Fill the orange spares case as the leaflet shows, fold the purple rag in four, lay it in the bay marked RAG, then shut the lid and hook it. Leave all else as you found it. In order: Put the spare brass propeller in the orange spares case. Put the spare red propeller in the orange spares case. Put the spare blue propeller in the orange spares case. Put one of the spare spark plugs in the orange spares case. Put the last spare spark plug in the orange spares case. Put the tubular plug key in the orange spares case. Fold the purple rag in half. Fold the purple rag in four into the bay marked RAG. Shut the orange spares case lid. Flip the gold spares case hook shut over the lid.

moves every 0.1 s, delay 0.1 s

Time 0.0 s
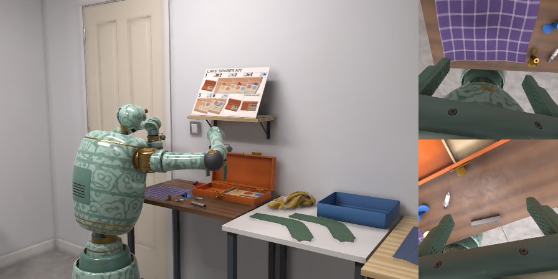C507 R508619782501600500569499428110e503585713 L421612829499600501569501428110e382560889

hold
R499497500 L499498500
R499492499e498490498 L499493499e496490498
R499486499e496482497 L499486499e493481495
R499479498501500499500e495476497 L498479498501500499500e491474494
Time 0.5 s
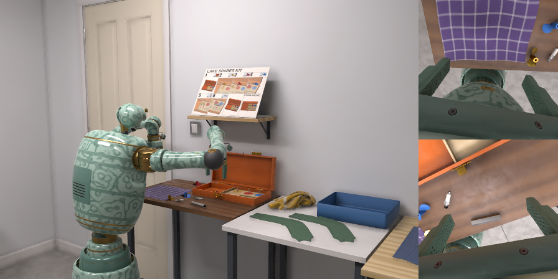C507 R508616782501600500569499428110e503581712 L421609829499600501569501428110e380556888

R498475499e495475499 L498476499e491474493
R499473500e495473500 L499473500e490472493
R500474500e495472500 L500474500e491472493
R499477499e495473499 L499477499e492474494
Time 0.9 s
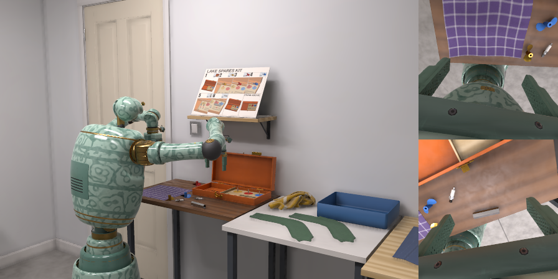C507 R508605782501600501569500428110e500569712 L421598829500600501569501428110e376544885

R500478500e495474499 L500478499e492475494
R500479500e496477500 L500479500e493477494
R500482500e496481500 L500483500e494481496
R500481500e496478500 L500481500e494479495
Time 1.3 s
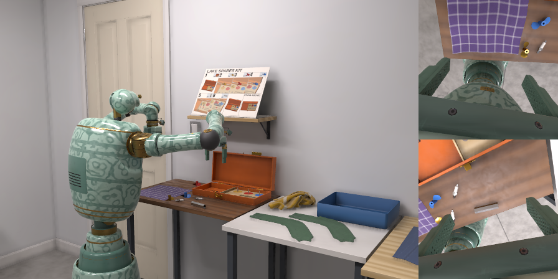C507 R508596782501600501569500428110e499559712 L421589828500600501569501428110e373534882

R499482500e496479500 L500481500e494480496
R499481500e496479500 L499481500e495480496
R500480500e496477500 L500480500e494478496
R500478500e496475500 L500479500e494476495
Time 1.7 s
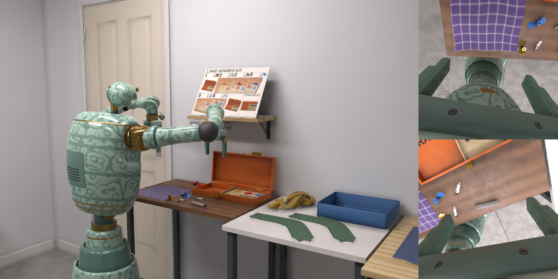C507 R508588782501600501569500428110e497549712 L421581829500600501569501428110e371525880

R500478500e496475500 L499478500e494476495
R500478500e496475501 L500478500e495477495
R500481500e496477501 L500480500e496478495
R500485500e497480500 L500485500e497481496
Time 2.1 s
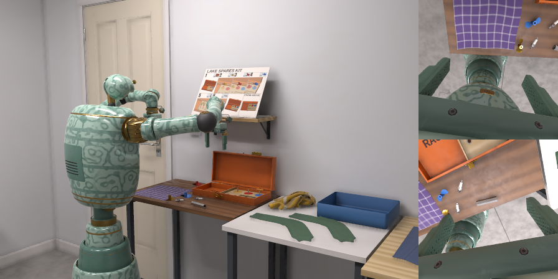C507 R508579782501600501569500428110e495539712 L421572829500600501569501428110e369515878

R500491500500500500500e498485501 L500491500499500500500e498487498
hold
R500500500
hold
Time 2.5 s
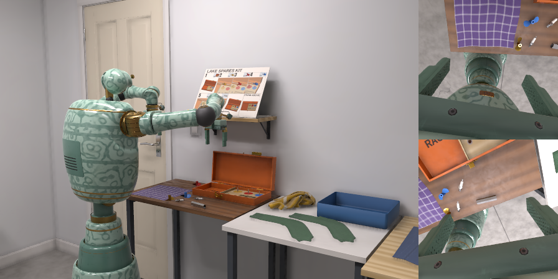C507 R508577782501600500569499428110e495535712 L421570829499600500569501428110e368512878

R500498500500500500500 L500498500
hold
R497500500500500500490
R489505500
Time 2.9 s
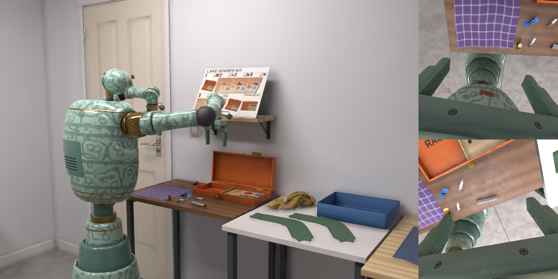C507 R508577782501600500569500428100e495535712 L421570829500600500569500428110e368512878

R479511499501500499500
R469517499
R463520500502500499500
R460522500502500498500
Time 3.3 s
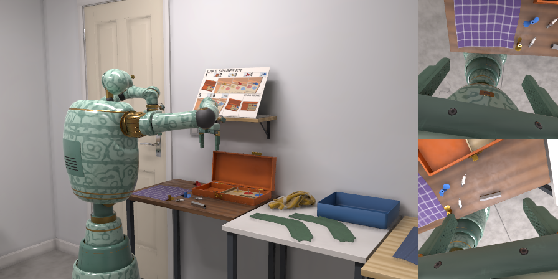C507 R496584782503600502569499428100e494538709 L421570829500600500569500428110e368512878

R458524500502500498500
R457524500502500499500
R458523500502500499500
R460522499502500499500
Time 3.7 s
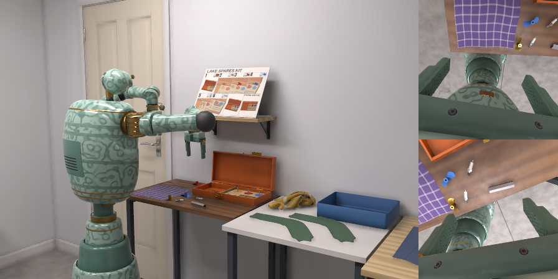C507 R478594782506600505569499428100e495541710 L421569829500600500569500428110e368512878

R464519499502500499500
R472515500
R482510500501500500500
R491505500
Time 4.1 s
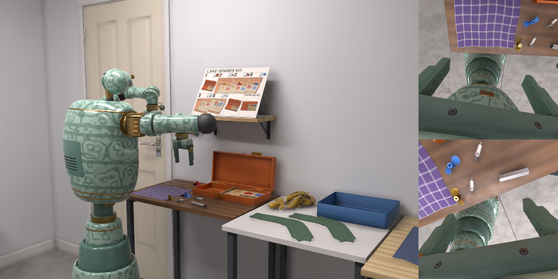C507 R466602782508599507569500428100e496544715 L421569829500600500569500428110e368512878

hold
hold
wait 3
L500500498
L500500495497499500500
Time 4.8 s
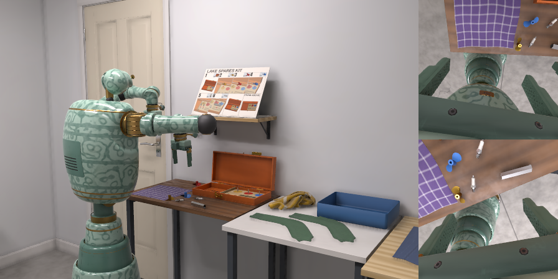C507 R466602782507599507569500428100e496544715 L421570829500600500569500428110e368512878

L499500490494497500500e499503502
L499501486491495500500e498504503
L499500481488494500500e498506504
L499499476485492500500e497507505
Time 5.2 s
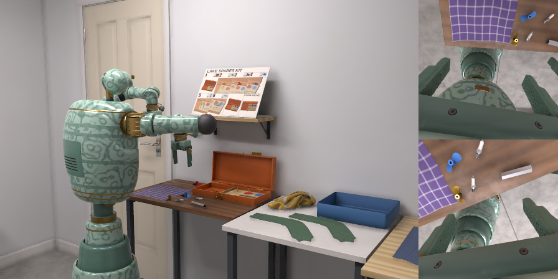C507 R466602782507599507569500428100e496544715 L421570824500600490573493432110e368514879

L499497471482489501500e497507505
L499493467478487502500e496511507
L500488464475485503500e496514508
L501483462472482505500e495516509
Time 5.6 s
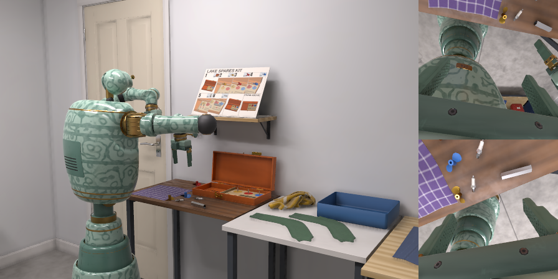C507 R466602782507599507569500428100e496544715 L421568811502593463583478450110e367518881

L502475461469480508500e493516510
L504468462466478511500e493516509
L507461466463475515500e491518510
L511454473461473519500e492519510
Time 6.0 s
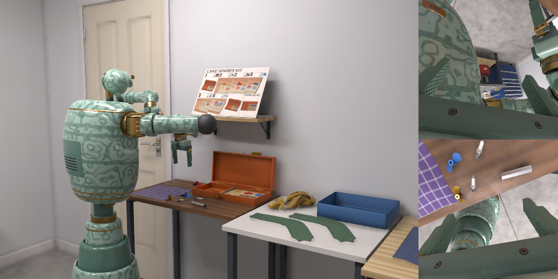C507 R466602782507599507569500428100e496544715 L423557795510568427596476490110e364524884

L515449481458472523500e490522510
L520447492456472526500e490523509
L526447505454472530500e489524509
L531450518452472534500
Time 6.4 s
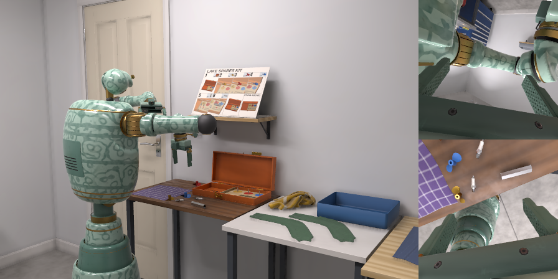C507 R466602782507599507569500428100e496544715 L431536789530522407592519534110e360533888

L535458532451472537500
L536469545449473540500
L536484555448474541500
L535501562448475541500
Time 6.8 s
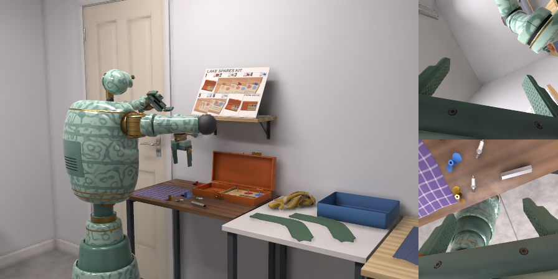C507 R466602782507599507569500428100e496544715 L445520804565486425547585525110e354541891

L530517565448475541500
L522534566449474541500
L512548563451474540500
L502559558453474539500e484520501
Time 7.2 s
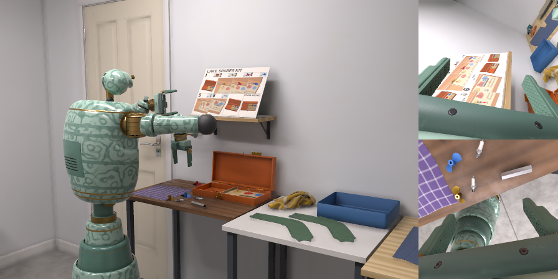C507 R466602782507599507569500428100e496544715 L456530831594494467492591460110e348550892

L490567550456473539500e485519500
L479571542460473538500e485517500
L469572533464473536500e485514500
L461568525469474535500e485512500
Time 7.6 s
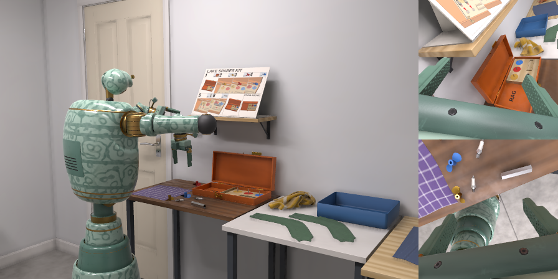C507 R466602782507599507569500428100e496544715 L451558851593536496481539410110e341557892

L454563519473475533500e485511499
L449556513478476532500e486510499
L447548509482478530500e488509498
L448540505486480527500e489507498
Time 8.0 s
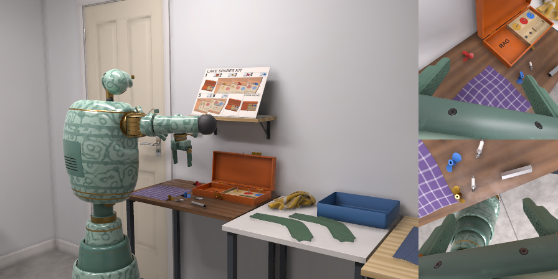C507 R466602782507599507569500428100e496544715 L431583858566575505508500400110e334562892

L450533503489483525500e489506499
L452527502492485523500e491505498
L456521502494487520500e491505498
L461516502496489518500e492504498
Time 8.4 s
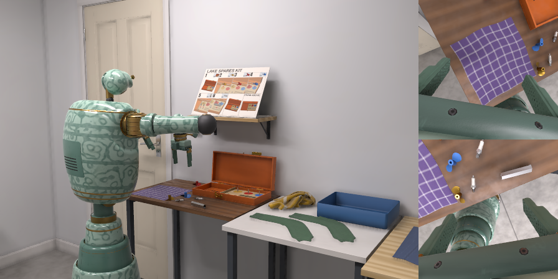C507 R466602782507599507569500428100e496544715 L410597859536593505534492406110e329565891

L466512501498491515500e495503498
L472508501499493512500e495502499
L477507501499495510500e496502499
L483504501499496508500e497501499
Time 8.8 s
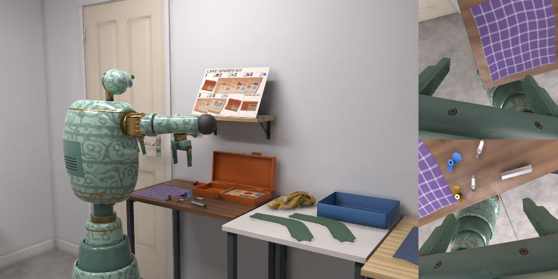C507 R466602782507599507569500428100e496544715 L396601860516598505546497411110e326566890

L488502500499497506500e497501500
L493501500
L497501500
hold
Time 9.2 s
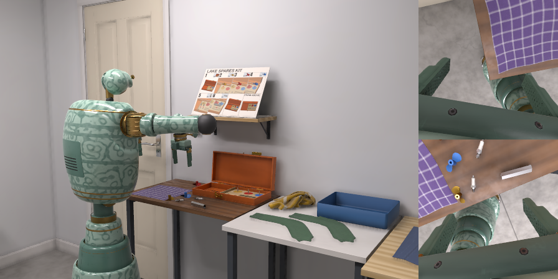C507 R466602782507599507569500428100e496544715 L392602860510599505549499413110e325566890

hold
hold
B500498502
B500489509
B500477521
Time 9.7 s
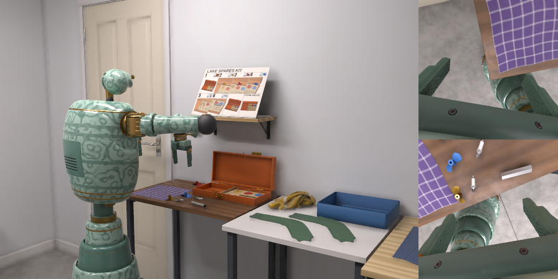C507 R466602782507599507569500428100e497544715 L392602860510599505550499413110e325566888

B501465532
B502457538
B502453541
B501456539
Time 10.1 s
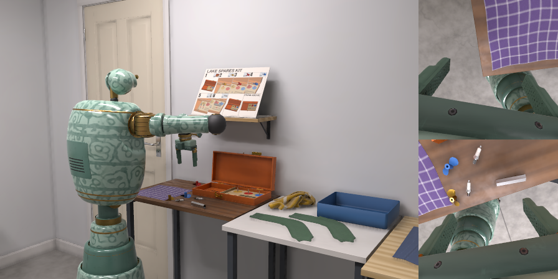C507 R475602781507599508576500435100e514544717 L394602851509599506558499418110e324566871

R499499500 B501464532
B501475522
B501489511
L498500501500500500500
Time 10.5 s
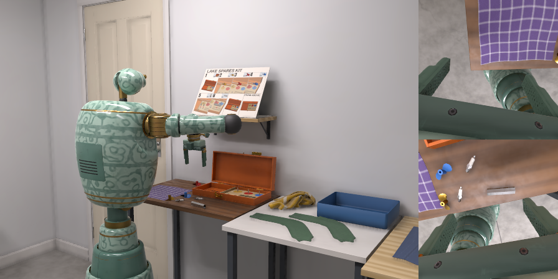C507 R483602780506599508581500442100e525544720 L396602843508599507564500424110e324566860

hold
hold
hold
hold
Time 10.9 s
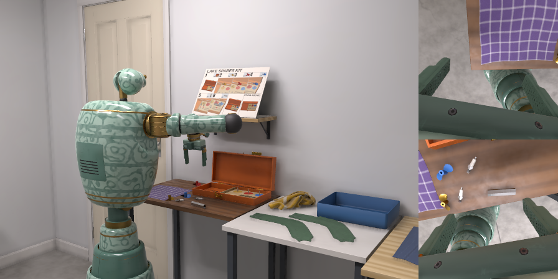C507 R483602781506599508581500442100e525544720 L396602844508599507565500424110e324566861

hold
hold
hold
hold
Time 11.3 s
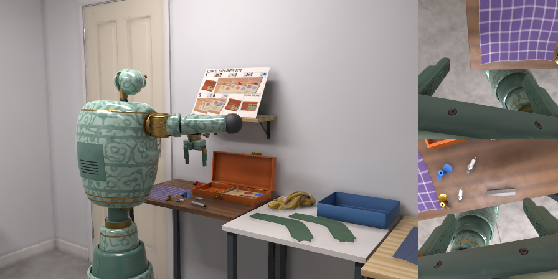C507 R483602781506599508581500442100e525544720 L396602844508599507565500424110e324566861

R493506502501497500460 L491503504500500501460
R486513505502493500460 L481508509499499501460
R479520508502489499460 L470513514498499502460
R474524509503486499500 L463516517498499502488
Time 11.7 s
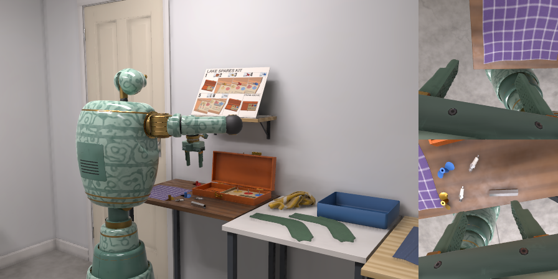C507 R479606782505599510585501448046e525548725 L391605846507600505565500424062e315566857

R472526510504484499500 L459517519498498503500
R473526509504484499500 L458517520499498503500
R473525509504484499500 L460517519499499503500
R473525510505483499500 L463515517498499503500
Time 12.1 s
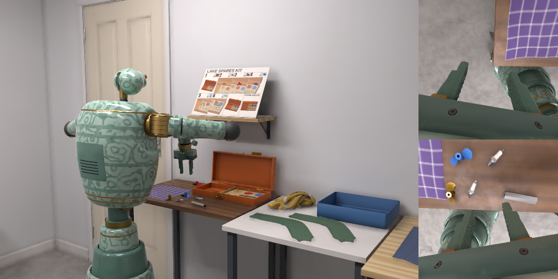C507 R468617787505599516595501468042e522557736 L373612854503600502567500426060e298559847

R473525510505483499500 L471512514
R473526510504484500500 L479508510
R473526510504485500500 L489504505500500501500
R474524509504486499500
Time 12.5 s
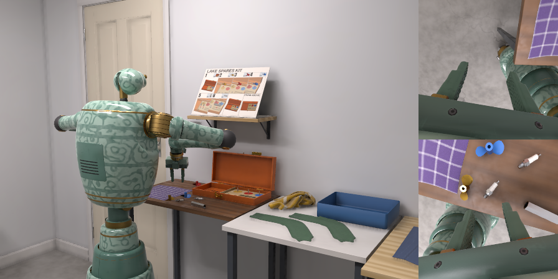C507 R456628791501597522600501492042e517569744 L362617859501600500568500426060e292552843

R480519507503489499500
R486514505502492500500
R492507502
hold
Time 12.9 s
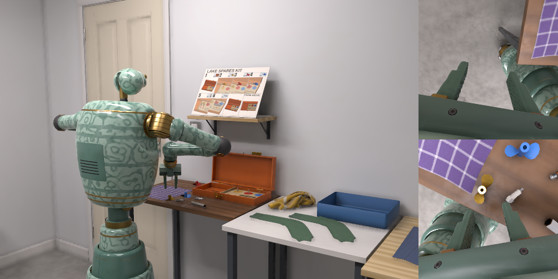C507 R448636794498597526600500507042e513575748 L362617859500600500568500426060e292553843

hold
hold
R500506507
R499513514
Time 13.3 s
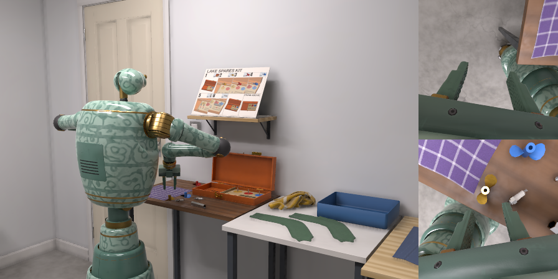C507 R448637795498597526600500507042e512576748 L362617859500600500568500426060e292553843

R498519519
R497521519
R498520512
R499516505
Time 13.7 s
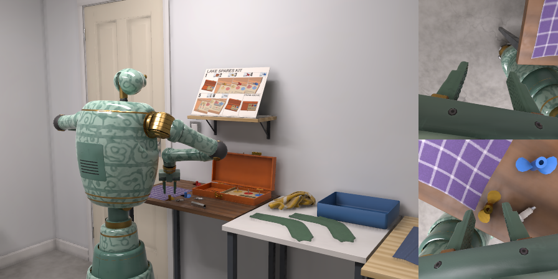C507 R447646802498597525600500507042e508581751 L362617859500600500568500426060e292553843

R500509501
hold
hold
R500500499500500500467
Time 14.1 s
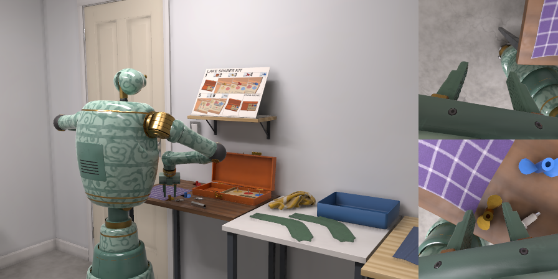C507 R447648803498597526600500507042e508582751 L362617859500600500568500426060e292553843

hold
hold
R500499500
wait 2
R500500500501500500490
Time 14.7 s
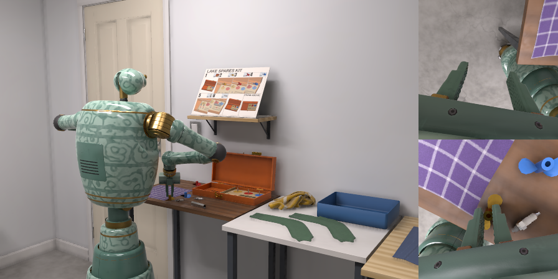C507 R447648803498597526600500507014e508582751 L362617859500600500568500426060e292553843

R500498500
R501489499
R504478500499502500500
R513469503499508499500
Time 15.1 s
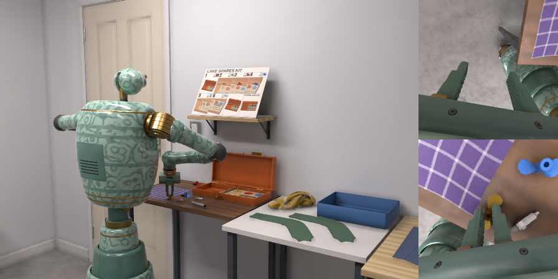C507 R447645803498596526600500507014e509579751 L362617859500600500568500426060e292553843

R524464507500514499500
R535466509500519500500
R541471510499522500500
R546481511499524500500
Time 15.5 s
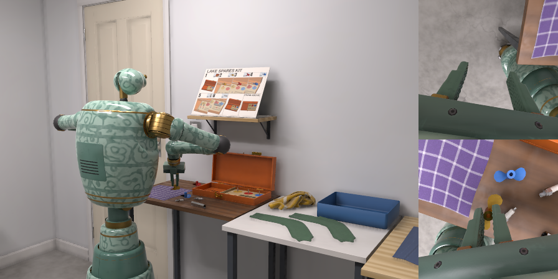C507 R459631806504597526599500484014e515569749 L362617859500600500568500426060e292553843

R549490513500524500500
R551496513500524500500
R552499512500525499500
R552500512500525499500
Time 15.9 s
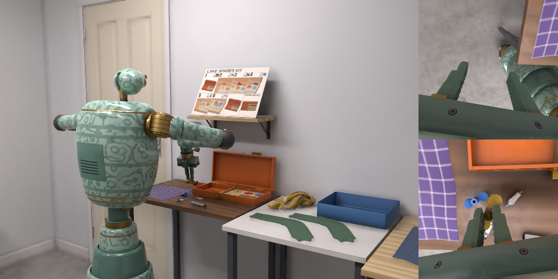C507 R480627811512597522587500451014e519564743 L362617859500600500568500426060e292553843

R551500512500524499500
R551499512500524500500
R551499512500524499500
R551500512500524499500
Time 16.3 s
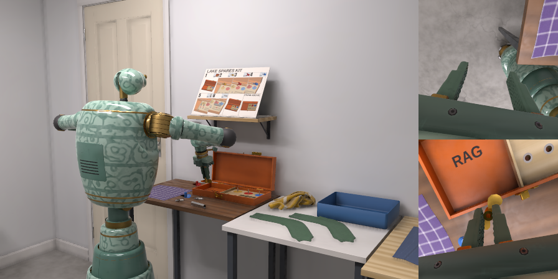C507 R502627816519597516563500423014e519562742 L362617859500600500568500426060e292553843

R551500512500524499500
R551501512500524499500
R550502512500523499500
R547506511501521499500
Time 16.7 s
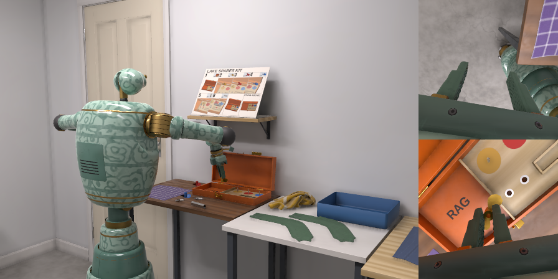C507 R524628821524597507532499405014e517562748 L362617859500600500568500426060e292553843

R543509510501519499500
R530512507500513499500
R516514504500507499500
R506510502 L499500499
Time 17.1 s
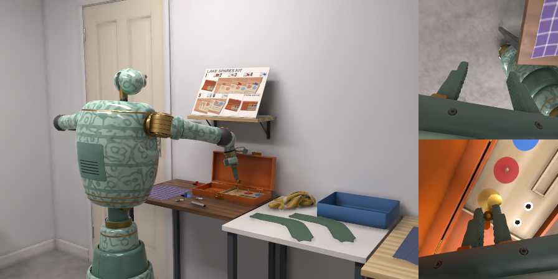C507 R539632825525597501508499400014e513564755 L362617859500600500568500426060e292553843

hold
hold
hold
R499504499
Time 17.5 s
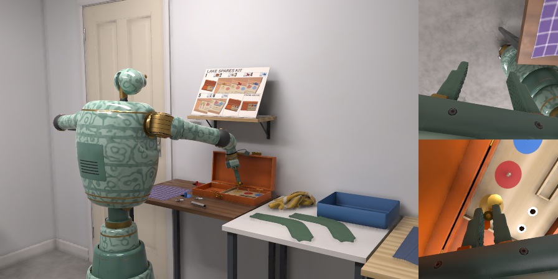C507 R540634825525597501507500400014e513565755 L362617859500600500568500426060e292553843

R499508498500500499500
R499509498
R499508499
R499509500
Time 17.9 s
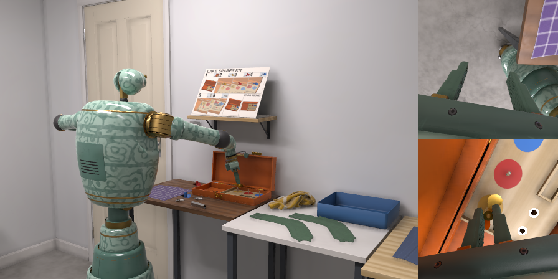C507 R540637825526597501507499400014e512567755 L362617859500600500568500426060e292553843

R500510500
R500511500
R499511499
R499507500
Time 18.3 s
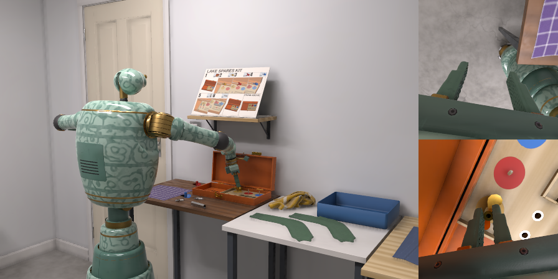C507 R540642825526597501507499400014e511569756 L362617859500600500568500426060e292553843

hold
hold
hold
R500500499500500500514
hold
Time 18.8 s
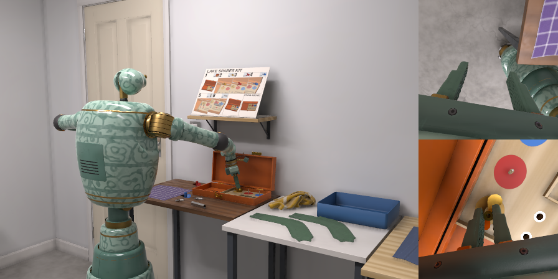C507 R540643825526597501507499400019e511569756 L362617859500600500568500426060e292553843

R500500499
hold
R499493500
R499482501501499500500
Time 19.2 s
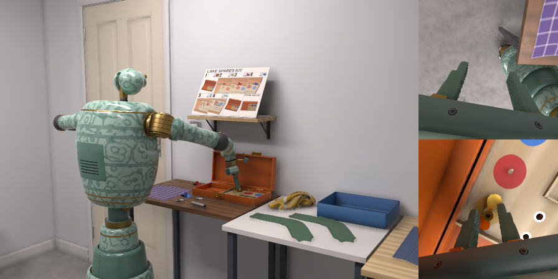C507 R540642825526597501507499400028e511569756 L362617859500600500568500426060e292553843

R490475508501494499500e506485498
R476475519502487498500
R464481528503480497500
R458490533503476496500
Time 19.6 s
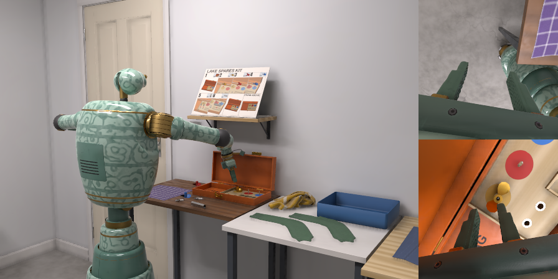C507 R531632832528596509525502403028e512564756 L362617859500600500568500426060e292553843

R455496535504474495514
R454498535504473495500
R454498535504473495500
R454499535504473496500
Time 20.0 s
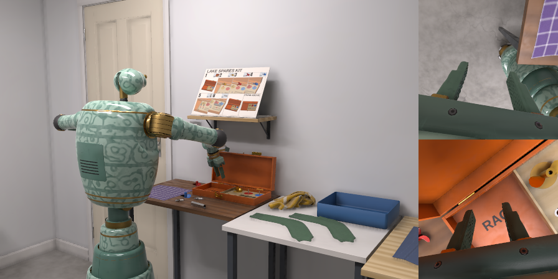C507 R512631847528592525560503420042e507566763 L362617859500600500568500426060e292553843

R453500534504473496500e484503519
R453500534504473495500e482502520
R454503534504474495500e479505520
R457507531504476496500e478508519
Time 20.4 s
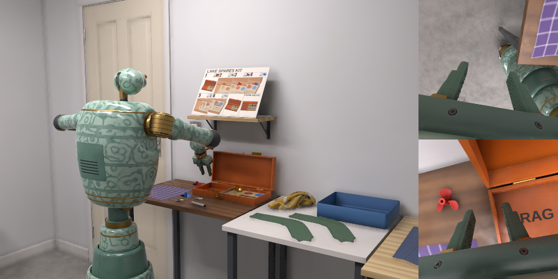C507 R492632862522589540587501450042e499568772 L362617859500600500568500426060e292553843

R463509526504480497500
R473509520503485497500
R483507512502491498500
R493503504501496500500
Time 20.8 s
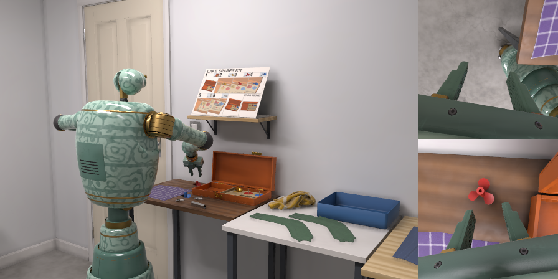C507 R479636871515587547596499471042e491571777 L362617859500600500568500426060e292553843

hold
hold
hold
R494497492500500500503
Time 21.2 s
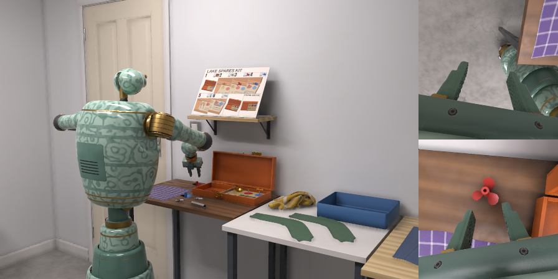C507 R479636871514587548596499472042e491571777 L362617859500600500568500426060e292553843

R488494483
R482491474
R477488468
R474487464e516494487
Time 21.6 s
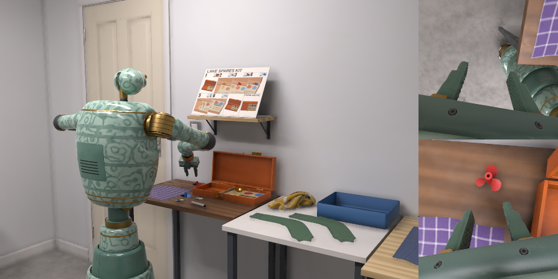C507 R472632861515586548596499472045e498571772 L362617859500600500568500426060e292553843

R473487463e514493489
R473487462e511494491
R473487462
R474487464 L500499500
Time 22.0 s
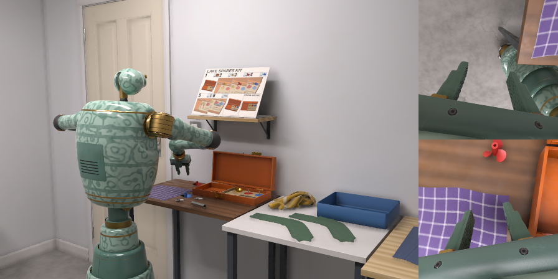C507 R460627846515586549596499472045e503568768 L362617859500600500568500426060e292553843

R476488467
R481491474
R487494482
R493497491
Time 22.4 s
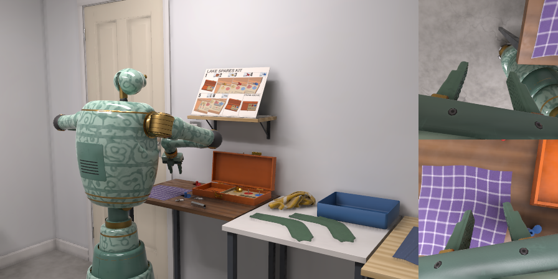C507 R452623834515586549596499472045e504568767 L362617859500600500568500426060e292553843

hold
R500500499
hold
B500501500
B500507499
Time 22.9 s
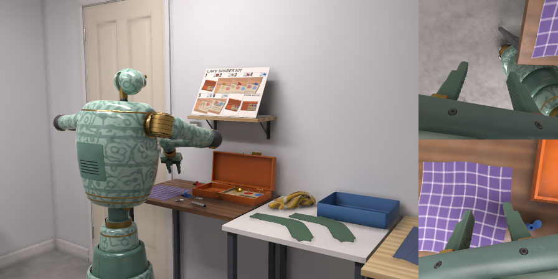C507 R452623834515586549596499472045e503567768 L362617859500600500568500426060e292553843

B500518499
B500530498
B500537497
B501538497
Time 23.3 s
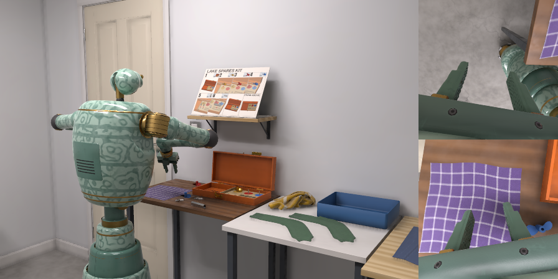C507 R443623840515586548596499472045e495567773 L353617866500600500567500426060e283553850

B501534498
B500524498
B500511499
hold
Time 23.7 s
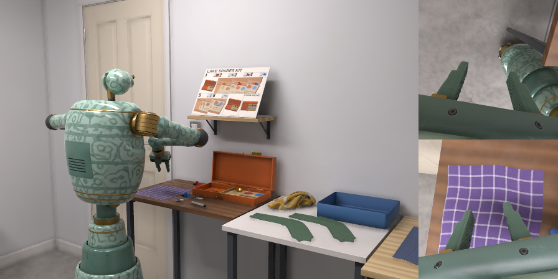C507 R435623846516586548596499471045e486567779 L345617873501600500567500425060e275553857

R502499498
hold
hold
hold
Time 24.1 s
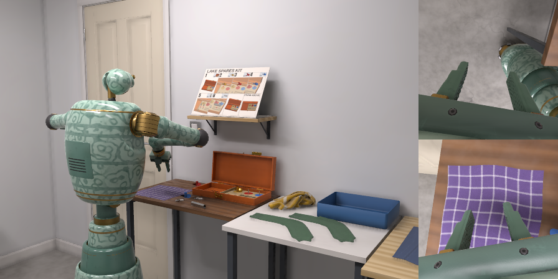C507 R435622846515586548596499471045e486567779 L346617872500600500567500426060e276553857

hold
hold
hold
hold
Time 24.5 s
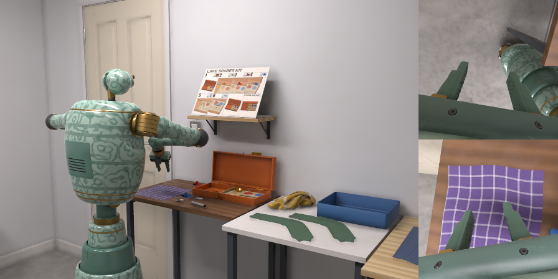C507 R435622846515586548596499471045e486567779 L346617872500600500567500426060e276553857

R509502505500500500497
R519506512
R529509518
R536511523
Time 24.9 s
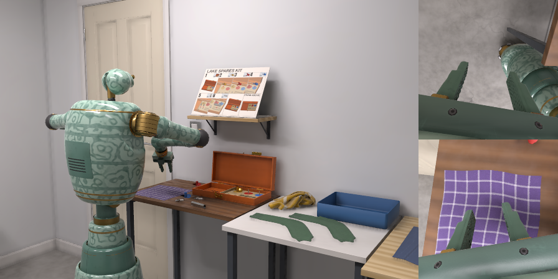C507 R443625851515586548596499471042e488568777 L346617872500600500567500426060e276553857

R541512525
R542512526
R542512527501499500500
R542512526
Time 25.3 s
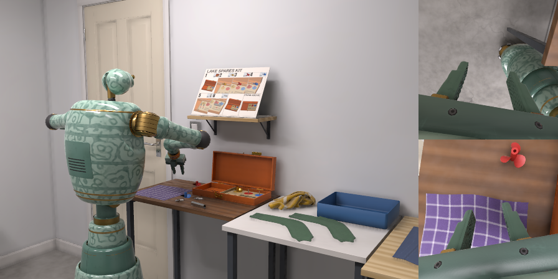C507 R460630862515587548596499472042e489570775 L346617872500600500567500426060e275553857

R541512525e496500505
R538510523
R530508519
R520506513
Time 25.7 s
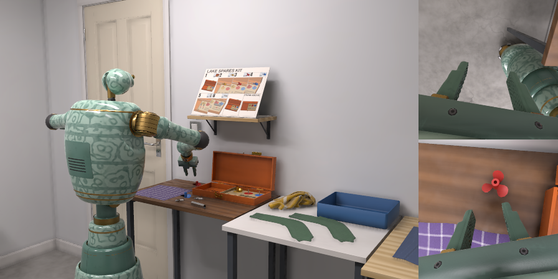C507 R476635871514587548596500472042e487570777 L346617872500600500567500426060e276553857

R510502507
hold
hold
hold
R503506507
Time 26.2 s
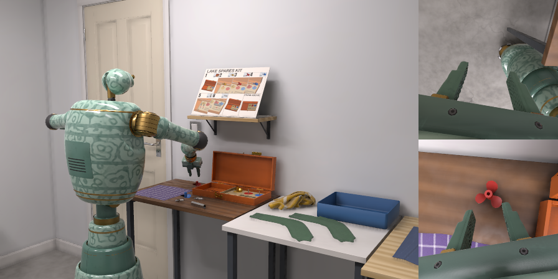C507 R479636873514587548596500472042e486571778 L346617872500600500567500426060e276553857

R505512515
R506517521
R507519522
R504519514
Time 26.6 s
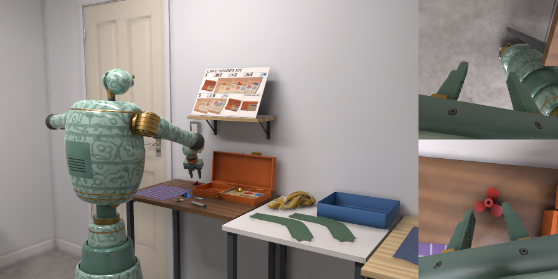C507 R481642880514587548596500472042e477574786 L346617872500600500567500426060e276553857

R501516506
R500509501
hold
R500500500
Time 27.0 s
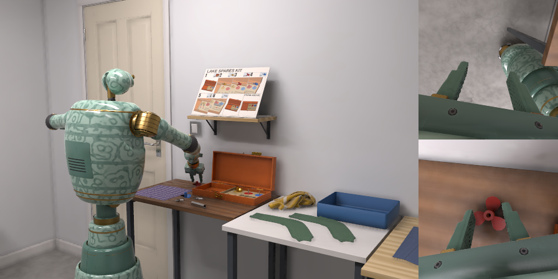C507 R482647882514587548596500472042e473576788 L346617872500600500567500426060e276553857

R500500500500500499467
hold
hold
hold
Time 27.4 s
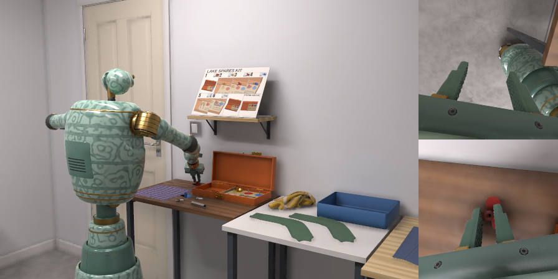C507 R482648882515587548596499472014e473576788 L346617872500600500567500426060e276553857

hold
hold
R500488498
R501475494500502500500
R504468481500508501500e530482483
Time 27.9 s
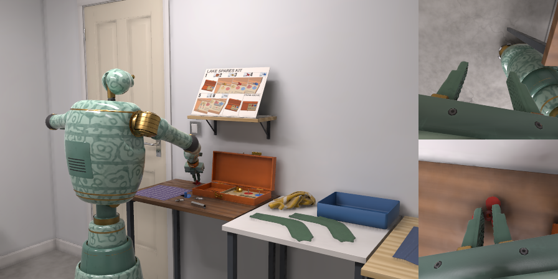C507 R482642882516586548596499471014e476574786 L346617872500600500567500426060e276553857

R507469467499514501500
R511472460499518501500
R515475459499519501500
R521482462499519500500
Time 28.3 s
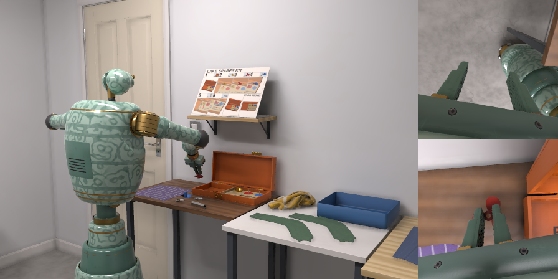C507 R487630867526586543586500449014e490567775 L346617872500600500567500426060e275553857

R527488466499520500500
R534495470500520500500
R539498472500519501500e511494483
R541500473499519501500
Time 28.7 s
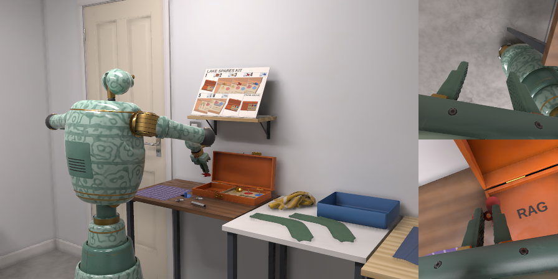C507 R500627854536587534568500427014e496565766 L346617872500600500567500426060e275553857

R541499474499520500500
R540500474500520500500
R540500473500519500500
R539500473500519500500
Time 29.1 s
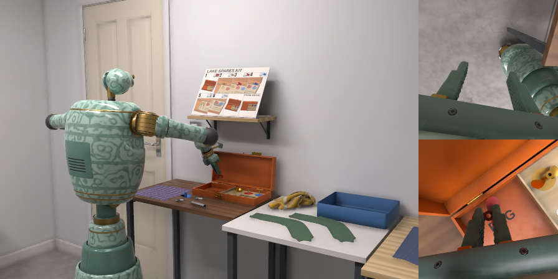C507 R518627842544587522545500411014e499564760 L346617872500600500567500426060e276553857

R539499474500519500500
R539499474499519500500e504495494
R539500473499519500500e503495495
R539501472500519499500e502499496
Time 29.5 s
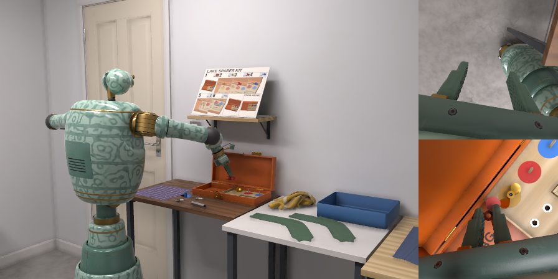C507 R535627831548587508518500402014e501562756 L346617872500600500567500426060e275553857

R538502471500519499500e501500496
R536506470500518500500e501501497
R533509470500517500500
R524513477500513500500
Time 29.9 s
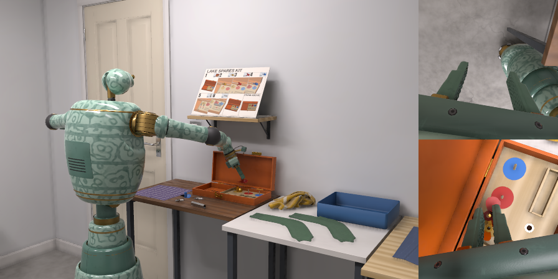C507 R550630818549587495490500400014e501563755 L346617872500600500567500426060e276553857

R514514486500507500500
R505509494
R501503498500501499500
hold
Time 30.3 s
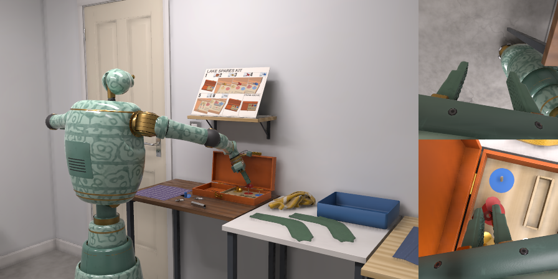C507 R554634815548587492484500401014e501565755 L346617872500600500567500426060e275553857

hold
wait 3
R500498500
hold
hold
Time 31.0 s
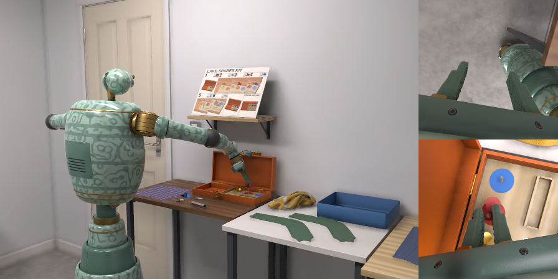C507 R554633815549587492484500401014e501565755 L346617872500600500567500426060e276553857

hold
R500505498
R501510497
R501512498
R500511499
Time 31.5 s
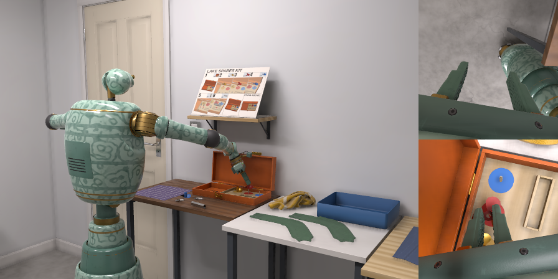C507 R554636814549587492484500401014e500566756 L346617872500600500567500426060e276553857

R499513500
R500514500
R500510500
hold
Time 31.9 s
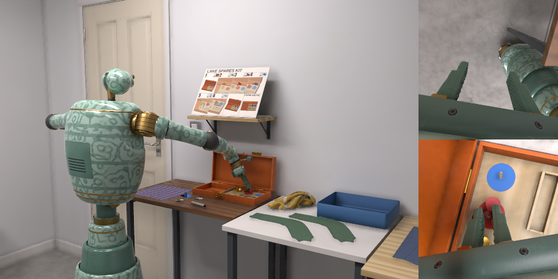C507 R555642814549587492484500401014e498569758 L346617872500600500567500426060e276553857

hold
R499501499500500500514
hold
hold
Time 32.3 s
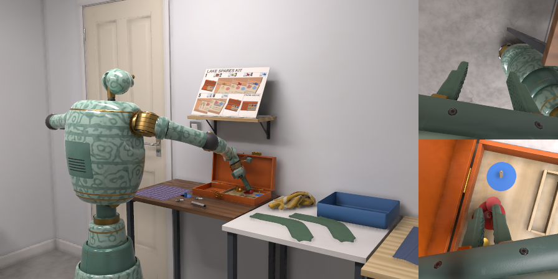C507 R554642814549587492484500401027e498569757 L346617872500600500567500426060e276553857

hold
R500493500
R499482500
R489479499500497501500
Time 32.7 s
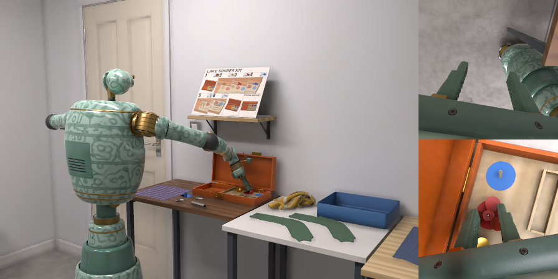C507 R554641814549587492484500401027e499568756 L346617872500600500567500426060e276553857

R470485499500493501500
R457492498499490501514e509491477
R450497498499489502500
R447500499499489503500
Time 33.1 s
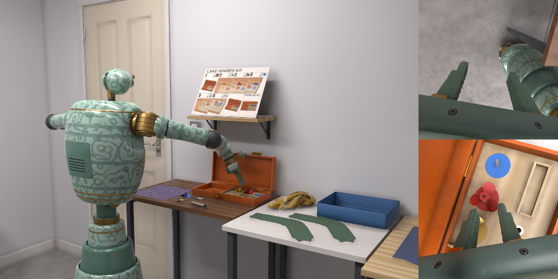C507 R541635814549587497495499400041e503564747 L346617872500600500567500426060e276553857

R446501499499488503500
R446501498499487502500
R446501498499487502500
R446502498499487503500
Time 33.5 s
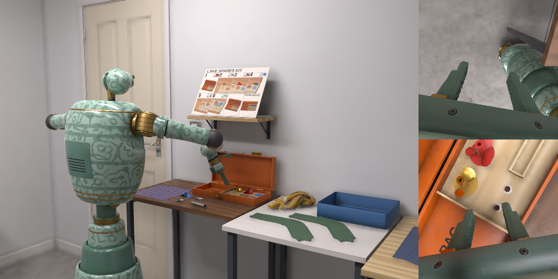C507 R519635813546588505513499401041e504565743 L346617872500600500567500426060e276553857

R445502499500487503500
R445501499500487503500e499501505
R445501498499487502500
R446500498499488502500
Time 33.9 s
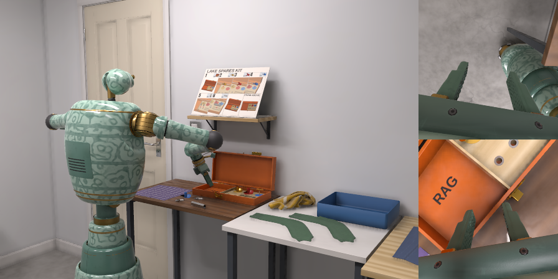C507 R496635813542590513532499405041e503566744 L346617872500600500567500426060e276553857

R446501499499488502500
R448501499499488502500
R450501498499489502500
R458500498500491502500
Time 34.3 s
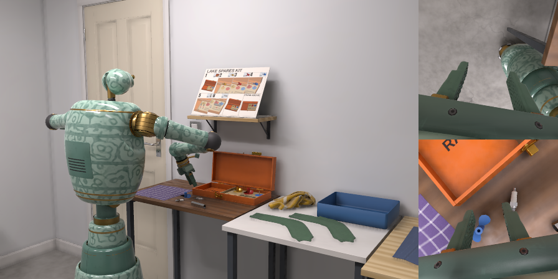C507 R473636813537591519548499412041e500570752 L346617872500600500567500426060e276553857

R468500499500493502500
R480500499
R491500499500498501500
hold
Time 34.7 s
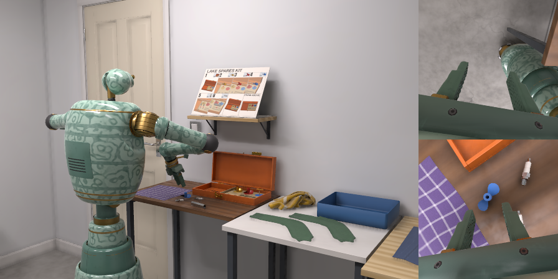C507 R461636812534592522555500417041e498571756 L346617872500600500567500426060e276553857

R500500500500500500500
hold
hold
R506505503
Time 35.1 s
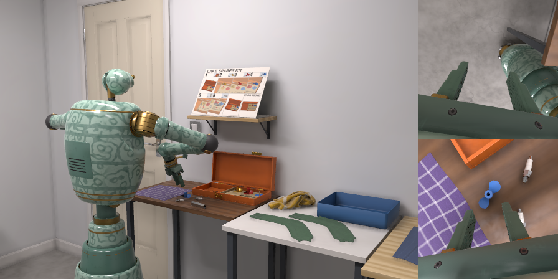C507 R461636812533592522556500417041e498572756 L346617872500600500567500426060e276553857

R512512506
R516518508
R515520509
R510519506
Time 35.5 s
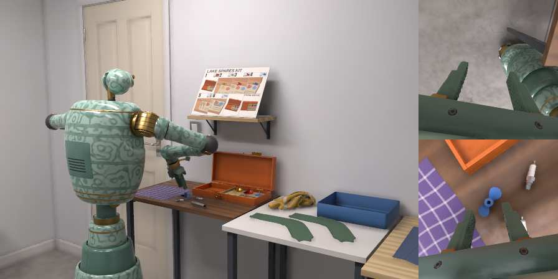C507 R466642815533592522556499417041e498574754 L346617872500600500567500426060e276553857

R504515502
R500508500
hold
hold
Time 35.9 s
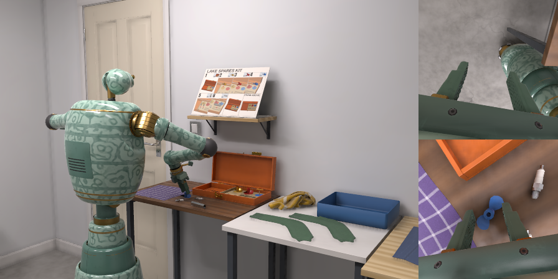C507 R468647816533592522556500417041e497576754 L346617872500600500567500426060e275553857

R500500499500500500467
hold
hold
R500499500
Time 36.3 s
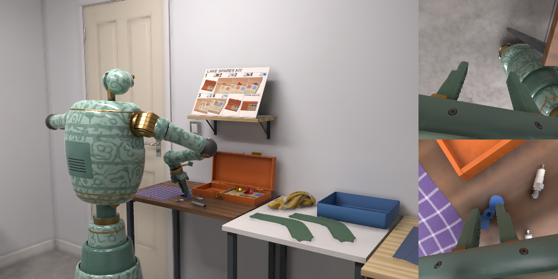C507 R468647816533592522556500417014e497576753 L346617872500600500567500426060e276553857

hold
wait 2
R501488500e503491502
R504476499e507483500
R516468498500502500500
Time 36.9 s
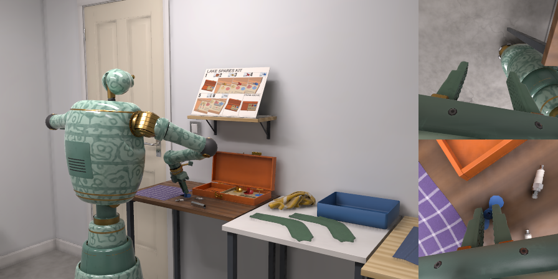C507 R468644816533592522556500417014e499573753 L346617872500600500567500426060e276553857

R528465497500505500500
R538467495499506500500
R545473494499506500500
R550483494500506500500
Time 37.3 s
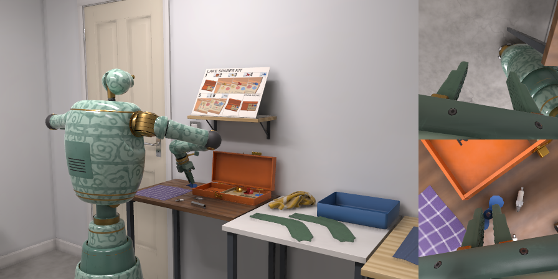C507 R481630815534592519550499414014e504563745 L346617872500600500567500426060e276553857

R552491494500506500500
R553497494500506500500
R554499494500506500500
R554500494500506499500
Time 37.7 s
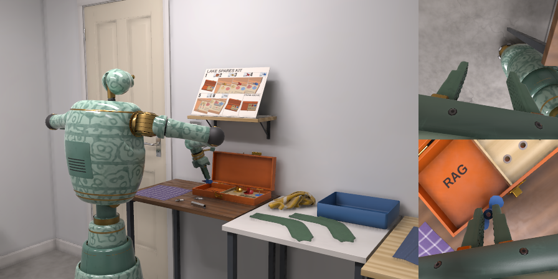C507 R504627812535592516542500409014e506560735 L346617872500600500567500426060e275553857

R554499494500506499500
R553500493500506499500
R553500493500506500500
R554500493500506500500
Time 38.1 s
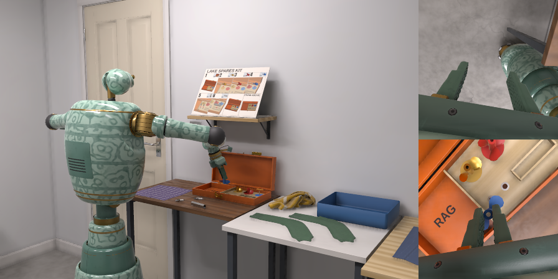C507 R527627809537592512534499406014e506559732 L346617872500600500567500426060e275553857

R554499494501506499500e501497507
R553501494500506499500
R553503494500506499500
R550506494500506499500
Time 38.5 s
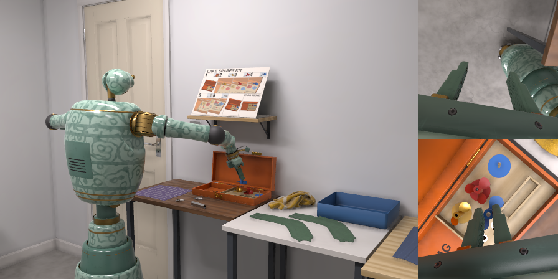C507 R550627807537593509526499403014e506559737 L346617872500600500567500426060e275553857

R546509495500505499500
R533513497500504499500
R518515498
R507509499500501499500
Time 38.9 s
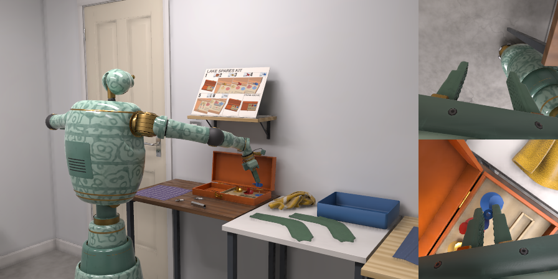C507 R567632804537593506519499402014e504563746 L346617872500600500567500426060e275553857

R501503500
hold
hold
hold
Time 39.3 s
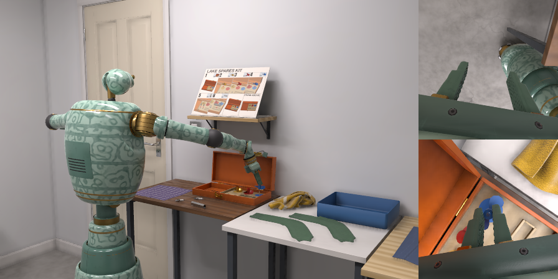C507 R568633804538592506518499402014e503564746 L346617872500600500567500426060e275553857

hold
R500504501
R500508501
R500508501
R500507501
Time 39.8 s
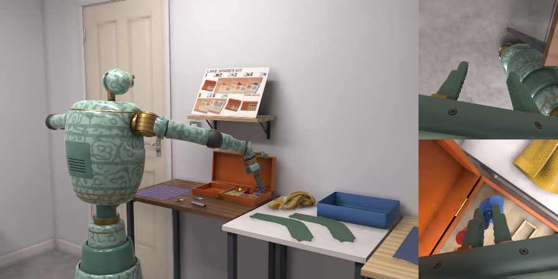C507 R568636805538592506518499402014e503565748 L346617872500600500567500426060e275553857

R500508500
R499510499
R500512499
R500512500
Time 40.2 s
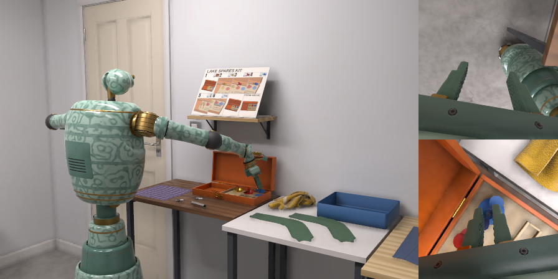C507 R568640805538592506518499402014e502567749 L346617872500600500567500426060e275553857

hold
hold
R500501500
hold
R500501500500500500514
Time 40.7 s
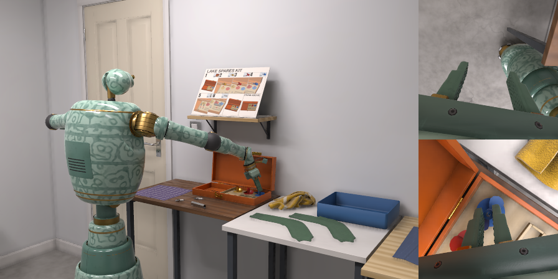C507 R568642805538592506518499402014e501568750 L346617872500600500567500426060e276553857

hold
R500501499
hold
R500497499
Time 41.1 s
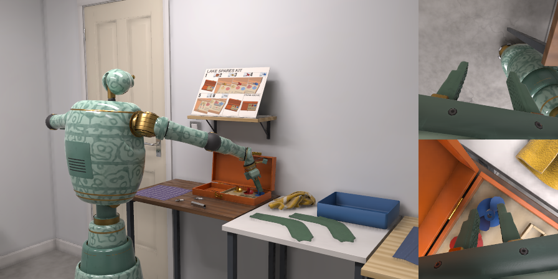C507 R568643805538592506518499402028e501569750 L346617872500600500567500426060e275553857

R499487500500499500500
R497477500501497500500
R488476501501488500500
R477481502500478500504
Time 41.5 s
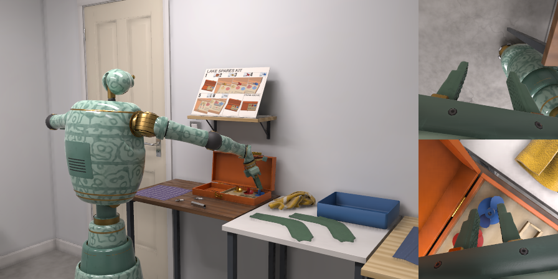C507 R567636805538592508522500402028e504565744 L346617872500600500567500426060e275553857

R471488502500472500500e506489466
R471492502501471501500
R473496503501471501500
R474498503501470501500
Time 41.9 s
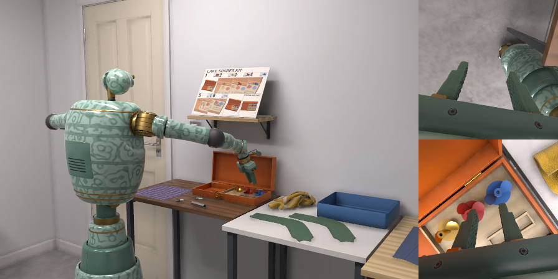C507 R555631806532592523558500419032e505561731 L346617872500600500567500426060e276553857

R474500502501470501500
R475500501501471501500
R475500501501471500500
R475499502501470500500
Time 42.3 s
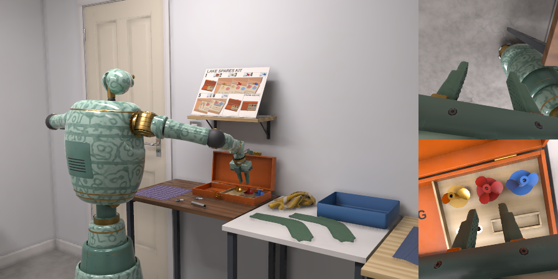C507 R545631807518592535587501451032e505562724 L346617872500600500567500426060e276553857

R475499501500470501500
R475500501500471501500
R475500500501471500500
R474500499501470500500
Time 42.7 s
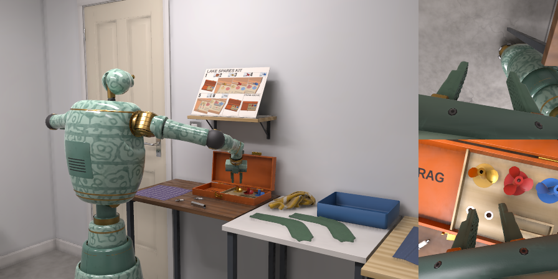C507 R534631807501592540600501493032e505562721 L346617872500600500567500426060e276553857

R475499499500470500500
R475500499500471501500
R475500499501471501500e501500505
R475499499501470500500
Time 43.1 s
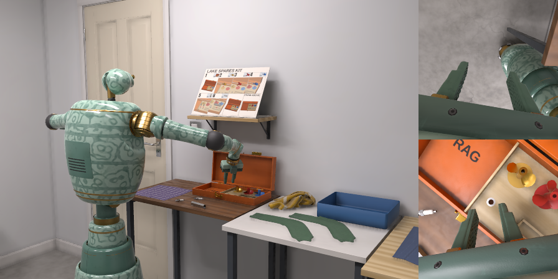C507 R523631807484591537593502536032e505563722 L346617872500600500567500426060e276553857

R475499499501470500500
R475499498500471500500
R476500497500471500500
R476500498500471501500
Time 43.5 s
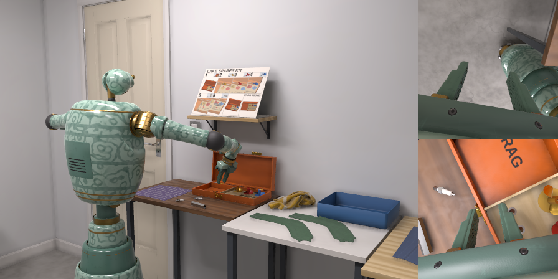C507 R513631806470591527569501573032e505564726 L346617872500600500567500426060e275553857

R476502497500471501500
R476504497501471500500
R475507497501471500500
R475509497500471500500
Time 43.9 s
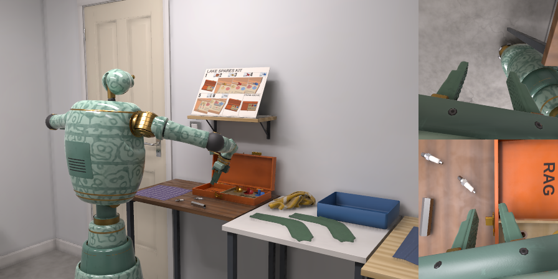C507 R502632805460591513531500595032e504567731 L346617872500600500567500426060e275553857

R477512497500472500500
R479514497500474501500
R483513497500479501500
R487509498500485500500
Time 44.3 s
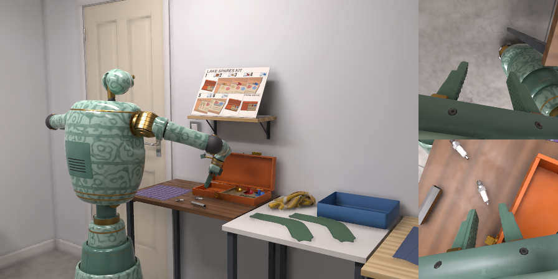C507 R493638804458591496491500600032e502571738 L346617872500600500567500426060e275553857

R493505499500492500500
Re501497501
hold
hold
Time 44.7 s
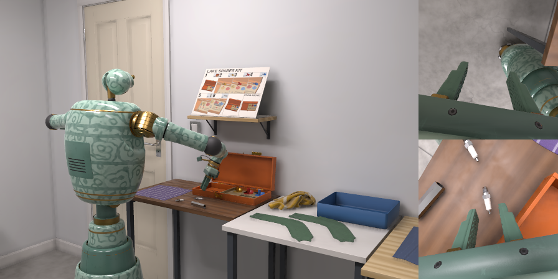C507 R490640804458590492481500598032e502572739 L346617872500600500567500426060e276553857

R497507498500501500500
R493516497
R492522496500501500500
R494523497
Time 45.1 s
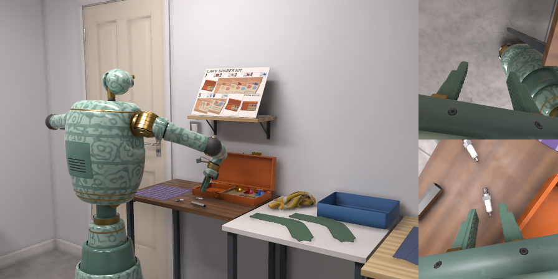C507 R489644803458590492482500598032e501575739 L346617872500600500567500426060e275553857

R496519498
R498513499
R500508500
R500507499
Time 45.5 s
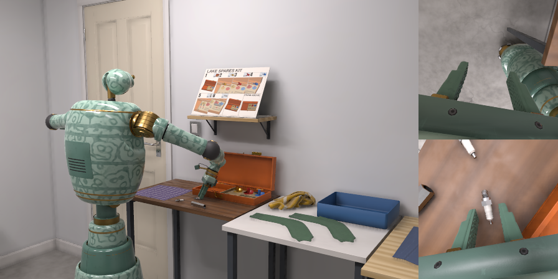C507 R487652802458590492483501598032e500578740 L346617872500600500567500426060e275553857

hold
hold
hold
R500502500500500500468
hold
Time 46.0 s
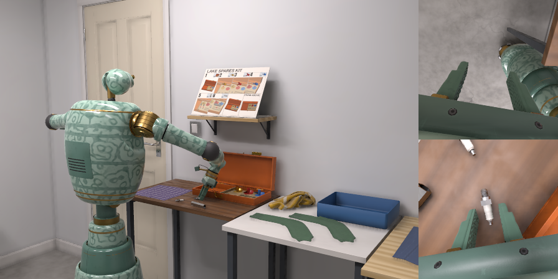C507 R487653802458590492482500598032e499578739 L346617872500600500567500426060e276553857

hold
hold
hold
hold
R499490500500500499500
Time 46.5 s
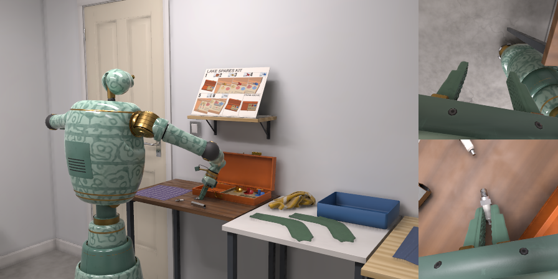C507 R487653802458590492482500598010e499578740 L346617872500600500567500426060e276553857

R500478501501500497500
R505466502505497491500
R510462502509494484500
R513462502511493479500
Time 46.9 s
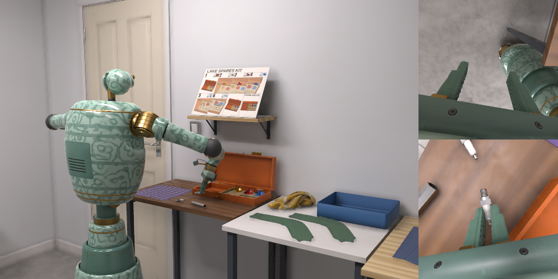C507 R490640803471596498478496597010e503571734 L346617872500600500567500426060e275553857

R515465502512492477500e507478480
R518472501513492476500
R520480498513492476500
R522488495513492476500
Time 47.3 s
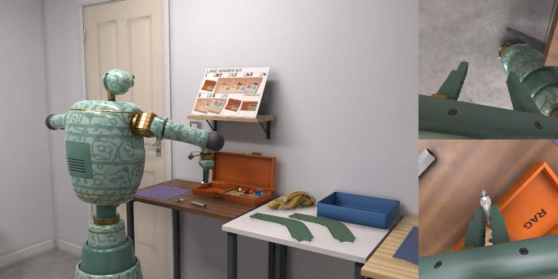C507 R497628803506599515464488593010e505564724 L346617872500600500567500426060e275553857

R523495493513492475500
R524497493513492475500
R524497493513492475500
R525499496513492475500
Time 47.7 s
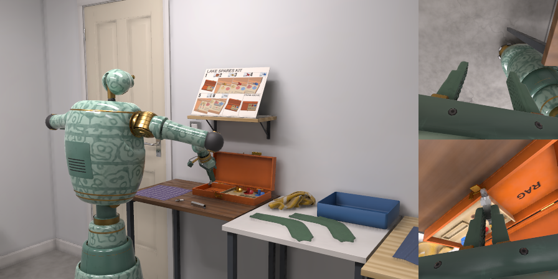C507 R507626801537586535449487585010e503564712 L346617872500600500567500426060e275553857

R525502501513492475500
R526507510513492475500
R526512517513492475500
R525514520513492476500
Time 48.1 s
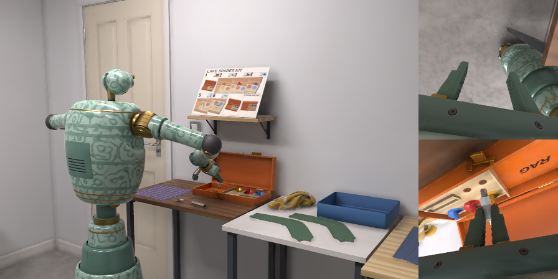C507 R518629804559560555436494576010e501568709 L346617872500600500567500426060e275553857

R523515520512493478500
R516517514508495484500
R509517508505497490500
R504510504
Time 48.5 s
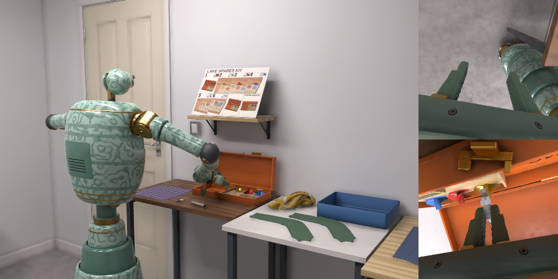C507 R526636810565537566429501570010e498578713 L346617872500600500567500426060e275553857

R501503501
R500500500500500500500
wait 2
R502504500501500499500
R502508499501500498500
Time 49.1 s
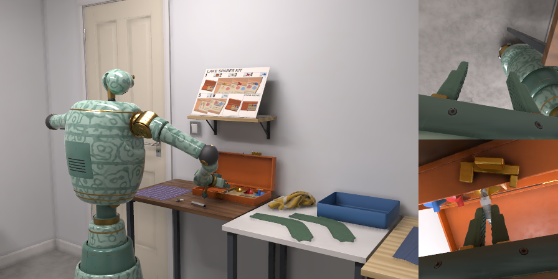C507 R526637811566535567429501570010e498579714 L346617872500600500567500426060e275553857

R501509499
R501508499
R500508500
R500508500500500500500e500502505
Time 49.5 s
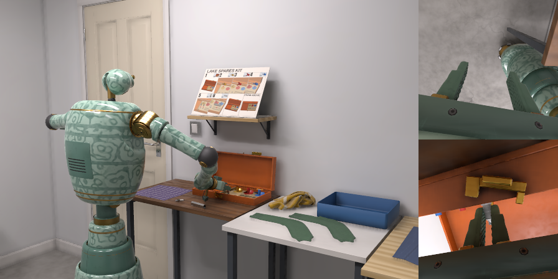C507 R527640811566533567428501570010e497581715 L346617872500600500567500426060e275553857

R499507499
hold
hold
R500508499
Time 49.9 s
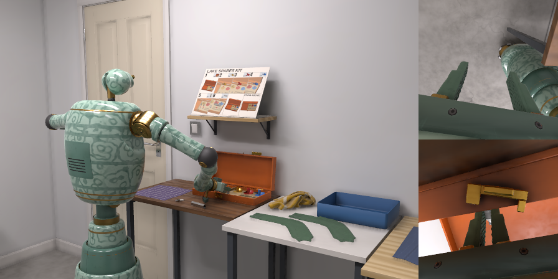C507 R527641811567532567428502570010e497581716 L346617872500600500567500426060e275553857

R500511499
R499513499
R499512499
R499512499
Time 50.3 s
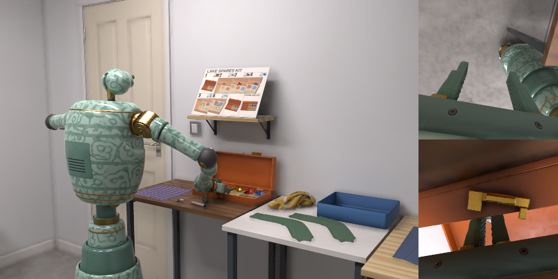C507 R527642811567531568428502570010e496583716 L345617872500600500567500426060e276553857

R500512499
hold
hold
R500505499
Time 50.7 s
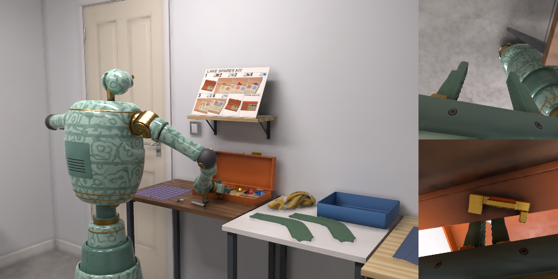C507 R527643811567531568428502570010e496583716 L345617872500600500567500426060e276553857

R499500499
R499499499
hold
hold
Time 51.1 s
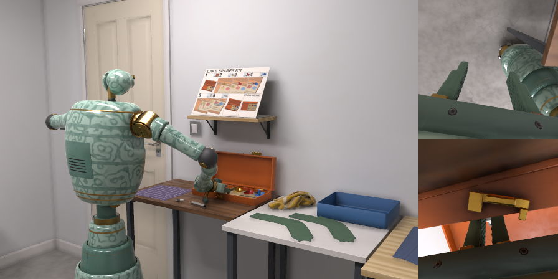C507 R527643811566534567428502570010e497582716 L346617872500600500567500426060e275553857

hold
R499499499500500500510
R500500499
hold
R499498499
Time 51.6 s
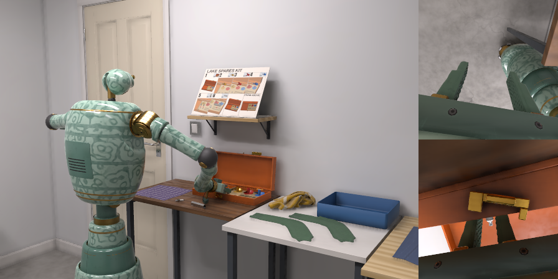C507 R527643811566534567428502570020e497582716 L346617872500600500567500426060e275553857

R496489496
R492478492501503500500
R487472487501512501500
R482472483500521503512
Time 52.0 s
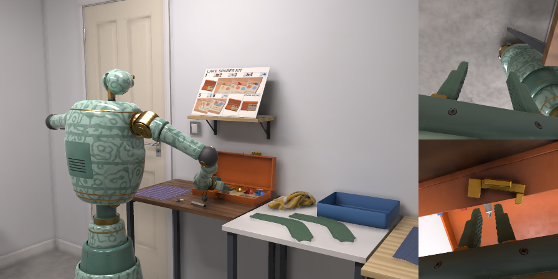C507 R524637808569533565431501572020e497580713 L346617872500600500567500426060e275553857

R479476481500527503500
R479479481500530503500
R478484481500531503500
R477489482500531503500
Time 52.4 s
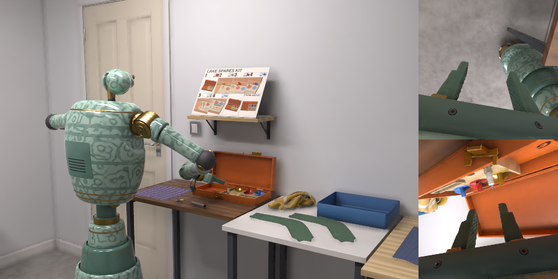C507 R515627800586537534464498593032e491591717 L346617872500600500567500426060e275553857

R477494483500531503500
R477497484500531503500
R476499484501531503500
R475501483501531503500e416546534
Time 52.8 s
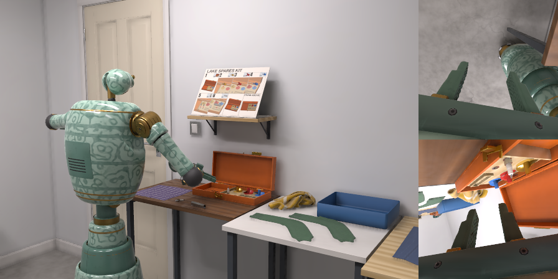C507 R505625793590542495507496600032e469613728 L346617872500600500567500426060e276553857

R474502482500532503500e412534539
R472502481499532504500e419518543
R471501483499531504500e430506545
R476502487499525502500
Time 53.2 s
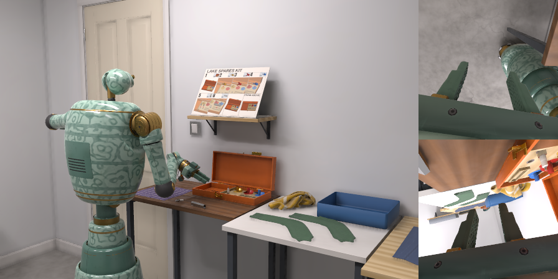C507 R494625786577548457550498587032e435622744 L346617872500600500567500426060e276553857

R487501494499513501500
R496500498500504500500
hold
hold
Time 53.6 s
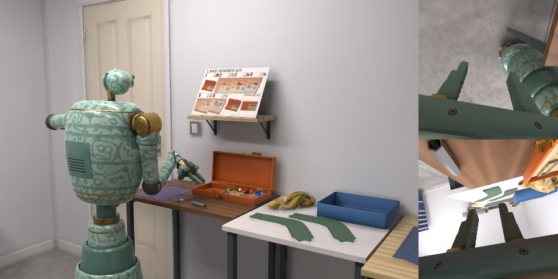C507 R489626783567548444564499577032e429622749 L346617872500600500567500426060e276553857

hold
hold
R501500501
R501501505503499500500
R502502512508498499500
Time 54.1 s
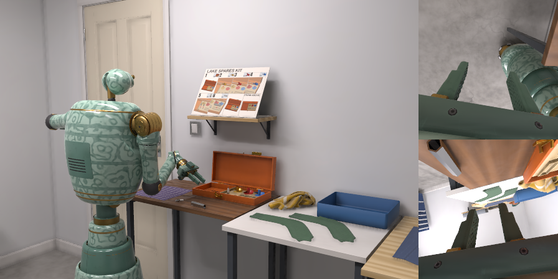C507 R490626784568549445564499577032e429622749 L346617872500600500567500426060e275553857

R504503521513497498500e513499502
R504505531517496499500e520498503
R503506539521494500500e523497504
R501506545525494502500e526495505
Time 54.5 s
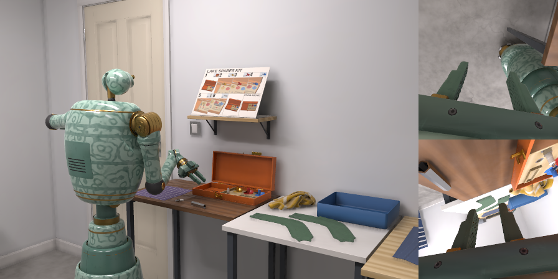C507 R491628794571557459560481578032e437621751 L346617872500600500567500426060e275553857

R496506550528495504500e531493505
R491507552529495507500e536491505
R485508551529496511500e539489505
R478509546527499516500e541485505
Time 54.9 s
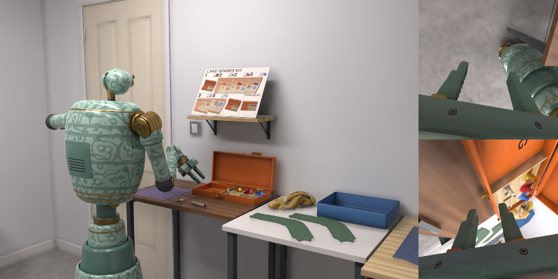C507 R489631816569572491557455569032e451617754 L346617872500600500567500426060e276553857

R473510538524502520500e543481504
R470512526519506524500e544478503
R468514512512510527500e545475501
R468515498506516528500e544471499
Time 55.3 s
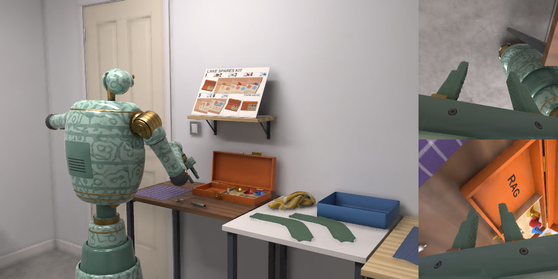C507 R478635830546588513574455550032e469608756 L346617872500600500567500426060e276553857

R471513485500521528500e542469497
R474510473494526528500e539467495
R478506465489531526500e536466493
R482500460484535524500e533466491
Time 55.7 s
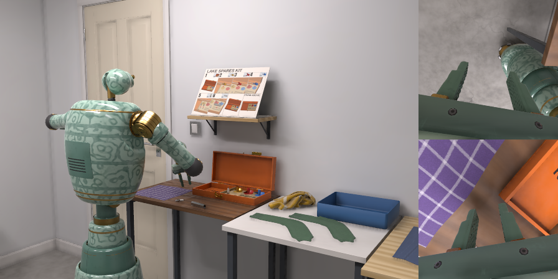C507 R466641823512599502597488521032e485595754 L346617872500600500567500426060e275552857

R484494457481538521500e529467489
R486488458478539518500e525468488
R488483462477538516500e521470488
R490480468477536513500e518473487
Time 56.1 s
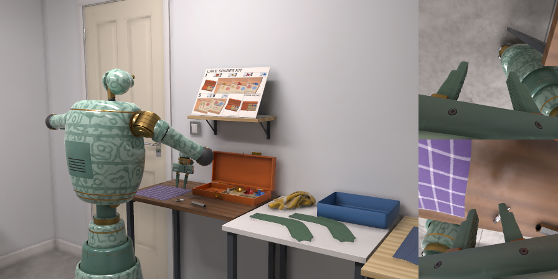C507 R460638806478595478593513465032e496581749 L346617872500600500567500426060e275553857

R491479473478533511500e514476488
R492479479480529509500e511479488
R494480484482525507500e508483490
R496484489485520506500e506487492
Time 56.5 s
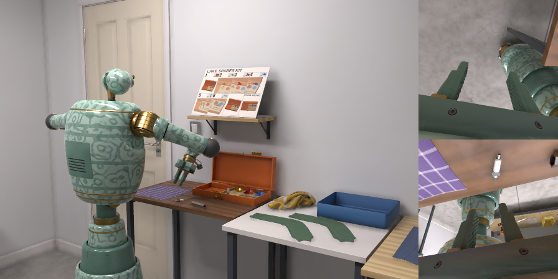C507 R456629795452582468565508424032e501572743 L346617872500600500567500426060e276552857

R497488493489514504500
R498493496494508503500
R499496498497503501500
R500499499499501500500
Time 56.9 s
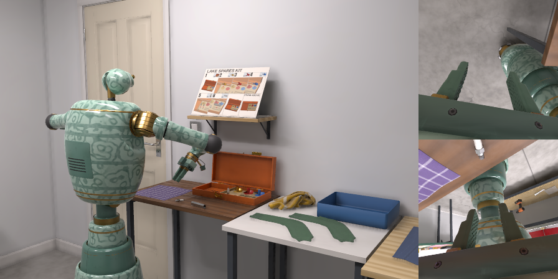C507 R455625793442574467549500413032e502570741 L346617872500600500567500426060e276553857

R500500500
hold
R500500500
R502508501
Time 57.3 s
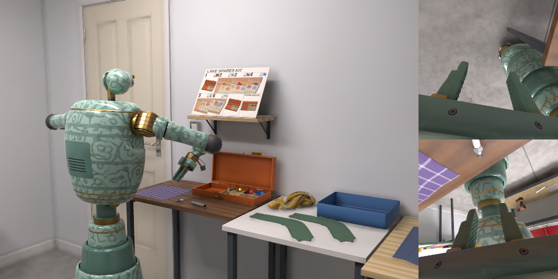C507 R455625793442574467549500413032e502570741 L346617872500600500567500426060e276552857

R505518502500499500500
R510530504500498500500
R513540505501498500500
R512542505501498500500
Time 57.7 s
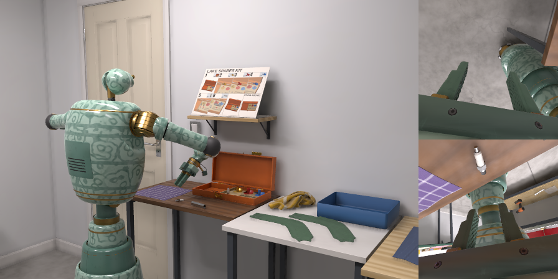C507 R459637794442574466551500414032e500575744 L346617872500600500567500426060e276552857

R510539504501498500500
R507530503
R503521501
R501514500
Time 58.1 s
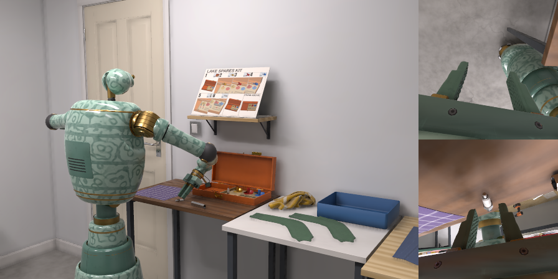C507 R462650796442574465552501415032e496582748 L346617872500600500567500426060e276552857

R500510500
hold
R500502500
hold
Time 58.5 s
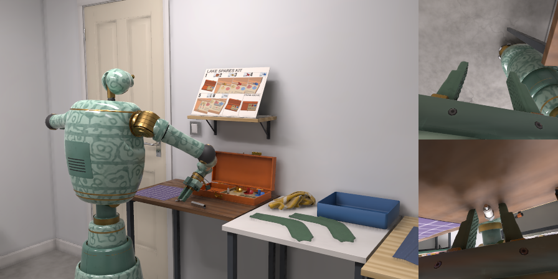C507 R462652796443574465552500415032e495583748 L346617872500600500567500426060e276552857

hold
R500502500500500500468
hold
hold
R500502499501500499500
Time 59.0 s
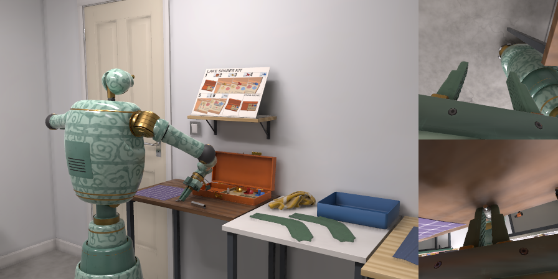C507 R462652796442574465553500415010e495583749 L346617872500600500567500426060e276553857

hold
hold
R500491499
R502478500502500498500
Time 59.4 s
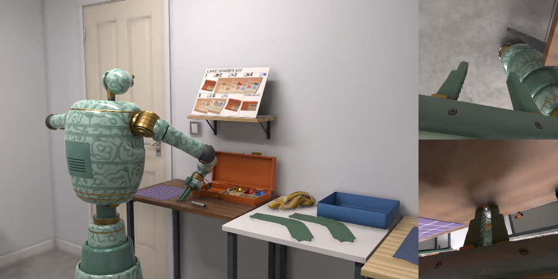C507 R462651796443574465553500415010e495582748 L346617872500600500567500426060e276553857

R509465501506499493500
R516459502510498487500
R524458503514497482500
R530462503516497480500
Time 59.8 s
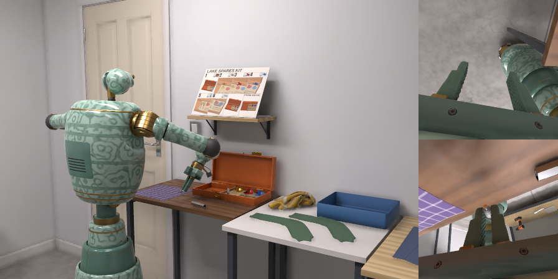C507 R469635797459588476555503417010e502571740 L346617872500600500567500426060e275552857

R536472504517497479500
R541482505517496478500
R546492505517496478500
R549498505517497478500
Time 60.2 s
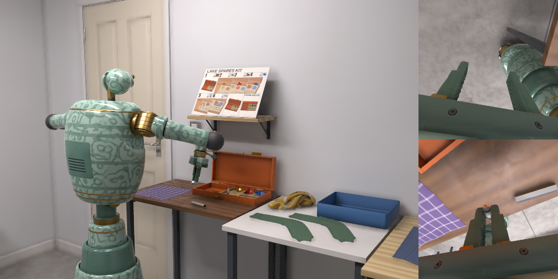C507 R486626799490599499561505421010e505564729 L346617872500600500567500426060e275552857

R550500505517497478500
R550499506518496478500
R549498505518496477500
R549498505518497477500
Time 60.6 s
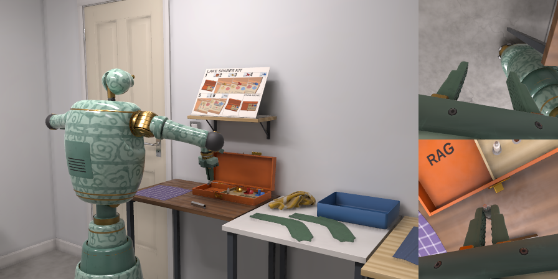C507 R507626801521595524566504425010e504564717 L346617872500600500567500426060e275552857

R548502505518497477500
R547508505518497478500
R543517504517497479500
R536525503515497481500
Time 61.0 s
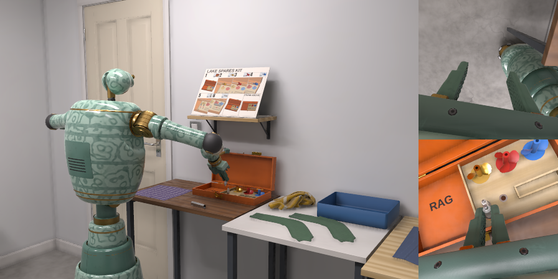C507 R527629804547574547570501429010e501566709 L346617872500600500567500426060e275552857

R522527501511497486500
R511523500506499492500
R504514500
hold
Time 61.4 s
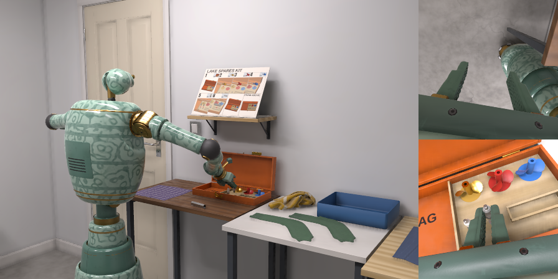C507 R534637804556561556572498430010e499572709 L346617872500600500567500426060e275552857

hold
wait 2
R500500499
R500501499
hold
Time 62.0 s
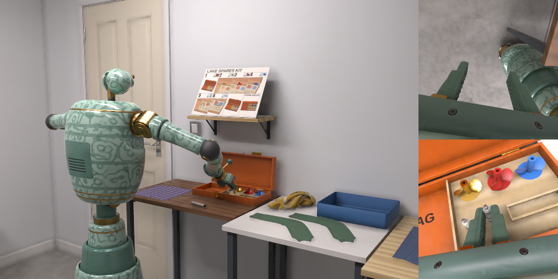C507 R534638804556562555571498430010e499572709 L346617872500600500567500426060e276552857

hold
hold
R501504500501500500500
R501507500
R501507499
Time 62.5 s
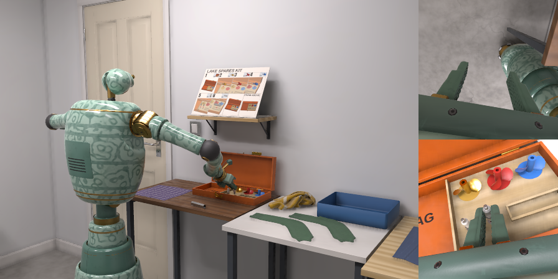C507 R534639804556561556571499430010e499573709 L346617872500600500567500426060e276553857

R500506500
R500507500
R499508500
R499508500
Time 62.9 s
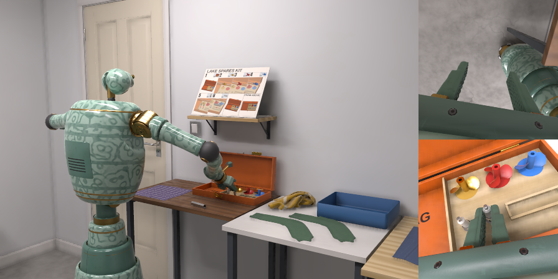C507 R535641804556560556571499430010e498575710 L345617872500600500567500426060e276552857

R500505500500499501500
hold
hold
R500508500
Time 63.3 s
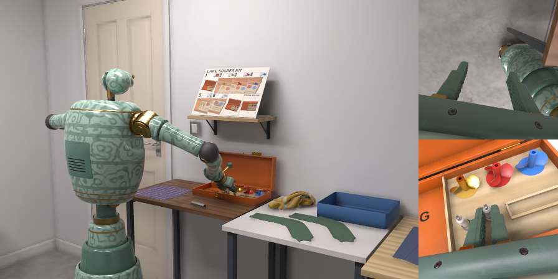C507 R535642804556560557572499431010e498575709 L345617872500600500567500426060e276553857

R499511500
R499514499
R499515499
R500513499
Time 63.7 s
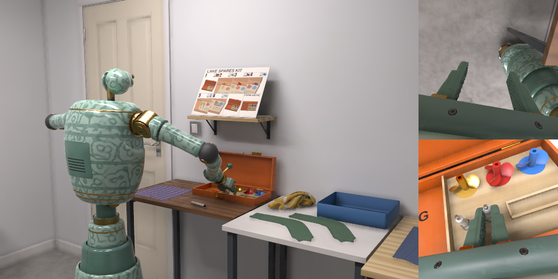C507 R535643804557559558572499431010e498576710 L345617872500600500567500426060e276552857

hold
hold
hold
R499508499
R499505499
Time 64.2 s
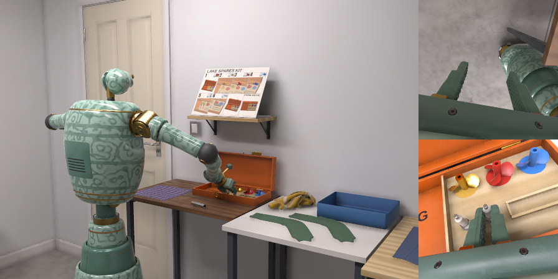C507 R535643804557558558572499431010e498576710 L345617872500600500567500426060e276553857

R499502499
R499499499
R499498499
hold
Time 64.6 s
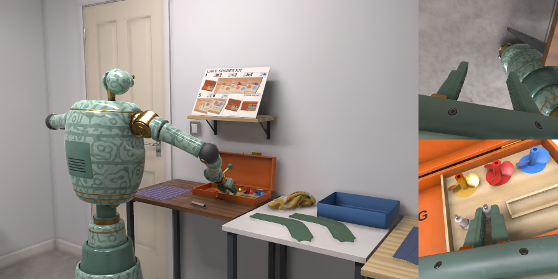C507 R535643804556560557572499431010e498575710 L346617872500600500567500426060e276553857

hold
R499499499500500500510
R499500499
hold
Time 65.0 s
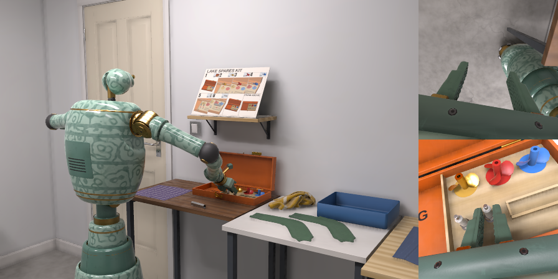C507 R535643804556561557572499431020e498575710 L346617872500600500567500426060e275552857

R500499499
R498491497
R494482494499501501500
R483480488496501504500
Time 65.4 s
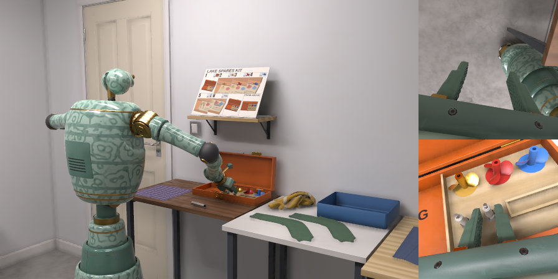C507 R534641803556561557572499430020e498573708 L346617872500600500567500426060e276552857

R473485481491500508500
R464495475486500513500
R458502472483500517540
R456505471482500518540
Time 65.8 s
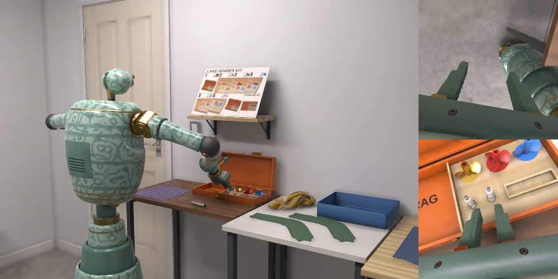C507 R522636795546576546571499430020e499565703 L346617872500600500567500426060e276552857

R456505471481500519540
R456505471480500519540
R456504471481500519540
R457503472482501518519
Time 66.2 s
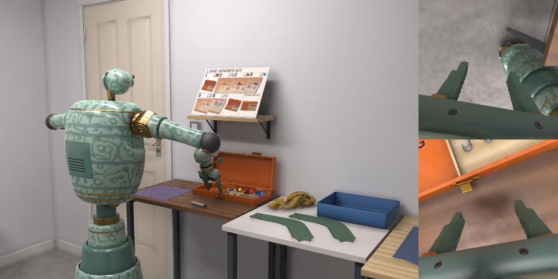C507 R503638782523595522572499430101e500563702 L346617872500600500567500426060e276553857

R460502474484501516500
R468502479487500512500e503499505
R477501485491500509500
R488501492495500505500
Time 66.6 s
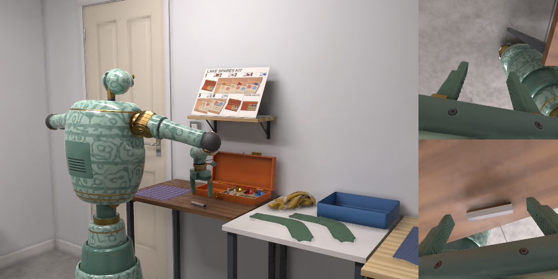C507 R488639772504600502572499430110e500562704 L346617872500600500567500426060e276553857

hold
hold
hold
hold
hold
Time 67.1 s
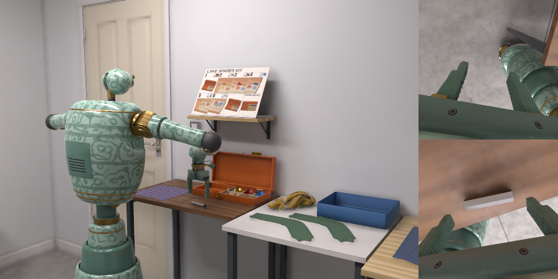C507 R486639771501600499572499430110e501562704 L346617872500600500567500426060e275553857

R500499501
hold
hold
hold
R499509499
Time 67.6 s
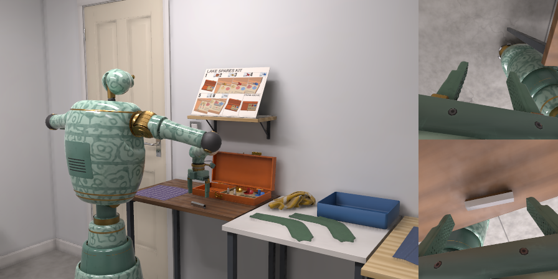C507 R486639772501600499572499430110e501562704 L346617872500600500567500426060e275553857

R499518498
R499522498
R499522499
R499519499
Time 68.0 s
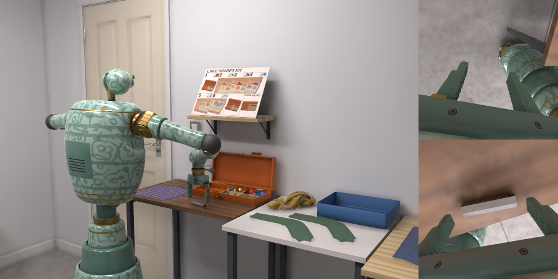C507 R486648771501600499572499430110e500566706 L346617872500600500567500426060e276553857

R500514499
R500507500
R500502500
hold
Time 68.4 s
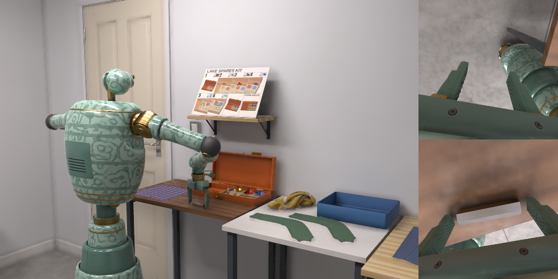C507 R486652771501600499572499430110e500568707 L346617872500600500567500426060e276553857

R500500499500500500472
hold
hold
R500499500
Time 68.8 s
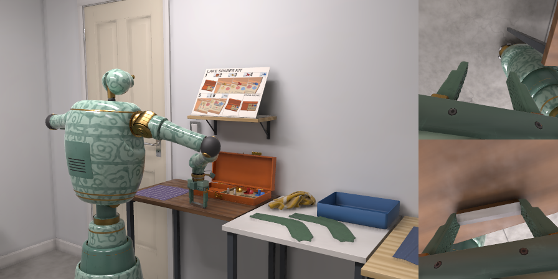C507 R486652771501600499572499430089e500568706 L346617872500600500567500426060e275553857

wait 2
R501488501500500500490
R505476502
R516468505500499500500
R528467509500498500500
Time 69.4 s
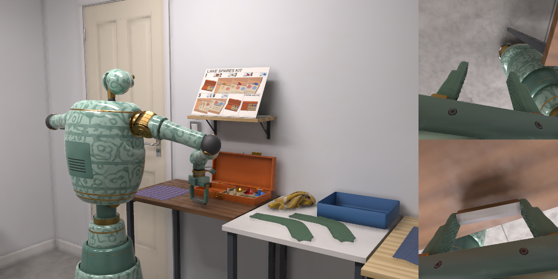C507 R489643772501600500572499431089e500564705 L346617872500600500567500426060e276553857

R540474513500497500500
R547485515500496500500
R551494517500496500500
R552498517500497500500
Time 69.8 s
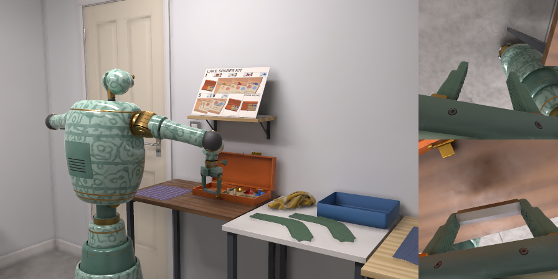C507 R508636778500600499576500434089e502563709 L346617872500600500567500426060e275553857

R552499517500497499500
R552500517500497499500
R552500517500497499500
R553501517500497499500
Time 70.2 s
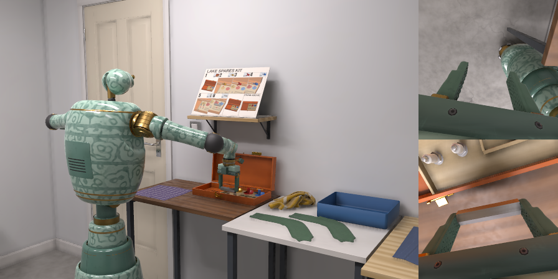C507 R530635786499600499578501438089e504566720 L346617872500600500567500426060e275553857

R550506516500497498500
R545510515500497498500
R532514510500497498500
R519516506
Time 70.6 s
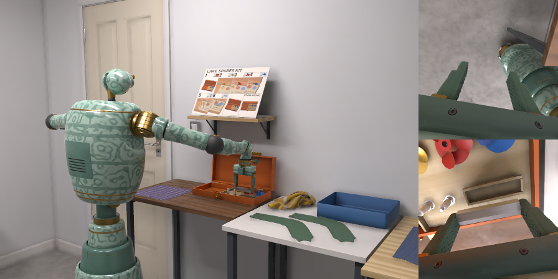C507 R548639792498600499581501442089e503570738 L346617872500600500567500426060e275553857

R508511502
R502504500500500499500
R500501499
hold
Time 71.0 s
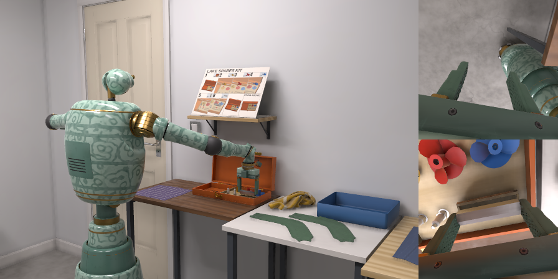C507 R550642792499600499581500442089e502572741 L346617872500600500567500426060e275553857

R500501500
R500504500
R499508500
R499510500500500499500
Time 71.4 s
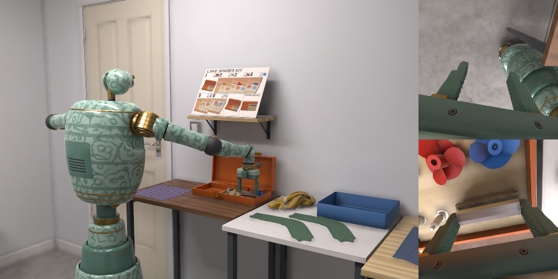C507 R550644792499600499581500442089e502572742 L346617872500600500567500426060e275553857

R500509500
R500505499
hold
hold
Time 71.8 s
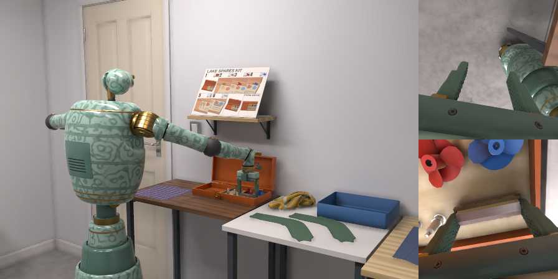C507 R550646792500600500581500442089e501573742 L346617872500600500567500426060e276553857

R500501499499500500510 L508502493500499500480
R500499500499500500507 L518505486500498500500
R500490500 L527507480500497500500
R499477500 L533509474500497500500
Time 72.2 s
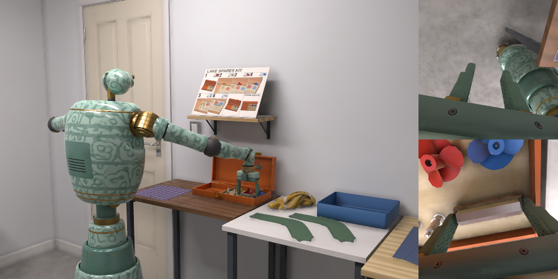C507 R550645792500600499581500442096e501573742 L352619867500600500569500427040e280560860

R496464502 L537510471500496500500
R490460507500500500460e507481488 L539511469499496500500
R477473517501500500460 L539511470499496500500
R464489527501500499474 L539511470500496500500
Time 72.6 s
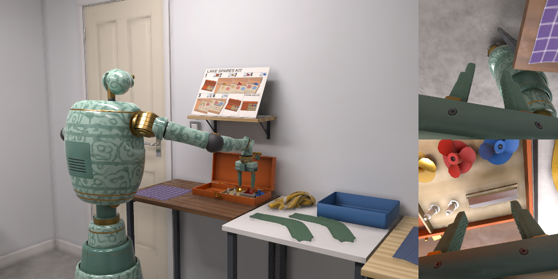C507 R545631796501600500581499442056e504567737 L369624855500600500572500431040e298575867

R457498532501500499500 L539510470500496500500
R456500533502500500500 L539510470500496500500
R456500532502500500500 L539510469499496500500e551520500
R456500532502499500500 L539510469499496500500e551519496
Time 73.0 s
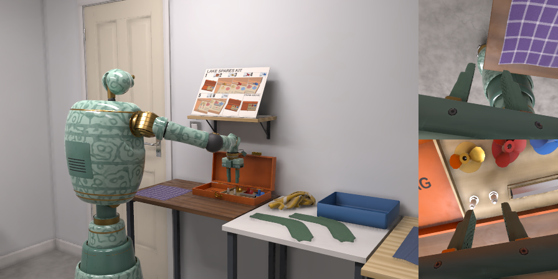C507 R527631810503600502581499442040e503568740 L386628842499600500576501435040e320584869

R457499532 L539511469500496500500e550516494
R457500532501499500500 L539511470500496500500e549514491
R457500532502500499500 L537510472499496499500e544512487
R456500532502500499500 L534509474499496499500e539511486
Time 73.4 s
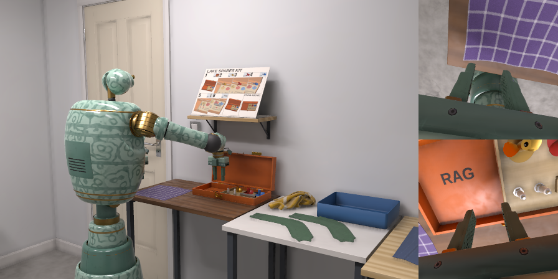C507 R509631823504600504582499442040e501570750 L403633830498600500580502440040e342590866

R457498532 L526506479e530508487
R457499532501499500500 L518504485500498500500e520505490
R457499532502499499500 L510502492
R457500532
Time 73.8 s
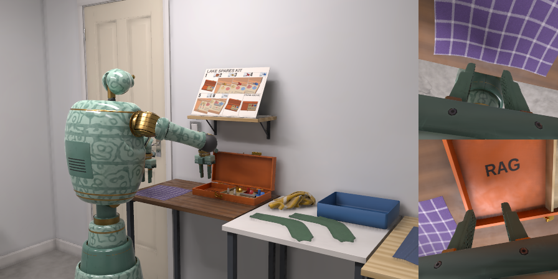C507 R490631837505600506582499443040e495572763 L411635824498600501582502443040e352592861

R457499532502500499500
R457499532
R457500532502499499500
R457499532502499499500
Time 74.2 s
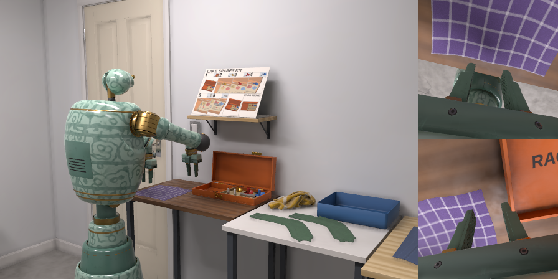C507 R472631851506600508582499443040e486572777 L411635824498600500582501442040e352592861

R456499531
R457499531502500499500
R459499531
R462500528502499499500
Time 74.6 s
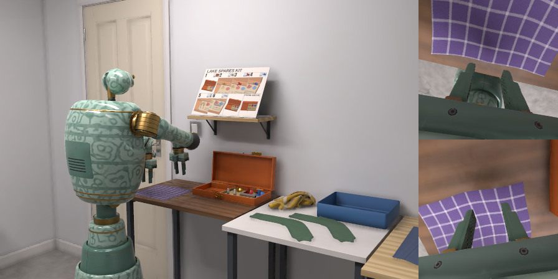C507 R453631865508599509582499443040e471572791 L411635824498600500582501442040e352592861

R473507520
R485512511
R495509504
R499503500501500500500
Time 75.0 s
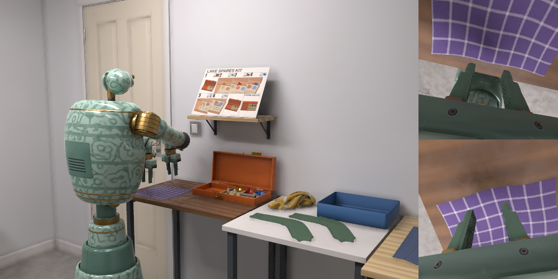C507 R445635871508599510583499444040e462573796 L411635824498600500582501442040e352592861

hold
hold
R500509500 L499509500
R500519501 L500519501
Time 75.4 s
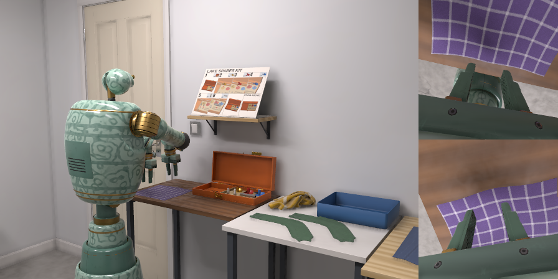C507 R445636871508599511583499444040e462574796 L411637824499600500582501442040e351593861

R500525501 L500526501
R500526501 L500527501
R501526500 L499526501
R500523500 L500524500e491516487
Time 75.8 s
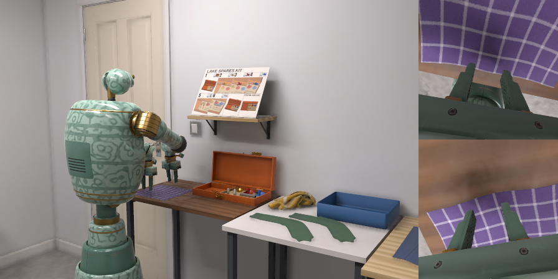C507 R445647871508599510583499444040e457578796 L411648824498600500582501442040e348600856

R500518500 L500519500
R500512500 L500513499
R500509500 L500509500
R500507500 L500507499
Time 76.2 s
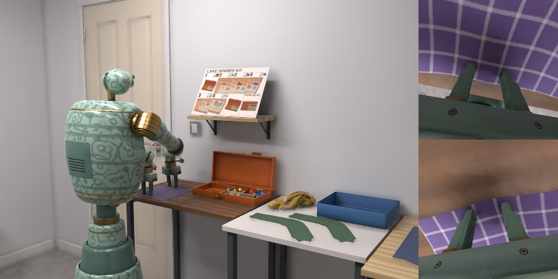C507 R446653871508599510583499444040e453580797 L411654824499600500582501442039e346603853

hold
L499505500
hold
hold
R500504499 L499504500
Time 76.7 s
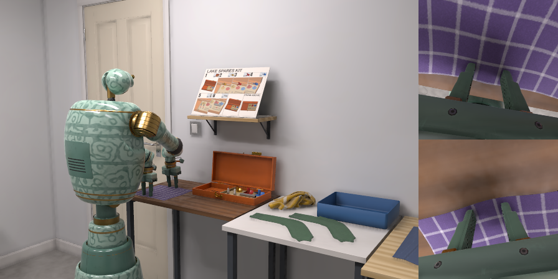C507 R446653871508599511583499444040e453580797 L411654824499600500582501442040e346603853

R500502499500500500491 L499503500499500499491
hold
R500502500500500500491 L499502499500500500491
hold
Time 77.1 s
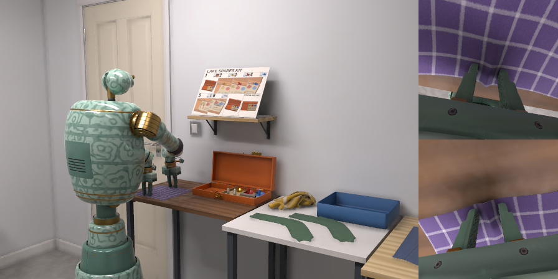C507 R445653871508599511583499444023e453580796 L411654824500600500582500442023e345603853

R500502499500500500491 L500502499500500500491
hold
R501502499500501500494 L500502500499500500494
hold
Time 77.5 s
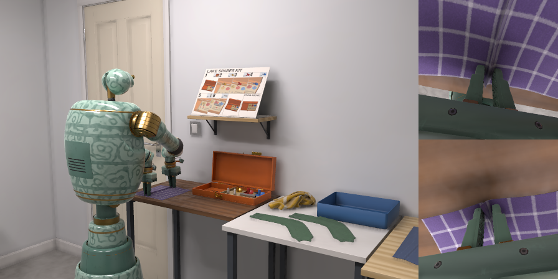C507 R445653871508599511583499444007e454580796 L411654824499600500582500442006e345603853

R501502499500500500497 L500502500500499500497
hold
R501502500500500500497
hold
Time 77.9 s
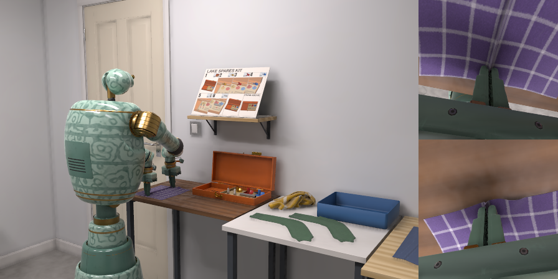C507 R445653871508599511583500444002e454581796 L411654824499600500582500443002e345603853

L500502500500500500497
hold
R501502499
hold
hold
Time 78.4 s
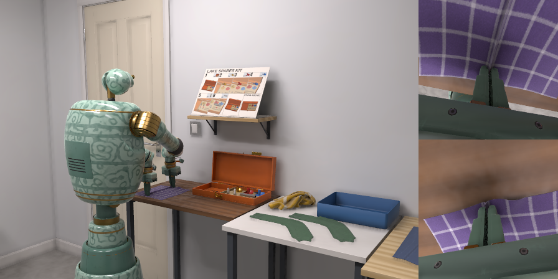C507 R445653871508599511583500444002e454581796 L411654824499600500582500443002e345603853

R501494499 L500495500
R500484499 L500485500
R500472500 L499473499
R499464500e514483502 L499465499
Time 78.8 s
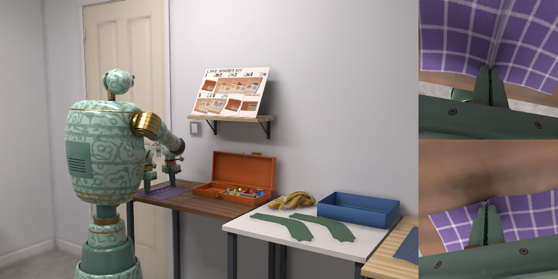C507 R445647871508599511583500444002e458579796 L411648824500600500582500443002e347601855

R499461500 L498461500
R498461500499500500500 L498459501500500501500
R498461500 L498459500e514471519
R497461501 L498460500e513471517
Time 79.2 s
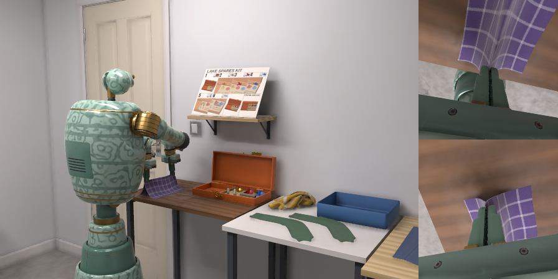C507 R445630871508599511583500444002e463571797 L410631825499600500582501443002e352589864

R498467500 L498466500
R499474500 L499473500
R499486500 L499485500
hold
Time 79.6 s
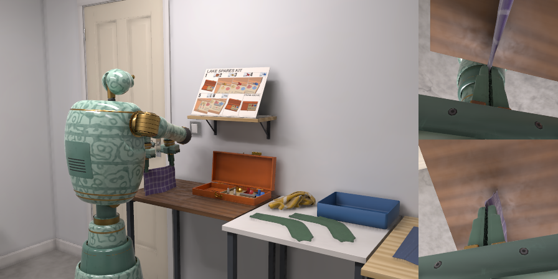C507 R444619872508599511583500444002e465566798 L410620825499600500582501443002e355580868

hold
hold
hold
hold
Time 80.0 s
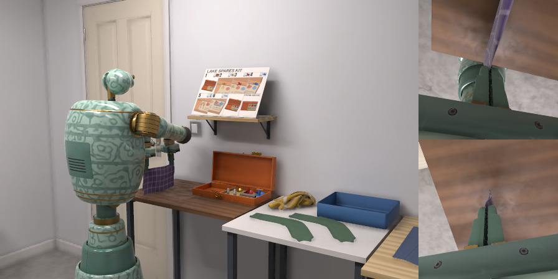C507 R444619872508599511583499444002e464566798 L410620825499600500582501443002e355580869

R504509496502500503500 L505509496501500501500
R509519493504500505500 L510519493502500503500
R515525489505500507500 L514524489502500504500e516517483
R518525488505500508500 L517524488502500503500
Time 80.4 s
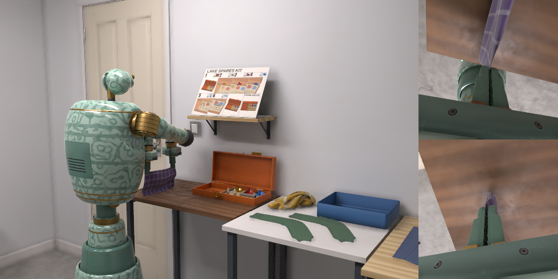C507 R448626869502599515583507444002e470571792 L414627822495600502582505443002e360583864

R518524487505500508500 L518524487503500503500
R519524486505500507500 L519524486503500503500
R520523485505500507500 L520524485503500503500
R520523485506500507500 L520523485503500503500e519514474
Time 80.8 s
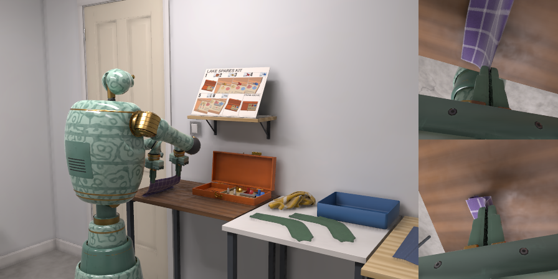C507 R456637863491597522581520445002e478580781 L422637817490599506582512443002e369589855

R520523486506500508500 L519522486503501503500e518514472
R519522486506500508500 L519522486503501503500
R519520487505500508500 L519521486503500503500
R517518488505500508500 L517518487502500503500
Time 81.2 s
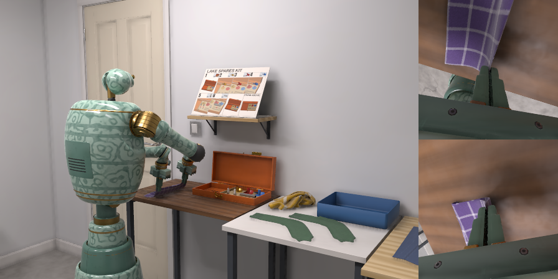C507 R465646858480593530578534447002e483586769 L430647811484598510580519444002e377593843

R515516489505501507500 L515515489502500503500
R512512491505501505500 L512513491502500502500
R508507494503500503500 L507508494502500501500
hold
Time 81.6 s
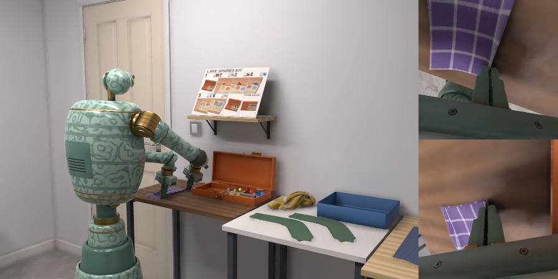C507 R470652854472589536575543450002e484590763 L436652807481597513580523444002e383594835

hold
hold
R501498499500500500518 L502498499499500500518
R503496497 L504497497
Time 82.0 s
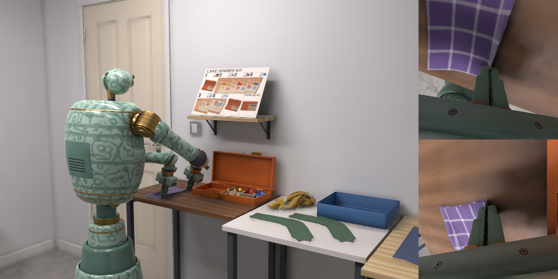C507 R470652854472589536575543450017e485590763 L436652807481597513580523444005e383594835

R507494495 L508494494
R510490493500500500520 L510491492501500500520
R508482494 L508483494
R504476496499498499500 L502476499500502500500
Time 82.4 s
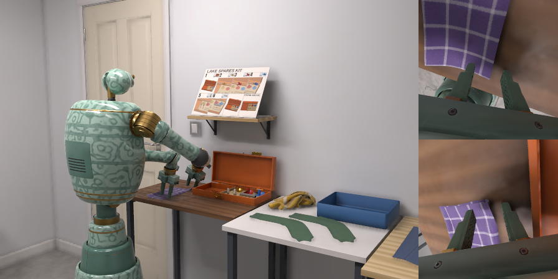C507 R474647851472589536575543450040e488588760 L440648805481597514580523444040e387591833

R499475496499492495500 L492475510499509497500e492495521
R496480494499485491500 L483479520498516494500
R494485493498479488500 L477484527497521492500
R494488493498477487500 L474488530497524492500
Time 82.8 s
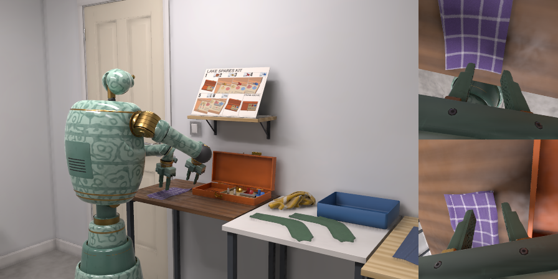C507 R473638849477593529588533465040e491583761 L434639812491599514568516428040e379591845

R494490493498477486500 L472490530497525492500e452515529
R495490492498477486500 L473491530497526492500e449516522
R494491491498476487500 L476492529497526492500e451514517
R493492490499475489500 L481493528498526493500e455512512
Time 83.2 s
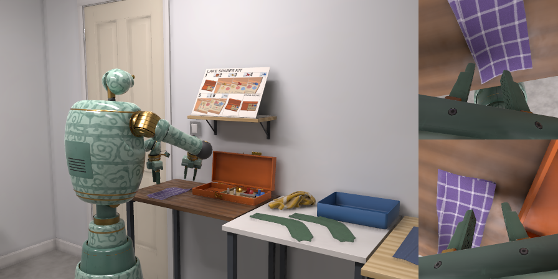C507 R471634846488597521599513498040e491579763 L423634824508599508537505407040e358597855

R492493488500475491500 L487495526498526494500
R492494486501475493500 L492496525498526494500
R491497484502474496500 L497497524498526494500
R489498483502473498500 L502498523499526495500
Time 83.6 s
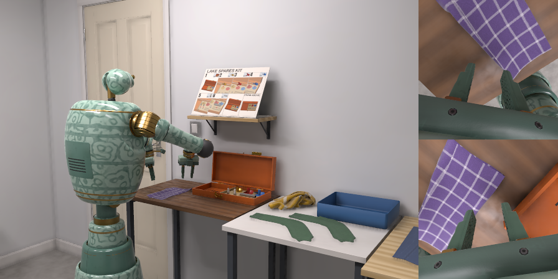C507 R467632840491598518594502535040e493578761 L419633835518598499500499400040e344599857

R488499481503473500500 L507499521499527496500e493502500
R488500480503474501500 L510501520500527496500
R488501480503474502500 L511501519500526496500
R488501482502476502500 L511501517500524496500
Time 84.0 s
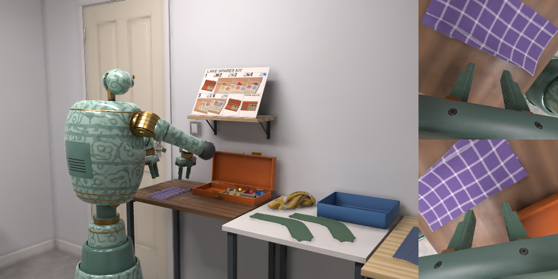C507 R462632832483597517572500569040e495580754 L423633843522597490462499408040e342600858

R491501485502481502500 L509500514500519497500
R493500489502486501500 L506500510500514498500
hold
R498500498500498500500 L500500501500502500500
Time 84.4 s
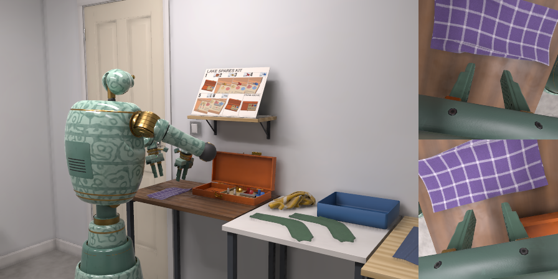C507 R459632827478596516556499583040e496581751 L426633848521596484443499418040e344599858

hold
hold
R497509502500499500500 L503508495500499500500
R493518504500498500500 L506518491500498500500
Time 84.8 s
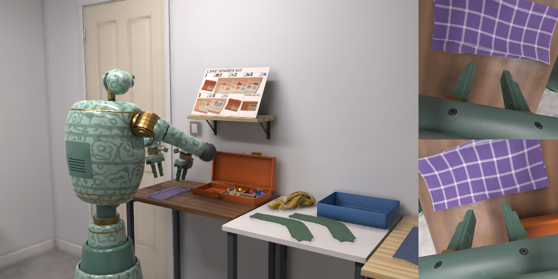C507 R459634828478596515555499583040e495582751 L426634847521596484443499418040e344599858

R490525505500497500500 L508524489500497500500e505515482
R490526505500497500500 L509525488501496499500
R490527504500497500500 L509527488501496500500
R492526504500497500500 L507526490500497500500
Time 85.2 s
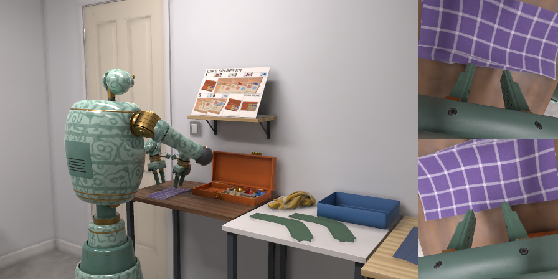C507 R455645830477596514552500586040e491588754 L430645843522596486447500415040e347605850

R496522502 L504523494
R498518500 L501518498
R499512500 L500512499
R500508500 L500508499
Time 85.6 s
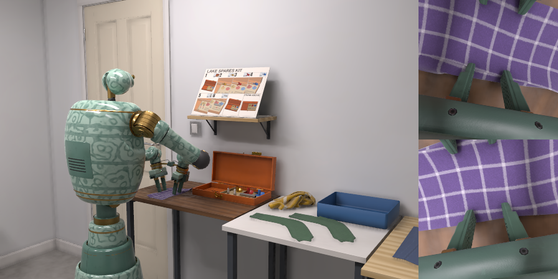C507 R454653830477596513550500586040e488591754 L431653841522596485448499414040e347608847

hold
L500504500500500500500
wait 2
R500503499 L500503500500500500500
R500502499499500500491 L500502500501499500491
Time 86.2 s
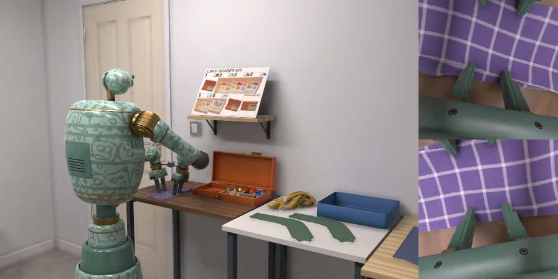C507 R454653830477596514550500586040e488591754 L431653841523596486448500414040e347608847

hold
hold
R500502499500500500491
hold
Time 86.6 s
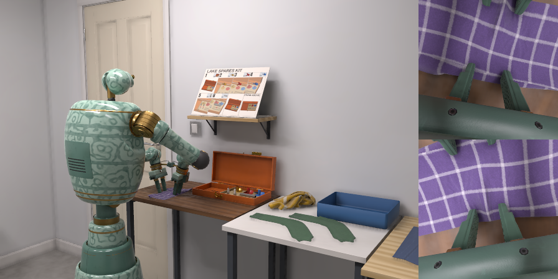C507 R454653830477596513550500586023e488591754 L431653841523596487449501414033e347608847

R500502499499500501491 L499502500500500500491
hold
R499502499500500500494 L500502500500500500491
hold
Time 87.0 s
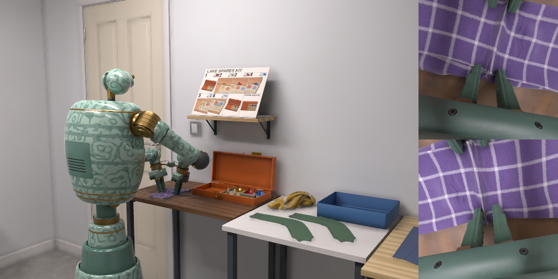C507 R454653830477596513550500586009e488591754 L431653841524596487449501414015e346608847

R500502499499500500496 L499502500501500500494
hold
R500502500500500500497 L499502500500500500497
hold
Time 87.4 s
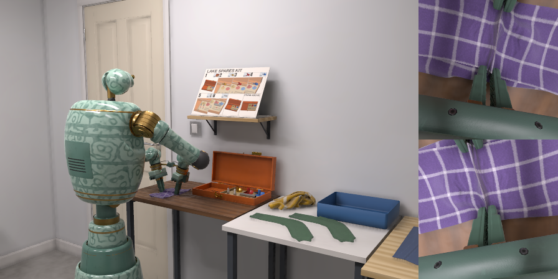C507 R454653830477596513550500586002e488591754 L431653841524596488449502414004e346608846

R500502499 L499502500500500501497
hold
hold
hold
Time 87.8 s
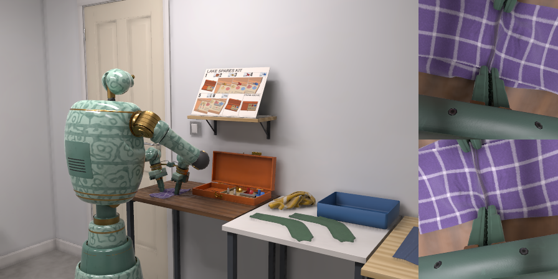C507 R454653830477596514550500586002e488591754 L431653841524596488449502414003e346608847

hold
R500495499 L499495500
R500487499 L499486500
R501474499 L500474500499500500500
R501464499 L500464500499501500500
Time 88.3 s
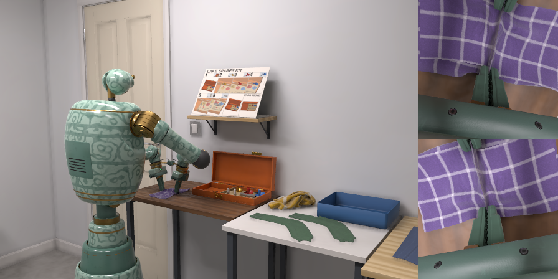C507 R454647830477596514550500586002e490589754 L431648841524596487449501414003e347606849

R500456499 L499456501
R500452499501501499500 L499452501500501500500
R501450499502502498500 L500449501502502499500e510479519
R500451499503501497500 L500450500504502498500e510477518
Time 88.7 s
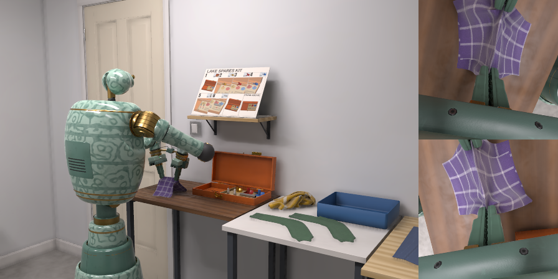C507 R454628830478596517552497586002e495579755 L431628841525596488447503415003e350598857

R500460499504501497500 L500459500504501498500e508479516
R500471499504501498500 L499472501503501499500
R500485499 L500486500502501499500
L500495500
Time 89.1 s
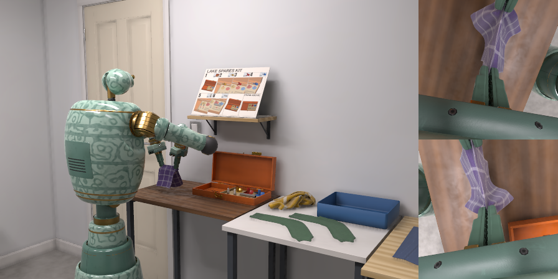C507 R453615830481596522552491585002e498573755 L431615842527596492446508416003e352591862

R501499500
hold
hold
hold
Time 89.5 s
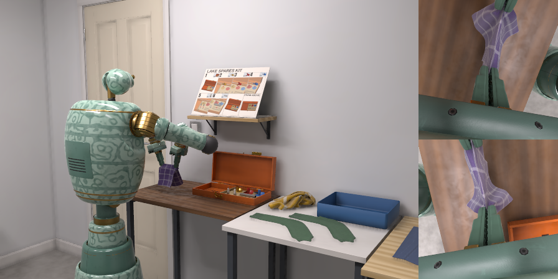C507 R453615830481596521552491585002e498573755 L431615842527596492446509416003e352591862

hold
hold
B500498500
B500490500
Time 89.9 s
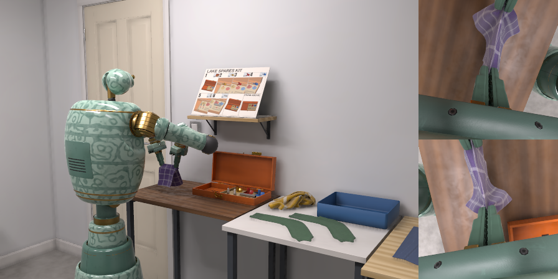C507 R454615830481596521552491585002e498573755 L432615842527596492446509416003e353591862

B500477501
B499465501
B499457501
B499454501
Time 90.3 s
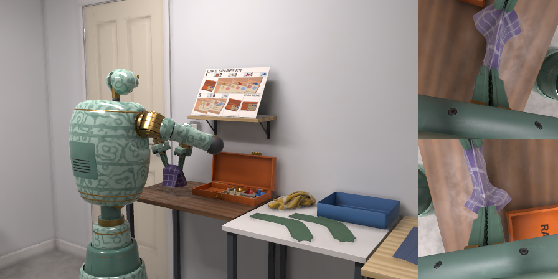C507 R464615822481596521552491585002e509573748 L442615833527596492446508416003e363592853

B500457502
B500464502
B500475501
B499489500
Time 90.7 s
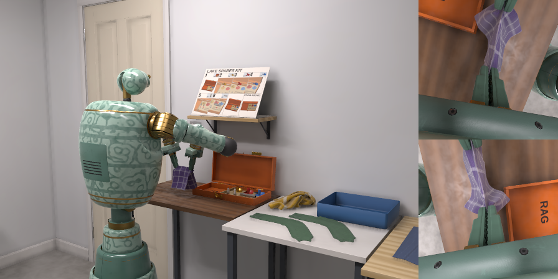C507 R477615813481596522552491585002e521573739 L455615824527596493447508416003e375591844

hold
hold
hold
hold
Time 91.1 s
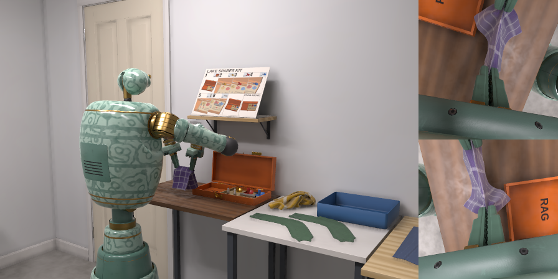C507 R476615813481596521552491585002e521573739 L454615824527596492447508416003e375592844

hold
hold
hold
hold
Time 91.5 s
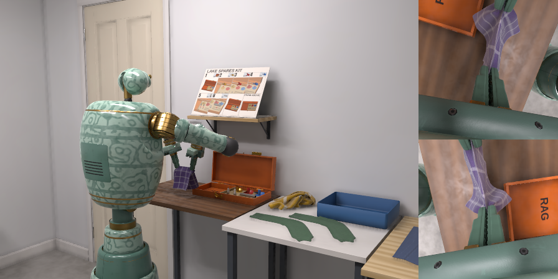C507 R476615813481596521552491585002e522573738 L454615824527596492447509416003e375592844

hold
hold
R510499501503501498500 L510499502504501498500
R522498503507501495500 L523499504507501495500
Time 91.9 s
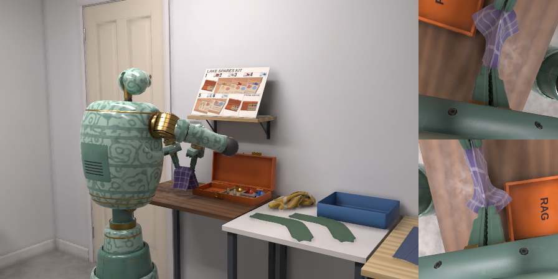C507 R478615813482596523552489585002e522573737 L456615825528596494446511416003e376592843

R534498504511502492500 L535498506511502493500
R542497505514503490500 L544498508514503491500
R547496508516503490500 L549497512516503489500
R549496513516503490500 L551497516517502489500
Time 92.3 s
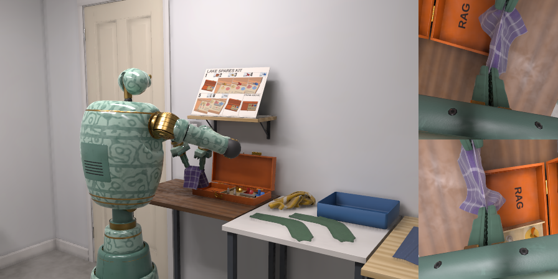C507 R495613816495591541552467579002e524574727 L474614828539591510446531422003e387593837

R549497522514503490500 L550497525515502490500
R548498531512503491500 L547498533512502491500
R544499538510502493500 L543499539510501492500
R541500541509501493500 L540500542509501493500
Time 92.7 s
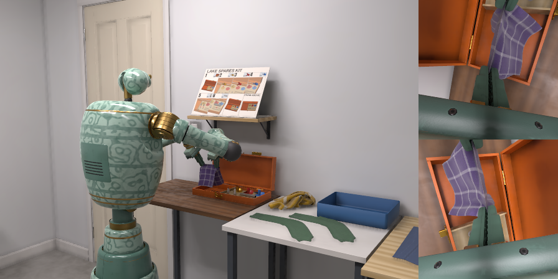C507 R515613828507583556550449570002e523576726 L494614841550583524449551431003e397588834

R537502541509501493500 L537502542510501493500
R533505539510501493500 L533505540510500492500
R526507531509501493500 L525506533510500492500
R517506522508501494500 L516506524508500494500
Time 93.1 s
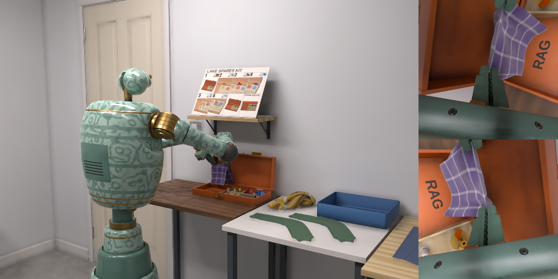C507 R529615844514574566545436563002e519579735 L508616857558574534454564439003e404581833

R508503512505501496500 L507504513505500497500
hold
hold
hold
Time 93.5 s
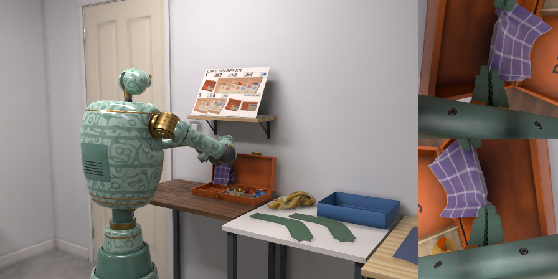C507 R531616847517571569543432559002e518581737 L510617861560571536455568441003e405581832

R500500499
hold
hold
R500499499500500500500
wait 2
L499499501
R499503500 L499502501
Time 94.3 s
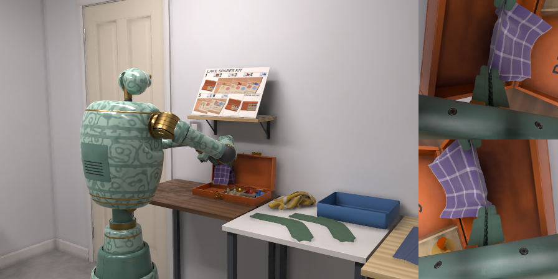C507 R531616847517571569543432559002e518581737 L510617861560571536455568441003e405581832

R500512500 L499512501501500499500
R500520499501500500500 L499521500
R498524498 L498525499
R495524495499501501500 L495524496499499501500
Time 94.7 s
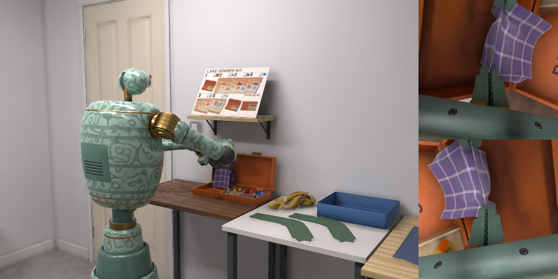C507 R531624847517570569542431559002e517584736 L510624860561570537456568442003e405583830

R491518489496501502500 L490519490497499503500
R487513483493500504500 L486513483494500505500
R484511478492500506500 L484510479492500506500
R483512477491500507500 L483511478491500507500
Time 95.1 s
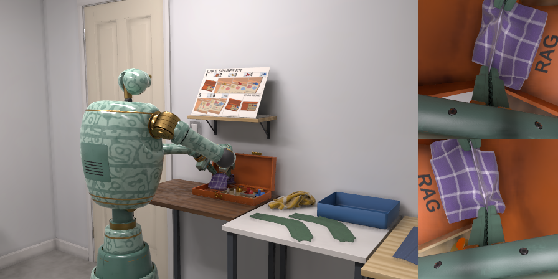C507 R527630840513576564546438564002e517585733 L506631854557576531452561437003e403587829

R483514478490500508500 L483514479491500507500
R483516478489500508500 L483517480490500508500
R483517478489500508500 L483517480490500508500
R483517478490500507500 L483517479490500508500
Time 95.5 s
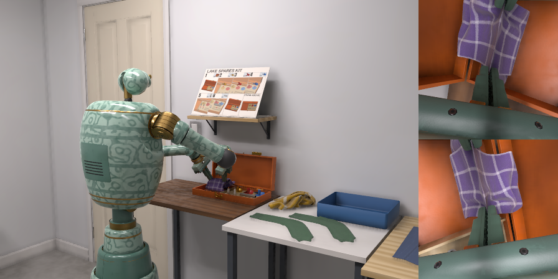C507 R520637831505585552552453572002e518585730 L499637845548585520447547429003e400591828

R484517479490500507500 L483518479491499507500
R485517480490500507500 L484518480491499507500
R485517481491500506500 L485517481491500507500
R486516482492500506500 L486515483492500506500
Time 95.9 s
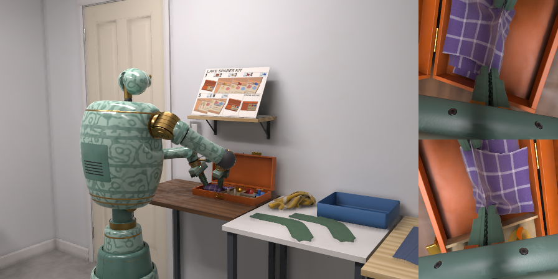C507 R514644823497591541555468577002e517586729 L493645837540591508443532424003e399594826

R487514483493500506500 L487514484493500505500
R490511486494500504500 L490511487495500504500
R494506492496500502500 L494506493497500503500
L497502498
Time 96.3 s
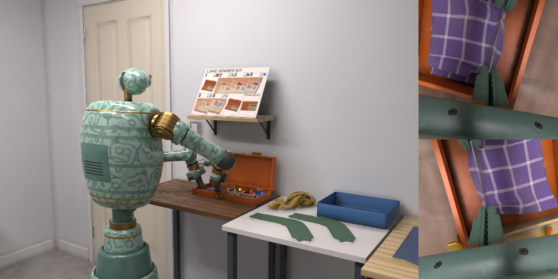C507 R510649818492594534557477579002e517587728 L489649831535594502442523422003e398596825

hold
hold
R498498499500500500516 L498500500500500501515
R498496498 L498498499
R497493498 L497493498
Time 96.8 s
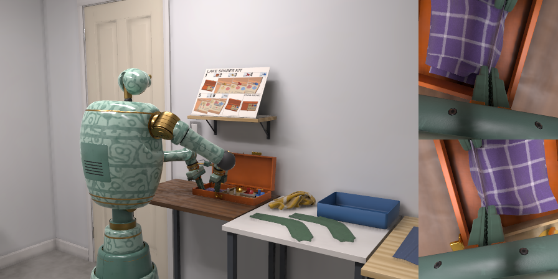C507 R510648817492594534557477579017e517587727 L489649831534594501442522422017e398596825

R496490497 L497487496
R496483496 L496481496
R497477495 L496475497e497495509
R498473495 L494472498
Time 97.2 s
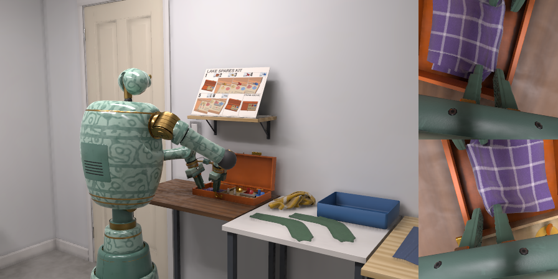C507 R509643816492594534557477579018e520584725 L487643830534594501442522422018e396596827

R498473495499502501500 L489472498499498500540
R500473493497510502500 L474478503498492502540
R501476491496519503540 L458486509498487503521
R501481491495524504540 L448492512497484504500
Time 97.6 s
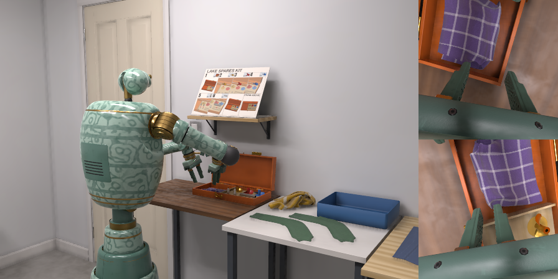C507 R509631813493594532565480573019e523579724 L479633830533594503448521417058e388597832

R501486492494526504539 L445494512496483504500
R501489492494527504500 L445494512496483504500
R501489492494527504500 L445493513496482505500
R501489492494527505500 L445494512496481505500
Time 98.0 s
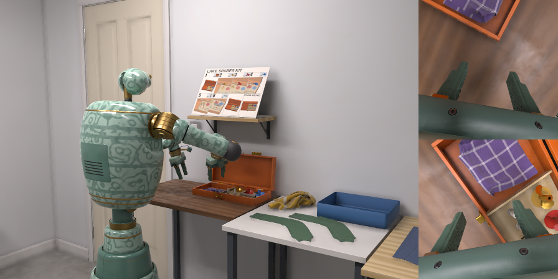C507 R510625810499596526589488544072e524574725 L456629835528596506469515406060e371599839

R501489492493527505500 L446494512497481505500
R502488492494527504500 L448494511496482505500
R501487492495525503500 L448494511496482505500
R501488492496519503500 L448495511496481505500e457485510
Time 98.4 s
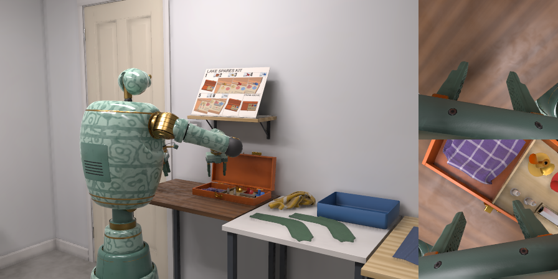C507 R510620807502598518600497506072e526570726 L434627840520598507495509401060e352594845

R500491494496513502500 L448495511496481505500e456484507
R500495497498507501500 L448494511496481505500e455481506
L447493511496481505500e454477504
L446494511496482505500e452474500
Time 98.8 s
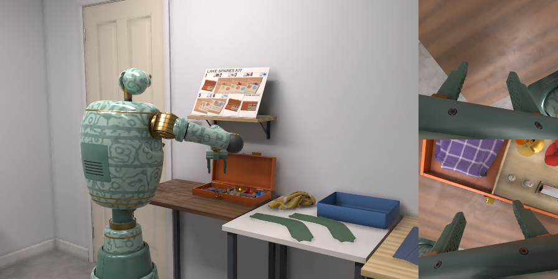C507 R510617805502599514599499490072e527567727 L412624845512599507522504403060e333586847

L446493511496482504500e451472495
L445493511496481504500
L445493511496482504500
L446493511497483504500
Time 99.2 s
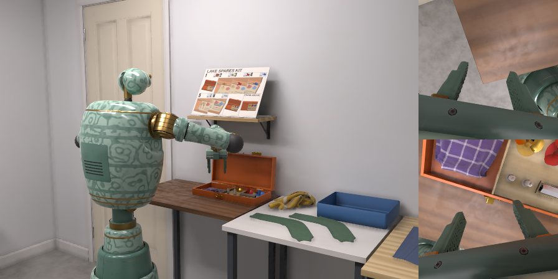C507 R510617805502599514599499490072e526567727 L389621849505600504547501412060e312573844

L450494511497485504500
L461495508497488503500
L472496506498491502500
L485497503
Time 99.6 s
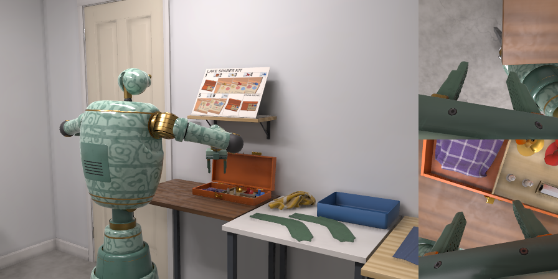C507 R510617805502599514599499490072e526567727 L370619853500600500564500423060e299556838

L495499501500498501500
hold
hold
R511494504505503498503 L500499500
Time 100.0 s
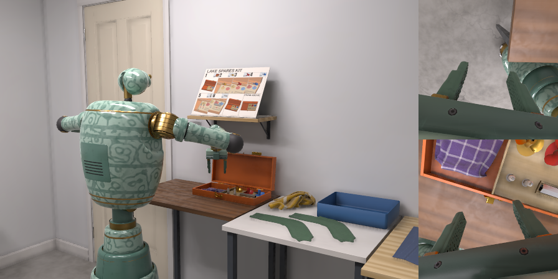C507 R510617805502599514599499490072e526567727 L367619853499600499567500425060e298555838

R523488508511506496500
R533482512517510494500
R539478515522512492500
R542477516524513490500
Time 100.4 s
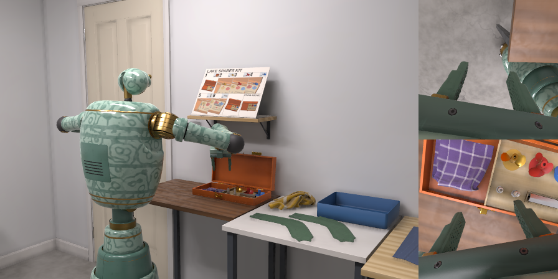C507 R521612809511594531598495478075e527567720 L367618853499600499566500425060e298555838

R542477516525513490500
R541476515525513490500
R541475514525513490500
R541474514525513490500
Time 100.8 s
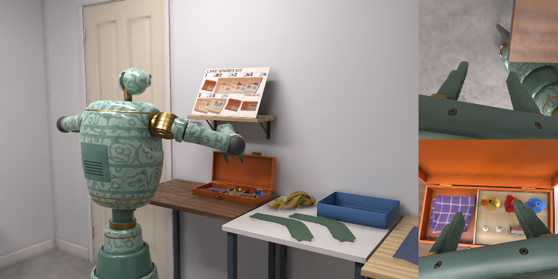C507 R539602815532575557591493458075e527569712 L367618853499600499566500425060e298555838

R541475513523513490500
R534479510519510492500
R525485507514507495500
R514492504507504497500
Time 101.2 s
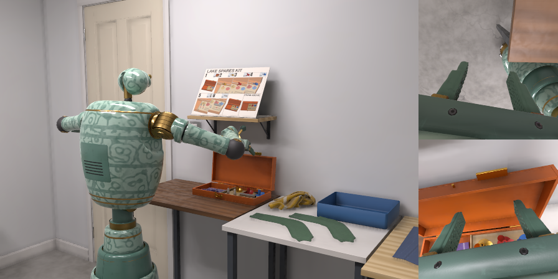C507 R555592820550551570582498443075e526572710 L367618853499600499566500425060e298555838

hold
R500499500
R499499499501500500500
hold
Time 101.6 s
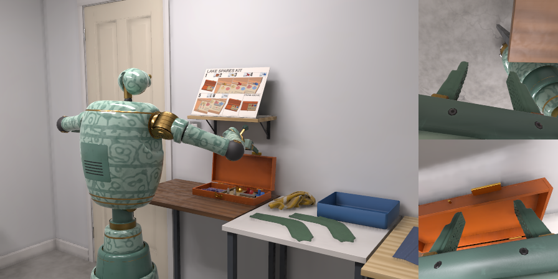C507 R557591821553547571580499441075e526573710 L367618853499600499566500425060e298555838

hold
R505502508
R512504517
R517506523
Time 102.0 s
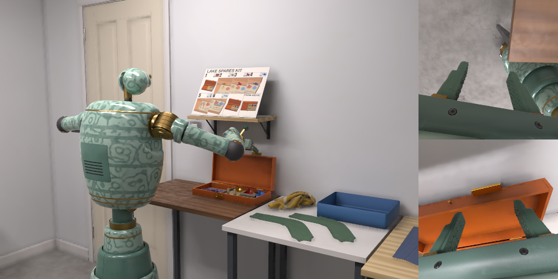C507 R558592823553547571580499441075e525574714 L367618853499600499566500425060e298555838

R518507525
R516506522
R513505518
R511504514
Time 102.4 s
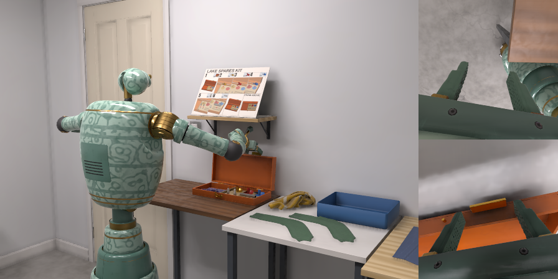C507 R566595833553547571580499441075e524575724 L367618853499600499566500425060e298555838

R508504510
R504502505e500497506
hold
hold
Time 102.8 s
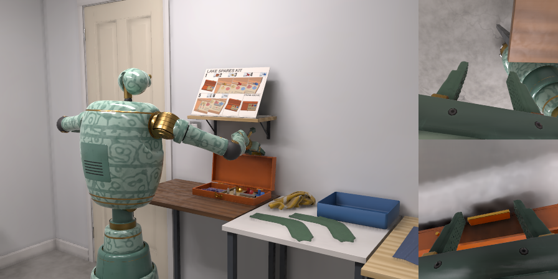C507 R568596837553547571580499441075e524574727 L367618853499600499566500425060e298555838

R500499500500500500480
R500499500
hold
hold
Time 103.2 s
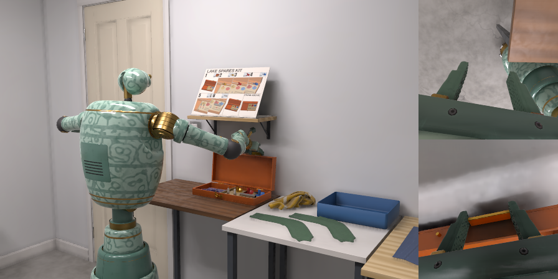C507 R568596837552547571581499441060e524574727 L367618853499600499566500425060e298555838

R500499500500500500493
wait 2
R493497490
R485496479
R478497470
R475499465
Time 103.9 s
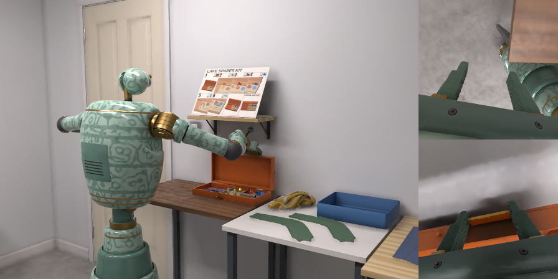C507 R563595830553546571580499440060e525575719 L367618853499600499567500425060e298555838

R474504464
R474507465
R475512465e499494466
R475516466
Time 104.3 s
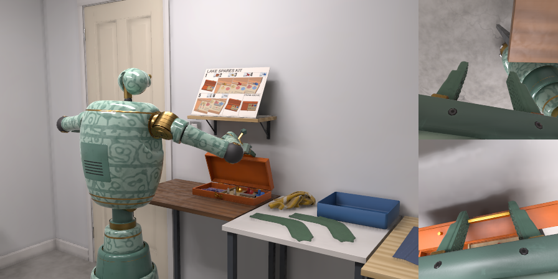C507 R552597815553546571580499440060e525574703 L367618853499600499566500425060e298555838

R476520467
R477523469499500501505
R479527471499500501492
R481530473
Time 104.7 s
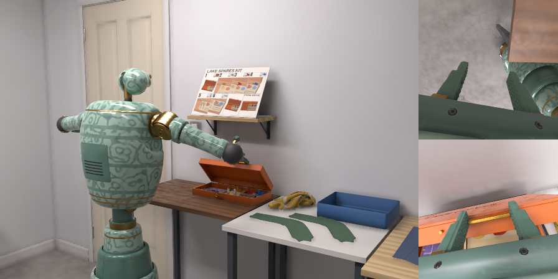C507 R543606801554546571580499440060e522573691 L367618853499600499566500425060e298555838

R482533476
R484534478
R487533482e494505491
R490530486e495505494
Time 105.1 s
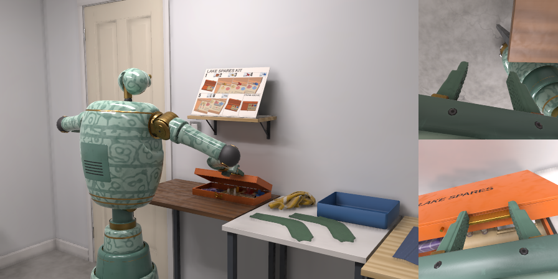C507 R536620792554546571580499440060e519575685 L367618853499600499566500425060e298555838

R492527489
R494524491
R495520493
R496517494
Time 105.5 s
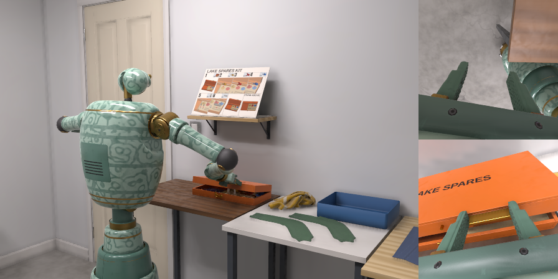C507 R534630789554545571580499440060e517579683 L367618853499600499566500425060e298555838

R497516495
R497515496
R498512497
R499510498
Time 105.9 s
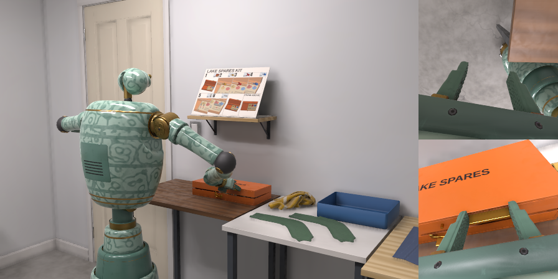C507 R533636788554545571580498440060e515582683 L367618853499600499566500425060e298555838

R499506498
hold
hold
hold
R499504499499500501512
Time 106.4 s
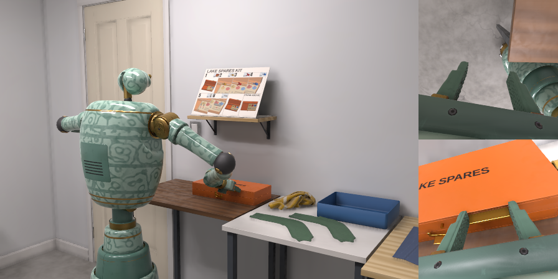C507 R533636788554545571580498440060e515582683 L367618853499600499567500425060e298555838

hold
R500503499
hold
R500499499
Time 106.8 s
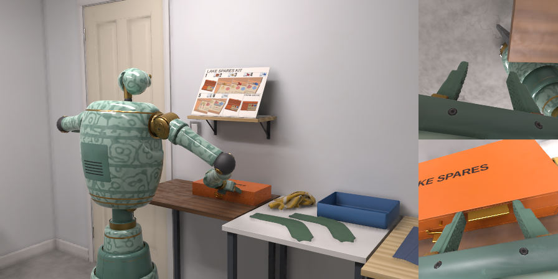C507 R532638787553546571580499440072e514582683 L367618853499600499566500425060e298555838

R495494493
R488489488499500500500
R480485493495503499500
R474483503490506499460e500513514
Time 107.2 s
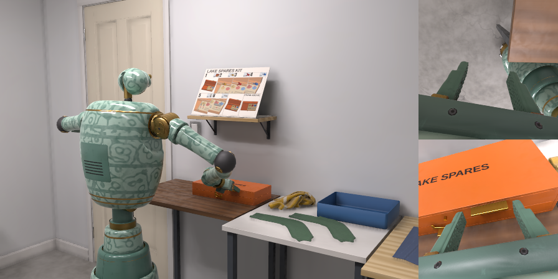C507 R528634784555548569579497439072e515581681 L367618853499600499566500425060e298555838

R471489513486508498460e494532529
R469497519483509498460e484548542
R467501521483509498468
R467501521483509498500
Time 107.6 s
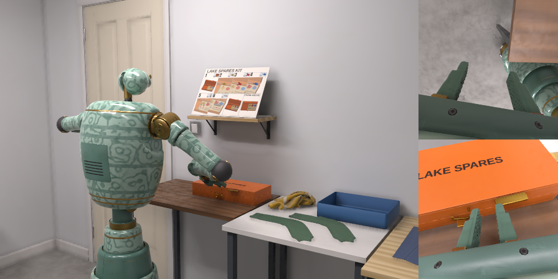C507 R515631790563560549571480432000e508598697 L367618853499600499566500425060e298555838

R468503520483509498500
R470506519483509498500
R473514516484509497500
R478522512485509497500e457518539
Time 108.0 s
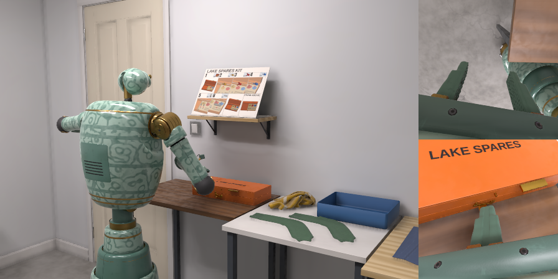C507 R502635798570567524561461431000e487615719 L367618853499600499566500425060e298555838

R484523507488507498500e470510528
R490519504491505499500e481505518
R495511502e490502509
hold
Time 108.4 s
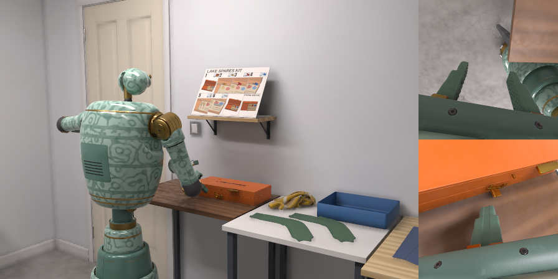C507 R497643801573568509555450432000e478618728 L367618853499600499566500425060e298555838

R500500499500500500500
hold
R501501500
R507506501
R514512502
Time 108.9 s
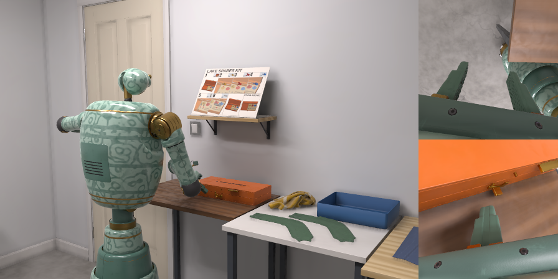C507 R497644801573568509555450432000e479618728 L367618853499600499566500425060e298555838

R519514502
R519513502
R516507502
R512501500
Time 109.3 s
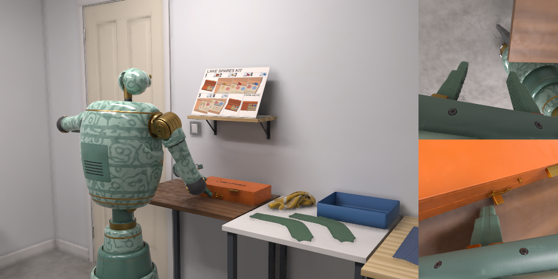C507 R505649802573568509554450432000e485615728 L367618853499600499566500425060e298555838

R507495499
R507490499
R507488498e506498499
R508488497
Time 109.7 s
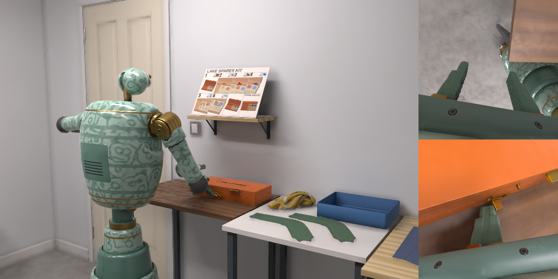C507 R507647802572569509555451432000e487615727 L367618853499600499567500425060e298555838

R509490495
R509491494
R509494495
R508496495
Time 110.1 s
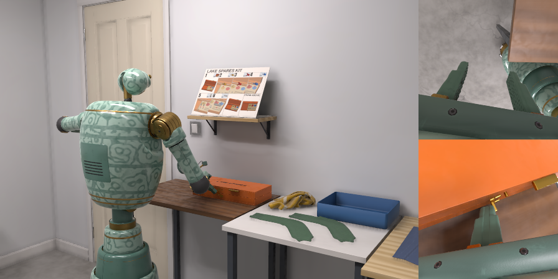C507 R509643800572569509555451432000e488614725 L367618853499600499566500425060e298555838

R508497495
R507498496
hold
hold
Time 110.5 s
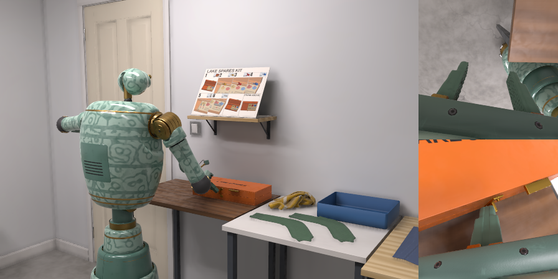C507 R511642799572568509555451432000e489614724 L367618853499600499567500425060e298555838

hold
R497499499
R491498500500500500540
R485493497500500500540
R481488493500500499540
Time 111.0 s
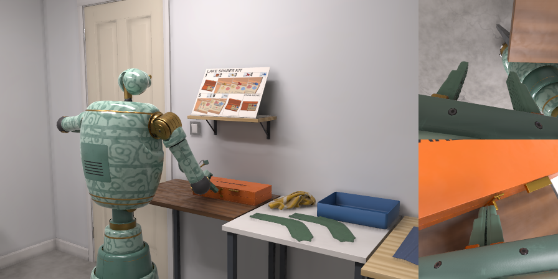C507 R509641799572568509555451432031e486615724 L368618853499600499566500425060e298555838

R477485490500500500530
R477483487
R480484488
R485487491
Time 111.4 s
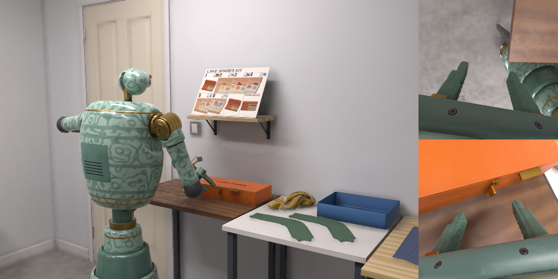C507 R499635794572569509555451433070e476620722 L367618853499600499566500425060e298555838

R492493495
hold
hold
hold
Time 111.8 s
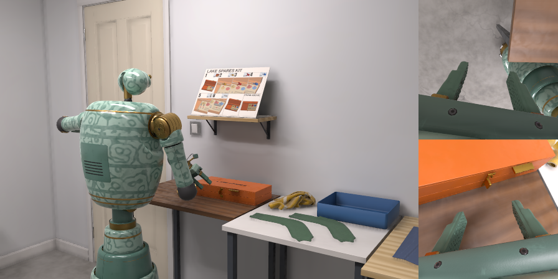C507 R497632793572569509555451433070e473621722 L367618853499600499566500425060e298555838

R504494495500500499520
R510487489e495501491
R517481482e491503488
R521476478e491503488
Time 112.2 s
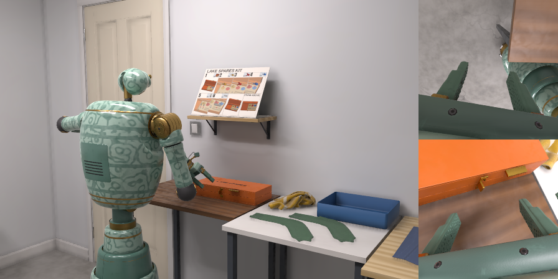C507 R500628788573568509555451433090e471621719 L367618853499600499566500425060e298555838

R523472476e489503490
R524471475e490502493
R523473475e492502496
R521475478e494501499
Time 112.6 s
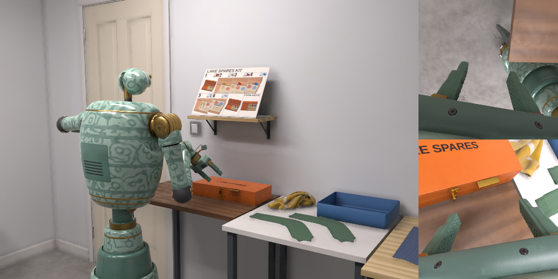C507 R510616778572569509555451433090e467622715 L367618853499600499566500425060e298555838

R517480483e494501502
R512486488e494501504
R506493493
hold
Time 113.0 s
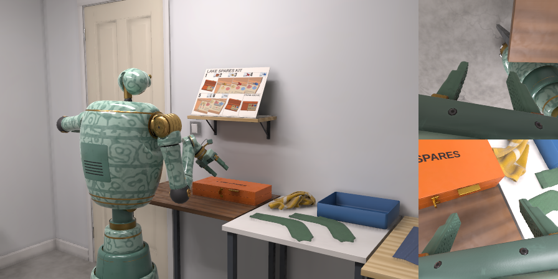C507 R516610772572569509555451433090e465623716 L367618853499600499566500425060e298555838

hold
R500499500
hold
hold
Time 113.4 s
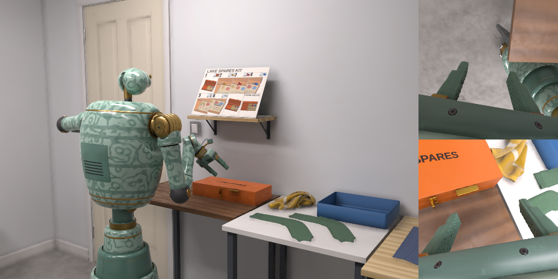C507 R516610772572568509555450433090e465623716 L367618853499600499566500425060e298555838

hold
hold
hold
hold
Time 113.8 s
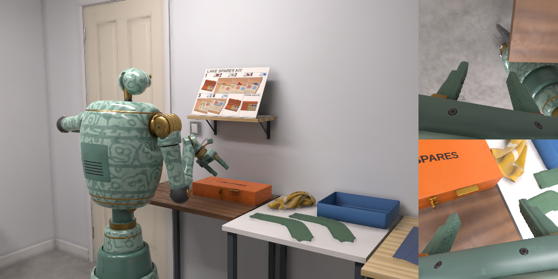C507 R516610772572568509555450433090e465623716 L367618853499600499566500425060e298555838

done
